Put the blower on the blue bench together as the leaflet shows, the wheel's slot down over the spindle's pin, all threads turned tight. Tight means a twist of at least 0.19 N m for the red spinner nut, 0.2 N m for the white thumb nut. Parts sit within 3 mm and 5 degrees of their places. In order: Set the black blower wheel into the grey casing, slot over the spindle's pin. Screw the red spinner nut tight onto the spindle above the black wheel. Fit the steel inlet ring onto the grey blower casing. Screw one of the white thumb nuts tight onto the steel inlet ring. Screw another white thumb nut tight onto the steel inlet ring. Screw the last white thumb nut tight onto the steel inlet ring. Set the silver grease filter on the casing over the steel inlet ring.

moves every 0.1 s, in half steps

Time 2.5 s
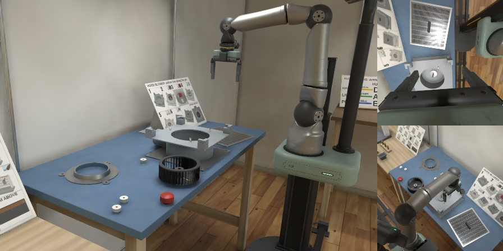C516 R541547605500600500587500450110e625477572

hold
B503500500
B511500500
B523500500
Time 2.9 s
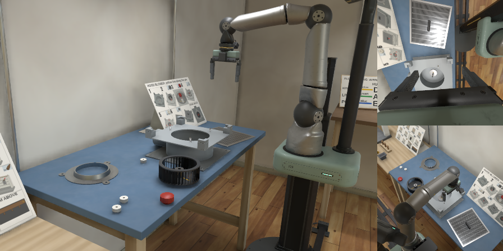C516 R540547602500600500587500450110e624477570

B534500500
B543500500
B551500500
B558501500
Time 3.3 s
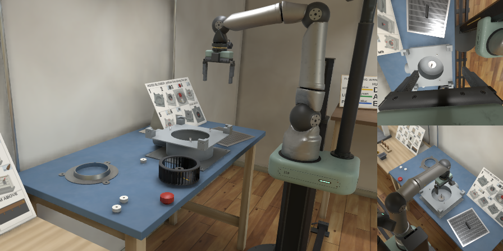C516 R530547585500600500587500450110e615477554

B562501500
B564500500
B564500500
B562500500
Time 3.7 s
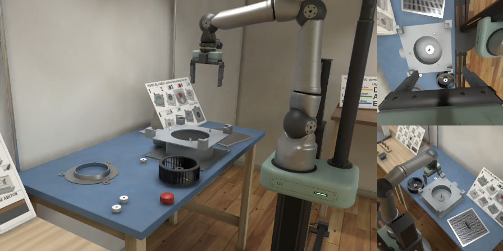C516 R516547560500600500587500450110e601477530

B559500500
B553501500
B546501500
B537500500
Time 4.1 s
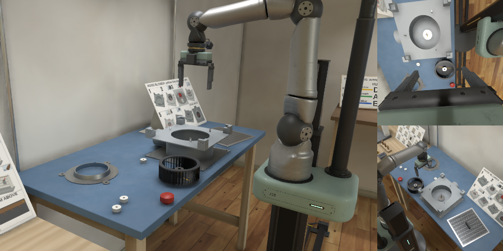C516 R505547540500600500587500450110e589477509

B527500500
B517500500
hold
hold
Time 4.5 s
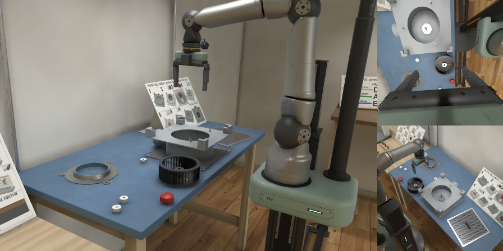C516 R502547535500600500587500450110e585477501

hold
hold
hold
hold
R498520493500496500460
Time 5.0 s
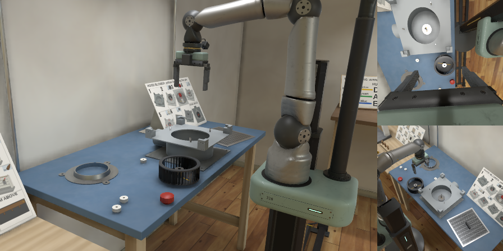C516 R502547535500600500587500450110e585477502

R495542484500490500460
R492558474500486500464
R491570470500484500500
R491586465500482500500
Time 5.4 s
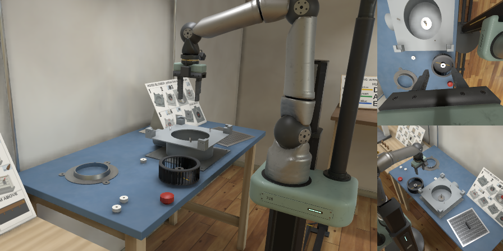C516 R500559530500600500591500459056e582477500

R488596460500480500500
R487602458500482500500
R489604458500482500500
R489602458499482502500
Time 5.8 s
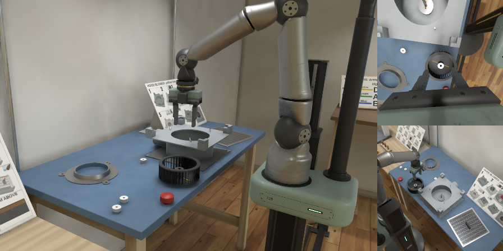C516 R497581521501600500596499472056e571478494

R490594461499482502500
R491582465500484500500
R491570472500486500500
R492554478499490502500
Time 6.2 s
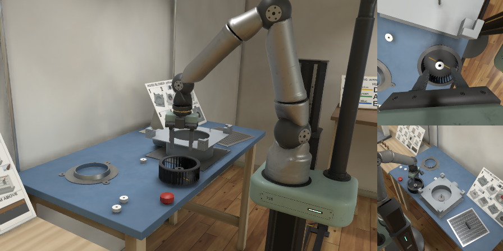C516 R495600513501600500599499485056e558482488

R497540484
R499522491500498500500
hold
hold
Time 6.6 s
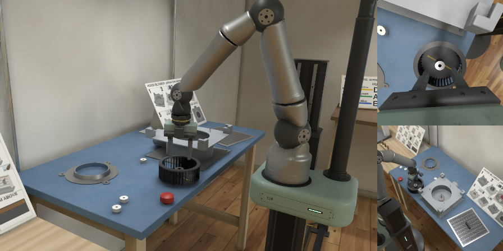C516 R495606511501600500599499487056e553483486

hold
hold
hold
R500520500
R499540502
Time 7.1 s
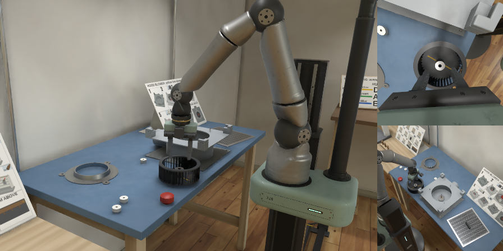C516 R495607511500600500599500487056e552484486

R499554502
R500556500
R501550498
R500536500501500503500
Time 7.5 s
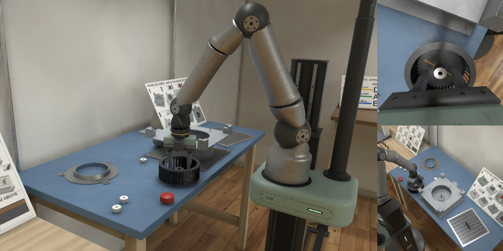C516 R495619511501600500599499487056e542488485

R500520500
hold
hold
R500498500500500500460
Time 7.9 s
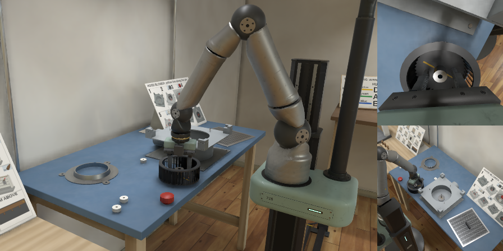C516 R495622511500600500599500487056e541489485

R500500500500500500460
R500500500500500500460
R500500500500500500469
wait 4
R500476500500510500500
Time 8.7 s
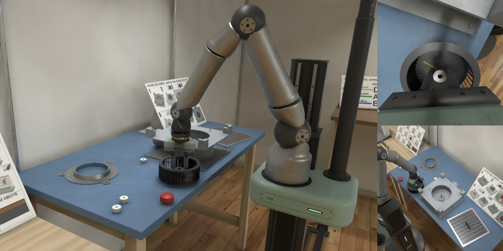C516 R494622511500600500599500487031e541489485

R500448500500520500500
R500422500500528500500
R499406502500536500500
R501392504500540500500
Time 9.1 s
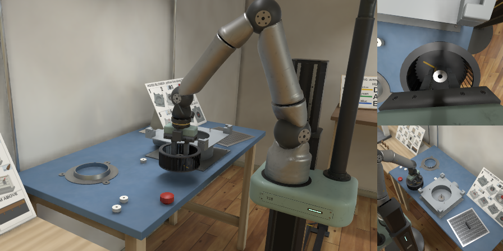C516 R494606511500600500594501466031e553484485

R503388511500540500500
R504404537500540500500
R509430566498540499500
R513462593498540499500
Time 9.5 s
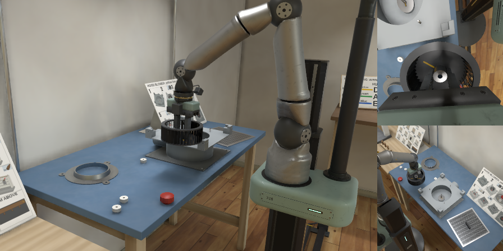C516 R496586519500600500579500439031e568479491

R514486610500540500500
R514498616502540501500
R516500615503538499500e442516497
R518500616501538498500
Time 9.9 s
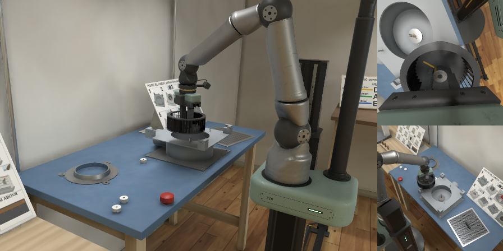C516 R500584544500600500557500418031e559481492

R516502615500540500500
R518510616502540501500
R515522606502538501500
R511544580500536500500
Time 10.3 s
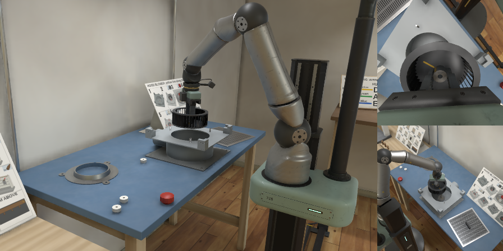C516 R503587569500600500530500405031e543488499

R508560553502534501500
R504560525502522501500
R502548507500512500500
R500526500
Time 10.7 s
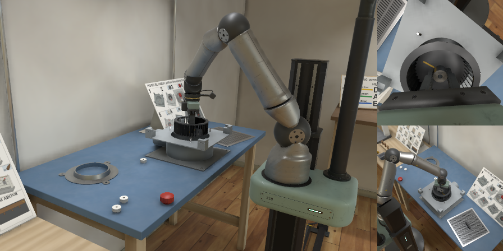C516 R505600576500600500512500401031e533494504

hold
hold
R499498497
hold
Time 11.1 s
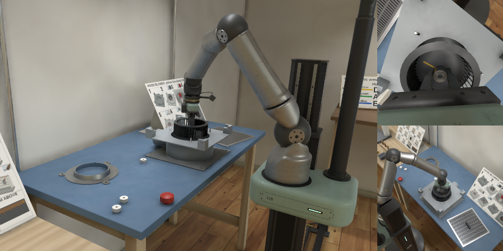C516 R505601576500600500512500401031e532495505

hold
R501504498
R501512498e491506497
R501520498502498501500
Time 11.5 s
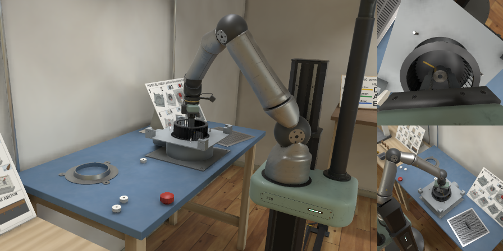C516 R505602576500600500512500401031e531495504

R500524500
R500524500500500500500
R498522499
R500512500
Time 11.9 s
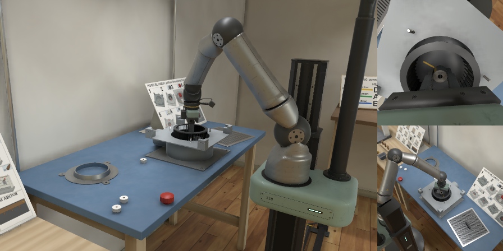C516 R504608576500600500512500401031e529497506

hold
hold
hold
R500500500
R500504500
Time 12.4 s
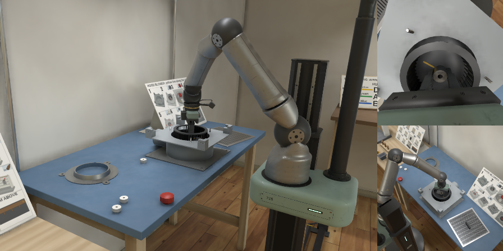C516 R505609576500600500512500401031e528498506

R500508500
R500508500
R501504498
hold
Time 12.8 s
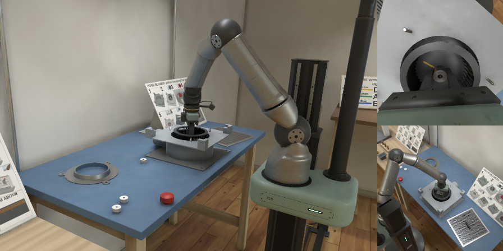C516 R505611576500600500512500401031e528498507

hold
hold
R500510500
R500522500
R500526500
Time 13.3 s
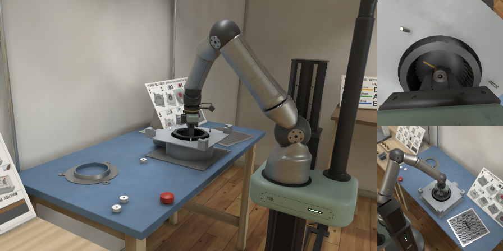C516 R505613576500600500512500401031e527499507

R500522500
R500518500
R500512500
R500508500
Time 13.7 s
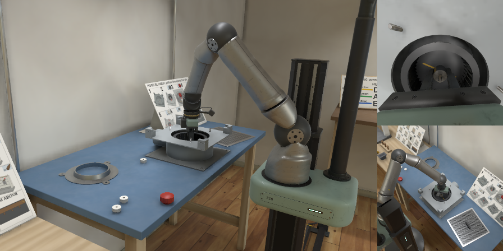C516 R505617576500600500511500401030e525501509

hold
hold
hold
R498500499500498500520
hold
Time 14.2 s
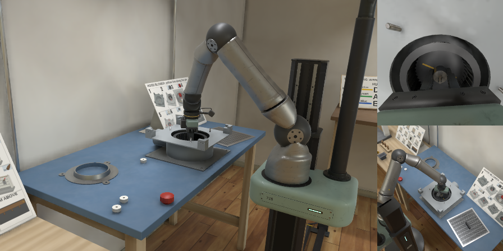C516 R505618576500600500511500401030e524501509

hold
hold
hold
hold
R500496500
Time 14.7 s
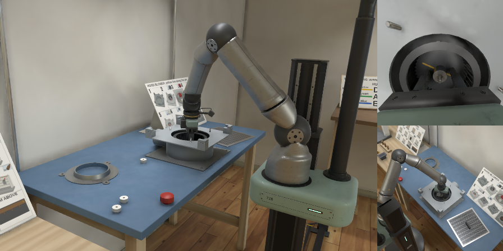C516 R504618576500600500512500401050e525501509

R500486500e497488497
R500470500e496472499
R500458500e500458500
R502448501e505454497
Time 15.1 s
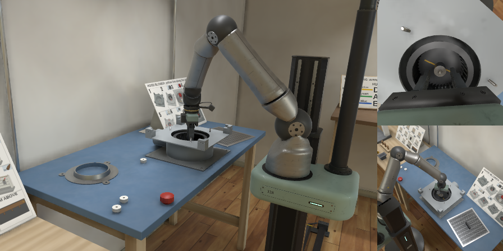C516 R504610576500600500512500401050e525496509

R500452500e503456497
R500458500e500460500
R500462500e499462502
R502462501e500462500
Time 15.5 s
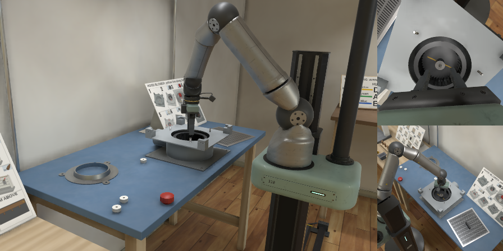C516 R504600576500600500512500401050e525486508

R500462500e500462500
R500464500e497462501
R500466500e497462503
R500474500e494466504
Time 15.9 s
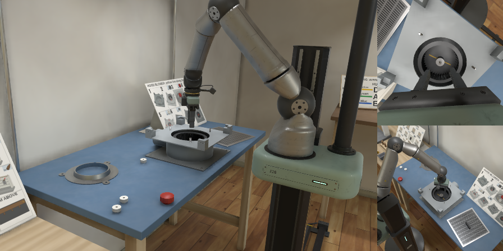C516 R504593576500600500512500401050e525478509

R500488500
hold
hold
hold
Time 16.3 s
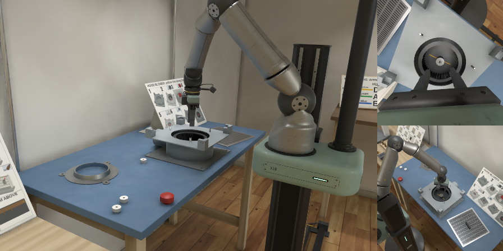C516 R505592576500600500512500401050e524475509

hold
R495496477500490500514
R491492451500482500500
R491490427500474500500
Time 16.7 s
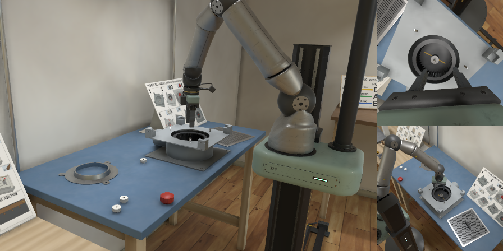C516 R503591569500600500521500402064e526473506

R487490413500470500500
R482490395500468500500
R480492384500466500500e537472439
R482496378500466500500
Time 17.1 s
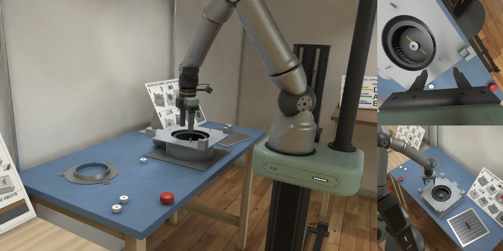C516 R499589545500600501545501411064e534466494

R480500375500468500500
R480506375498468499500
R480514377498468499500
R479528379500468500500
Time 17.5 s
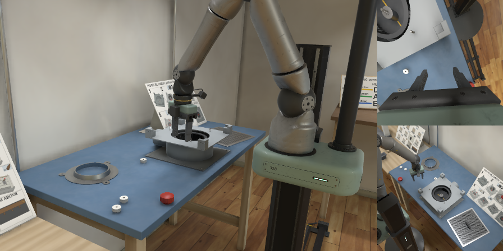C516 R494591517500600500566501425064e541463483

R480540382500468500500e489514450
R481550386500466500500
R482552389500466500500
R482552391498468499500
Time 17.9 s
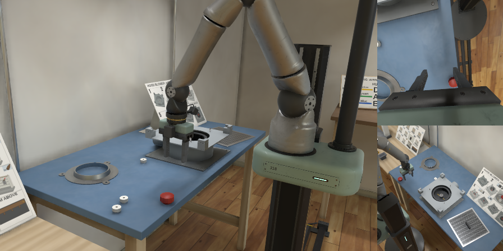C516 R490602492500600501583501444064e537468472

R483550393498468499500
R485544406500470500500
R489536420499474502500
R489528437497482501500
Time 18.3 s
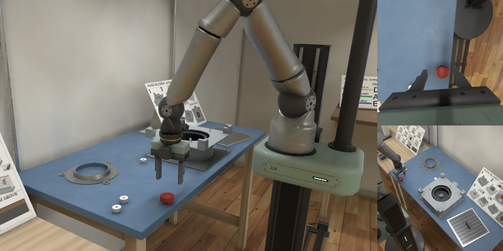C516 R487612472500600501593500463064e532474463

R492520455498490499500
R496510475
hold
R500500500
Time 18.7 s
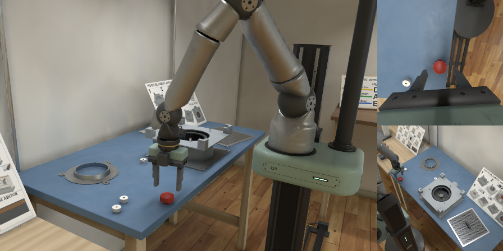C516 R486614468500600500594500466064e531477460

hold
R500504500
R499524502e485516493
R499544502
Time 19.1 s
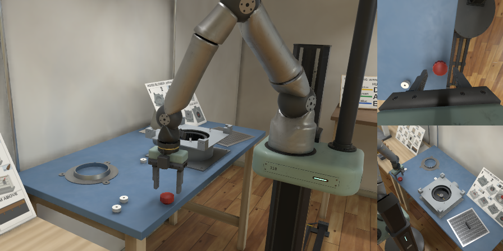C516 R486617468500600500594500466064e529478460

R500550500
R500542500
R500524500
hold
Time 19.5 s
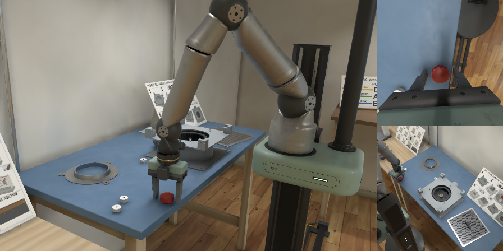C516 R486625468500600500594500466064e523484460

hold
R500500500500500500460
R500500500500500500460
R500500500500500500460
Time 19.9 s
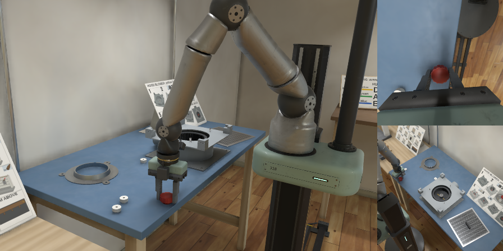C516 R486625468500600500594500466042e523484460

R500500500500500500490
R500500500500500500490
R500500500500500500490
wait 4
R501476504500492500500
R502450513500482500500
R507438536500474500500
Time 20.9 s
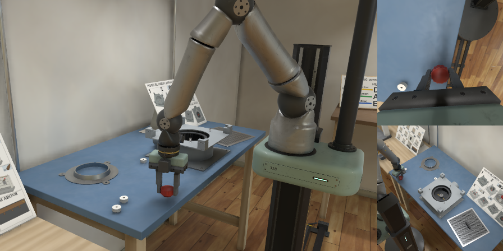C516 R487618470500600500597500475042e526480462

R511440563500468500500
R514442589500464500500
R518442605500462500500
R518444611500462500500e533460570
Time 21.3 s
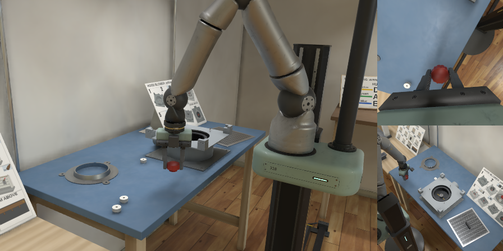C516 R490605491499600500600501502042e534469477

R519444614503464499500
R519444614503464499500
R518446616500464500500
R520450618500464500500
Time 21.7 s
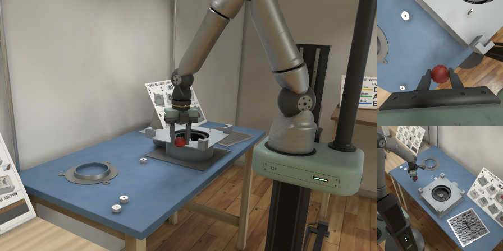C516 R495592516499600500595501530042e542462491

R519458620500464500500
R518476622501464498500
R518492622503464499500
R517500601502470501500
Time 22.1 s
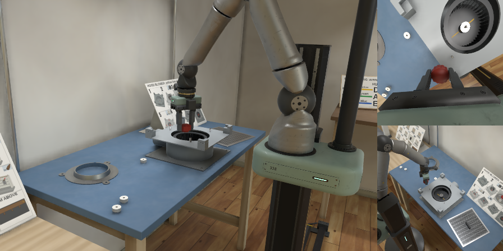C516 R499588543500600500584500555042e545461504

R513504576500478500500
R510508565500482500500e501508553
R510508565500482500500e518508573
R511508567500480500500e528510585
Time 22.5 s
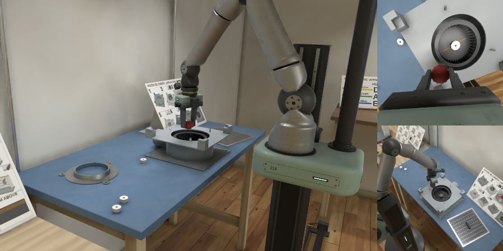C516 R502589558500600500575500567042e546463517

R511512567500480500500e533514589
R511512569499480502500e538518589
R510526565499476502500e535528592
R508548558502472501500e528540598
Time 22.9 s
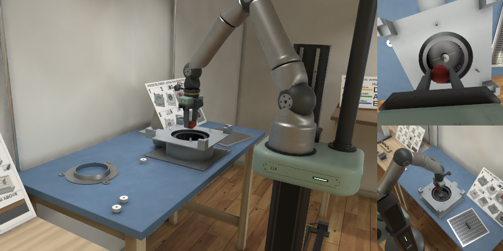C516 R504594572500600500561500579042e554467537

R506558540502476501500e518544584
R504552518499486502500e506538557
R501536503e498524531
R500516500500498500500e496510511
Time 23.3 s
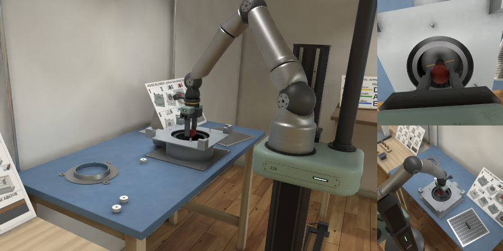C516 R504604576500600500554500584042e556475550

R500502500e499502502
hold
hold
R500504500
R499508502e499506508
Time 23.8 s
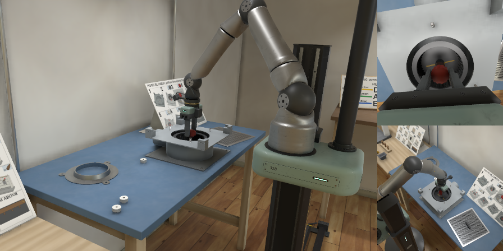C516 R504604576500600500553500585042e556476551

R499510502e502510513
R500510500e502510513
R498508499e501506509
Re501504504
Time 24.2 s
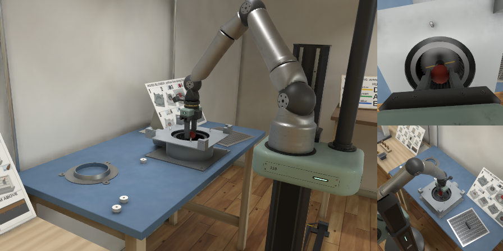C516 R504607576500600500553500585042e556477553

hold
hold
R500500500
R500508500
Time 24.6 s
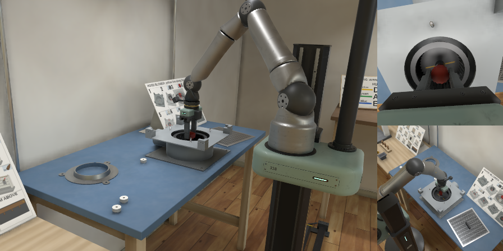C516 R504607576500600500553500585042e556477553

R500514500e498510512
R500514500e503512516
R500510500500508500500e501508509
R500506500500550500500e488500492
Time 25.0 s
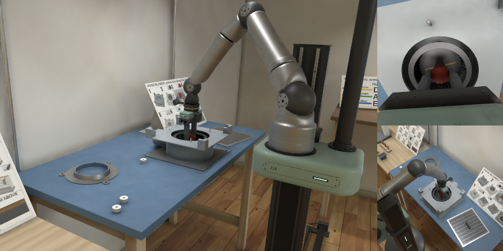C516 R504609576500600500560500580042e556479556

R500502500500594500500
R500502500500614500500
R500502500500618500500
R500502500500618500500
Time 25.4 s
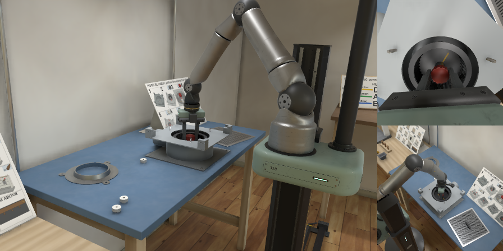C516 R504609576500600500600500508042e550477550

R498502499500616500500
R498502499500616500500
R498502499500618500500
R498502499500618500500
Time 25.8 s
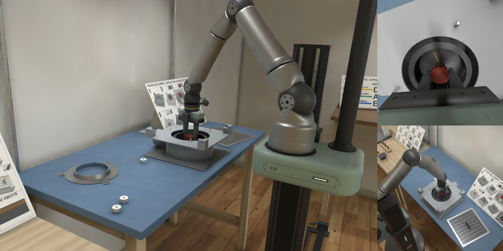C516 R505610576500600500568500427042e543476543

R498502499500618500500
R498502499500618500500
R497502501500616500500
R497502501500616500500
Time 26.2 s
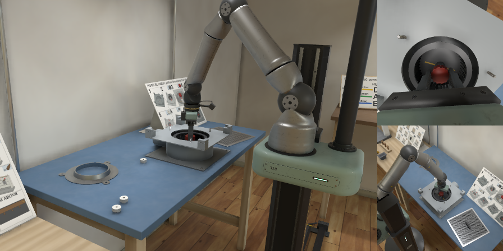C516 R505610576500600500486500401042e536476536

R497502501500618500500
R497502501500618500500
R497502503500618500500
R497502503500618500500
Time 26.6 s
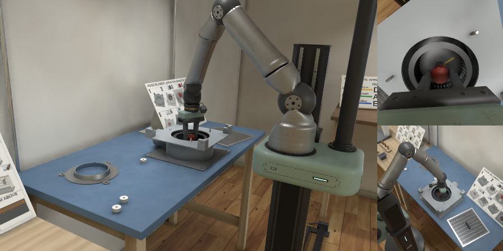C516 R505610576500600500414500449042e529478529

R497502503500616500500
R499502504500616500500
R499502504502618501500
R499502504502618501500
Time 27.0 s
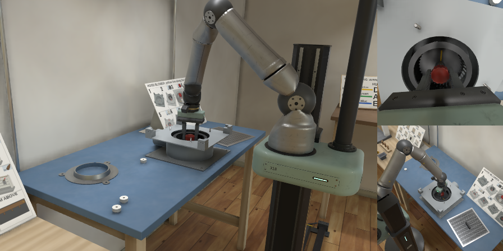C516 R504610576500600500406500535042e522481521

R499502504500618500500
R501502503500618500500
R501502503502618501500
R501502503500618500500
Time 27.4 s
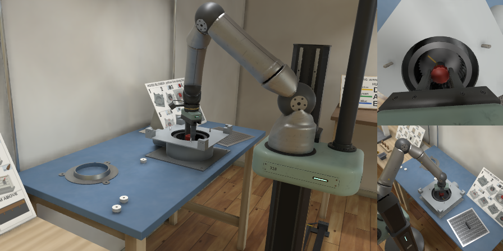C516 R504610576500600500469500595042e515486514

R501502503500618500500
R501502503501618498500
R502502501501618498500
R502502501500616500500
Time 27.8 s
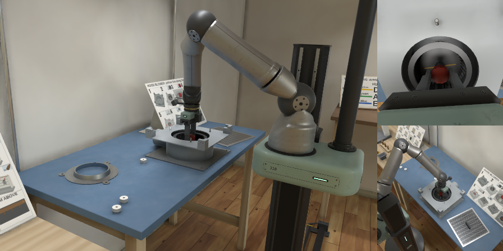C516 R504610576500600500555500583042e508493507

R500502500500608500512
R500502500500568500500
hold
hold
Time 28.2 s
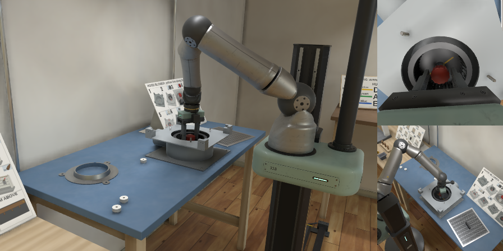C516 R504610576500600500584500554054e505497504

R500500500500500500500
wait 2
R500498500500450500500
R500496500501400498500
R502498501501384498500
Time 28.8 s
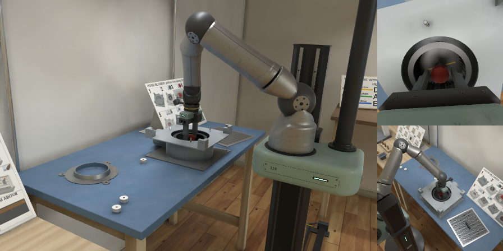C516 R504610576500600500549500587054e507494506

R500500500500384500500
R500500500500384500500
R501500498500384500500
R501500498498384499500
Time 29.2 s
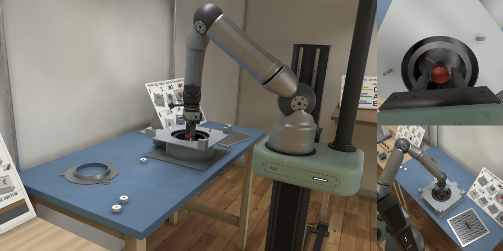C516 R504610576500600500463500593054e514487512

R500500500498384499500
R499500502500384500500
R500498500500384500500
R500498500500384500500
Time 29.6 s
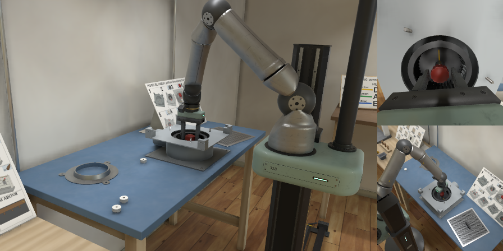C516 R504610576500600500404500529054e521482520

R500500500500384500500
R500502500500384500500
R500500500500384500500
R500500500498384499500
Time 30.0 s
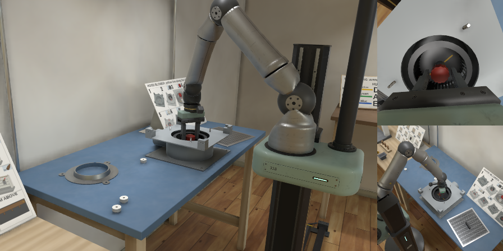C516 R504610576500600500418500443054e528478527

R500500500500384500500
R500500500500384500500
R500500500500384500500
R500500500500384500500
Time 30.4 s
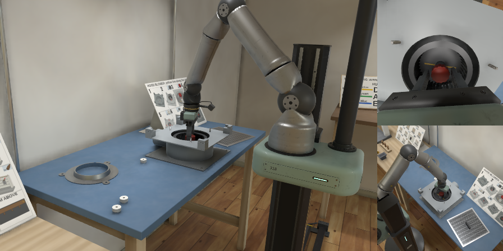C516 R504610576500600500493500400054e535477534

R500500500500384500500
R500500500500384500500
R500500500500384500500
R500500500500384500500
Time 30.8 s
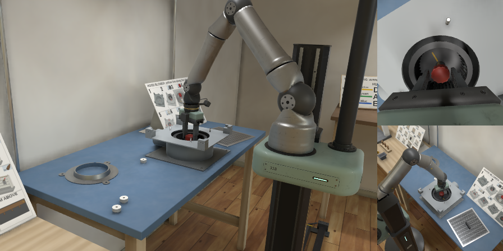C516 R504610576500600500574500433054e541476541

R500500500500386500500
R500500500500386500500
R500500500500384500500
R500500500500384500500
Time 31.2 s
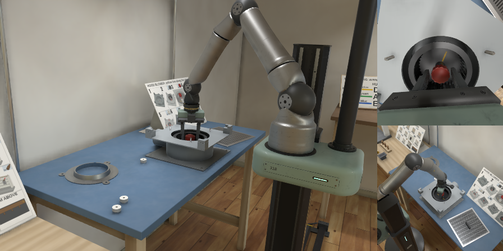C516 R504610576500600500599500515054e548477548

R500500500500384500500
R501500498500384500500
R500500500500392500481e540514539
R500500500500434500500
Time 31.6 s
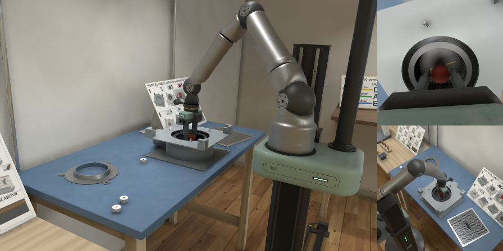C516 R504610576500600500556500583042e556479555

hold
R500500500500498500500
R500500500499508502500
R500500500500550500500
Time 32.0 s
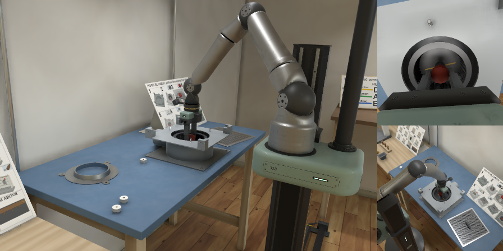C516 R504610576500600501559500581042e557480556

R500502500500596500490
R500502500500614500500
R500502500500616500500
R500502500500616500500
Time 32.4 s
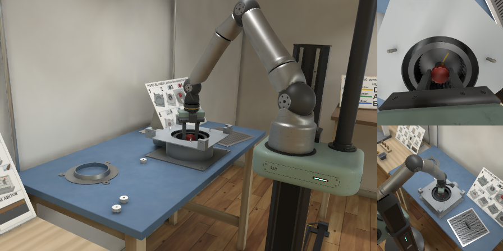C516 R504610576500600500600500508042e550478550

R500502500500618500500
R498502499499618502500
R498502499499616502500
R498502499500616500500
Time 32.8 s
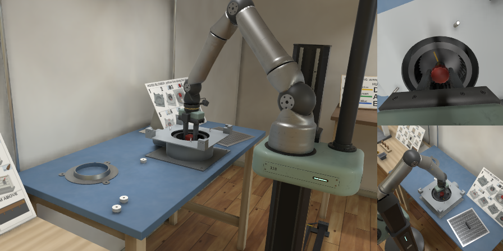C516 R505610576500600500568500427042e543476543

R498502499502616501500
R498502499502616501500
R497500501500616500500
R497500501502616501500
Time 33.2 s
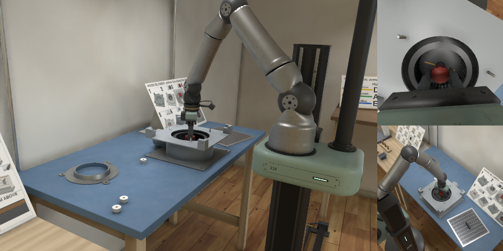C516 R505610576500600500486500401042e537476537

R497500501502616501500
R497500501502618501500
R497500501502618501500
R497500503502616501500
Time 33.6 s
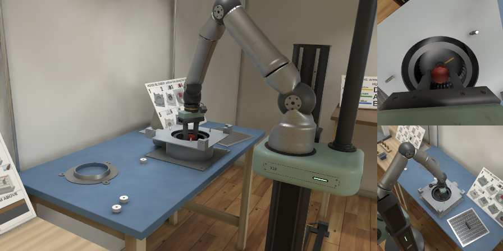C516 R505610576500600500414500450042e530478529

R497500503500616500500
R499500504500616500500
R499500504503616499500
R499500504501616498500
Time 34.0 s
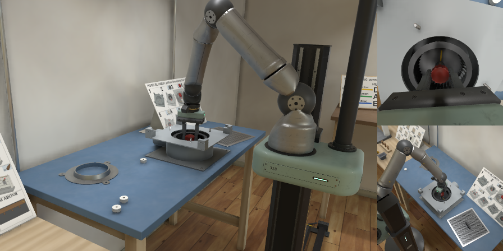C516 R504610576500600500407500536042e523481522

R499500502500616500500
R499500502501616498500
R501500503501618498500
R501500503501618498500
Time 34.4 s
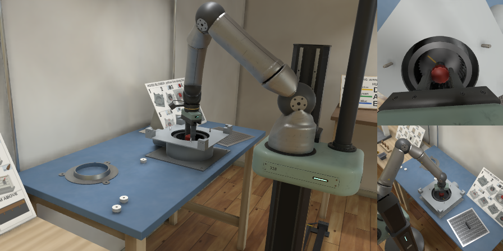C516 R504610576499600500470500595042e515486514

R501500503501616498500e472526472
R501500503500616500500
R502500501500608500500
R500500500500566500500
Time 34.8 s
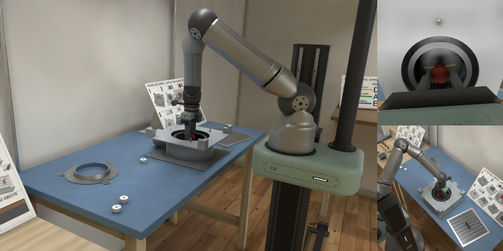C516 R504610576499600500549500587042e510491508

R500500500500524500500
hold
hold
R500500500500500500512
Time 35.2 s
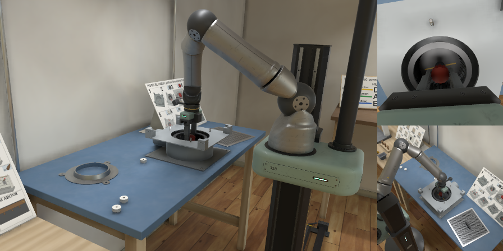C516 R504610576500600500553500585045e509492507

hold
hold
hold
R502500501500490500500
R502500501500450500500
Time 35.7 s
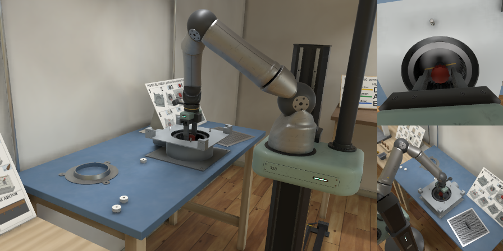C516 R504610576500600500550500587054e509492508

R500500500500406500500
R498500499498386499500
R500500500501384498500
R500500500500384500500
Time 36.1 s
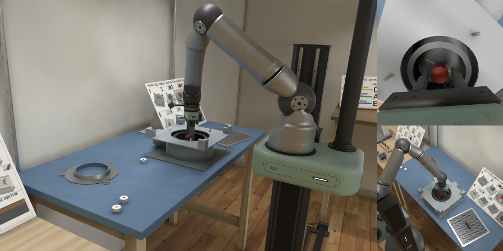C516 R504610576500600500473500596054e514486514

R501500498500384500500
R500500500500384500500
R500500500500384500500
R500500500500384500500
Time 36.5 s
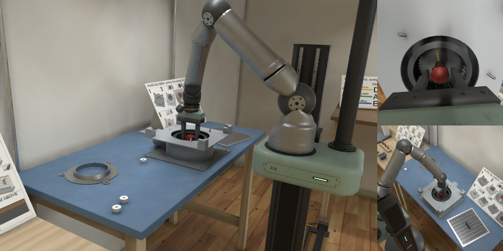C516 R504610576500600500408500539054e521481521

R500500500500384500500
R500500500498384499500
R500500500499384497500
R500498500500384500500
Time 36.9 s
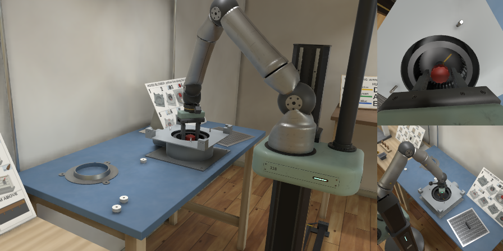C516 R504610576500600500412500453054e528479528

R500498500500384500500
R502500501500384500500
R498500499500384500500
R500500500500384500500
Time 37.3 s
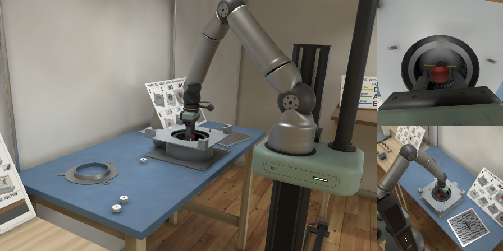C516 R504610576500600500482500402054e535477535

R500500500500384500500
R500500500500384500500
R500500500500384500500
R500500500500384500500
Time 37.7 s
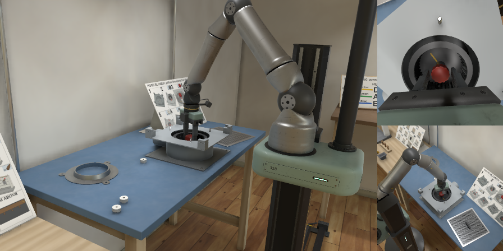C516 R504610576500600500566500425054e542476542

R500502500500386500500
R500502500500386500500
R500500500500384500500
R500498500500384500500
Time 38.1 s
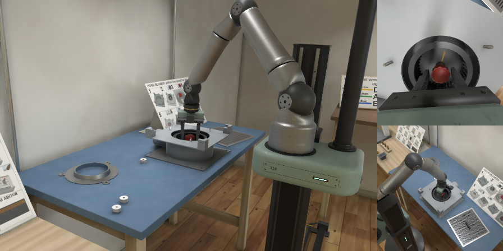C516 R504610576500600500600500504054e549477549

R500500500500384500500
R500502500500384500500
R502500501500392500481
R500500500500434500500
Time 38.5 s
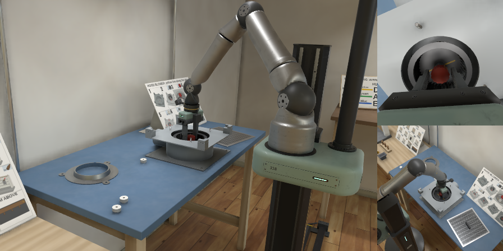C516 R504610576500600500561500579052e556480556

hold
hold
R500500500500510500500
R500502500500550500500
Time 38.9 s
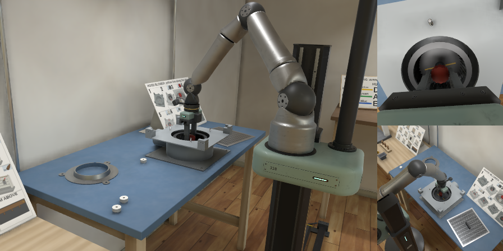C516 R504610576500600501555500583042e556480556

R500502500500594500490
R500502500500614500500
R500502500500618500500
R500502500500616500500
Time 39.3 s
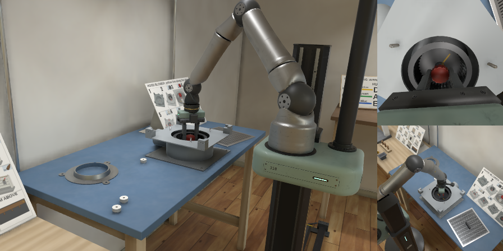C516 R504610576500600500598500518042e550478550

R500502500500616500500
R498502499499616502500
R498502499499616502500
R498502499500618500500
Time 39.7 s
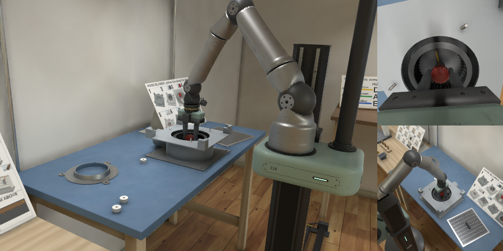C516 R505610576500600500576500435042e543476543

R498502499500618500500
R498502499501616503500
R497502501502616501500
R497502501502616501500
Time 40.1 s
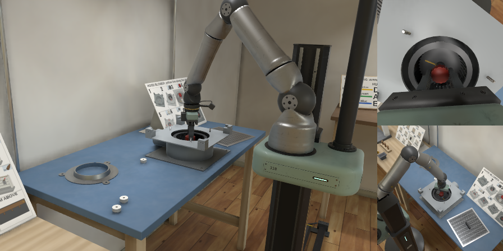C516 R505610576500600500497500400042e536477536

R497502501502616501500
R497502501502618501500
R497502501502618501500
R497502503502616501500
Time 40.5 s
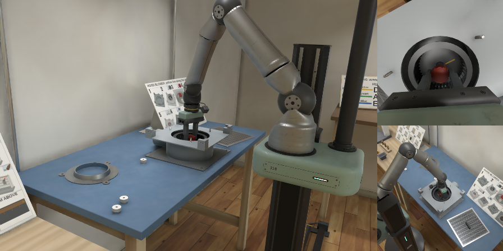C516 R505610576500600500420500440042e529478529

R497502503502616501500
R499502504502616501500
R499502504501618498500
R499502504501618498500
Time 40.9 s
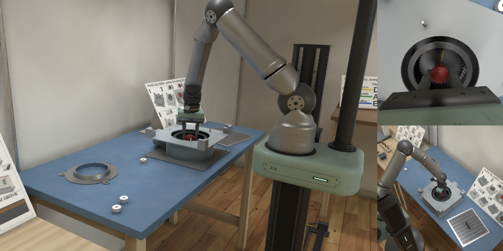C516 R504610576500600500403500525042e522481522

R499502502501616498500e470518469
R499500502501616498500
R501500503501616498500
R501500503501616498500
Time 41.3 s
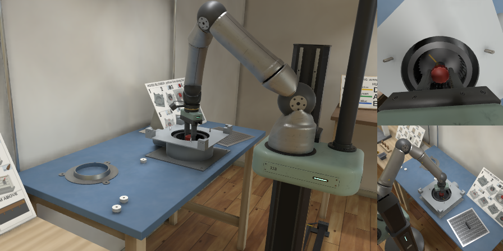C516 R504610576499600500459500591042e516485515

R501500503501618498500
R501500503500618500500
R502500501500608500500
R500500500500566500500
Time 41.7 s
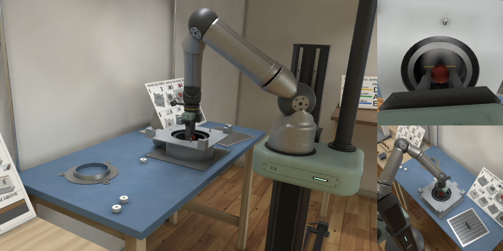C516 R504610576500600500544500590042e509492508

R500500500500522500500
hold
hold
R500500500500500500512
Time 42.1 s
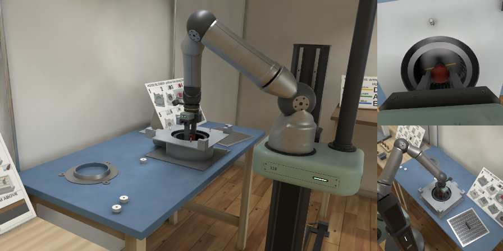C516 R504610576500600500552500585042e508492507

hold
hold
hold
R500500500500474500500
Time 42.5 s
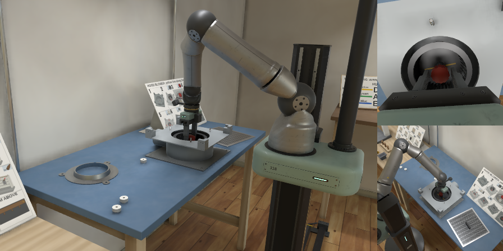C516 R504610576500600500550500587054e508492507

R500500500500426500500
R502500501500394500500
R502500501501386498500
R500500500501384498500
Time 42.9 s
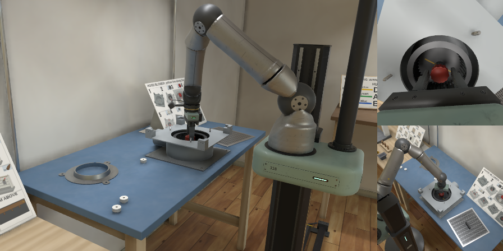C516 R504610576500600501474499596054e513487513

R498500499498384499500
R500500500498384499500
R500500500500384500500
R500500500500384500500
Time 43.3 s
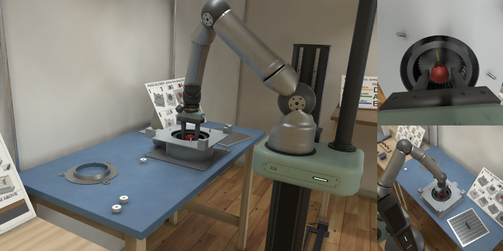C516 R504610576500600500408500540054e520482520

R500500500500384500500
R500500500500384500500
R500500500500384500500
R500500500498384499500
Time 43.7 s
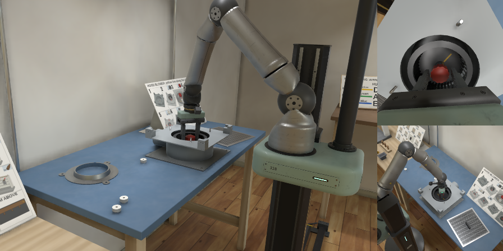C516 R504610576500600500412500453054e527479527

R500500500498384499500
R500498500500384500500
R500500500500386500500
R500500500500386500500
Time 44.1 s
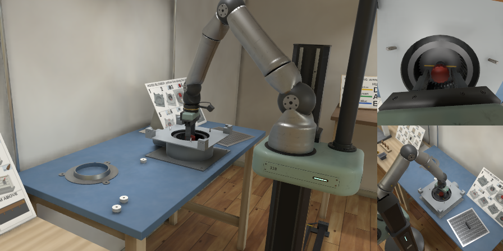C516 R504610576500600500481500402054e534477534

R500500500500384500500
R501500498500384500500
R500500500500384500500
R500500500500384500500
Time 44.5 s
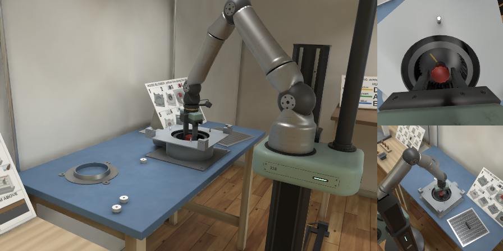C516 R504610576500600500565500424054e541477541

R500500500500384500500
R500500500500386500500
R500500500500386500500
R500500500500384500500
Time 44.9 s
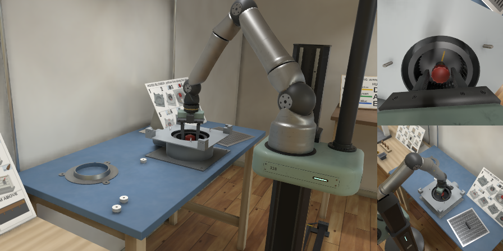C516 R504610576500600500600500503054e547477548

R500500500500384500500
R500500500500384500500
R502502501500384500500
R500500500500412500481
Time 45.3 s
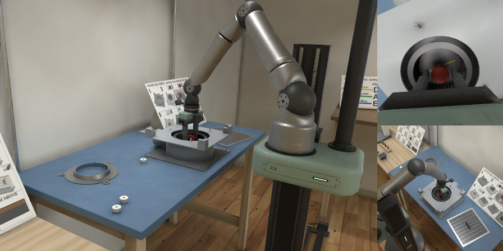C516 R504610576500600501562499578054e554479555

R500500500498460499500
hold
R500502500499500502500
R500502500500526500500
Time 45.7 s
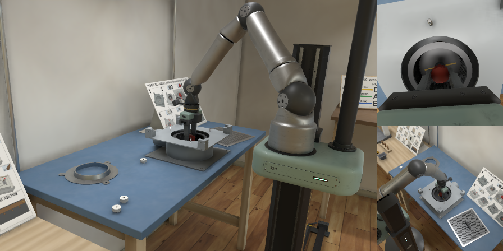C516 R504610576500600501556499583042e556480556

R500502500500574500500
R500502500499608502490
R500502500499616502500
R500502500499618502500
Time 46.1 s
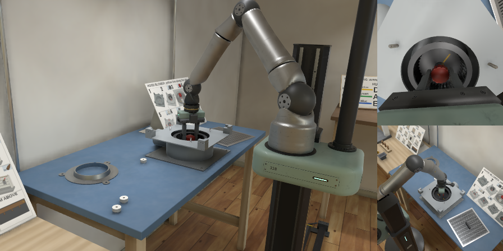C516 R504610576500600500598500518042e550478551

R500502500499618502500
R498502499499616502500
R498502499500616500500
R498502499500616500500
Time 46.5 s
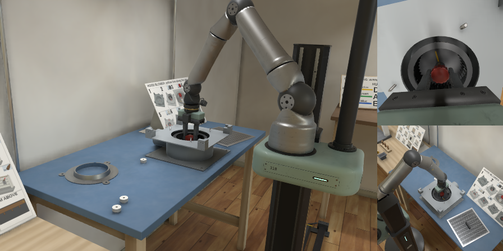C516 R505610576500600500576499434042e543477544

R498502499502616501500
R498502499502616501500
R497502501502618501500
R497502501502618501500
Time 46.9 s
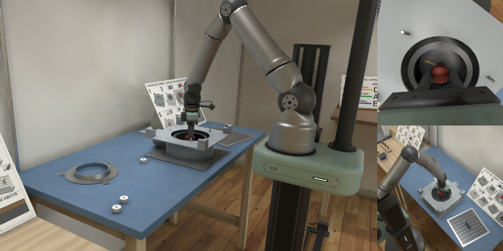C516 R505610576500600500496500400042e537477537

R497502501502616501500
R497502501502616501500
R497502501502616501500
R497502503500616500500
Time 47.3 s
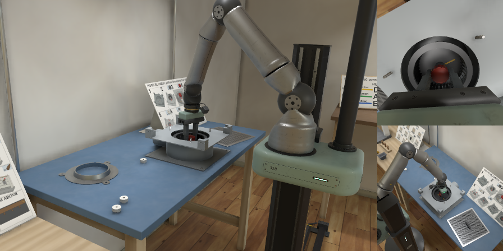C516 R505610576500600500420499440042e530478530

R497502503500616500500
R497502503503616499500
R499502504501618498500
R499502504500618500500
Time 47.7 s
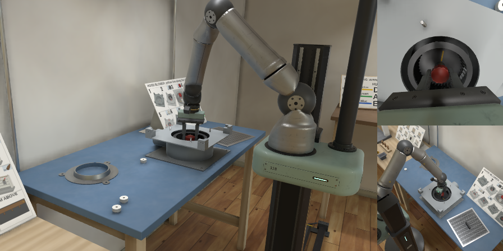C516 R504610576499600500403499526042e523481523

R499502504501616498500
R499502504501616498500e470520469
R501502503500616500500
R501502503500616500500
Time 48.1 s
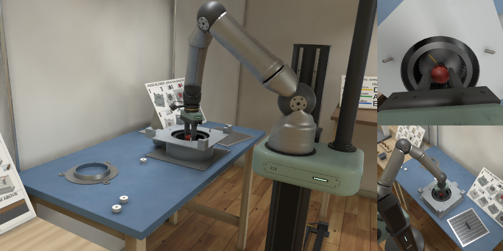C516 R504610576499600500459500591042e517485516

R501502503500618500500
R501500503500616500500
R502500501500616500500
R502500501500590500500
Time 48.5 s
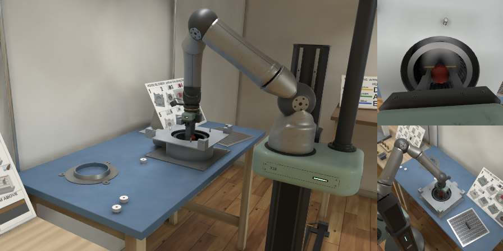C516 R504611576500600500542500591042e510491509

R502500501500544500500
hold
hold
R500500500500508500512
hold
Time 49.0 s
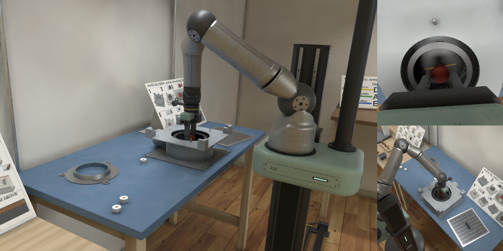C516 R504611576500600500549500587044e509493507

hold
hold
hold
hold
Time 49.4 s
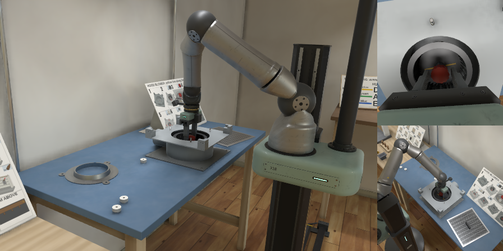C516 R504610576500600500552500586054e508493507

R500500500500502500540
R500500500500500500540
R500500500500500500540
R500500500500500500523
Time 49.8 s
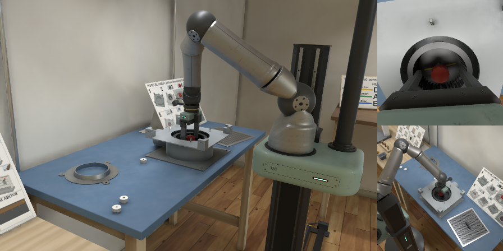C516 R504611576500600500552500585107e508493507

hold
hold
R500500500500502500500
R500500500500506500500
hold
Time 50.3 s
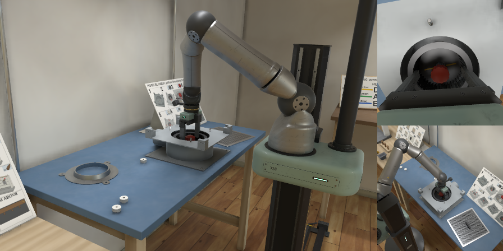C516 R504611576500600501554500584107e508493507

hold
R500500500500510500500
R500500500500516500500
R500500500500512500500
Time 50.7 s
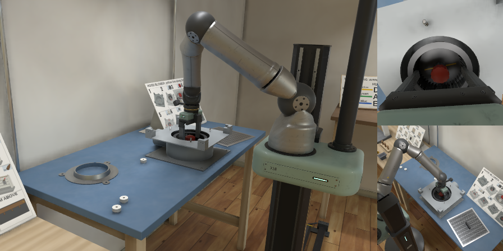C516 R504611576500600501560500580107e508494507

hold
hold
R500500500500500500490
R500500500500500500490
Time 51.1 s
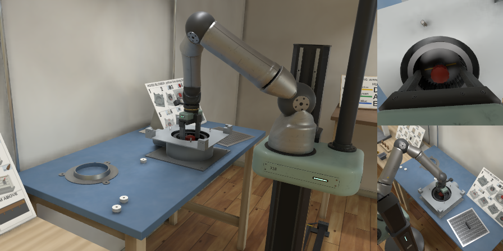C516 R504611576500600501561500579097e508494506

R500500500500500500490
R500500500500500500477
hold
hold
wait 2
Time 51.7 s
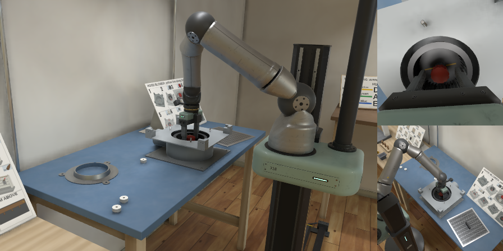C516 R504611576500600501561500579074e508494506

R501476498
R499450497500498500500
R492430493500494500500
R475424485498486499500
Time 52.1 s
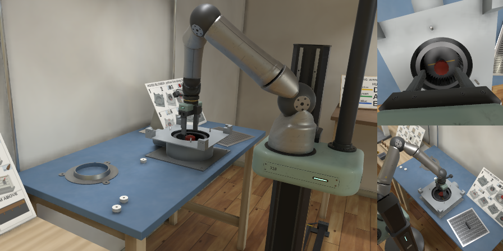C516 R503599575500600500558500581074e511488503

R446434465500466500500
R417454445500448500500
R402472434500442500500
R396486432500440500500
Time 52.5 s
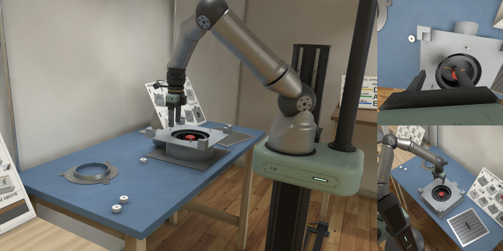C516 R484589563500600501523500597074e515483493

R395494429500438500500
R395500429500440500500
R395502429500440500500
R395506429498440499500
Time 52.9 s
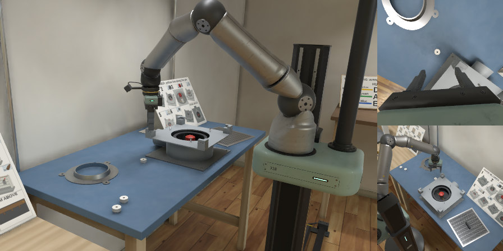C516 R461589547500600501476500597074e512486487

R397518430498440499500
R400532433500440500500
R403546436499440502500
R407556437499440502500
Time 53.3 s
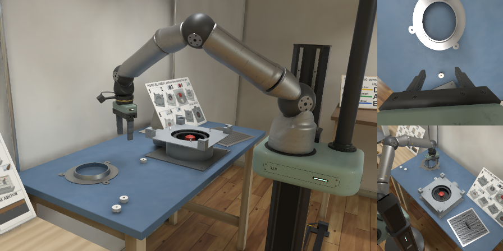C516 R439597532501600500435500576074e505497485

R410560440499440502500
R414558442499442502500
R424550451499444502500
R434542457499450502500
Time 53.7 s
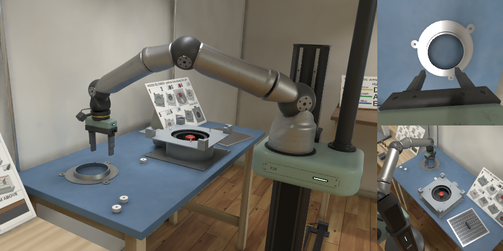C516 R421609520500600500409500541074e497512487

R449534468500466500500
R463526477500484500500
R481514487499494502500
R495504496
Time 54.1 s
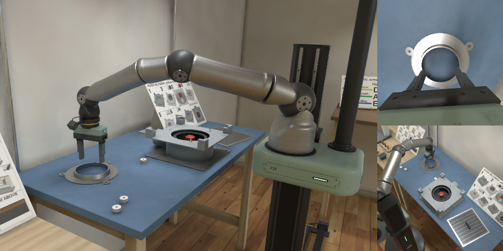C516 R414613516500600500404500529074e494523488

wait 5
R499500502
hold
hold
hold
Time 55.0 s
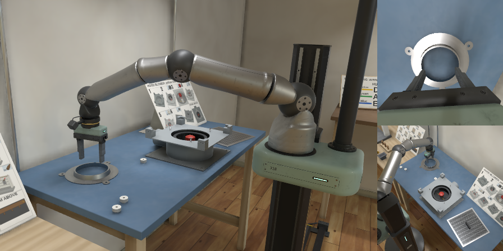C516 R414613516500600500404500529074e494523489

R498514499
R499530497
R501542498
R500542500
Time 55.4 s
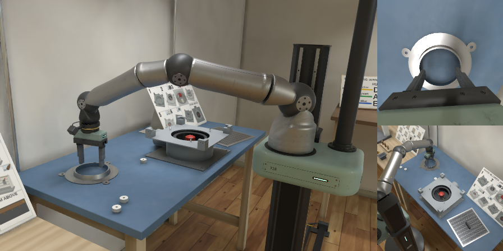C516 R414619516500600500404500529074e493526489

R500536500
R500528500500500500526
R500514500
hold
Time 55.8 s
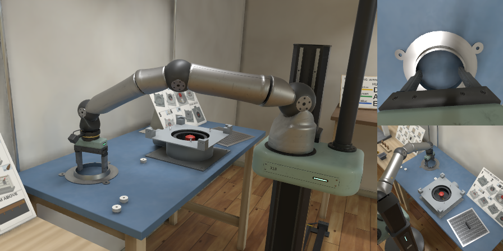C516 R414625516500600500404500530097e492530490

hold
hold
hold
R500476500500492500500
R505450504500484500500
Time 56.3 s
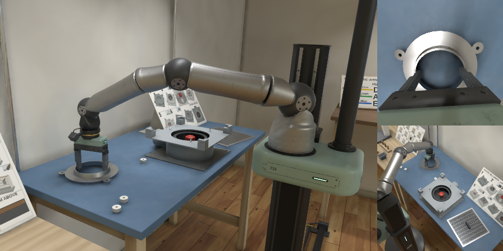C516 R414622516500600500403500525097e493529490

R521430513499476502500
R538424525500470500500e524418491
R554420535500468500500
R564418542501468498500
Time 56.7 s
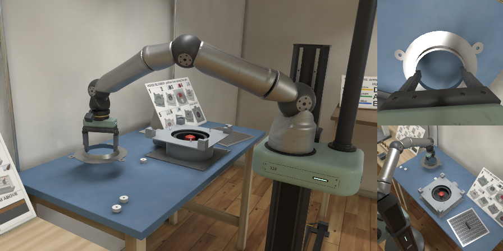C516 R423605522499600500400499503097e498511488

R568416548501468498500
R570422549500468500500
R579438554500466500500
R586454558501466498500
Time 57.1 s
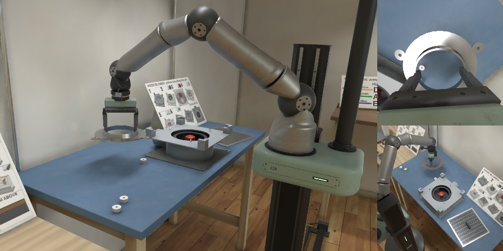C516 R440590533499600500403499477097e508491492

R591476562501468498500
R594492565501468498500
R596498566501468498500
R596500566501468498500
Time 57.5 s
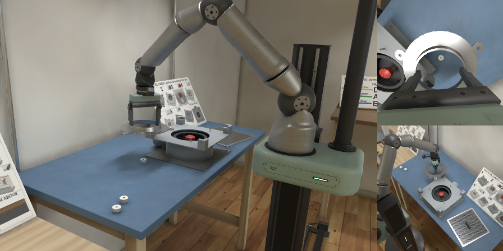C516 R461588547499600500412500453097e519479500

R597500564498468499500
R595498563498468499500
R596498566501468498500
R595498563501466498500
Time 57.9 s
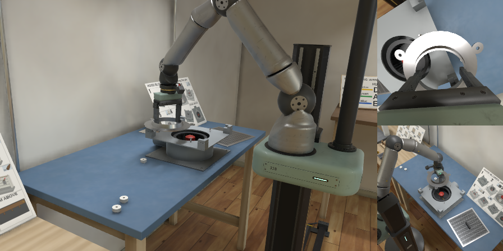C516 R483588562500600500426500432097e528472509

R595498563500466500500
R593500563500468500500
R580512552501470498500
R558524541501474498500
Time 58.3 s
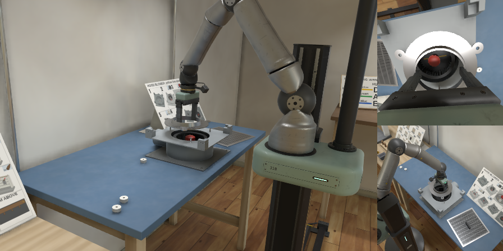C516 R501590574500600500445500417097e537468519

R532536523500482500500
R512540508500490500500
R502526501
hold
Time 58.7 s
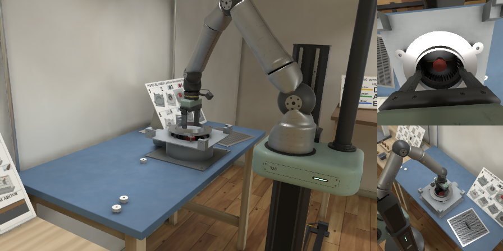C516 R504597576500600500451500413097e536471524

hold
hold
R500502500
R502504501
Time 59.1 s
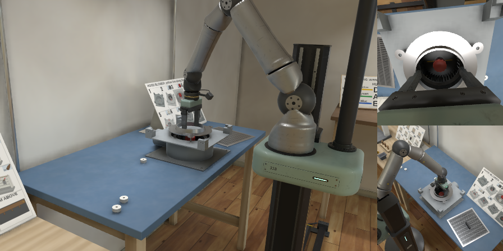C516 R504597576500600500451500413097e535471524

R502508501
R500510500
hold
hold
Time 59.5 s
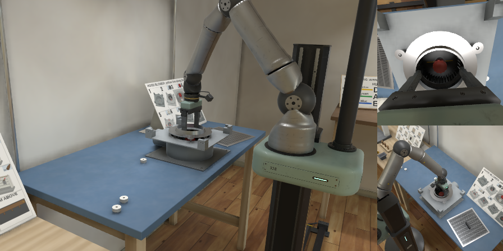C516 R504599576500600500451500413097e535472525

hold
R500508500
R500516500
R502518501
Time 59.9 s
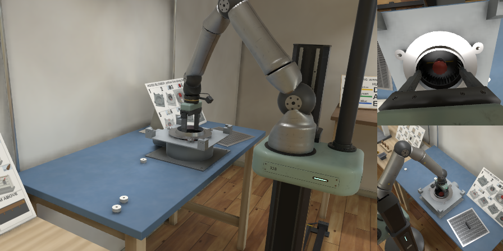C516 R504601576500600500451500413097e534473525

R500514500
R500508500
hold
hold
hold
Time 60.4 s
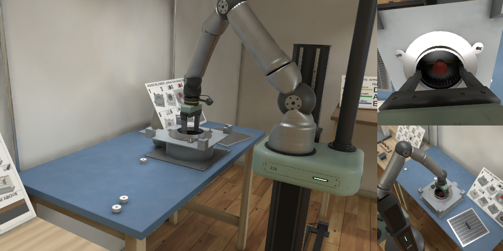C516 R504603576500600500451500413097e533474526

R501500498500500500490
R501498498500500500490
R500498500500500500490
R500500500500500500493
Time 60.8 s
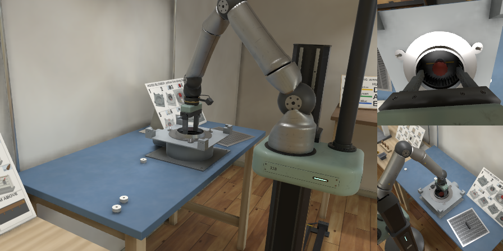C516 R504602576500600500451500413080e533474526

hold
hold
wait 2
R494478498500498500464
R488456492500494500500
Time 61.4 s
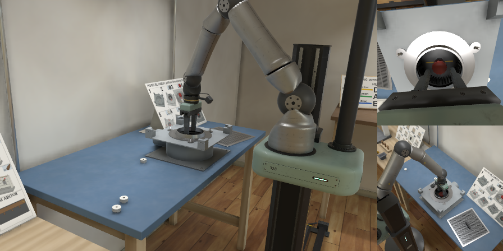C516 R504599575500600500452500412044e534473525

R467450478500478500500
R442456464500462500500
R418466447500454500500
R405478437500452500500
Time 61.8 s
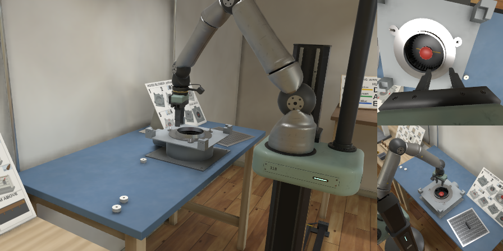C516 R489590566500600500479500402044e535470519

R396488434500452500500
R394496431500452500500
R394502431500452500500
R399514435500452500500
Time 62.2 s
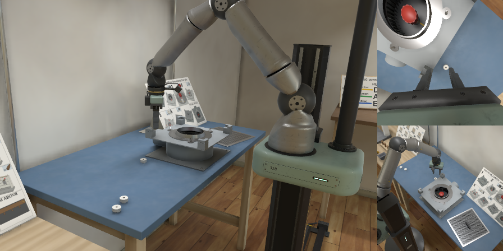C516 R466590551500600500516500401044e527474514

R427550453500452500500
R457586471500454500500
R480594489499458502500
R494586498499462502500
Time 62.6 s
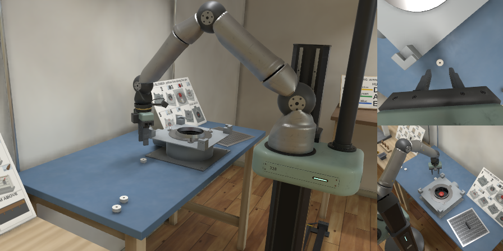C516 R457607546500600500548500412044e516485516

R502568501499474502500
R500550500499486502500
R500526500
hold
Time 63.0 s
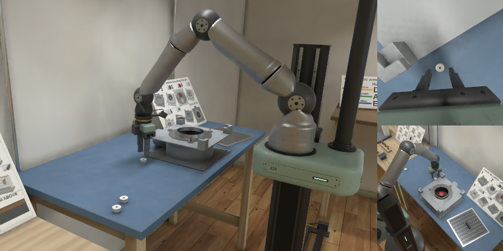C516 R457616546500600500557500418044e513491519

hold
R500500500
R499504502
R499520502
R499538502
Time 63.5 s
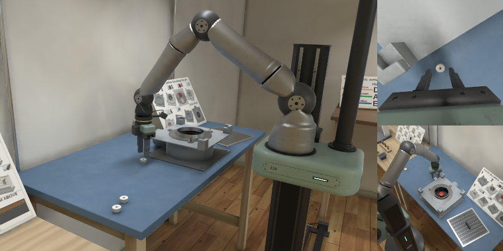C516 R457618546500600500557500418044e512492520

R500542500
R500534500
R502520501
hold
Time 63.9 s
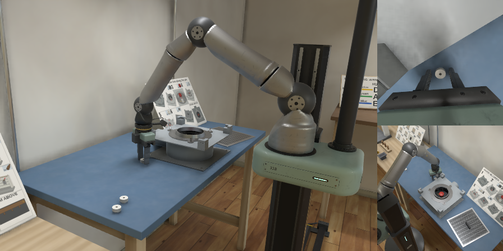C516 R457625546500600500557500418044e509497521

hold
R500500500500500500460
R500502500500500500460
R500502500500500500460
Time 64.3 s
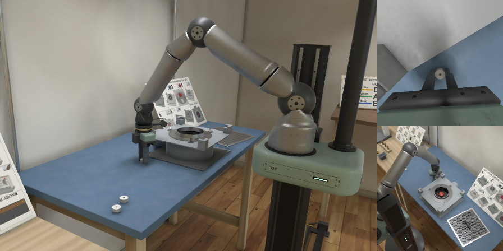C516 R457626546500600500557500418024e509497521

R500500500500500500490
R501500498501500498490
R501500498500500500490
R500500500500500500500
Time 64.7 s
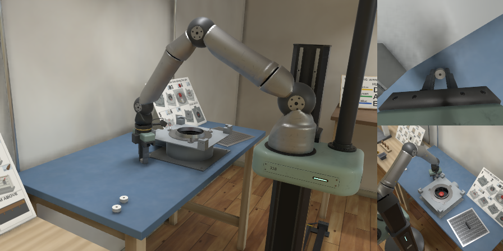C516 R457626546500600500557500418024e509497521

hold
hold
hold
hold
R500476500
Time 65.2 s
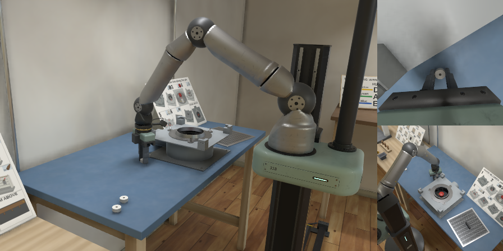C516 R457625546500600500557500418024e509497521

R500448500500498500500
R500424500500480500500
R500410500500458500500
R499392502500434500500
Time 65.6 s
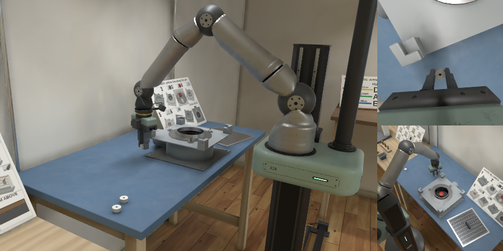C516 R457607546500600500574500432024e516487520

R506386508500416500500
R524406542501408498500
R542436575501406498500
R553468600498404499500
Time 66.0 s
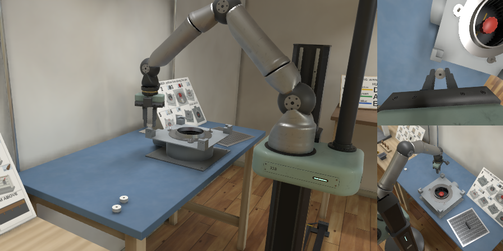C516 R464589557500600501600500497024e529477527

R561490609498404499500
R563502609500406500500
R558504604500406500500
R550512590500410500500
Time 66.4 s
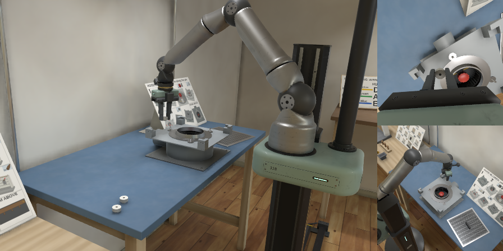C516 R477589581500600500577500564024e541478543

R539524572500420500500e543528573
R524536542500446500500e537534567
R511540518500472500500e521532549
R501526504502488501500e508520526
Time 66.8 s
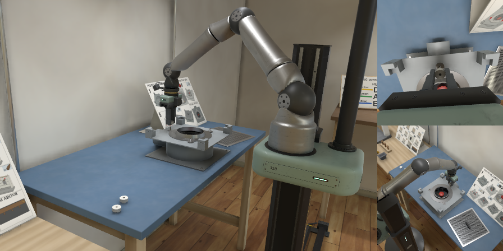C516 R482596589500600500550500587024e548485556

Re502506507
hold
R499500497
hold
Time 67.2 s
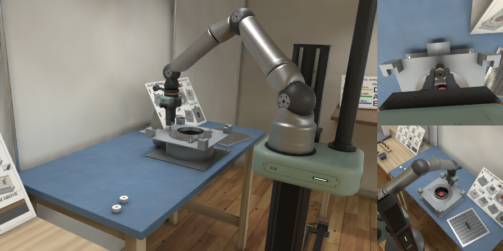C516 R482597589500600501549499587024e548485557

R500506500498500499500
R498510499e503510511
R498512499e504512514
R500510500e504510512
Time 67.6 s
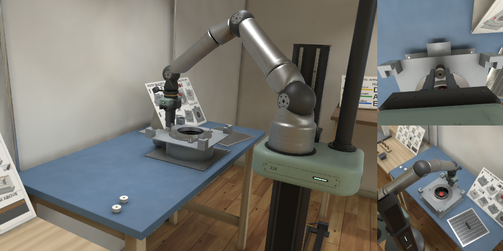C516 R482599589500600500549500587024e549487559

R500506500
hold
hold
R500506500
R500510500e505510510
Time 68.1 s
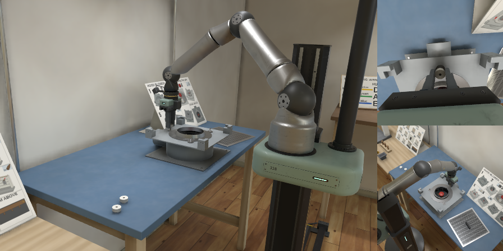C516 R482600589500600500549500587024e549488560

R500512500e508512515
R500510500500508500500e505508510
R500506500500550500500
R500504500500594500500
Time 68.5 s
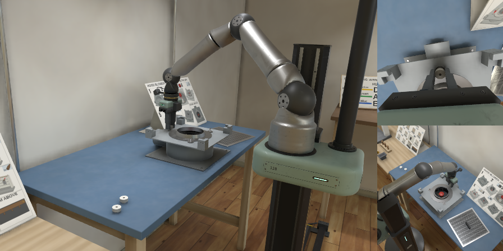C516 R482601589500600500563500578024e549489561

R501504498500612500500
R499504497500618500500
R499504497500618500500
R499504497500618500500
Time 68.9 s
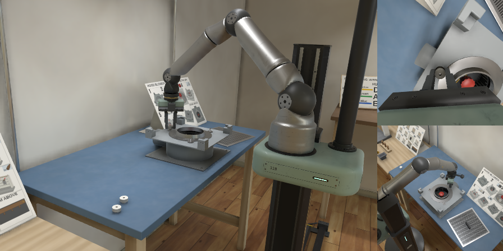C516 R482601589500600500600500502024e543486554

R499504497500618500500
R499504497500618500500
R499504497500618500500
R499504497500618500500
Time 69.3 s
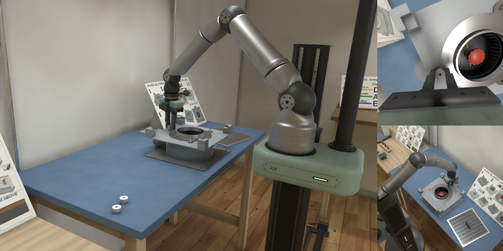C516 R482601589500600500564500423024e537484547

R498504499500618500500e473500472
R496504499500618500500
R496504499500618500500
R496504499500618500500
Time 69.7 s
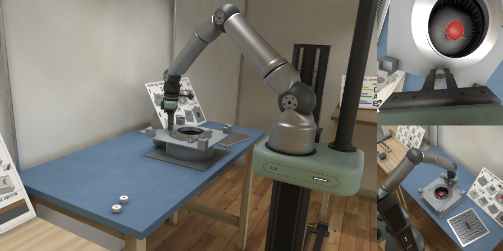C516 R482601589500600500480500402024e531484541

R496504499500618500500
R498504499500618500500
R497504501500618500500
R497504501500618500500
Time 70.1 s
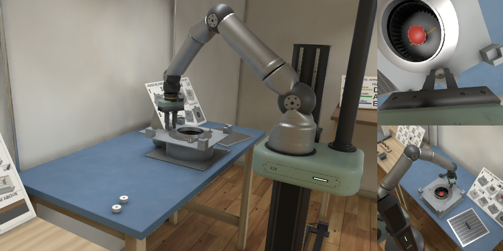C516 R482601589500600500411500455024e525485534

R497504501500618500500e473512474
R497504501500618500500
R497504501500618500500
R497504501500618500500
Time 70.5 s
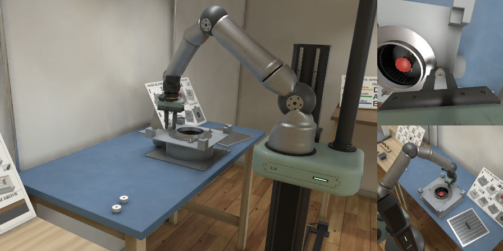C516 R482602589500600500409500541024e519487527

R499504502500618500500
R499504502500618500500
R500504500500618500500
R500504500500618500500
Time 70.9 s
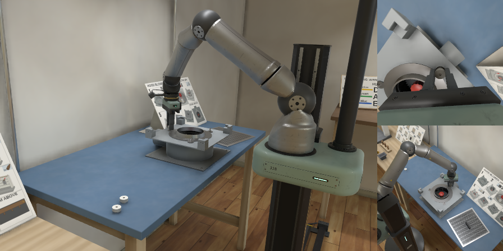C516 R482602589500600500475500597024e512492520

R500504500500618500500
R500504500500618500500
R500504500500618500500
R500504500500610500512
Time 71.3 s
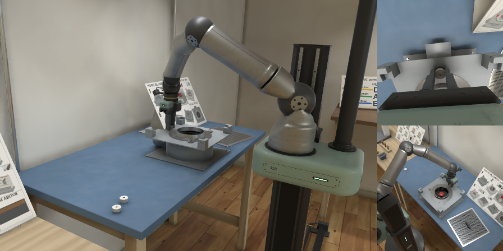C516 R482602589500600500560500580024e507498514

R500504500500570500500
hold
R500498500
hold
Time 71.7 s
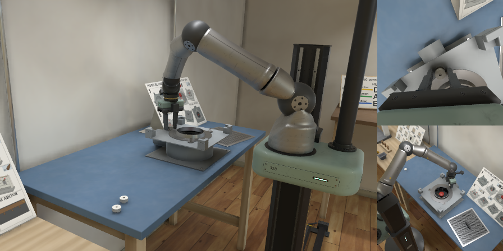C516 R482602589500600500581500558036e505500513

hold
hold
R500498500500450500500
R500498500500402500500
R502498501500386500500
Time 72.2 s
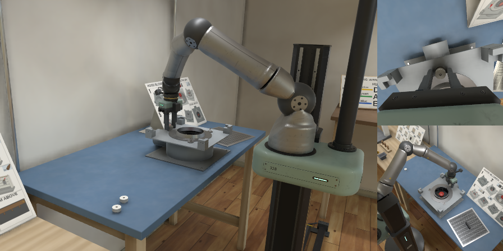C516 R482602589500600501555500584036e507497515

R500498500498384499500
R500500500498384499500
R500500500500384500500
R500500500500382500500
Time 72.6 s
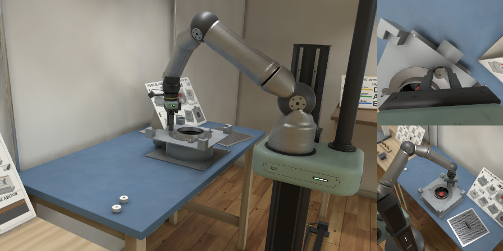C516 R482602589500600500469500595036e512492521

R500500500500384500500
R500500500500384500500
R500500500500384500500
R500500500498384499500
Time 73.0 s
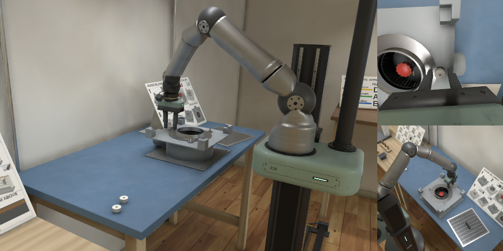C516 R482602589500600501406500535036e518488527

R500500500498384499500
R500498500500384500500
R500500500500384500500
R500500500500384500500
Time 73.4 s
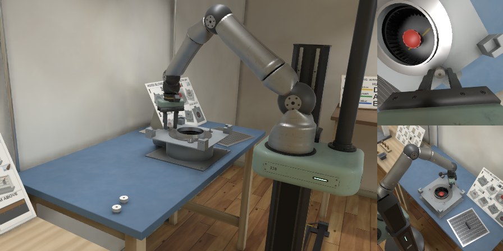C516 R482602589500600500414500449036e524485533

R500500500500384500500
R500500500500384500500
R500500500498384499500
R500500500500384500500
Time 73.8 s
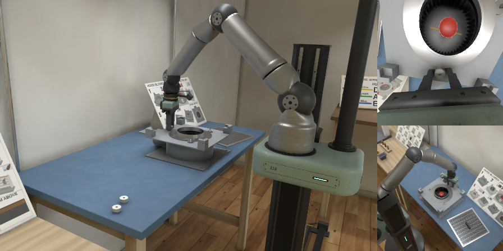C516 R482602589500600500487500401036e530484540

R500500500500384500500
R500500500500384500500
R500500500500384500500
R500500500500384500500
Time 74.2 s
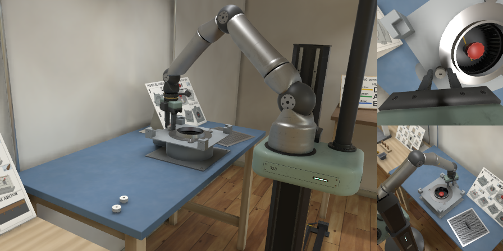C516 R482602589500600500569500428036e536484547

R500502500500384500500
R500502500500384500500
R500500500500384500500
R500500500500384500500
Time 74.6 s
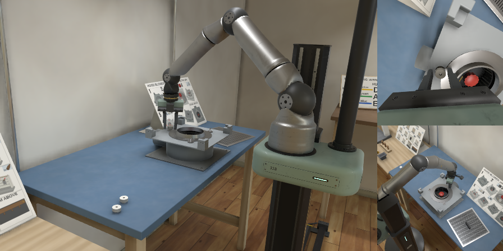C516 R482602589500600500600500509036e542486553

R500500500500384500500
R500500500500384500500
R500500500500392500476e540524545
R500500500500434500500
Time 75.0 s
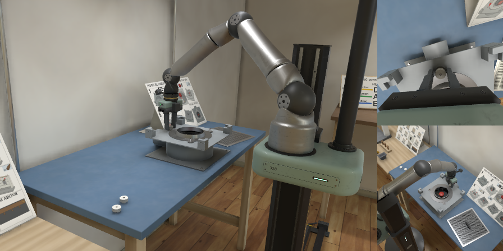C516 R482602589500600501557499582024e549489561

R498500499497478501500
hold
R498500499500510500500
R498500499500550500500
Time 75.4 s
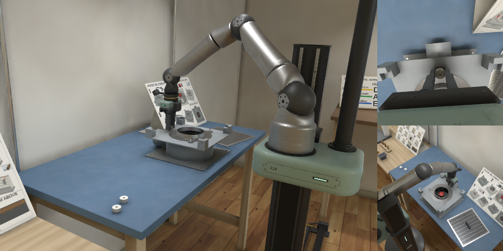C516 R482602589500600500551500586024e550490562

R498500499500594500500
R498500499500614500500
R498500499500618500500e477486473
R498500499500618500500
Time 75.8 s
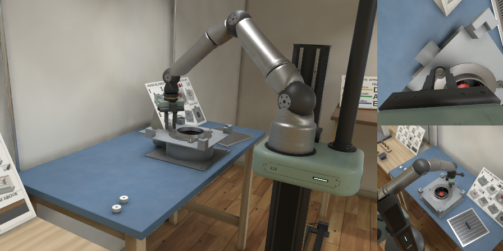C516 R482602589500600500597500523024e545487557

R498500499500616500500
R498500499502616501500
R498500499502618501500
R498500499500618500500
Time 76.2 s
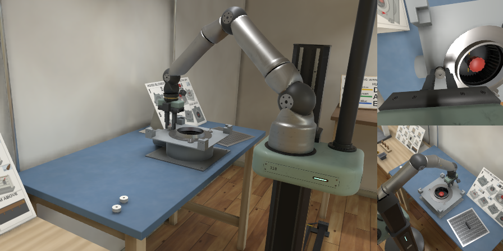C516 R482602589500600500579500439024e539485550

R498500499500618500500
R498500499502616501500
R498500499502616501500
R498500499500618500500
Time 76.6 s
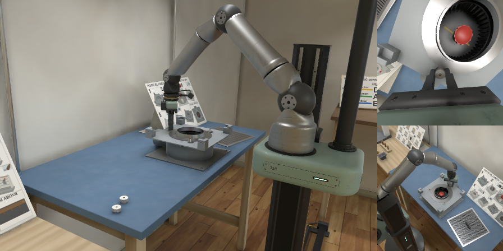C516 R482602589500600500502500400024e533484543

R498500499500618500500e475502473
R498500499502616501500
R498500499500616500500
R498500499500616500500
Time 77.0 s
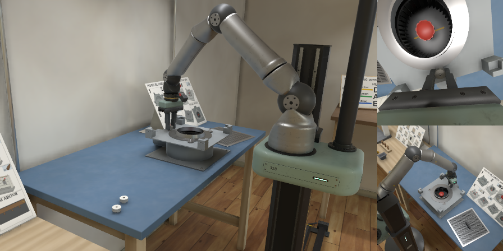C516 R482602589500600500423500436024e527485537

R497500501500618500500
R497500501500618500500
R497500501500616500500
R497500501500616500500
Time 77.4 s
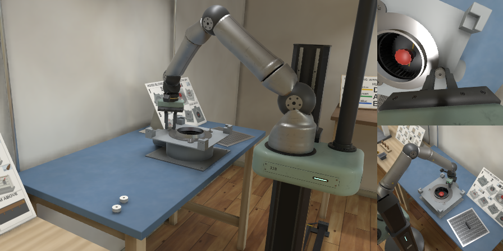C516 R482602589500600500402500521024e520487529

R498500499501616498500
R500500500500616500500e475514473
R500500500500616500500
R500500500500618500500
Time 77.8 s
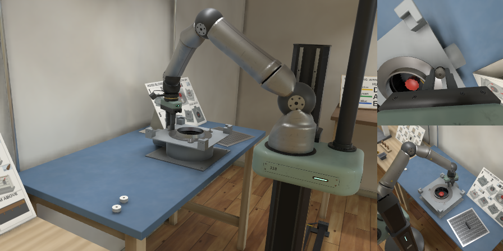C516 R482602589500600500454500589024e514490523

R500500500500618500500
R500500500500616500500
R500500500500608500500
R500500500500568500500
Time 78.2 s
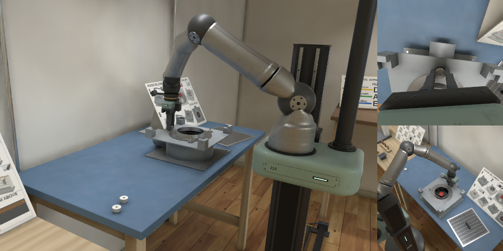C516 R482602589500600500539500592024e509495517

hold
hold
hold
R498500499500500500512
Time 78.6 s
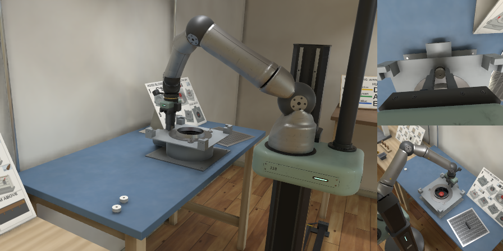C516 R482602589500600500548500588024e508496516

hold
hold
R502500501
R502500501500472500500
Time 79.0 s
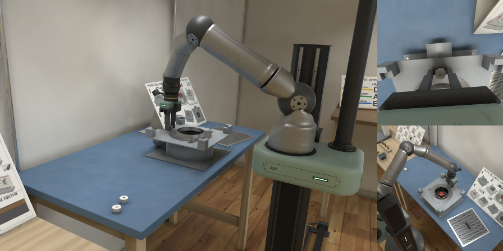C516 R482602589500600500546500589036e508496516

R500500500500426500500
R500500500500394500500
R500500500500384500500
R500500500500384500500
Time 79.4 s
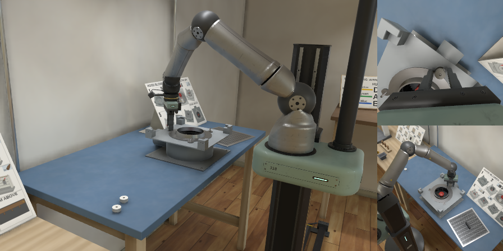C516 R481602589500600500469500595036e512492521

R502500501500384500500
R500500500500384500500e531480534
R500500500500384500500
R500498500500384500500
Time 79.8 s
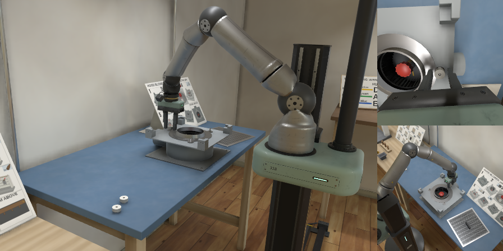C516 R482602589500600500406500535036e519488528

R500500500501384498500
R500500500501384498500
R500500500498384499500
R500500500498384499500
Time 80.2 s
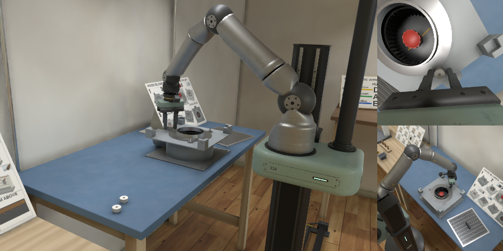C516 R482602589500600500414500449036e524485534

R500500500500384500500
R500500500500384500500
R502500501500384500500
R500500500500384500500e532498536
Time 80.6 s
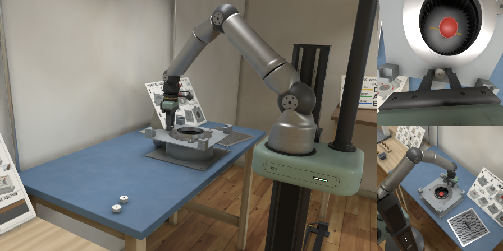C516 R482602589500600500487500401036e530484541

R500500500500384500500
R500500500500384500500
R500500500498384499500
R500500500498384499500
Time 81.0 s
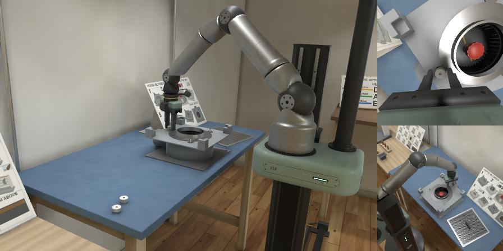C516 R482602589500600500569500428036e537485548

R500500500500384500500
R500500500500384500500
R500500500500384500500
R500500500500384500500
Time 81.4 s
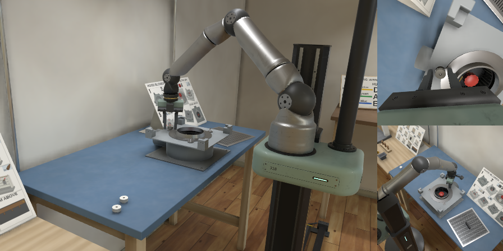C516 R482602589500600500600500509036e543486554

R500500500500384500500
R500502500500384500500
R500500500499384502500e532518536
R500500500499412502476
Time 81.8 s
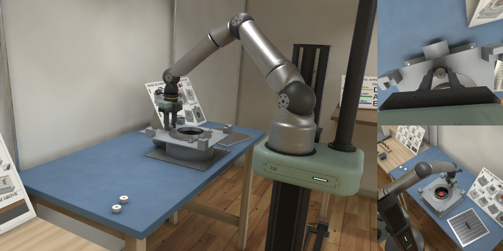C516 R482602589500600500558500582036e549489561

R502500501500458500500
R499500497
hold
hold
hold
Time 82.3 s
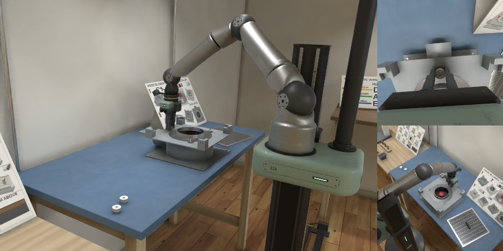C516 R482602589500600500549500587024e551490563

R500500500500550500500
R500500500500600500500
R501500498500616500500
R499500497500616500500
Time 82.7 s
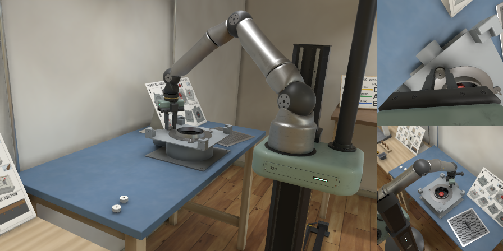C516 R482602589500600500594500534024e546487558

R499500497500616500500
R499500497500616500500
R499500497500616500500
R499500497500618500500e477494475
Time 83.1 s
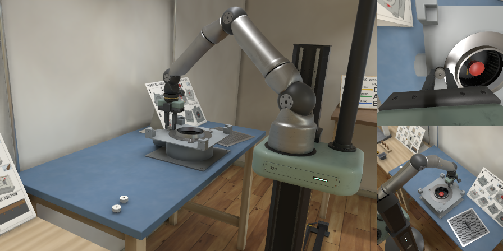C516 R482602589500600500585500448024e540485551

R498500499500618500500
R498500499500616500500
R496500499500616500500
R496500499500616500500
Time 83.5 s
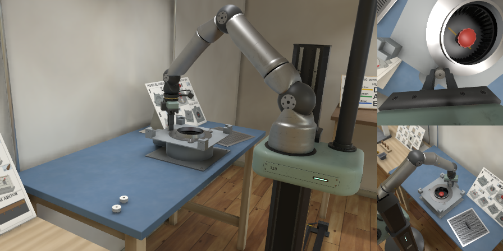C516 R482602589500600500512500401024e534484545

R496500499500616500500
R496500499500616500500
R498500499500616500500
R497500501502616501500
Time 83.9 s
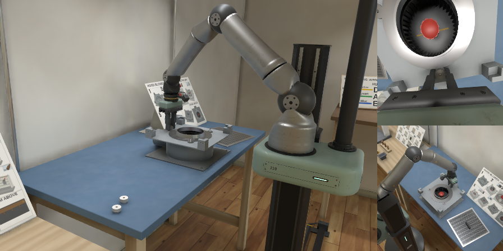C516 R482602589500600500431500428024e528484538

R497500501502616501500
R497500501500616500500
R497500501500616500500
R497500501502618501500
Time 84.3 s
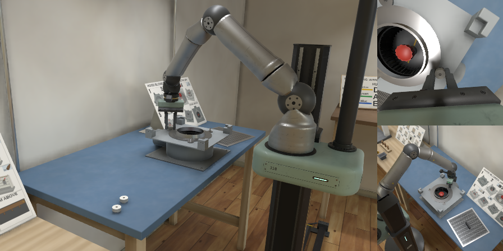C516 R482602589500600500400500509024e522486531

R497500501502618501500
R499500502500616500500e475514473
R499500502500616500500
R500500500501616498500
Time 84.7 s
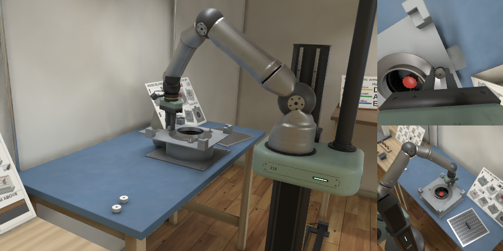C516 R482602589500600500445500584024e516489525

R500500500501616498500
R500500500500616500500
R500500500500616500500
R500500500500616500500
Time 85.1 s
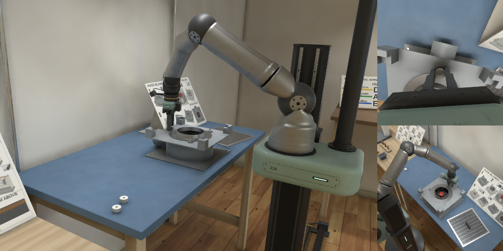C516 R482602589500600500531500595024e510494518

R500500500501616498500
R500500500500610500512
R500500500500568500500
R499500497501522498500
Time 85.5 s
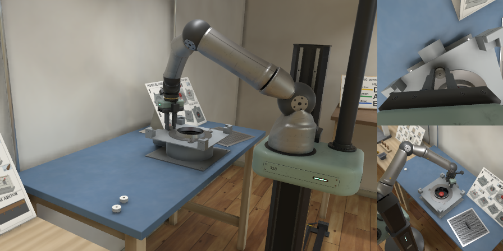C516 R482602589499600500581500558024e505499514

hold
hold
R500500500
hold
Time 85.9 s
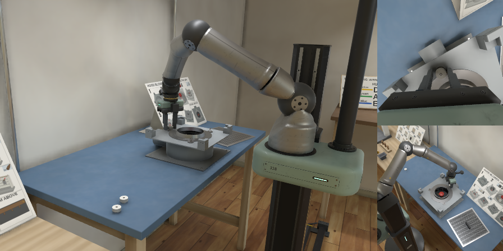C516 R481602589500600500581500558036e505500513

R502500501
hold
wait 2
R500500500500450500500
R500500500500402500500
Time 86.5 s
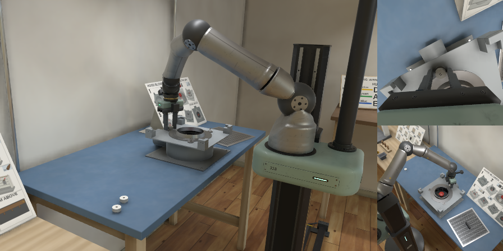C516 R481602589500600500571500570036e506499514

R502500501500386500500
R500500500500384500500
R500500500500384500500e529472533
R500500500500384500500
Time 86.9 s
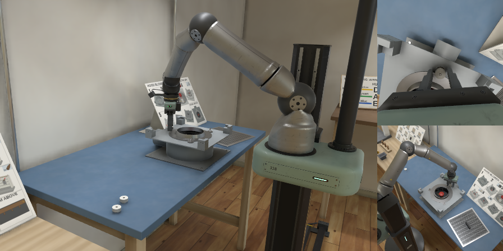C516 R482602589500600500491500600036e512493520

R500498500498384499500
R498500499498384499500
R499500502500384500500
R500500500500386500500
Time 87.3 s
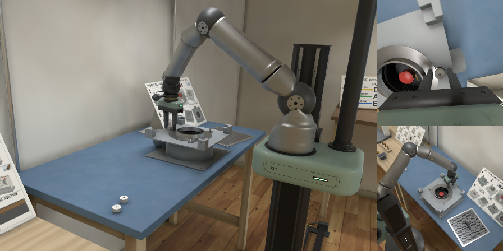C516 R482602589500600500417500556036e518488527

R501500498500384500500
R500500500500384500500
R500500500500384500500
R500500500498384499500
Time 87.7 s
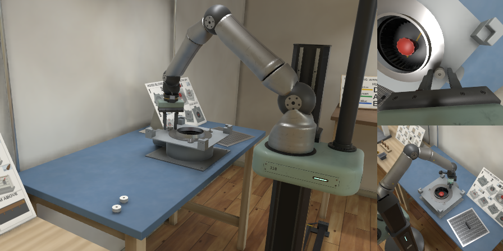C516 R482602589500600501405500470036e523486533

R500498500498384499500
R500500500500386500500
R500500500500386500500
R500500500500384500500e532498536
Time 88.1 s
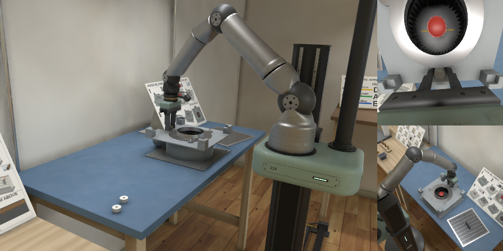C516 R482602589500600500463500407036e529484540

R500500500500384500500
R502500501500384500500
R500500500500384500500
R500500500500386500500
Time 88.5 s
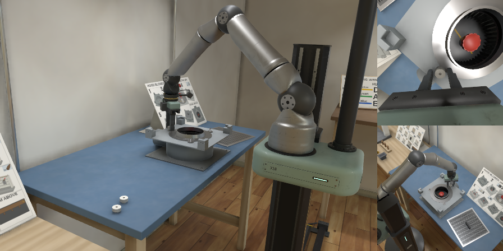C516 R482602589500600500550500413036e536484547

R500500500500386500500
R500502500500384500500
R500502500500384500500
R500500500500384500500
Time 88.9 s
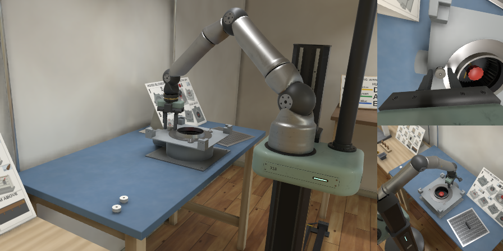C516 R482602589500600500599500484036e542486553

R500500500500384500500
R500500500500386500500
R500500500500386500500e530518535
R500500500500392500476
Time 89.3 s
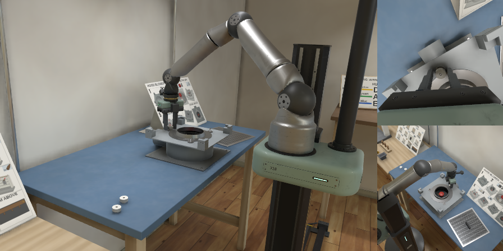C516 R482602589500600500575500566036e548489560

R500500500500434500500
R500500500500478500500
hold
R500500500500508500500
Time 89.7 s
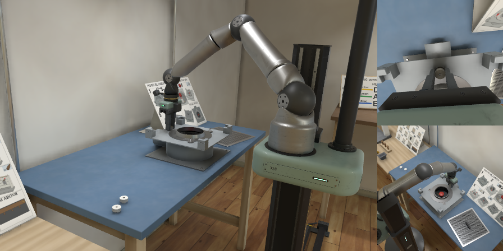C516 R482602589500600501552500586025e550490563

R501500498500550500500
R499500497500594500500
R499500497500614500500
R499500497500616500500
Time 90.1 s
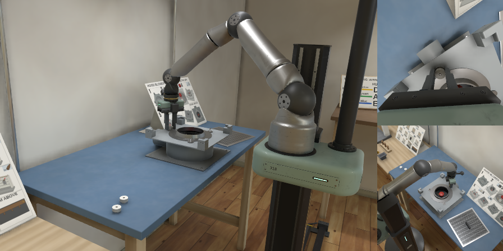C516 R482602589500600500591500542025e546488558

R499500497500616500500
R499500497500618500500
R499500497500618500500
R499500497500616500500
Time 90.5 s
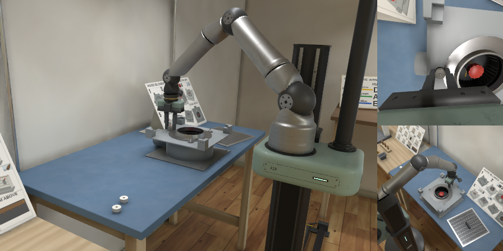C516 R482602589500600500590500456025e540485551

R498500499500616500500
R498500499502618501500e477494473
R496500499502618501500
R496500499502616501500
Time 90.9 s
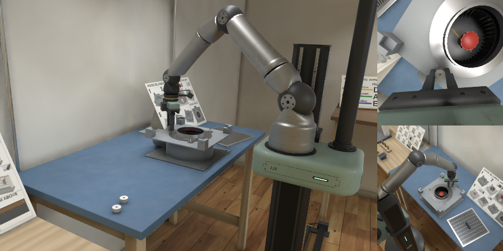C516 R482602589500600500522500402025e534484545

R496500499502616501500
R496500499502616501500
R498500499502616501500
R497500501502618501500
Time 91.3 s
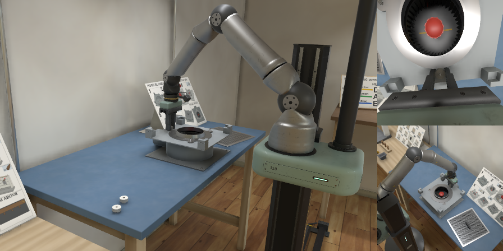C516 R482602589500600499438500422025e528485538

R497500501502616501500
R497500501502616501500
R497500501503616499500
R497500501501616498500
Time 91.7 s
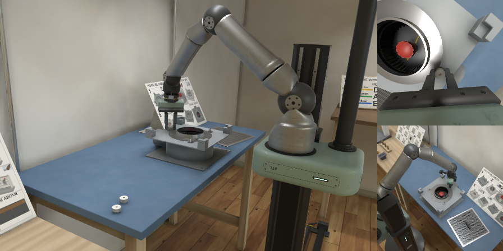C516 R482602589500600500400500499025e522486531

R497500501500616500500
R499500502500616500500
R499500502501616498500
R500500500501616498500e475518473
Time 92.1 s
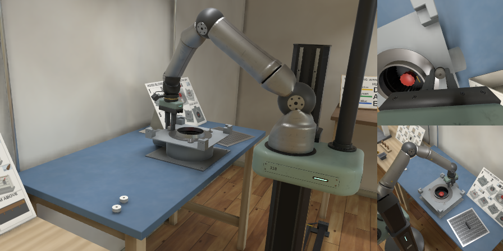C516 R482602589500600500437500577025e515490524

R500500500500616500500
R500500500500616500500
R500500500500616500500
R500500500500608500500
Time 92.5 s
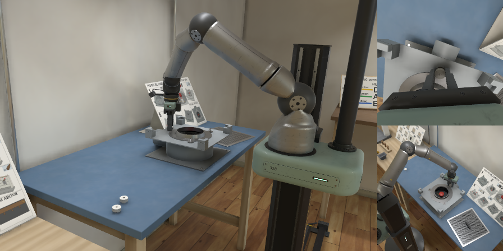C516 R482602589499600500520500598025e510494518

R500500500500566500500
R500498500500524500500
hold
hold
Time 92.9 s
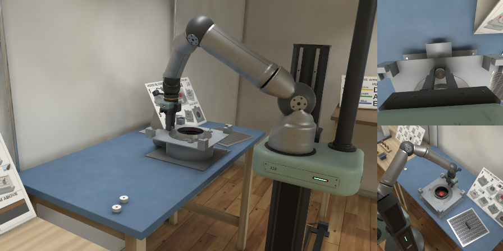C516 R482602589500600500548500588025e508496516

R500500500500548500500
R500500500500590500500
R499498497500566500500
R499500497500524500500
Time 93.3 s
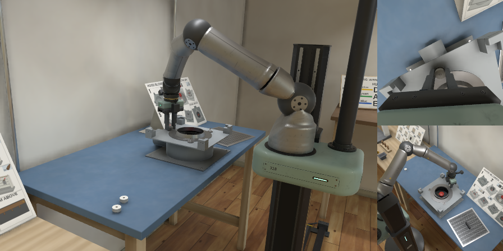C516 R482602589500600500579500561025e506499514

hold
hold
R499500497500538500500
R501500498500570500500e478530478
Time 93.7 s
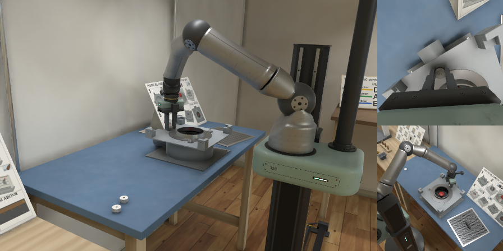C516 R482602589500600500587500550025e505500513

R499500497498552499500
hold
R498500499500506500500
hold
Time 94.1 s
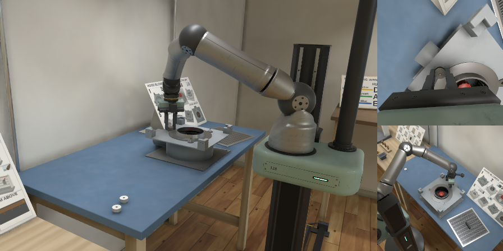C516 R482602589500600500595500530024e503503511

R498500499500502500512
hold
hold
hold
hold
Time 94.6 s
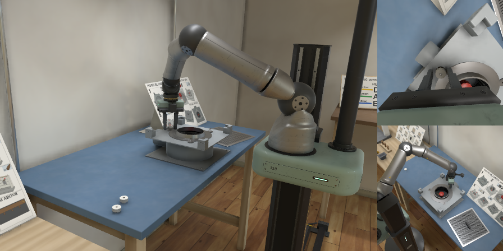C516 R481602589500600500596500529036e503503511

R501478498500498500508e503492491
R499454491500488500500e508478482
R494444468500458500500e520456471
R487450443500426500500
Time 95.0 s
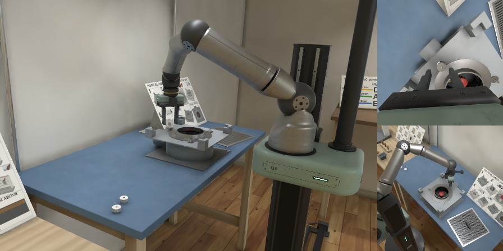C516 R481594586500600500590500543044e505498507

R480464413500412500500
R477480393500412500500
R474492384501412498500
R472500381501412498500
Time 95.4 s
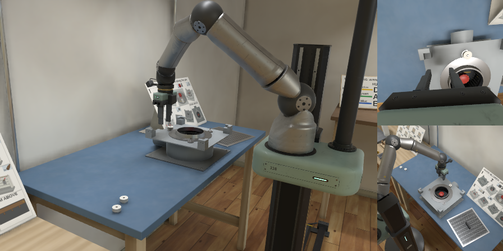C516 R476589564500600501543500590044e513486494

R473506379498412499500
R474510382498412499500
R474522384500412500500
R474532384500412500500
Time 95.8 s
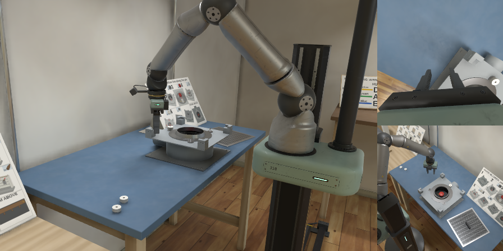C516 R470592537500600500476500597044e519479483

R473536386500410500500
R475538386498412499500
R475540386498412499500
R475540386500412500500
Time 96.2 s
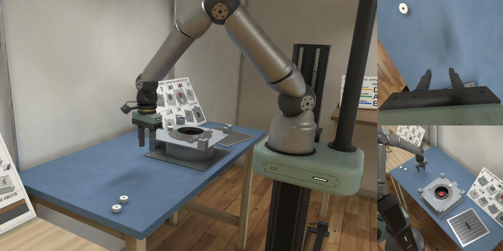C516 R464600512500600500420500560044e520480477

R475540386500412500500
R474540388500412500500
R475538391498412499500
R476536395498412499500
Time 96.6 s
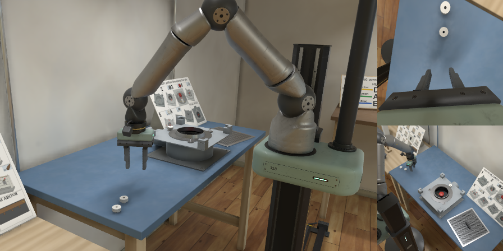C516 R458609487500600500400500496044e518484471

R478532408500418500500
R482528420499430502500
R487522439497452501500
R489514456498476499500
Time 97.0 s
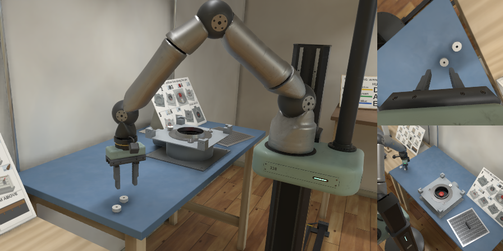C516 R454615469500600500416500446044e515490467

R495508477500490500500
hold
hold
R500500500
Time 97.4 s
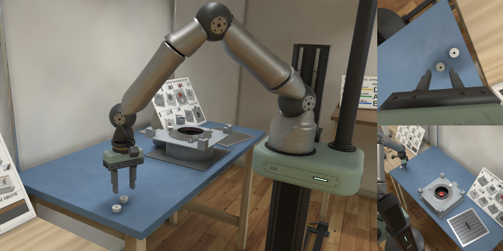C516 R453616466500600500418500442044e514491466

R501504498
R501520498
R499536497
R499542497
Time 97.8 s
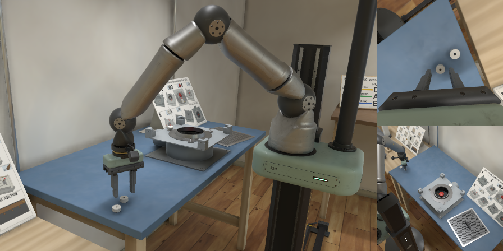C516 R453621466500600500418500442044e512494465

R500536500
R500520500
R500506500
hold
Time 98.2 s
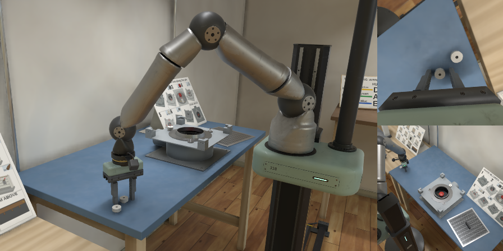C516 R453626465500600500418500442044e510497465

R499500502500500500460
R499500502500500500460
R500500500500500500461
hold
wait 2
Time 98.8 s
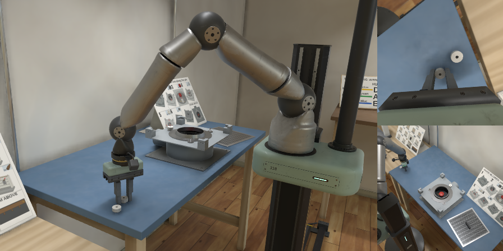C516 R453626465500600500418500442025e510497465

R503476505500492500500
R507454511500476500500
R516446527500444500500
R527450545501412498500
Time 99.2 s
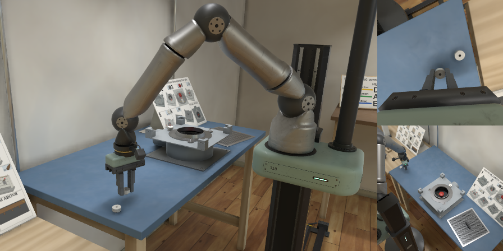C516 R455618468499600500433500426025e514490469

R539454566501398498500
R549460580500396500500
R553462587500396500500
R554462590501396498500e539454599
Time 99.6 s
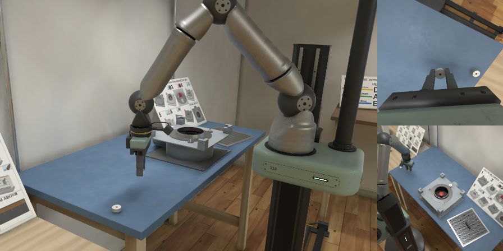C516 R465608485499600500506500400025e520478488

R554462590501396498500e545458597
R556462592501396498500e553462587
R556462590501396498500e558466578
R556462592501396498500
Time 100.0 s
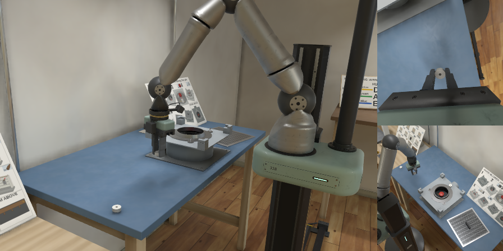C516 R478600505500600500576500435025e532469508

R554462592500396500500
R556464592500396500500
R557466593501396498500
R556470592501396498500
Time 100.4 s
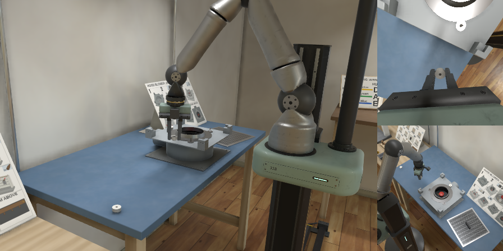C516 R490592526500600500600500510025e548463521

R554478590500396500500
R553490587500396500500
R546510577500400500500
R536526563501410498500
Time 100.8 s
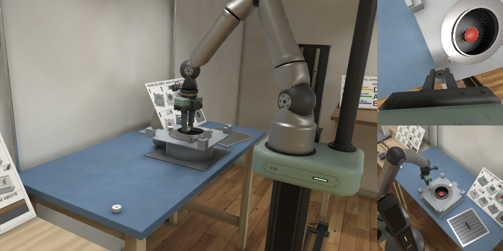C516 R502590544500600500564500577025e560463532

R521536537501438498500e510524558
R509538516500468500500e501526553
R503526505e499518529
R502508501500498500500e499506508
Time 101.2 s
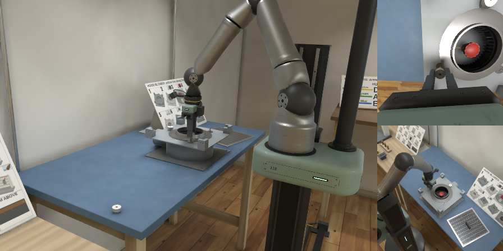C516 R505597550500600500537500593025e561467542

hold
R500500500
hold
R497506501
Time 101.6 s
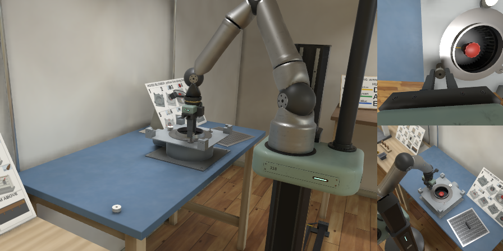C516 R505597550500600500537500593025e561467542

R497510503
R497512503
R499510502
hold
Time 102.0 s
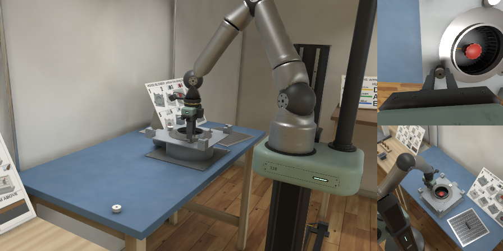C516 R504599550500600500537500593025e559469543

hold
R500500500
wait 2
R500506500
R500510500
R500512500
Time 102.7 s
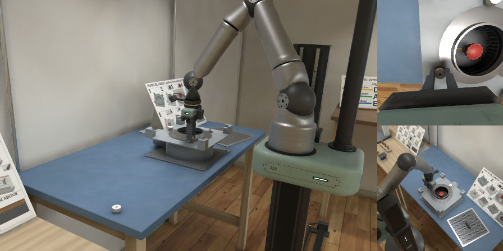C516 R504600550500600500537500593025e558469544

R500510500500508500500
R500506500500548500500
R500504500500594500500
R498504499500614500500
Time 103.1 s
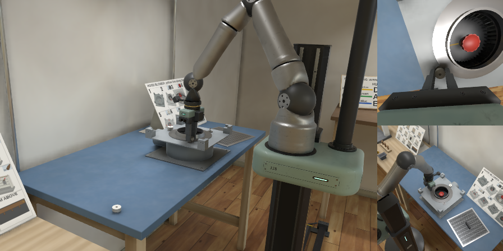C516 R505601550500600500568500573025e556469541

R498504499500618500500
R498504499500618500500
R498504499500618500500
R498504499500618500500
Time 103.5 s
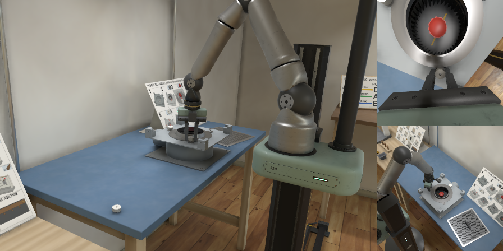C516 R505601550500600500600500493025e550467533

R498504499500618500500
R497504501500618500500
R497504501500618500500
R497504501500618500500
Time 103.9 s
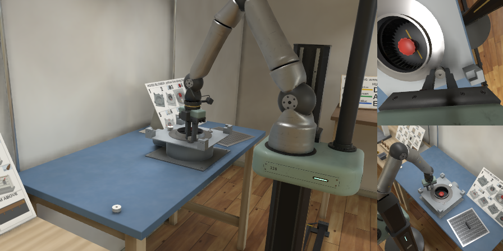C516 R505601550500600500557500418025e546466526

R496504501500618500500
R497504501500618500500
R497504501500618500500
R497504501500618500500
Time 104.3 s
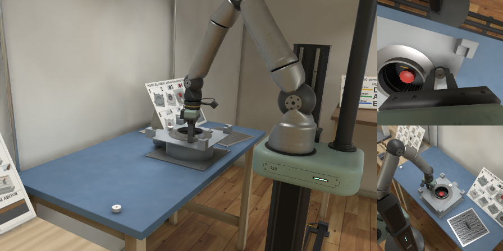C516 R505602550500600500471500404025e541466519

R497504503500618500500
R497504503500618500500
R497504503500618500500e479508474
R497504503500618500500
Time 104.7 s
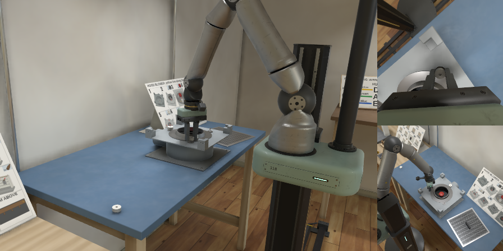C516 R505602550500600500407500462025e536467512

R497504503500618500500
R499504504500618500500
R499504504502618501500
R499504502503618499500
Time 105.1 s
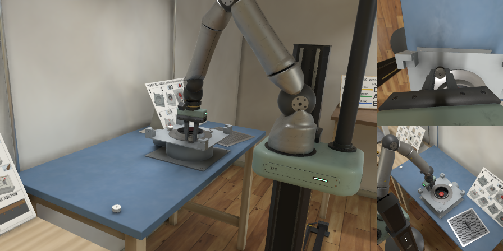C516 R505602550500600500413500548025e531469505

R499504502500620500500
R499504502500618500500
R499504502501618498500e472520465
R499504502501618498500
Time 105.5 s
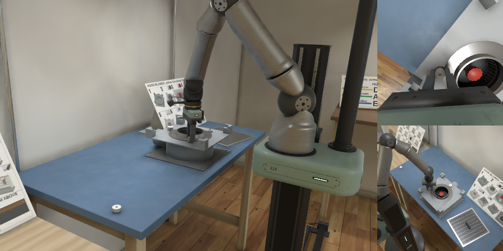C516 R505602550500600500484500599025e526473497

R499504502500618500500
R499504502500618500500
R499504502500610500511
R499504502500570500500
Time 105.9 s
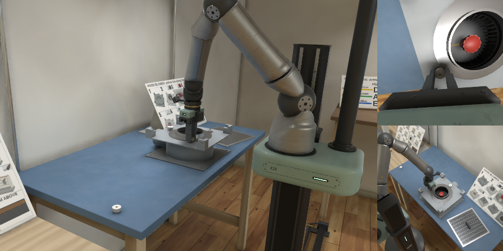C516 R505602550500600500565500576034e520478489

hold
R500500500
hold
hold
hold
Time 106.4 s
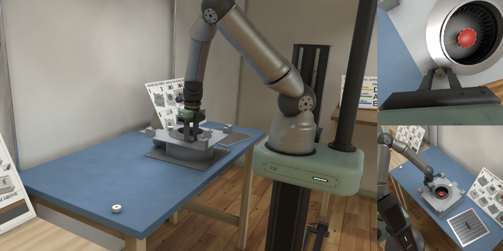C516 R504602550500600500573500569036e518480488

R500498500500450500500
R500496500500402500500
R500496500500386500500
R498500499500384500500
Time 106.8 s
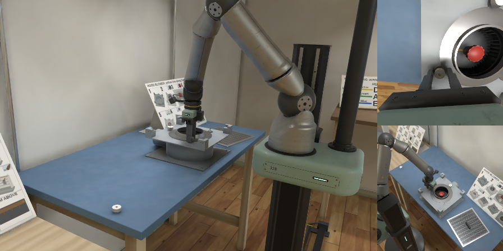C516 R504602550500600500522500598036e523475493

R500500500500382500500
R500500500500384500500
R500500500500384500500
R500500500500384500500
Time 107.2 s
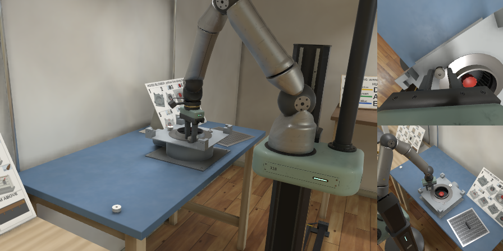C516 R504602550500600500437500578036e528471501

R500500500500384500500
R500500500500384500500
R500500500498384499500
R500500500498384499500
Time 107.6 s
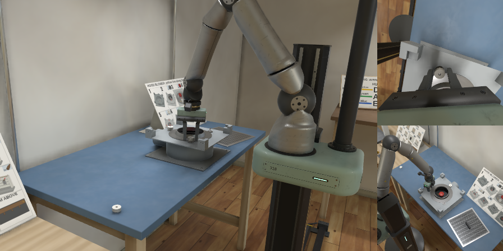C516 R504602550500600500400500499036e534468509

R500500500500384500500e525490538
R500500500500384500500
R500500500500384500500
R500500500500384500500
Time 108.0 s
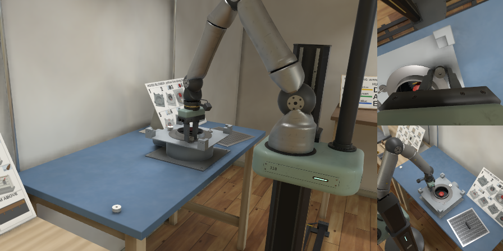C516 R504602550500600500438500421036e539466516

R500500500500384500500
R500500500500384500500
R500500500500384500500
R500500500500386500500
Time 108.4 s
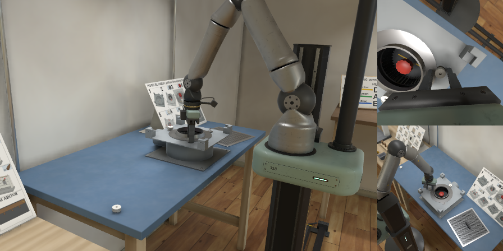C516 R504602550500600500523500403036e543466523

R500500500500386500500
R500500500500384500500
R500500500500384500500
R500500500500384500500
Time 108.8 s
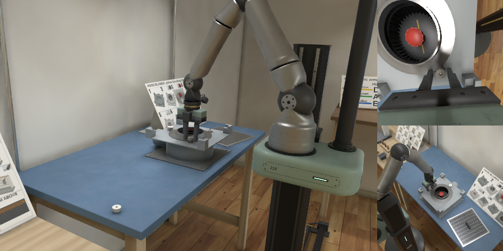C516 R504602550500600500590500457036e548466530

R500500500500384500500
R502500501500384500500
R500500500500384500500
R500500500500384500500
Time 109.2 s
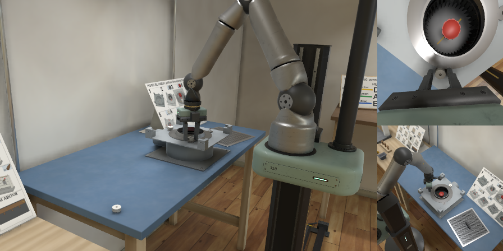C516 R504602550500600500590500544036e553467537

R500500500500384500500e527512540
R500500500498394499477
R500500500500436500500
R500502500500478500500
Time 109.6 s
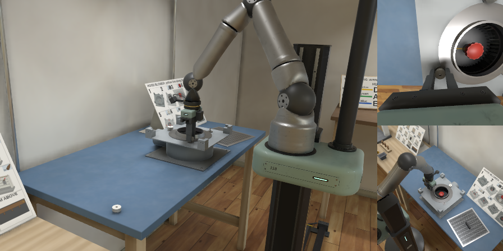C516 R504601550500600500538500592025e557470544

hold
R500502500500510500500
R500502500500552500500
R500502500500594500500
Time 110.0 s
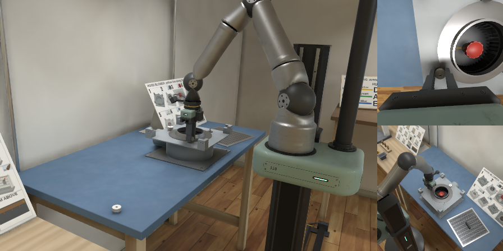C516 R504601550500600500551500586025e556469542

R500502500500614500500
R501502498500618500500
R501502498500618500500
R499502497500618500500
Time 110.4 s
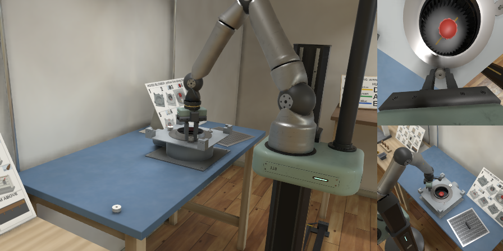C516 R505602550500600500599500516025e551467535

R499502497500618500500
R499502497500618500500
R496502499500618500500
R496502499500618500500
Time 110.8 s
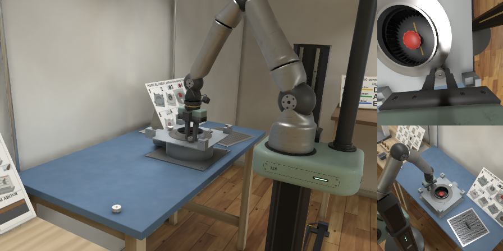C516 R505602550500600500574500433025e547466528

R496502499500618500500
R496502499500618500500
R496502501500618500500
R496502501500618500500
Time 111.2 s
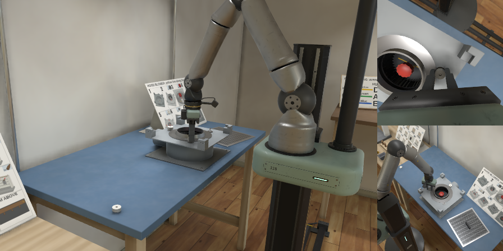C516 R505602550500600500494500400025e542466521

R495502503500618500500
R495502503500618500500e479506474
R495502503502618501500
R495502503502618501500
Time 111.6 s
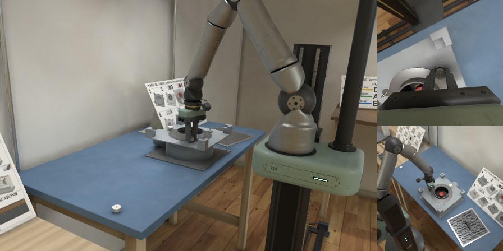C516 R505602550500600500418500443025e538467514

R496502505502618501500
R496502505502618501500
R498502506503618499500
R498502506501618498500
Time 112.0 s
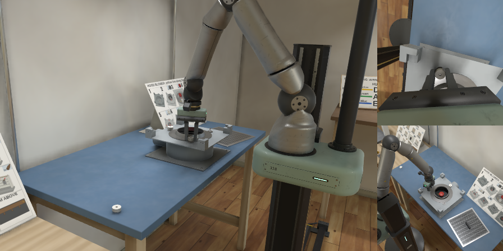C516 R504602549500600500404500528025e532469506

R499502504500618500500
R501502504501618498500e475516466
R501502504501618498500
R501502504501618498500
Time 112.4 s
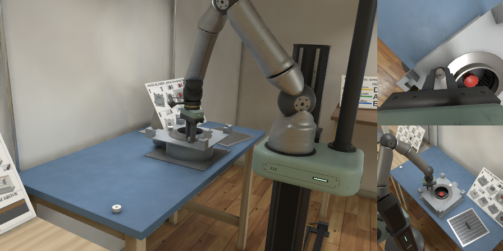C516 R504602550500600500462500592025e527472499

R501502503501618498500
R501502503501610498500
R502500501500570500500
hold
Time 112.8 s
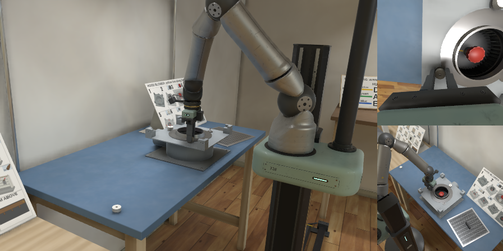C516 R504602550500600500534501594025e522476492

hold
hold
R502500501500500500511
hold
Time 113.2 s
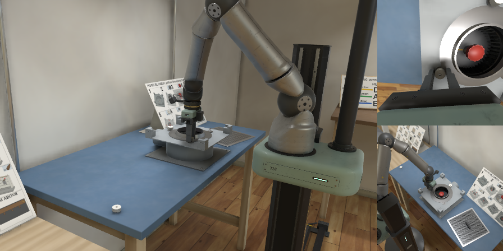C516 R504602550500600499535501594036e522477491

hold
hold
R498500499500474500500
R500502500500426500500
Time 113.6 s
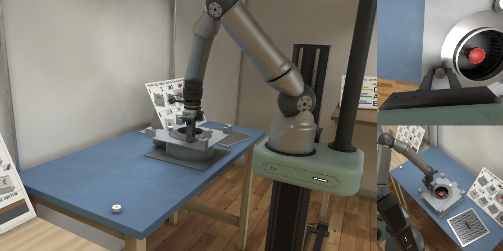C516 R504602550500600499520501598036e522476492

R500500500500394500500
R500500500500386500500
R500500500500384500500
R500500500500384500500
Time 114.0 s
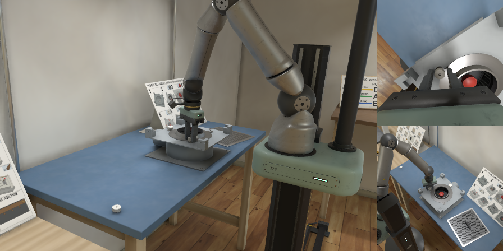C516 R504602550500600500437500578036e527472500

R500498500500384500500
R500500500500384500500
R499500502500384500500
R500500500498384499500e526488542
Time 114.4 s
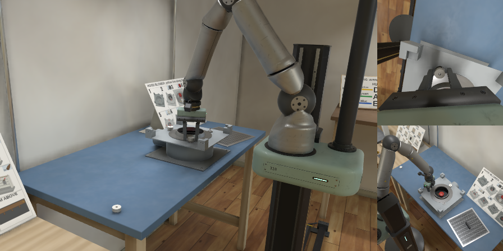C516 R504602550500600500400500499036e533469507

R500500500498384499500
R500500500500384500500
R500500500500384500500
R500500500500384500500
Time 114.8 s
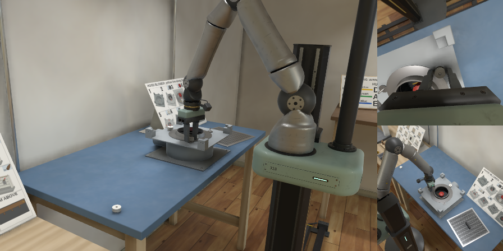C516 R504602550500600500438500421036e538467515

R500500500500384500500
R501500498498384499500
R500500500498384499500
R499500502500384500500
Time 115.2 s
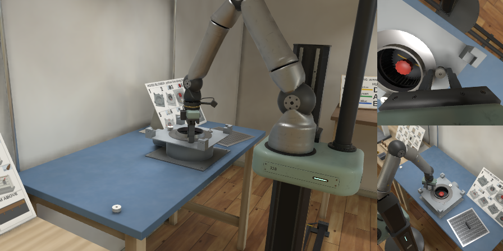C516 R504602550500600500523500403036e543466522

R500500500500384500500
R500500500500384500500
R500500500500386500500
R500500500500386500500
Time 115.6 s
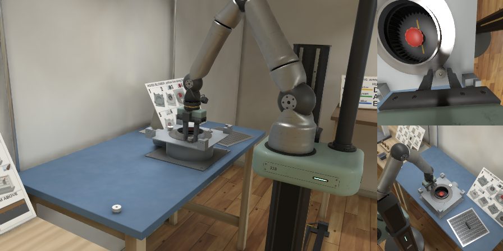C516 R504602550500600500590500457036e547466529

R500500500498384499500
R500500500498384499500
R500500500499384502500
R500500500499384502500
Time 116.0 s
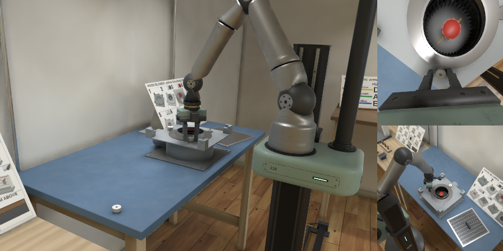C516 R504602550500600500590500543036e552468536

R500500500500384500500e527510540
R500500500500384500500
R500500500500410500476
R500502500500458500500
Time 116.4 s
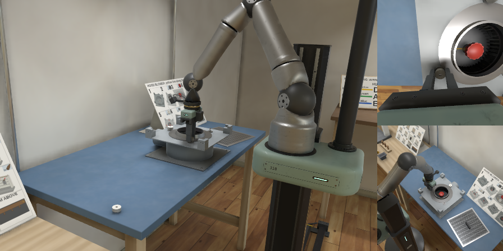C516 R504602550500600500537500593025e557470543

hold
R500502500
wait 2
R500502500500552500500
R500502500500602500500
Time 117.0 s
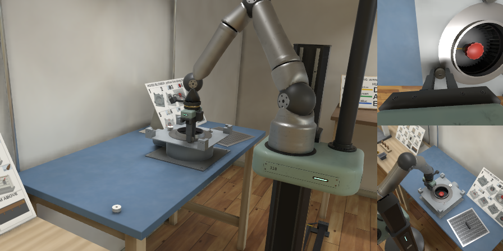C516 R504602550500600500550500587025e556469542

R500502500500618500500
R500502500500618500500
R501502498500618500500
R499502497500618500500
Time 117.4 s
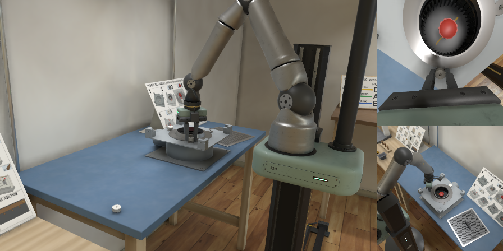C516 R505602550500600500599500516025e551467535

R499502497500618500500
R499502497500618500500
R496502499500618500500
R496502499500618500500
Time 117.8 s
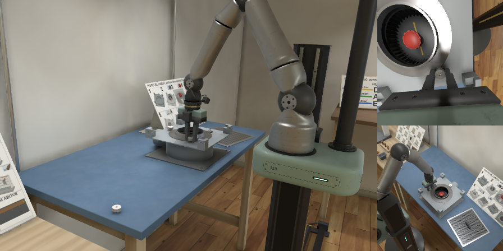C516 R505602550500600500574500433025e546466528

R496502499500618500500
R496502499500618500500
R496502501500620500500
R496502501500620500500
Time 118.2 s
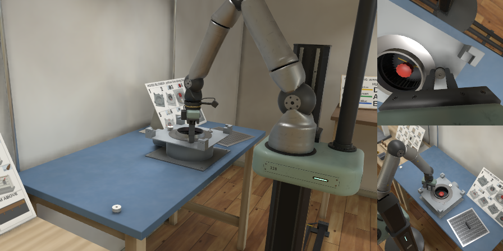C516 R505602550500600500493500400025e542466521

R495502503500618500500
R495502503500618500500
R495502503502618501500e478506472
R495502503502618501500
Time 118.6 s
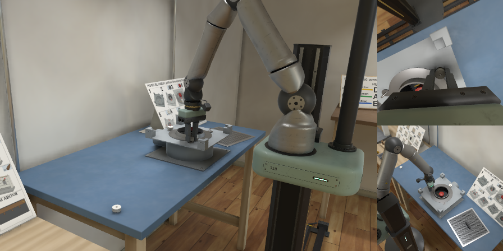C516 R505602550500600499418500443025e537467514

R496502505502618501500
R496502505501618498500
R498502506501620498500
R499502504503620499500
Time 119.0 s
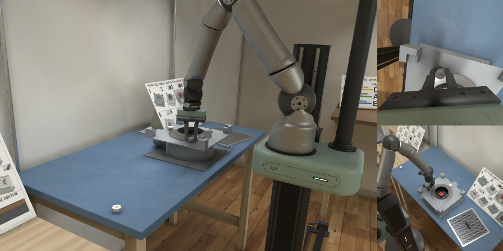C516 R504602549500600499404500528025e532469507

R499502504503618499500
R501502504503618499500
R501502504501618498500
R501502503501618498500e474520464
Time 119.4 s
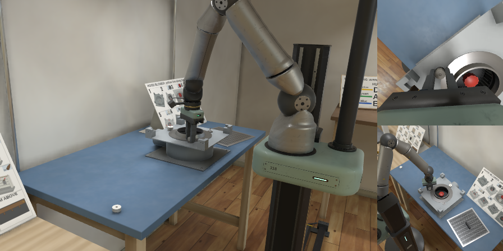C516 R504602550500600500462500593025e526472498

R501502503501618498500
R501502503501618498500
R502502501501618498500
R502500501501610498511
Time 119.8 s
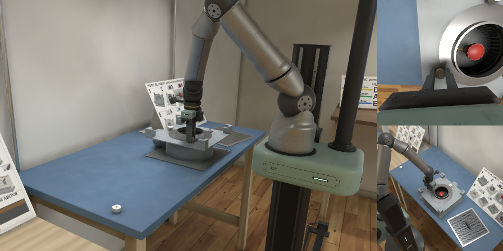C516 R504602550500600500549500587025e520478490

R500500500500568500500
R500500500500524500500
hold
hold
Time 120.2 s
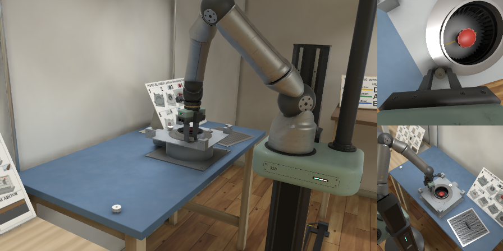C516 R504602550500600500573501569036e518480487

hold
hold
R500500500500450500500
R500502500500402500500
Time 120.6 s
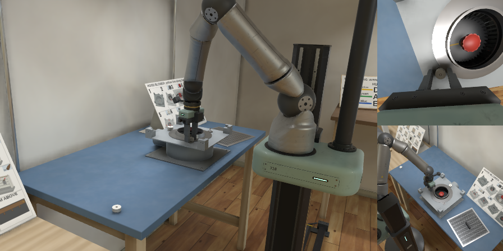C516 R504602550500600500552500585036e519479488

R502500501500386500500
R500500500500384500500
R500500500500384500500
R500498500500384500500
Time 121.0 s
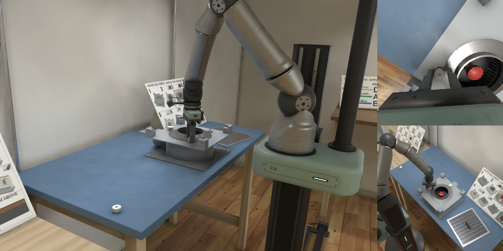C516 R504602550500600500467500594036e525473497

R500498500500384500500
R500500500500384500500
R500500500500386500500
R500500500500386500500
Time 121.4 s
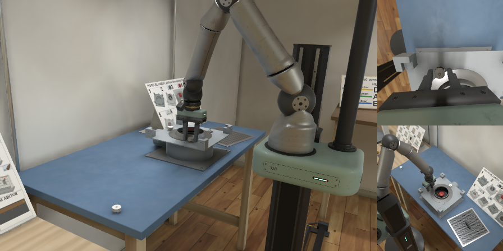C516 R504602550500600501406500534036e531470504

R500500500498384499500
R500500500498384499500e526490542
R500500500500384500500
R500500500500384500500
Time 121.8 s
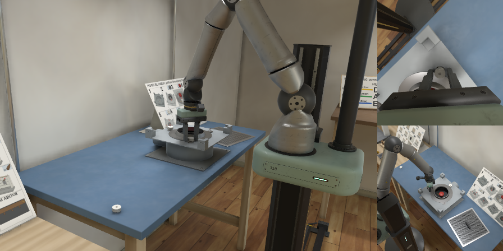C516 R504602550500600500415500447036e536467513

R500500500500384500500
R500500500500386500500
R500500500500386500500
R500500500500384500500
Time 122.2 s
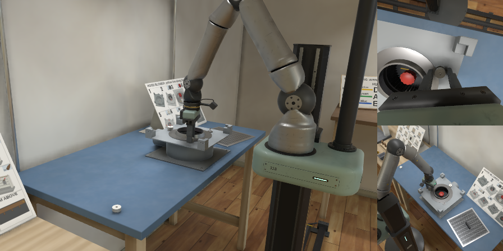C516 R504602550500600500487500401036e541466520

R500500500498384499500
R500500500498386499500
R500500500500386500500
R500500500500384500500
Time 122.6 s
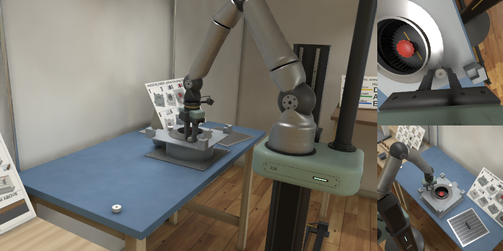C516 R504602550500600500569500428036e545466526

R500500500500384500500
R500500500500386500500
R500500500500386500500
R500500500500384500500
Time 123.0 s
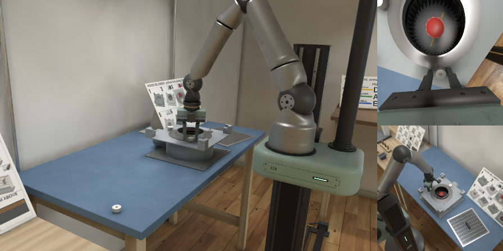C516 R504602550500600500600500509036e549467533

R502500501499384502500
R500500500499386502500e528510541
R500500500500384500500
R500502500500392500476
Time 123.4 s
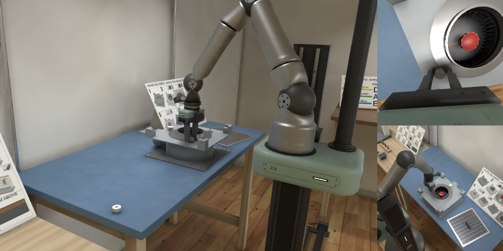C516 R504602550500600500556500583036e555469541

R500500500500434500500
hold
hold
R500500500500510500500
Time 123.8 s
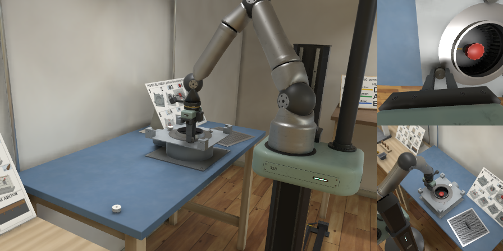C516 R504602550500600500541500591024e557470544

R500500500500550500500
R500500500500594500500
R500500500500612500500
R500500500500614500500
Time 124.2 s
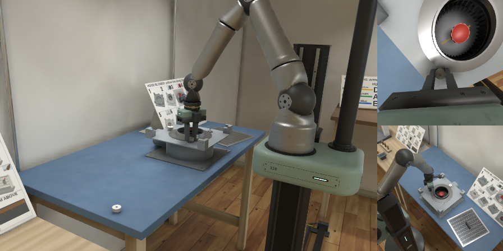C516 R504602550500600500590500544024e553468538

R501500498500616500500
R499500497500616500500
R499500497500616500500
R498500499500616500500
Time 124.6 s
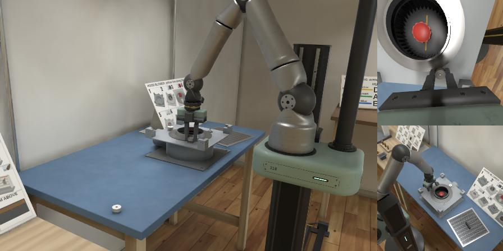C516 R505602550500600500591500458024e548467531

R496500499500614500500
R496500499500614500500
R496500499500616500500
R496500501500616500500
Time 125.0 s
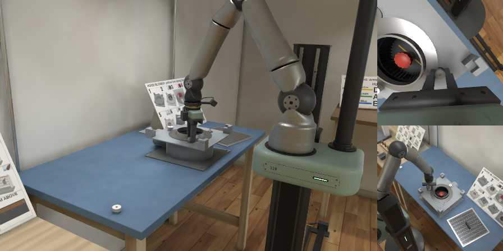C516 R505602550500600500524500403024e544466524

R496500501500616500500
R496500501500616500500
R495500503502616501500
R495500503502616501500
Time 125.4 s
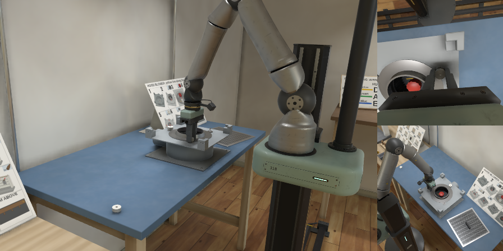C516 R505602550500600500440500420024e539467517

R495500503500616500500
R497500503500616500500e480506472
R497500503502616501500
R497500503503616499500
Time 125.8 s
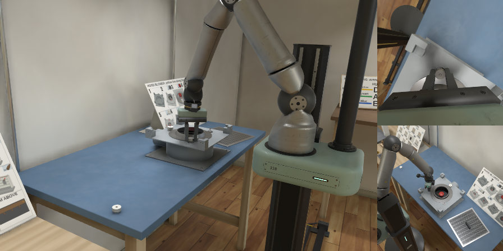C516 R505602549500600499400500497024e534468510

R499500504503614499500
R499500504501614498500
R499500504501616498500
R499500504501616498500e475516466
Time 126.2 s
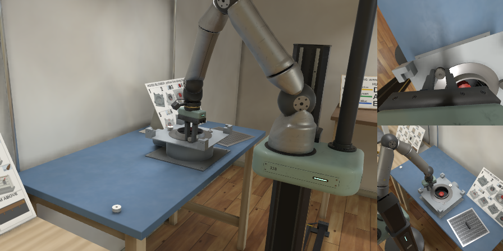C516 R504602550500600500434500576024e529471502

R501500504501616498500
R501500503501616498500
R501500503501616498500
R501500503501608498500
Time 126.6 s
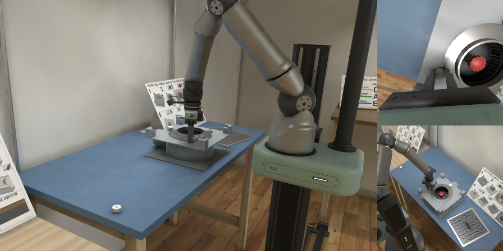C516 R504602550500600500516500599024e523475494

R501500503501566498500
R502500501500524500500
hold
hold
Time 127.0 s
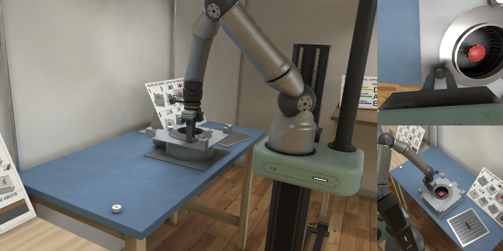C516 R504602550500600500535500594024e521477491

R500500500500540500500
R500500500500574500500
R500500500501554498500
R500500500501520498500
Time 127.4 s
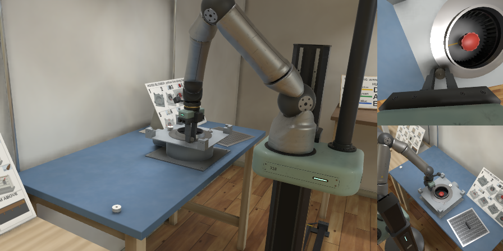C516 R504602550500600500565500576024e518480488

R500500500500506500500
hold
R500500500500504500512
hold
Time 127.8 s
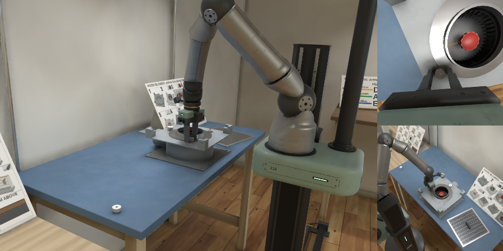C516 R504602550500600500566500575036e518480488

hold
hold
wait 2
R501476498500496500508
R497452495500488500500
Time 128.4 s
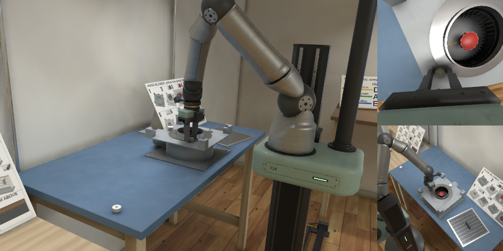C516 R504600550500600500565500576044e519479487

R489442477500460500500
R475446456500430500500
R461466428500418500500
R449490405500416500500
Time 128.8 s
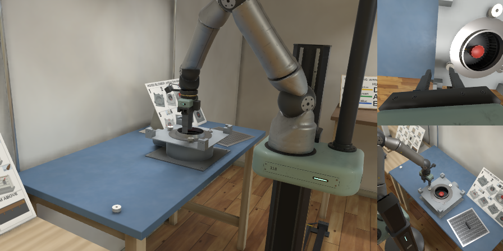C516 R499590540500600500526500597044e530470481

R443510394500414500500
R443522392500414500500
R443530394498416499500
R443534394498416499500
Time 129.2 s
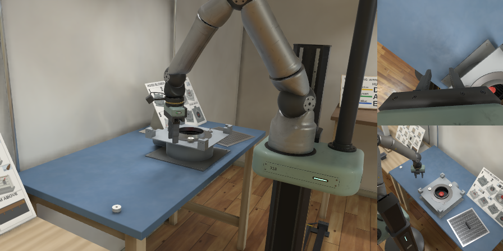C516 R486594517500600500461500592044e533470474

R444536395500416500500
R444536395500416500500
R442536396497416501500
R444536397497416501500
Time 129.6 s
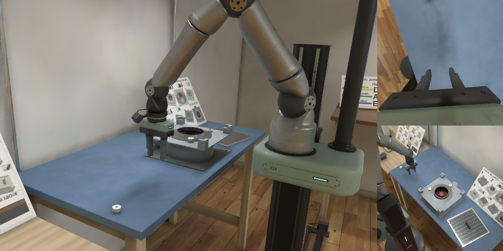C516 R473602494500600500413500549044e528476468

R444536395500418500500
R444536395500418500500
R445536399499416502500
R447532406497416501500
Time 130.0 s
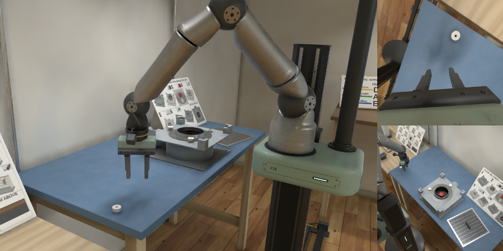C516 R461610471500600501401500486044e521485462

R455528415498422499500e469538492
R461524428500432500500e472534495
R470520444499454502500e480530491
R477514461499476502500
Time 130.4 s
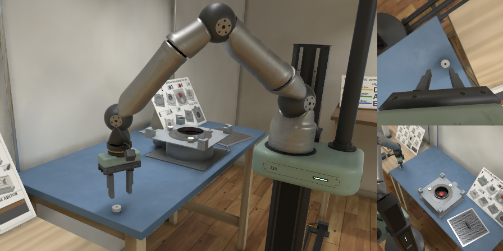C516 R452615454500600500420500440044e516493460

R488508479
hold
R500500500
hold
R500502500
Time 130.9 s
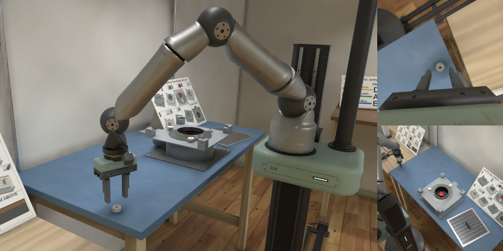C516 R450616452500600500422500437044e515494458

R500520500
R501538498
R501542498
R500534500
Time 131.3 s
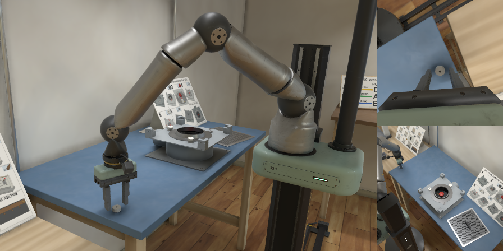C516 R451623451500600500422500437044e512498458

R500520500498500499500
hold
hold
R500498500500500500460
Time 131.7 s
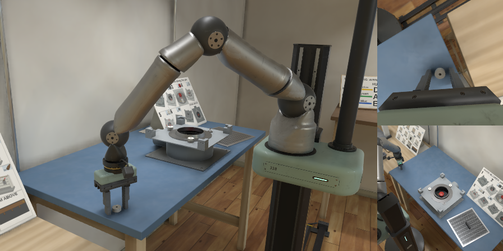C516 R451625452500600500422500437044e511500458

R500500500500500500460
R500500500500500500465
hold
hold
hold
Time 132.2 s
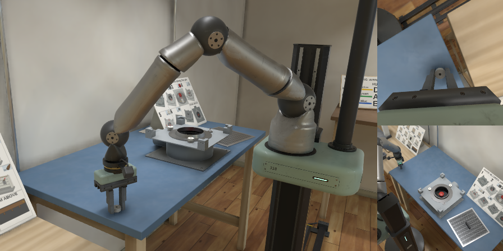C516 R451625451500600500422500437024e511500458

R503476505500486500500
R508454513500470500500
R520446536500454500500
R533450559500442500500
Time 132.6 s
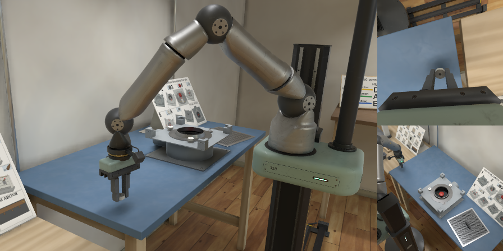C516 R454616457500600500442500418024e514493463

R544454582500438500500
R554460598501438498500
R557462606501438498500
R559462606500436500500
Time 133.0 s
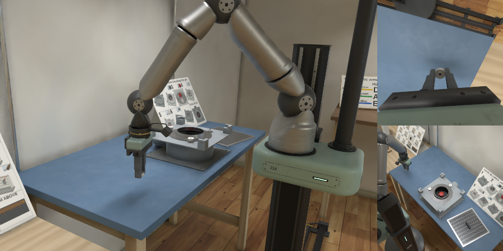C516 R466607479500600500487499401024e521479480

R559462606500436500500
R559462608501438498500
R559462608501438498500
R559464606501438498500
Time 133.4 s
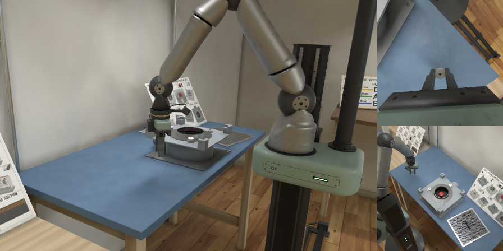C516 R479599503500600499535500406024e531468498

R559464606500436500500
R557464606500436500500
R559464608500438500500
R559468608501438498500
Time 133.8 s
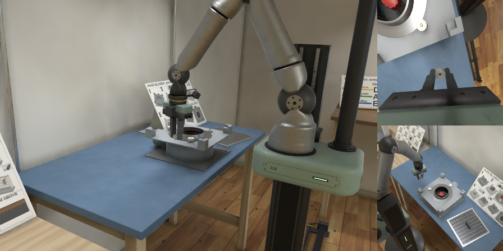C516 R492591526500600499574500433024e545462511

R560478611503436499500
R560490611502436501500
R560496611500436500500
R561498613500436500500
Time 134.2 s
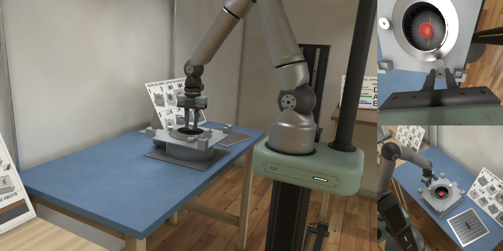C516 R506588551500600499597500476024e555460521

R561500613500436500500
R562502611500436500500e538510557
R559502608502436501500e540514558
R558502604502438501500e539516555
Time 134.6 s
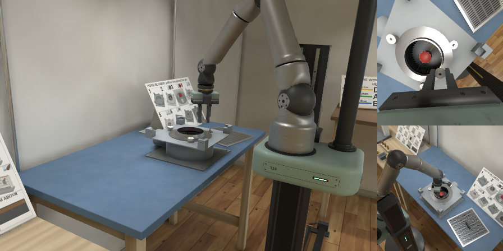C516 R520588575500600500597500525024e564462534

R551512589500442500500
R537524571500448500500
R521536543502464501500
R511540518502480501500
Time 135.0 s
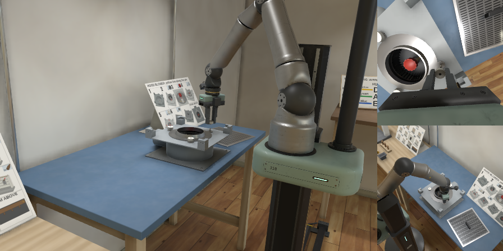C516 R527595588500600500584501555024e569467545

R503526505
hold
R500500500
hold
hold
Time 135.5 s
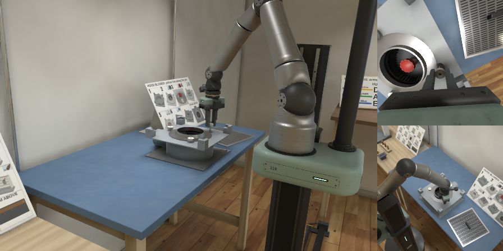C516 R527597589500600500583500556024e568469547

R499504502
R497510503
R497512501
R500510500
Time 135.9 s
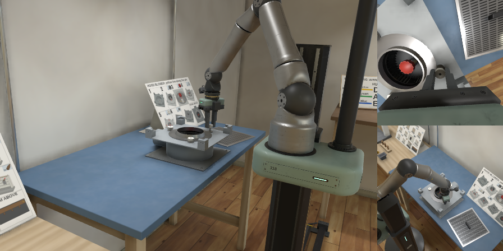C516 R527598589500600500583500556024e567470549

hold
hold
hold
R500506500
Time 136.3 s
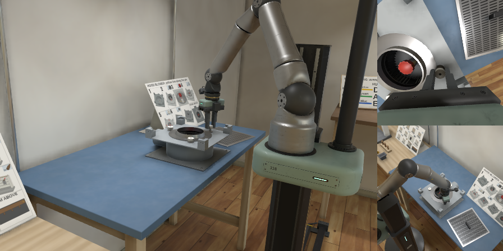C516 R527599589500600500583500556024e567470549

R500510500
R500512500
R500510500500508500500e501506509
R500504500501548498500e495502503
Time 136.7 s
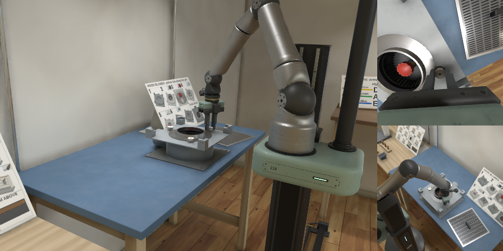C516 R527601589500600500587500550024e567471550

R500504500501592498500
R500504500500614500500
R500504500500618500500
R500504500501618498500
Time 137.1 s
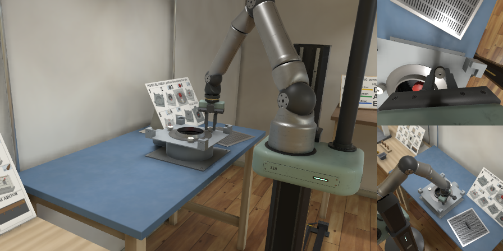C516 R527601589500600500595500468024e562470547

R498504499501618498500
R497504501500618500500
R497504501500618500500
R497504501500618500500
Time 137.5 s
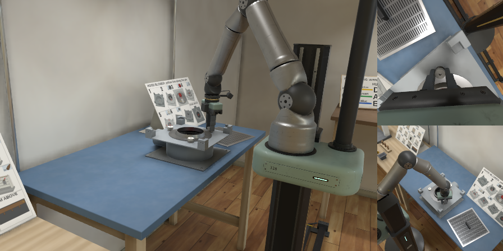C516 R527601589500600500534500406024e554470542

R497504501500616500500
R497504501500616500500
R499504502500618500500
R499504502500618500500
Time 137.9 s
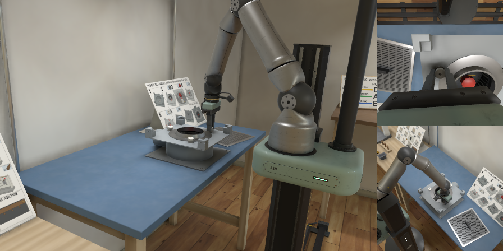C516 R527601589500600500448500414024e546471537

R499504504500618500500
R499504504500618500500
R499504504500618500500
R499504504500618500500
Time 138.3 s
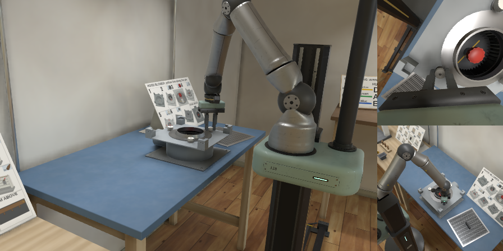C516 R527601589500600500401500487024e538473532

R499504504500618500500
R501504503500618500500
R501504503501618498500
R501504503501618498500
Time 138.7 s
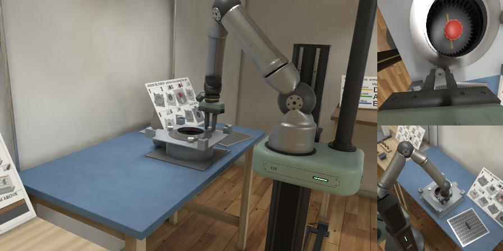C516 R527601589500600500428500569024e529477527

R501504503501618498500e463524479
R501504503501618498500
R501504503501618498500
R501504503501618498500
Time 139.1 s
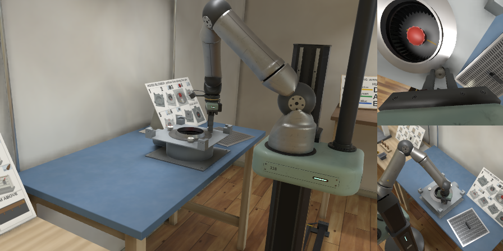C516 R527601589500600500509500600024e521482522

R501504503501618498500
R502504501501618498500
R500502500501618498500
R500504500501618498500e460546476
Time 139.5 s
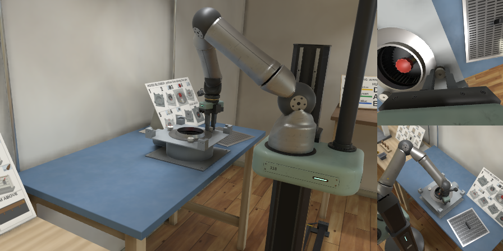C516 R527602589500600500584501555024e513490518

R500502500501610498512e460548476
R500502500501568498500
hold
R500502500500504500500
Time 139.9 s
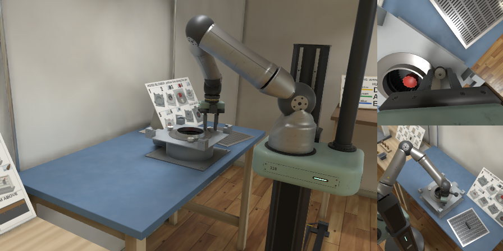C516 R527602589500600500599500516036e508496515

hold
R500500500
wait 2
R500498500500450500500
R500498500500400500500
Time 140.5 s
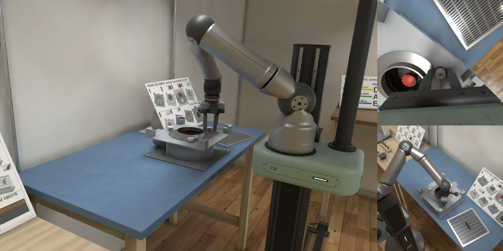C516 R527602589500600500595500531036e509494515

R501498503500384500500
R501500503500384500500
R500500500500384500500
R501500498500384500500
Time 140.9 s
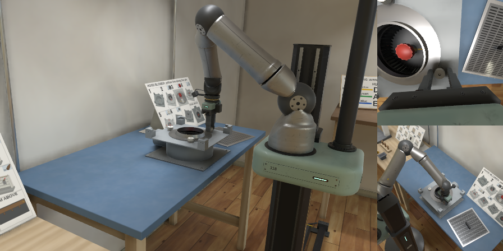C516 R527602589500600500535500594036e516486520

R500500500500384500500
R500500500500384500500
R500498500498384499500
R500498500498384499500
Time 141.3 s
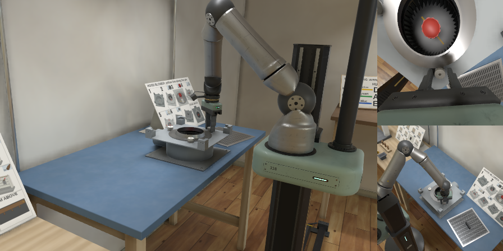C516 R527602589500600500449500586036e525480524

R500500500499384502500
R500500500499384502500
R500500500500382500500
R500500500500384500500
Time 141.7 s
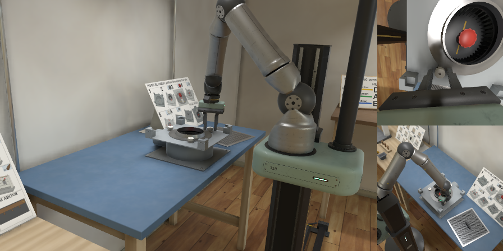C516 R527602589500600500401500514036e534475530

R500500500500384500500
R500500500500384500500
R500500500500384500500
R500500500498384499500
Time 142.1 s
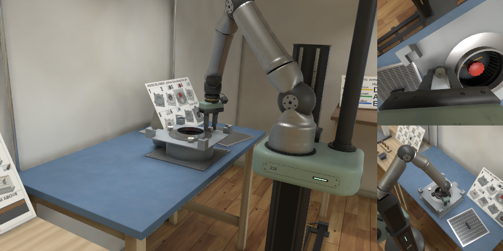C516 R527602589500600500427500431036e542472535

R500500500500384500500
R500500500500384500500
R501500498500384500500
R500500500500384500500
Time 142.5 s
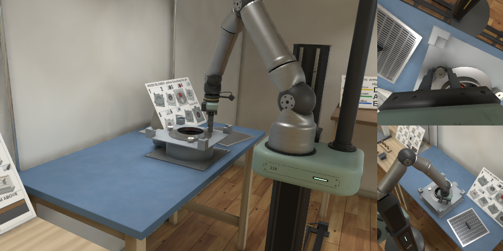C516 R527602589500600500509500400036e549471540

R500500500500384500500
R500500500500384500500
R500500500500384500500
R500500500500384500500
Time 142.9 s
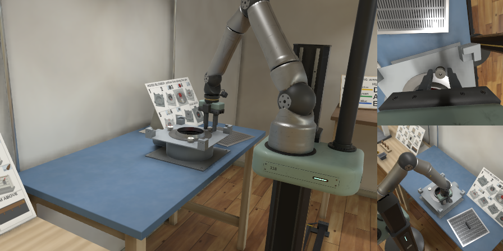C516 R527602589500600500583500445036e557470544

R500500500498384499500
R500500500498384499500
R500500500499386502500
R500500500499394502476
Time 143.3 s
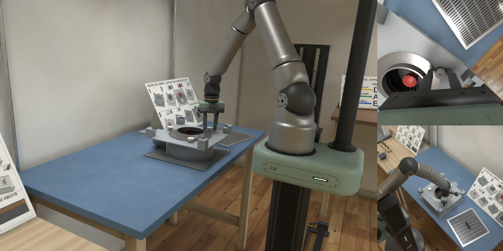C516 R527601589500600500595500530036e564471549

R500500500500434500500
R500500500500478500500
hold
R500500500500508500500
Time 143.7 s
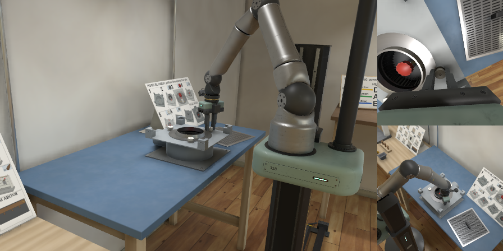C516 R527601589500600500582500557025e567472551

R500500500500550500500
R500502500500596500500
R500502500500614500500
R500502500500616500500
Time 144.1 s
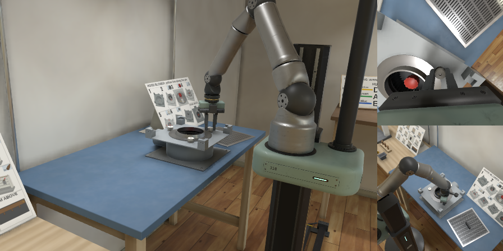C516 R527601589500600500600500500025e562471548

R500502500500616500500
R498502499500616500500
R498502499500616500500
R498502499500616500500
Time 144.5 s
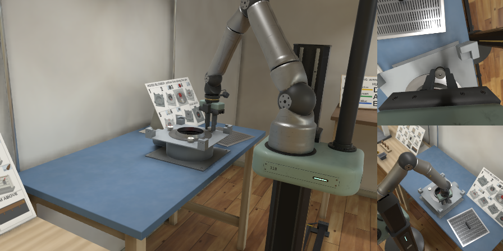C516 R527602589500600500563500422025e555470543

R498502499500616500500
R497502501501616498500
R497502501501616498500
R497502501500616500500
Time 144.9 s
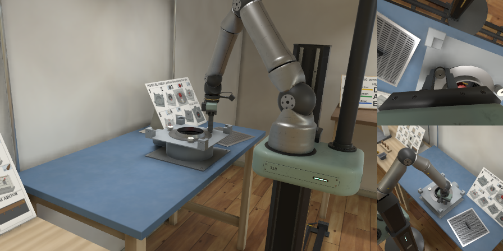C516 R527602589500600500479500402025e547471538

R497502503500618500500
R497500503500618500500
R497500503500616500500
R499500504501616498500
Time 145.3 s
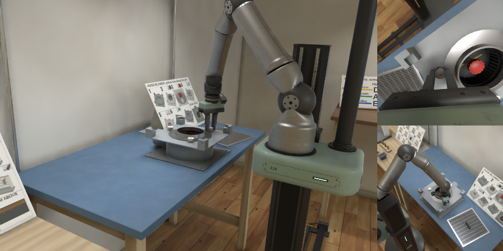C516 R527602589500600499410500456025e539473533

R499500504501616498500
R499500504503616499500
R499500504503616499500
R501500504501618498500
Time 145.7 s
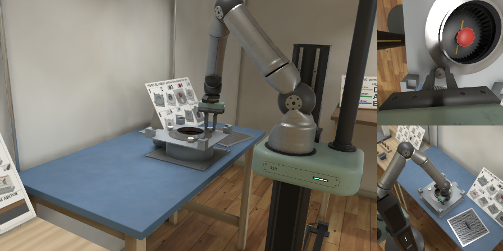C516 R527602589500600499409500542025e530477528

R501500504501618498500
R501500504501616498500
R501500503501616498500
R501500503501616498500
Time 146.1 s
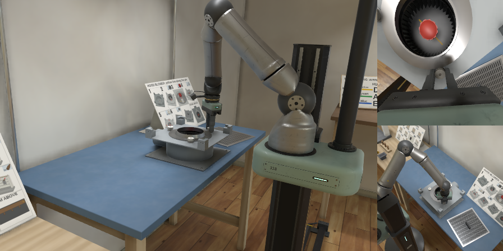C516 R526602589499600500477500597025e522482523

R501500503501616498500
R501500503501616498500
R502500501501616498500
R502500501501610498500
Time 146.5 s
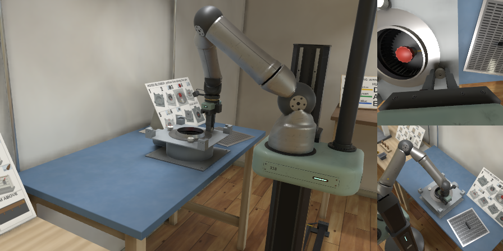C516 R527602589499600500561500579025e513489518

R502500501499568497500
hold
R500500500500502500500
hold
R500500500500500500500
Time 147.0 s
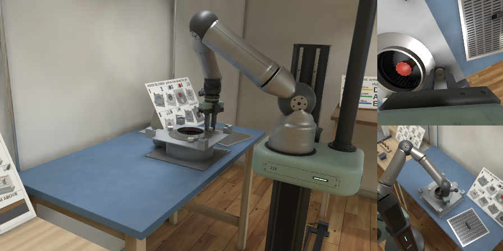C516 R527602589500600500582500558025e511492516

R500500500500500500511
hold
hold
hold
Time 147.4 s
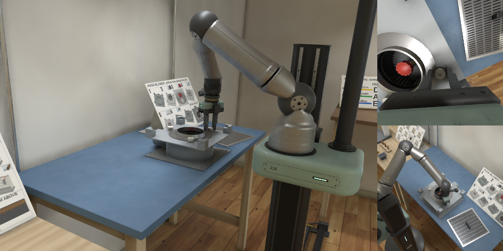C516 R527602589500600500582500558036e511492516

R500500500500492500500
R500500500500450500500
R500500500500406500500
R502500501500388500500
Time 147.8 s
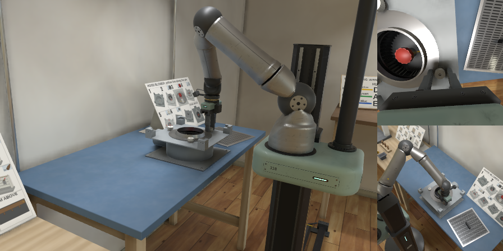C516 R527602589500600500546500589036e514489518

R500500500500384500500
R500500500500384500500
R500500500500384500500
R501500498498384499500
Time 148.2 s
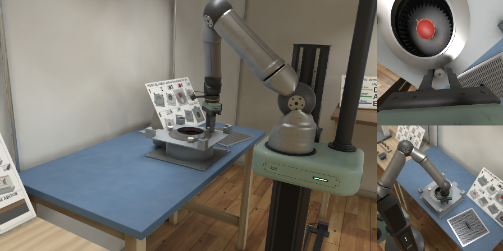C516 R527602589500600500459500591036e522482523

R500498500498384499500
R500498500499384502500
R500500500499384502500
R500500500500384500500
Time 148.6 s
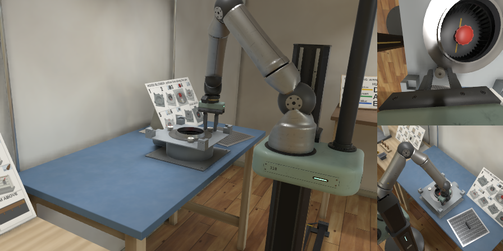C516 R527602589500600500403500525036e531476529

R500500500500384500500
R500500500500384500500
R500500500500384500500
R500500500500384500500
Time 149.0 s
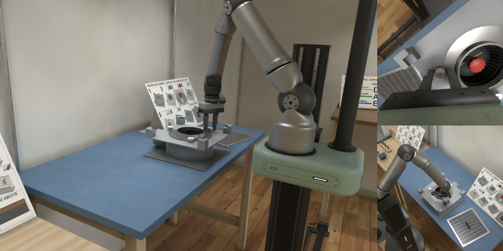C516 R527602589500600500420500440036e539473534

R500500500498384499500
R500500500500384500500
R500500500500384500500
R501500498500384500500
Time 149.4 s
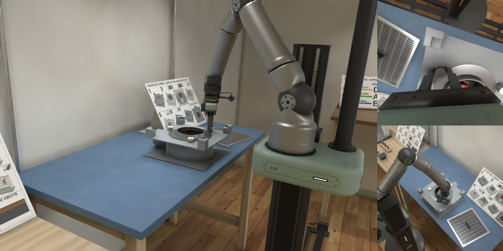C516 R527602589500600500497500400036e547471538

R500500500500384500500
R500500500500384500500
R499500502500384500500
R500500500500384500500
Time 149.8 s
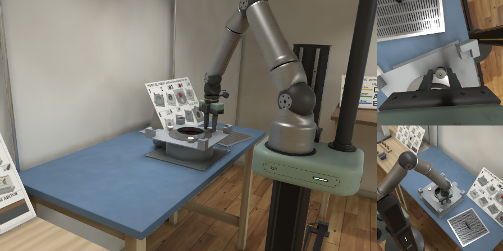C516 R527602589500600500576500436036e554471543

R500500500498384499500
R500500500498384499500
R500500500499384502500
R501500498499384502500
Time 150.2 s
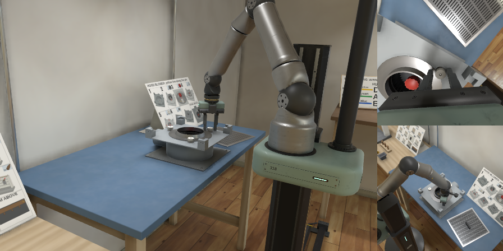C516 R527602589500600500598500520036e562471548

R500500500500394500476
R500500500500434500500
hold
hold
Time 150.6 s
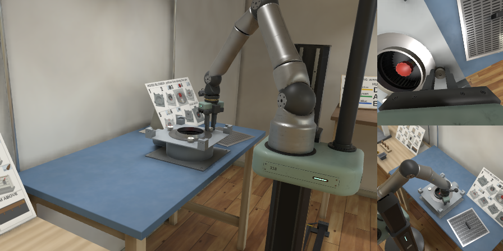C516 R527602589500600500582500557024e566472551

hold
hold
R500500500500550500500
R500500500500600500500
R501500498500616500500
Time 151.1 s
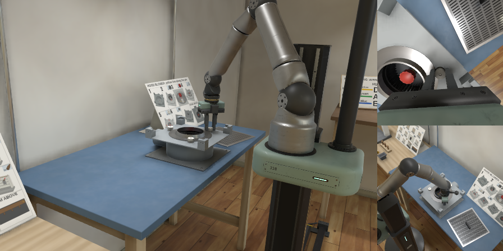C516 R527602589500600500597500522024e563471549

R501500498500616500500
R500500500500616500500
R498500499500616500500
R498500499500616500500
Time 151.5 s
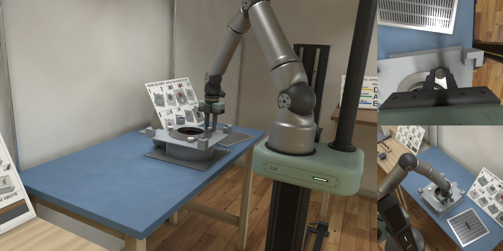C516 R527602589500600500579500438024e556471544

R498500499500616500500
R498500499500616500500
R497500501500616500500
R497500501501616498500
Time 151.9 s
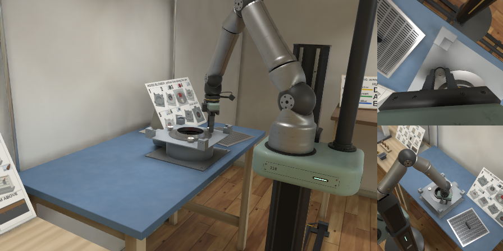C516 R527602589500600499501499400024e549471539

R497500501501616498500
R497500503502616501500
R497500503502616501500
R497500503503616499500
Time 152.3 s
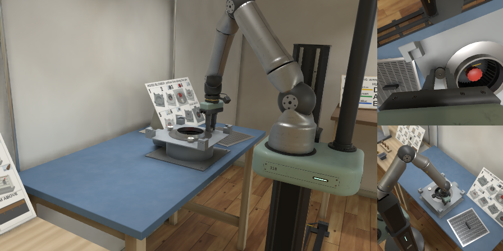C516 R527602589500600499422499437024e541473534

R499500504501616498500
R499500504503616499500
R499500504503616499500
R499500504503618499500
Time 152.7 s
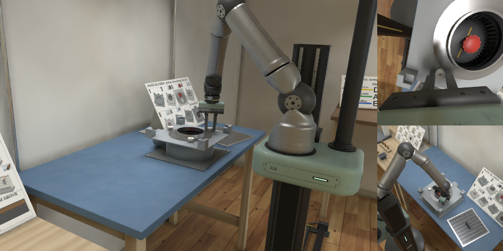C516 R527602589500600499402500521024e532476529

R501500504501618498500e465520480
R501500504501616498500
R501500504501616498500
R501500503501616498500
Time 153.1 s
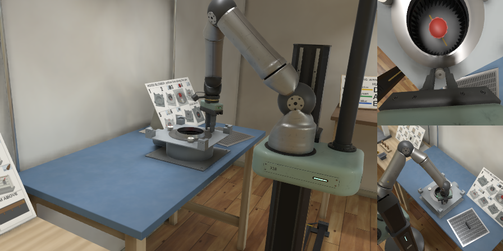C516 R526602589499600500456500590024e524480524

R501500503501616498500
R503500503501616498500
R501500503501616498500
R502500501501618498500
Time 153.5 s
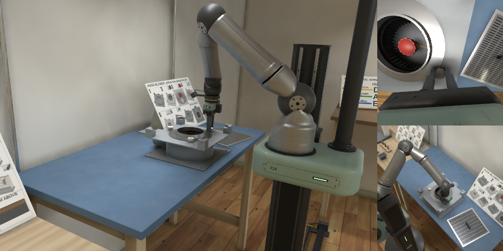C516 R526602589499600500542500591024e516487519

R502500501501616498500
R502500501501616498500
R502500501500608500512
R500500500500566500500
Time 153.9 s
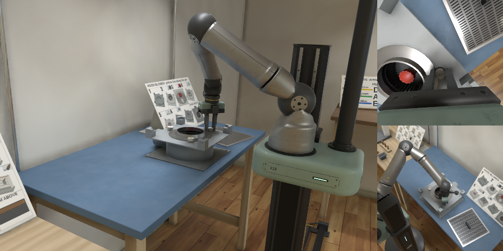C516 R527602589499600500596501526035e509495515

R500500500499524497500
hold
R501502498500498500500
hold
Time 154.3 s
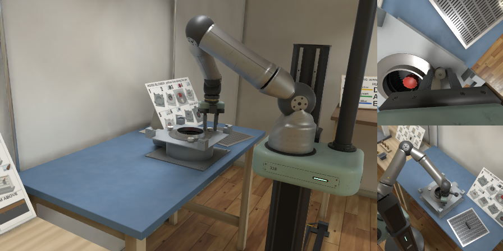C516 R527602589500600500599500516036e508496515

R500500500
hold
hold
R500500500500452500500
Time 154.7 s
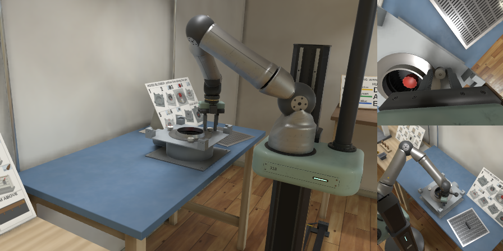C516 R527602589500600500598500522036e508496515

R500500500500402500500
R502500501500384500500
R500500500500384500500
R500498500500384500500
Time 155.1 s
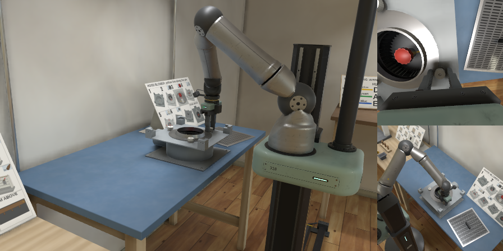C516 R527602589500600500546500589036e514488519

R500498500500384500500
R500500500500384500500
R500500500500384500500
R500500500498386499500
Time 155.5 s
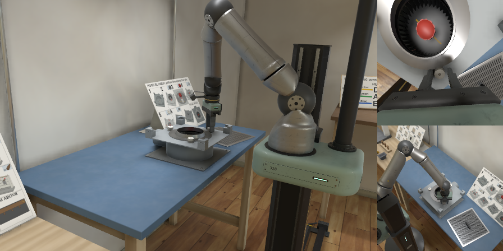C516 R527602589500600500460500591036e523481523

R500500500498386499500
R500500500499384502500
R500500500499384502500
R500500500500384500500
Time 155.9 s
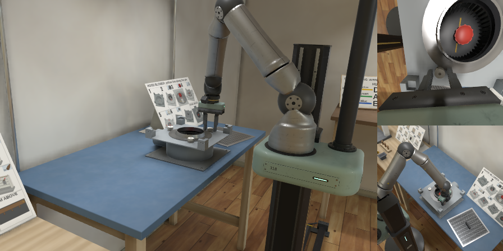C516 R527602589500600500403500526036e532476529

R500500500500384500500
R502498501500384500500
R500500500500386500500
R498500499500386500500
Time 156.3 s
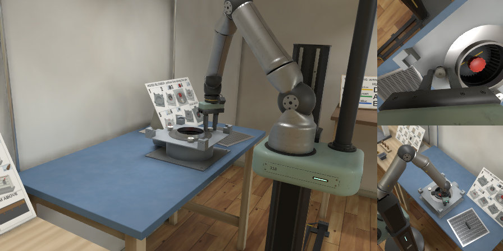C516 R527602589500600500419500441036e540473534

R500500500500384500500
R502500501500384500500
R501500498498384499500
R500500500500384500500
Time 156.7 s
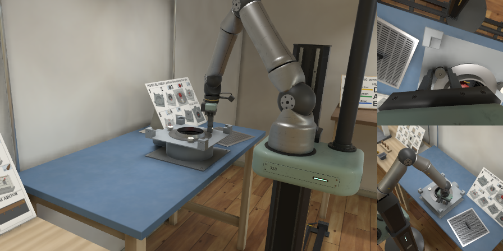C516 R527602589500600500495500400036e548471539

R500500500500386500500
R500500500500386500500
R500500500500384500500
R500500500500384500500
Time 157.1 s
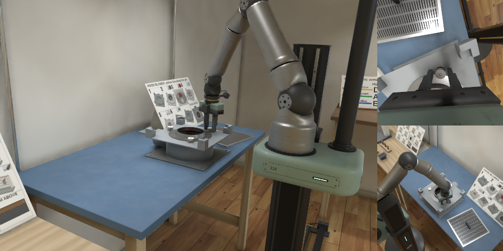C516 R527602589500600500575500433036e555471543

R500500500500384500500
R500500500500386500500
R500500500498386499500
R500500500497384501500
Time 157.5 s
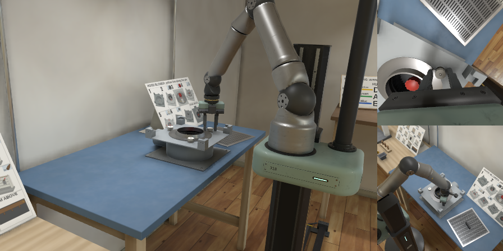C516 R527602589501600500599499516036e562471548

R500500500499392502476
R501500498500434500500
R500500500500478500500
hold
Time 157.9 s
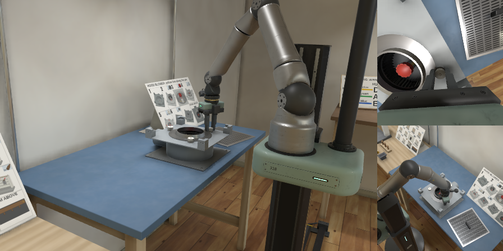C516 R527602589500600500584500554025e567472551

R500500500500510500500
R500500500500550500500
R500500500500594500500
R500500500500614500500
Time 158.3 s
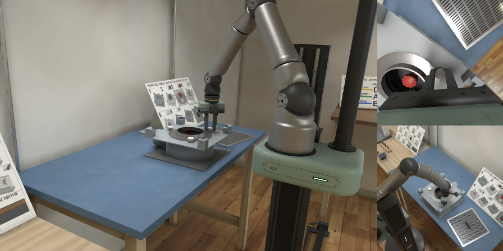C516 R527602589500600500600500508025e564471549

R500500500500616500500
R500500500500614500500
R498500499500616500500
R498500499500616500500
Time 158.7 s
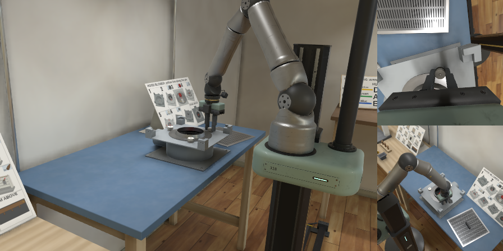C516 R527602589500600500569500427025e556471544

R498500499500616500500
R497500501501614498500
R497500501501614498500
R497500501500616500500
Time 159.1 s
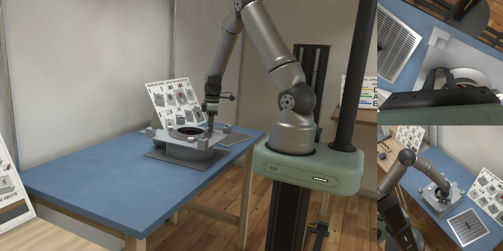C516 R527602589500600500488500401025e549471539

R497500501500616500500
R497500503500616500500
R497500503500616500500
R497500503500616500500
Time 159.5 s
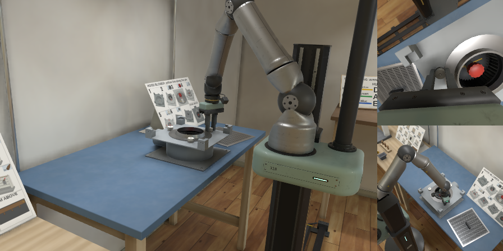C516 R527602589500600499415500448025e541473535

R499500504500616500500
R499500504501614498500
R499500504501614498500
R499500504501616498500
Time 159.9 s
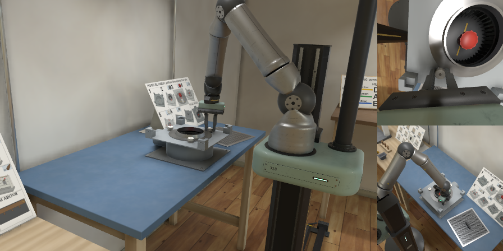C516 R527602589500600499406500533025e533476530

R501500504501616498500
R501500504501616498500
R501500504501616498500
R501500503501616498500
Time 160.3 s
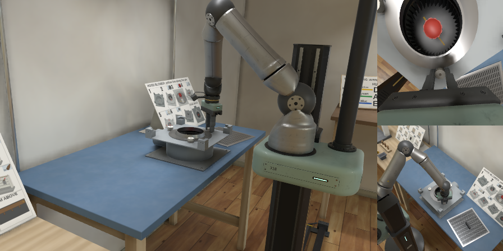C516 R527602589499600500466500594025e524481524

R501500503501616498500
R501500503499616497500
R501500503499616497500
R502500501501616498500
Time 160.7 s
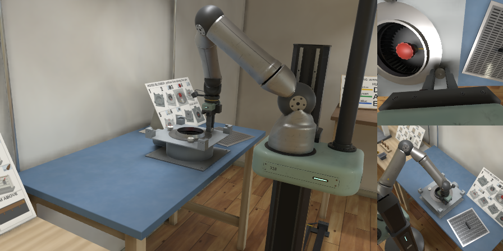C516 R527602589500600500552500585025e515488519

R502500501501606498500
R502500501500566500500
R502500501500524500500
hold
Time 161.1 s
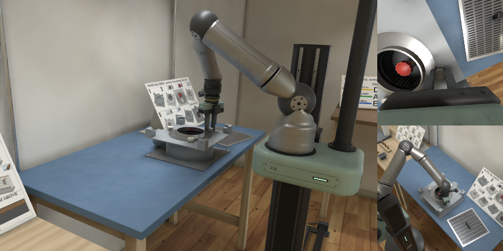C516 R527602589500600500582500558025e511492517

hold
R500500500500550500500
R500500500500590500500
R500500500501566498500
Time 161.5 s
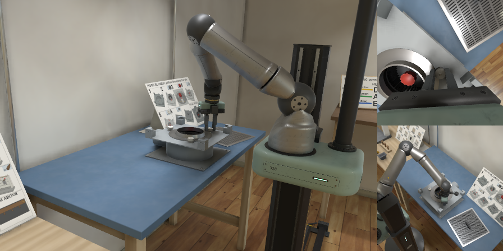C516 R527602589500600500598500522025e509495515

R500500500501524498500
hold
hold
R500500500500540500500
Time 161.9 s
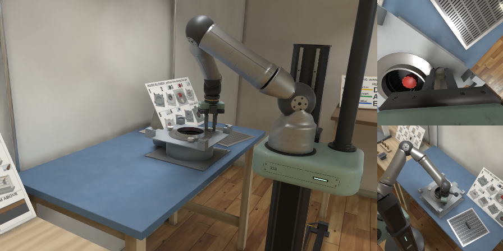C516 R527602589500600500599500514024e508496515

R500500500500570500500
R501500498500552500500
hold
hold
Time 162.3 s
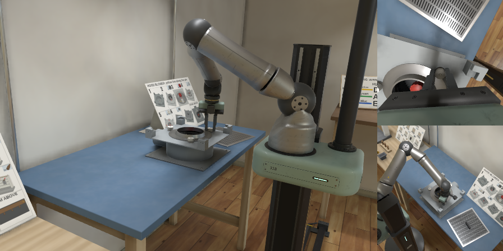C516 R527602589500600500599500485024e506499514

hold
R498500499500504500512
hold
hold
hold
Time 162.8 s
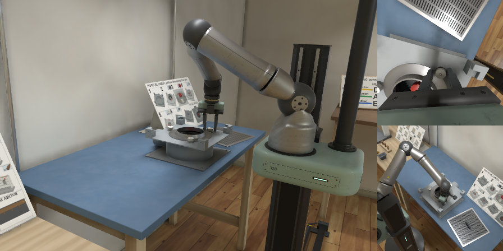C516 R527602589500600500599500484036e506499513

hold
hold
R502480501500498500508
R503458503500492500500
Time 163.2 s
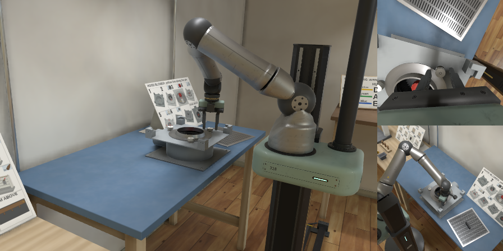C516 R527599589500600500599500485044e506498513

R504446512500460500500
R508448526498424499500e528462516
R520464549498410499500e532470542
R528482568500408500500e537480567
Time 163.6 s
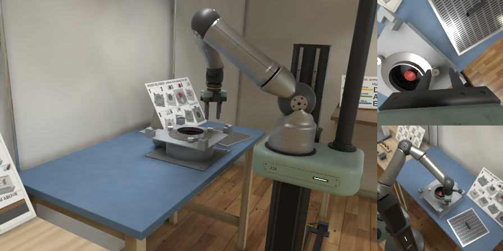C516 R530590597500600500592500540044e512490517

R532498582500406500500e536492582
R533512585500406500500e535504590
R533526585499408502500e537514590
R533536583499408502500
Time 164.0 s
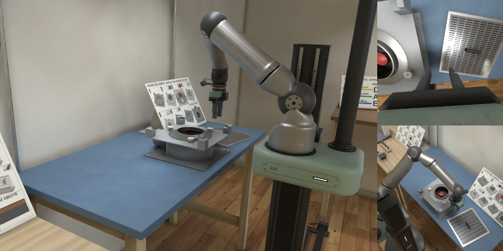C516 R537594616500600499543501590044e520491536

R532540580500406500500
R531542578502406501500
R528542573501408503500
R527538570500408500500
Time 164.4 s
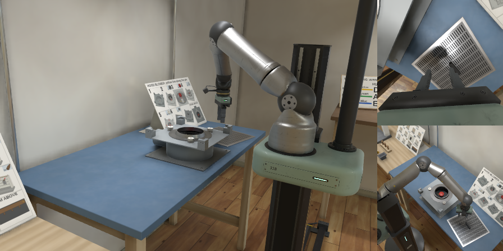C516 R544603633500600499473501596044e530498554

R525534563500412500500
R521532556501422503500
R518526546502446501500
R514520534500470500500
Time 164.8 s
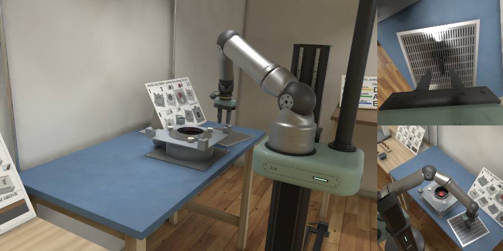C516 R549609644500600500430500571044e538505566

R506510519
hold
hold
R500500500
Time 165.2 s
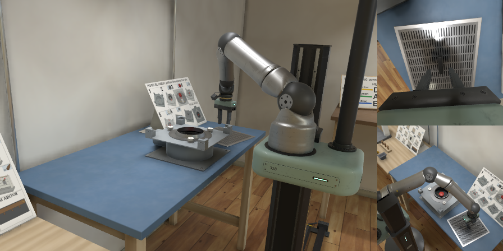C516 R549610646500600499428500569044e540507568

R500504500
R498518499
R496534501
R497546501
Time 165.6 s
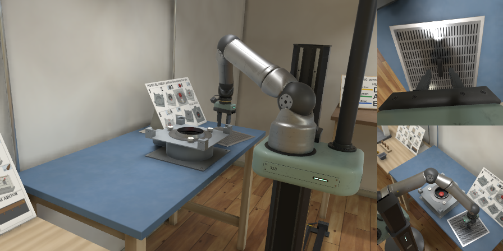C516 R549615646500600499428500570044e540509569

R500552500
R500544500
R498534499
R500518500
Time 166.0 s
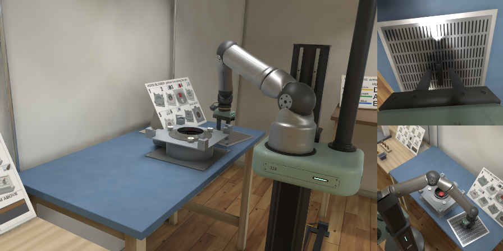C516 R549624646500600499428500570044e539515572

hold
hold
R498498499500500500460
R498500499500500500460
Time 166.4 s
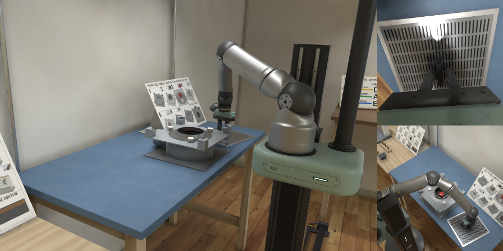C516 R549624646500600500428500570017e539515572

R500500500500500500468
hold
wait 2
R500476500500498500500
R500448500500496500500
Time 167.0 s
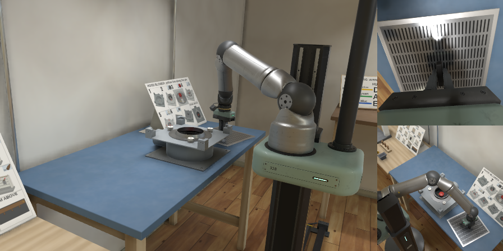C516 R549623646500600499428500569013e539514571

R500422500502496501500
R499406502500494500500
R500392500500492500500
R497388495500494500500
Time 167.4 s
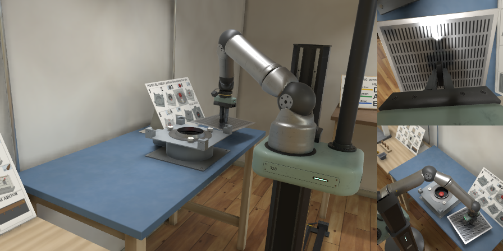C516 R549603646500600500425500566013e541502566

R484404473500494500500
R468428449498494499500
R451458425498492499500
R442482409500492500500
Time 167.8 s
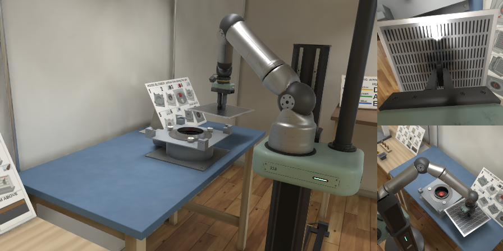C516 R542587636500600500421500562013e538489554

R438494401500494500500e467456422
R439494399500494500500
R438494401500494500500
R440492402498494499500
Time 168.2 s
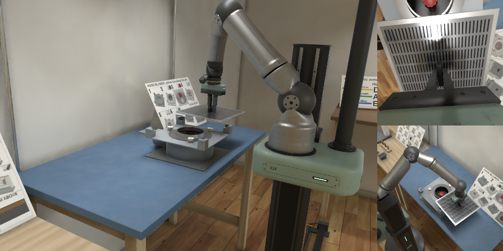C516 R528585614499600501418499558013e533479536

R440494402498492499500
R438494401500492500500
R438492401500494500500
R439494404498494499500
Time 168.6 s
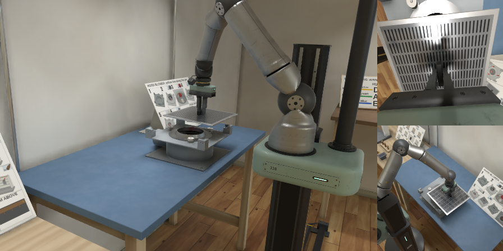C516 R514584592500600501416500553013e531473520

R446502415498494499500
R456514428500494500500
R473528455500496500500
R487536481
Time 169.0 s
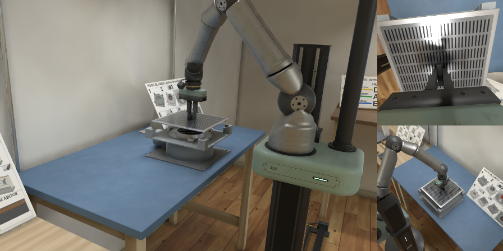C516 R505587576500600500413500550013e530471511

R497526495
hold
R500498500
hold
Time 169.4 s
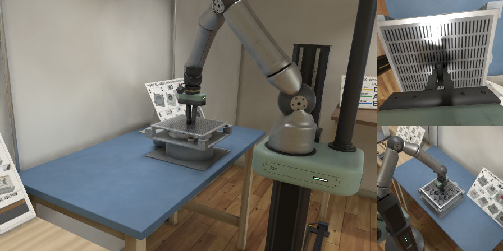C516 R504591576500600500413500550013e528473512

hold
R500504500
R498508499500498500500
R498512499
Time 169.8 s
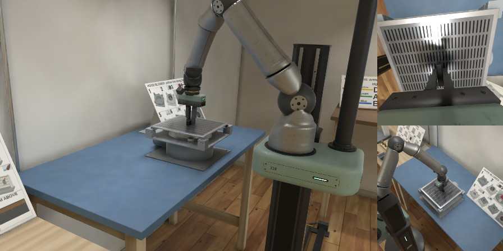C516 R504592576500600500413500550013e528473512

R500514500
R502514501
R502512501
R500506500
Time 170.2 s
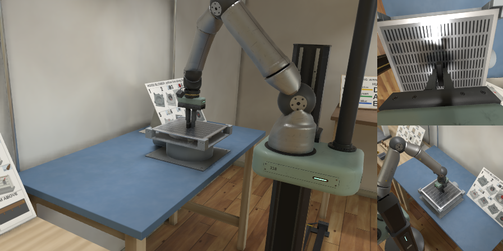C516 R504595576500600500413500549013e526475514

hold
hold
R500502500500500500531
hold
hold
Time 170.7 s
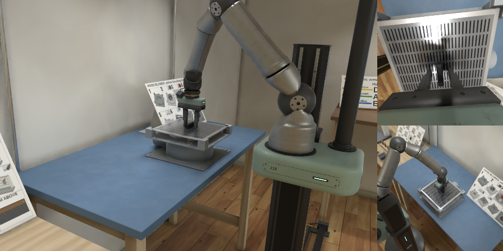C516 R504595576500600500413500549045e526475514

hold
R500488500
R500468500
R500446500
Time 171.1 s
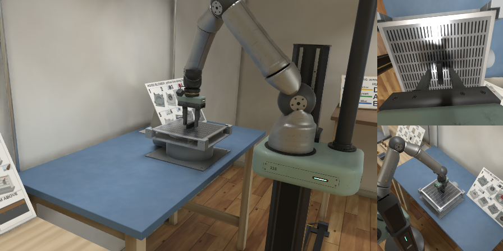C516 R504592576500600500413500549044e528473513

R500430500
R500424500
R500424500
R500432500
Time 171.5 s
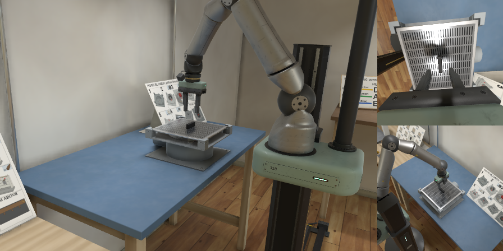C516 R504576576500600500413500549044e535467507

R500446500
R500466500
hold
R500498500
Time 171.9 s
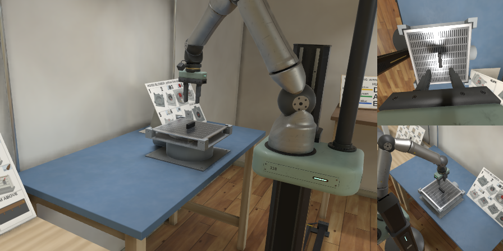C516 R504568576500600500413500549044e539464505

hold
hold
hold
hold
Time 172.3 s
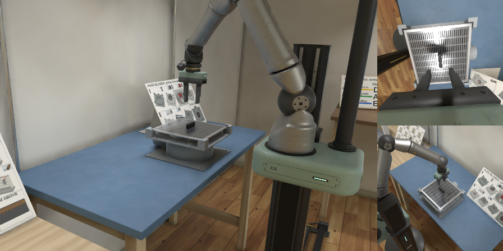C516 R504568576500600500413500549044e539464505

hold
hold
hold
hold
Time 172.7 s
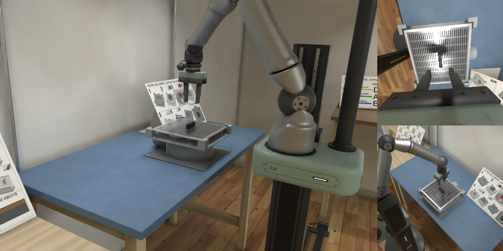C516 R504568576500600500413500549044e539464505

done
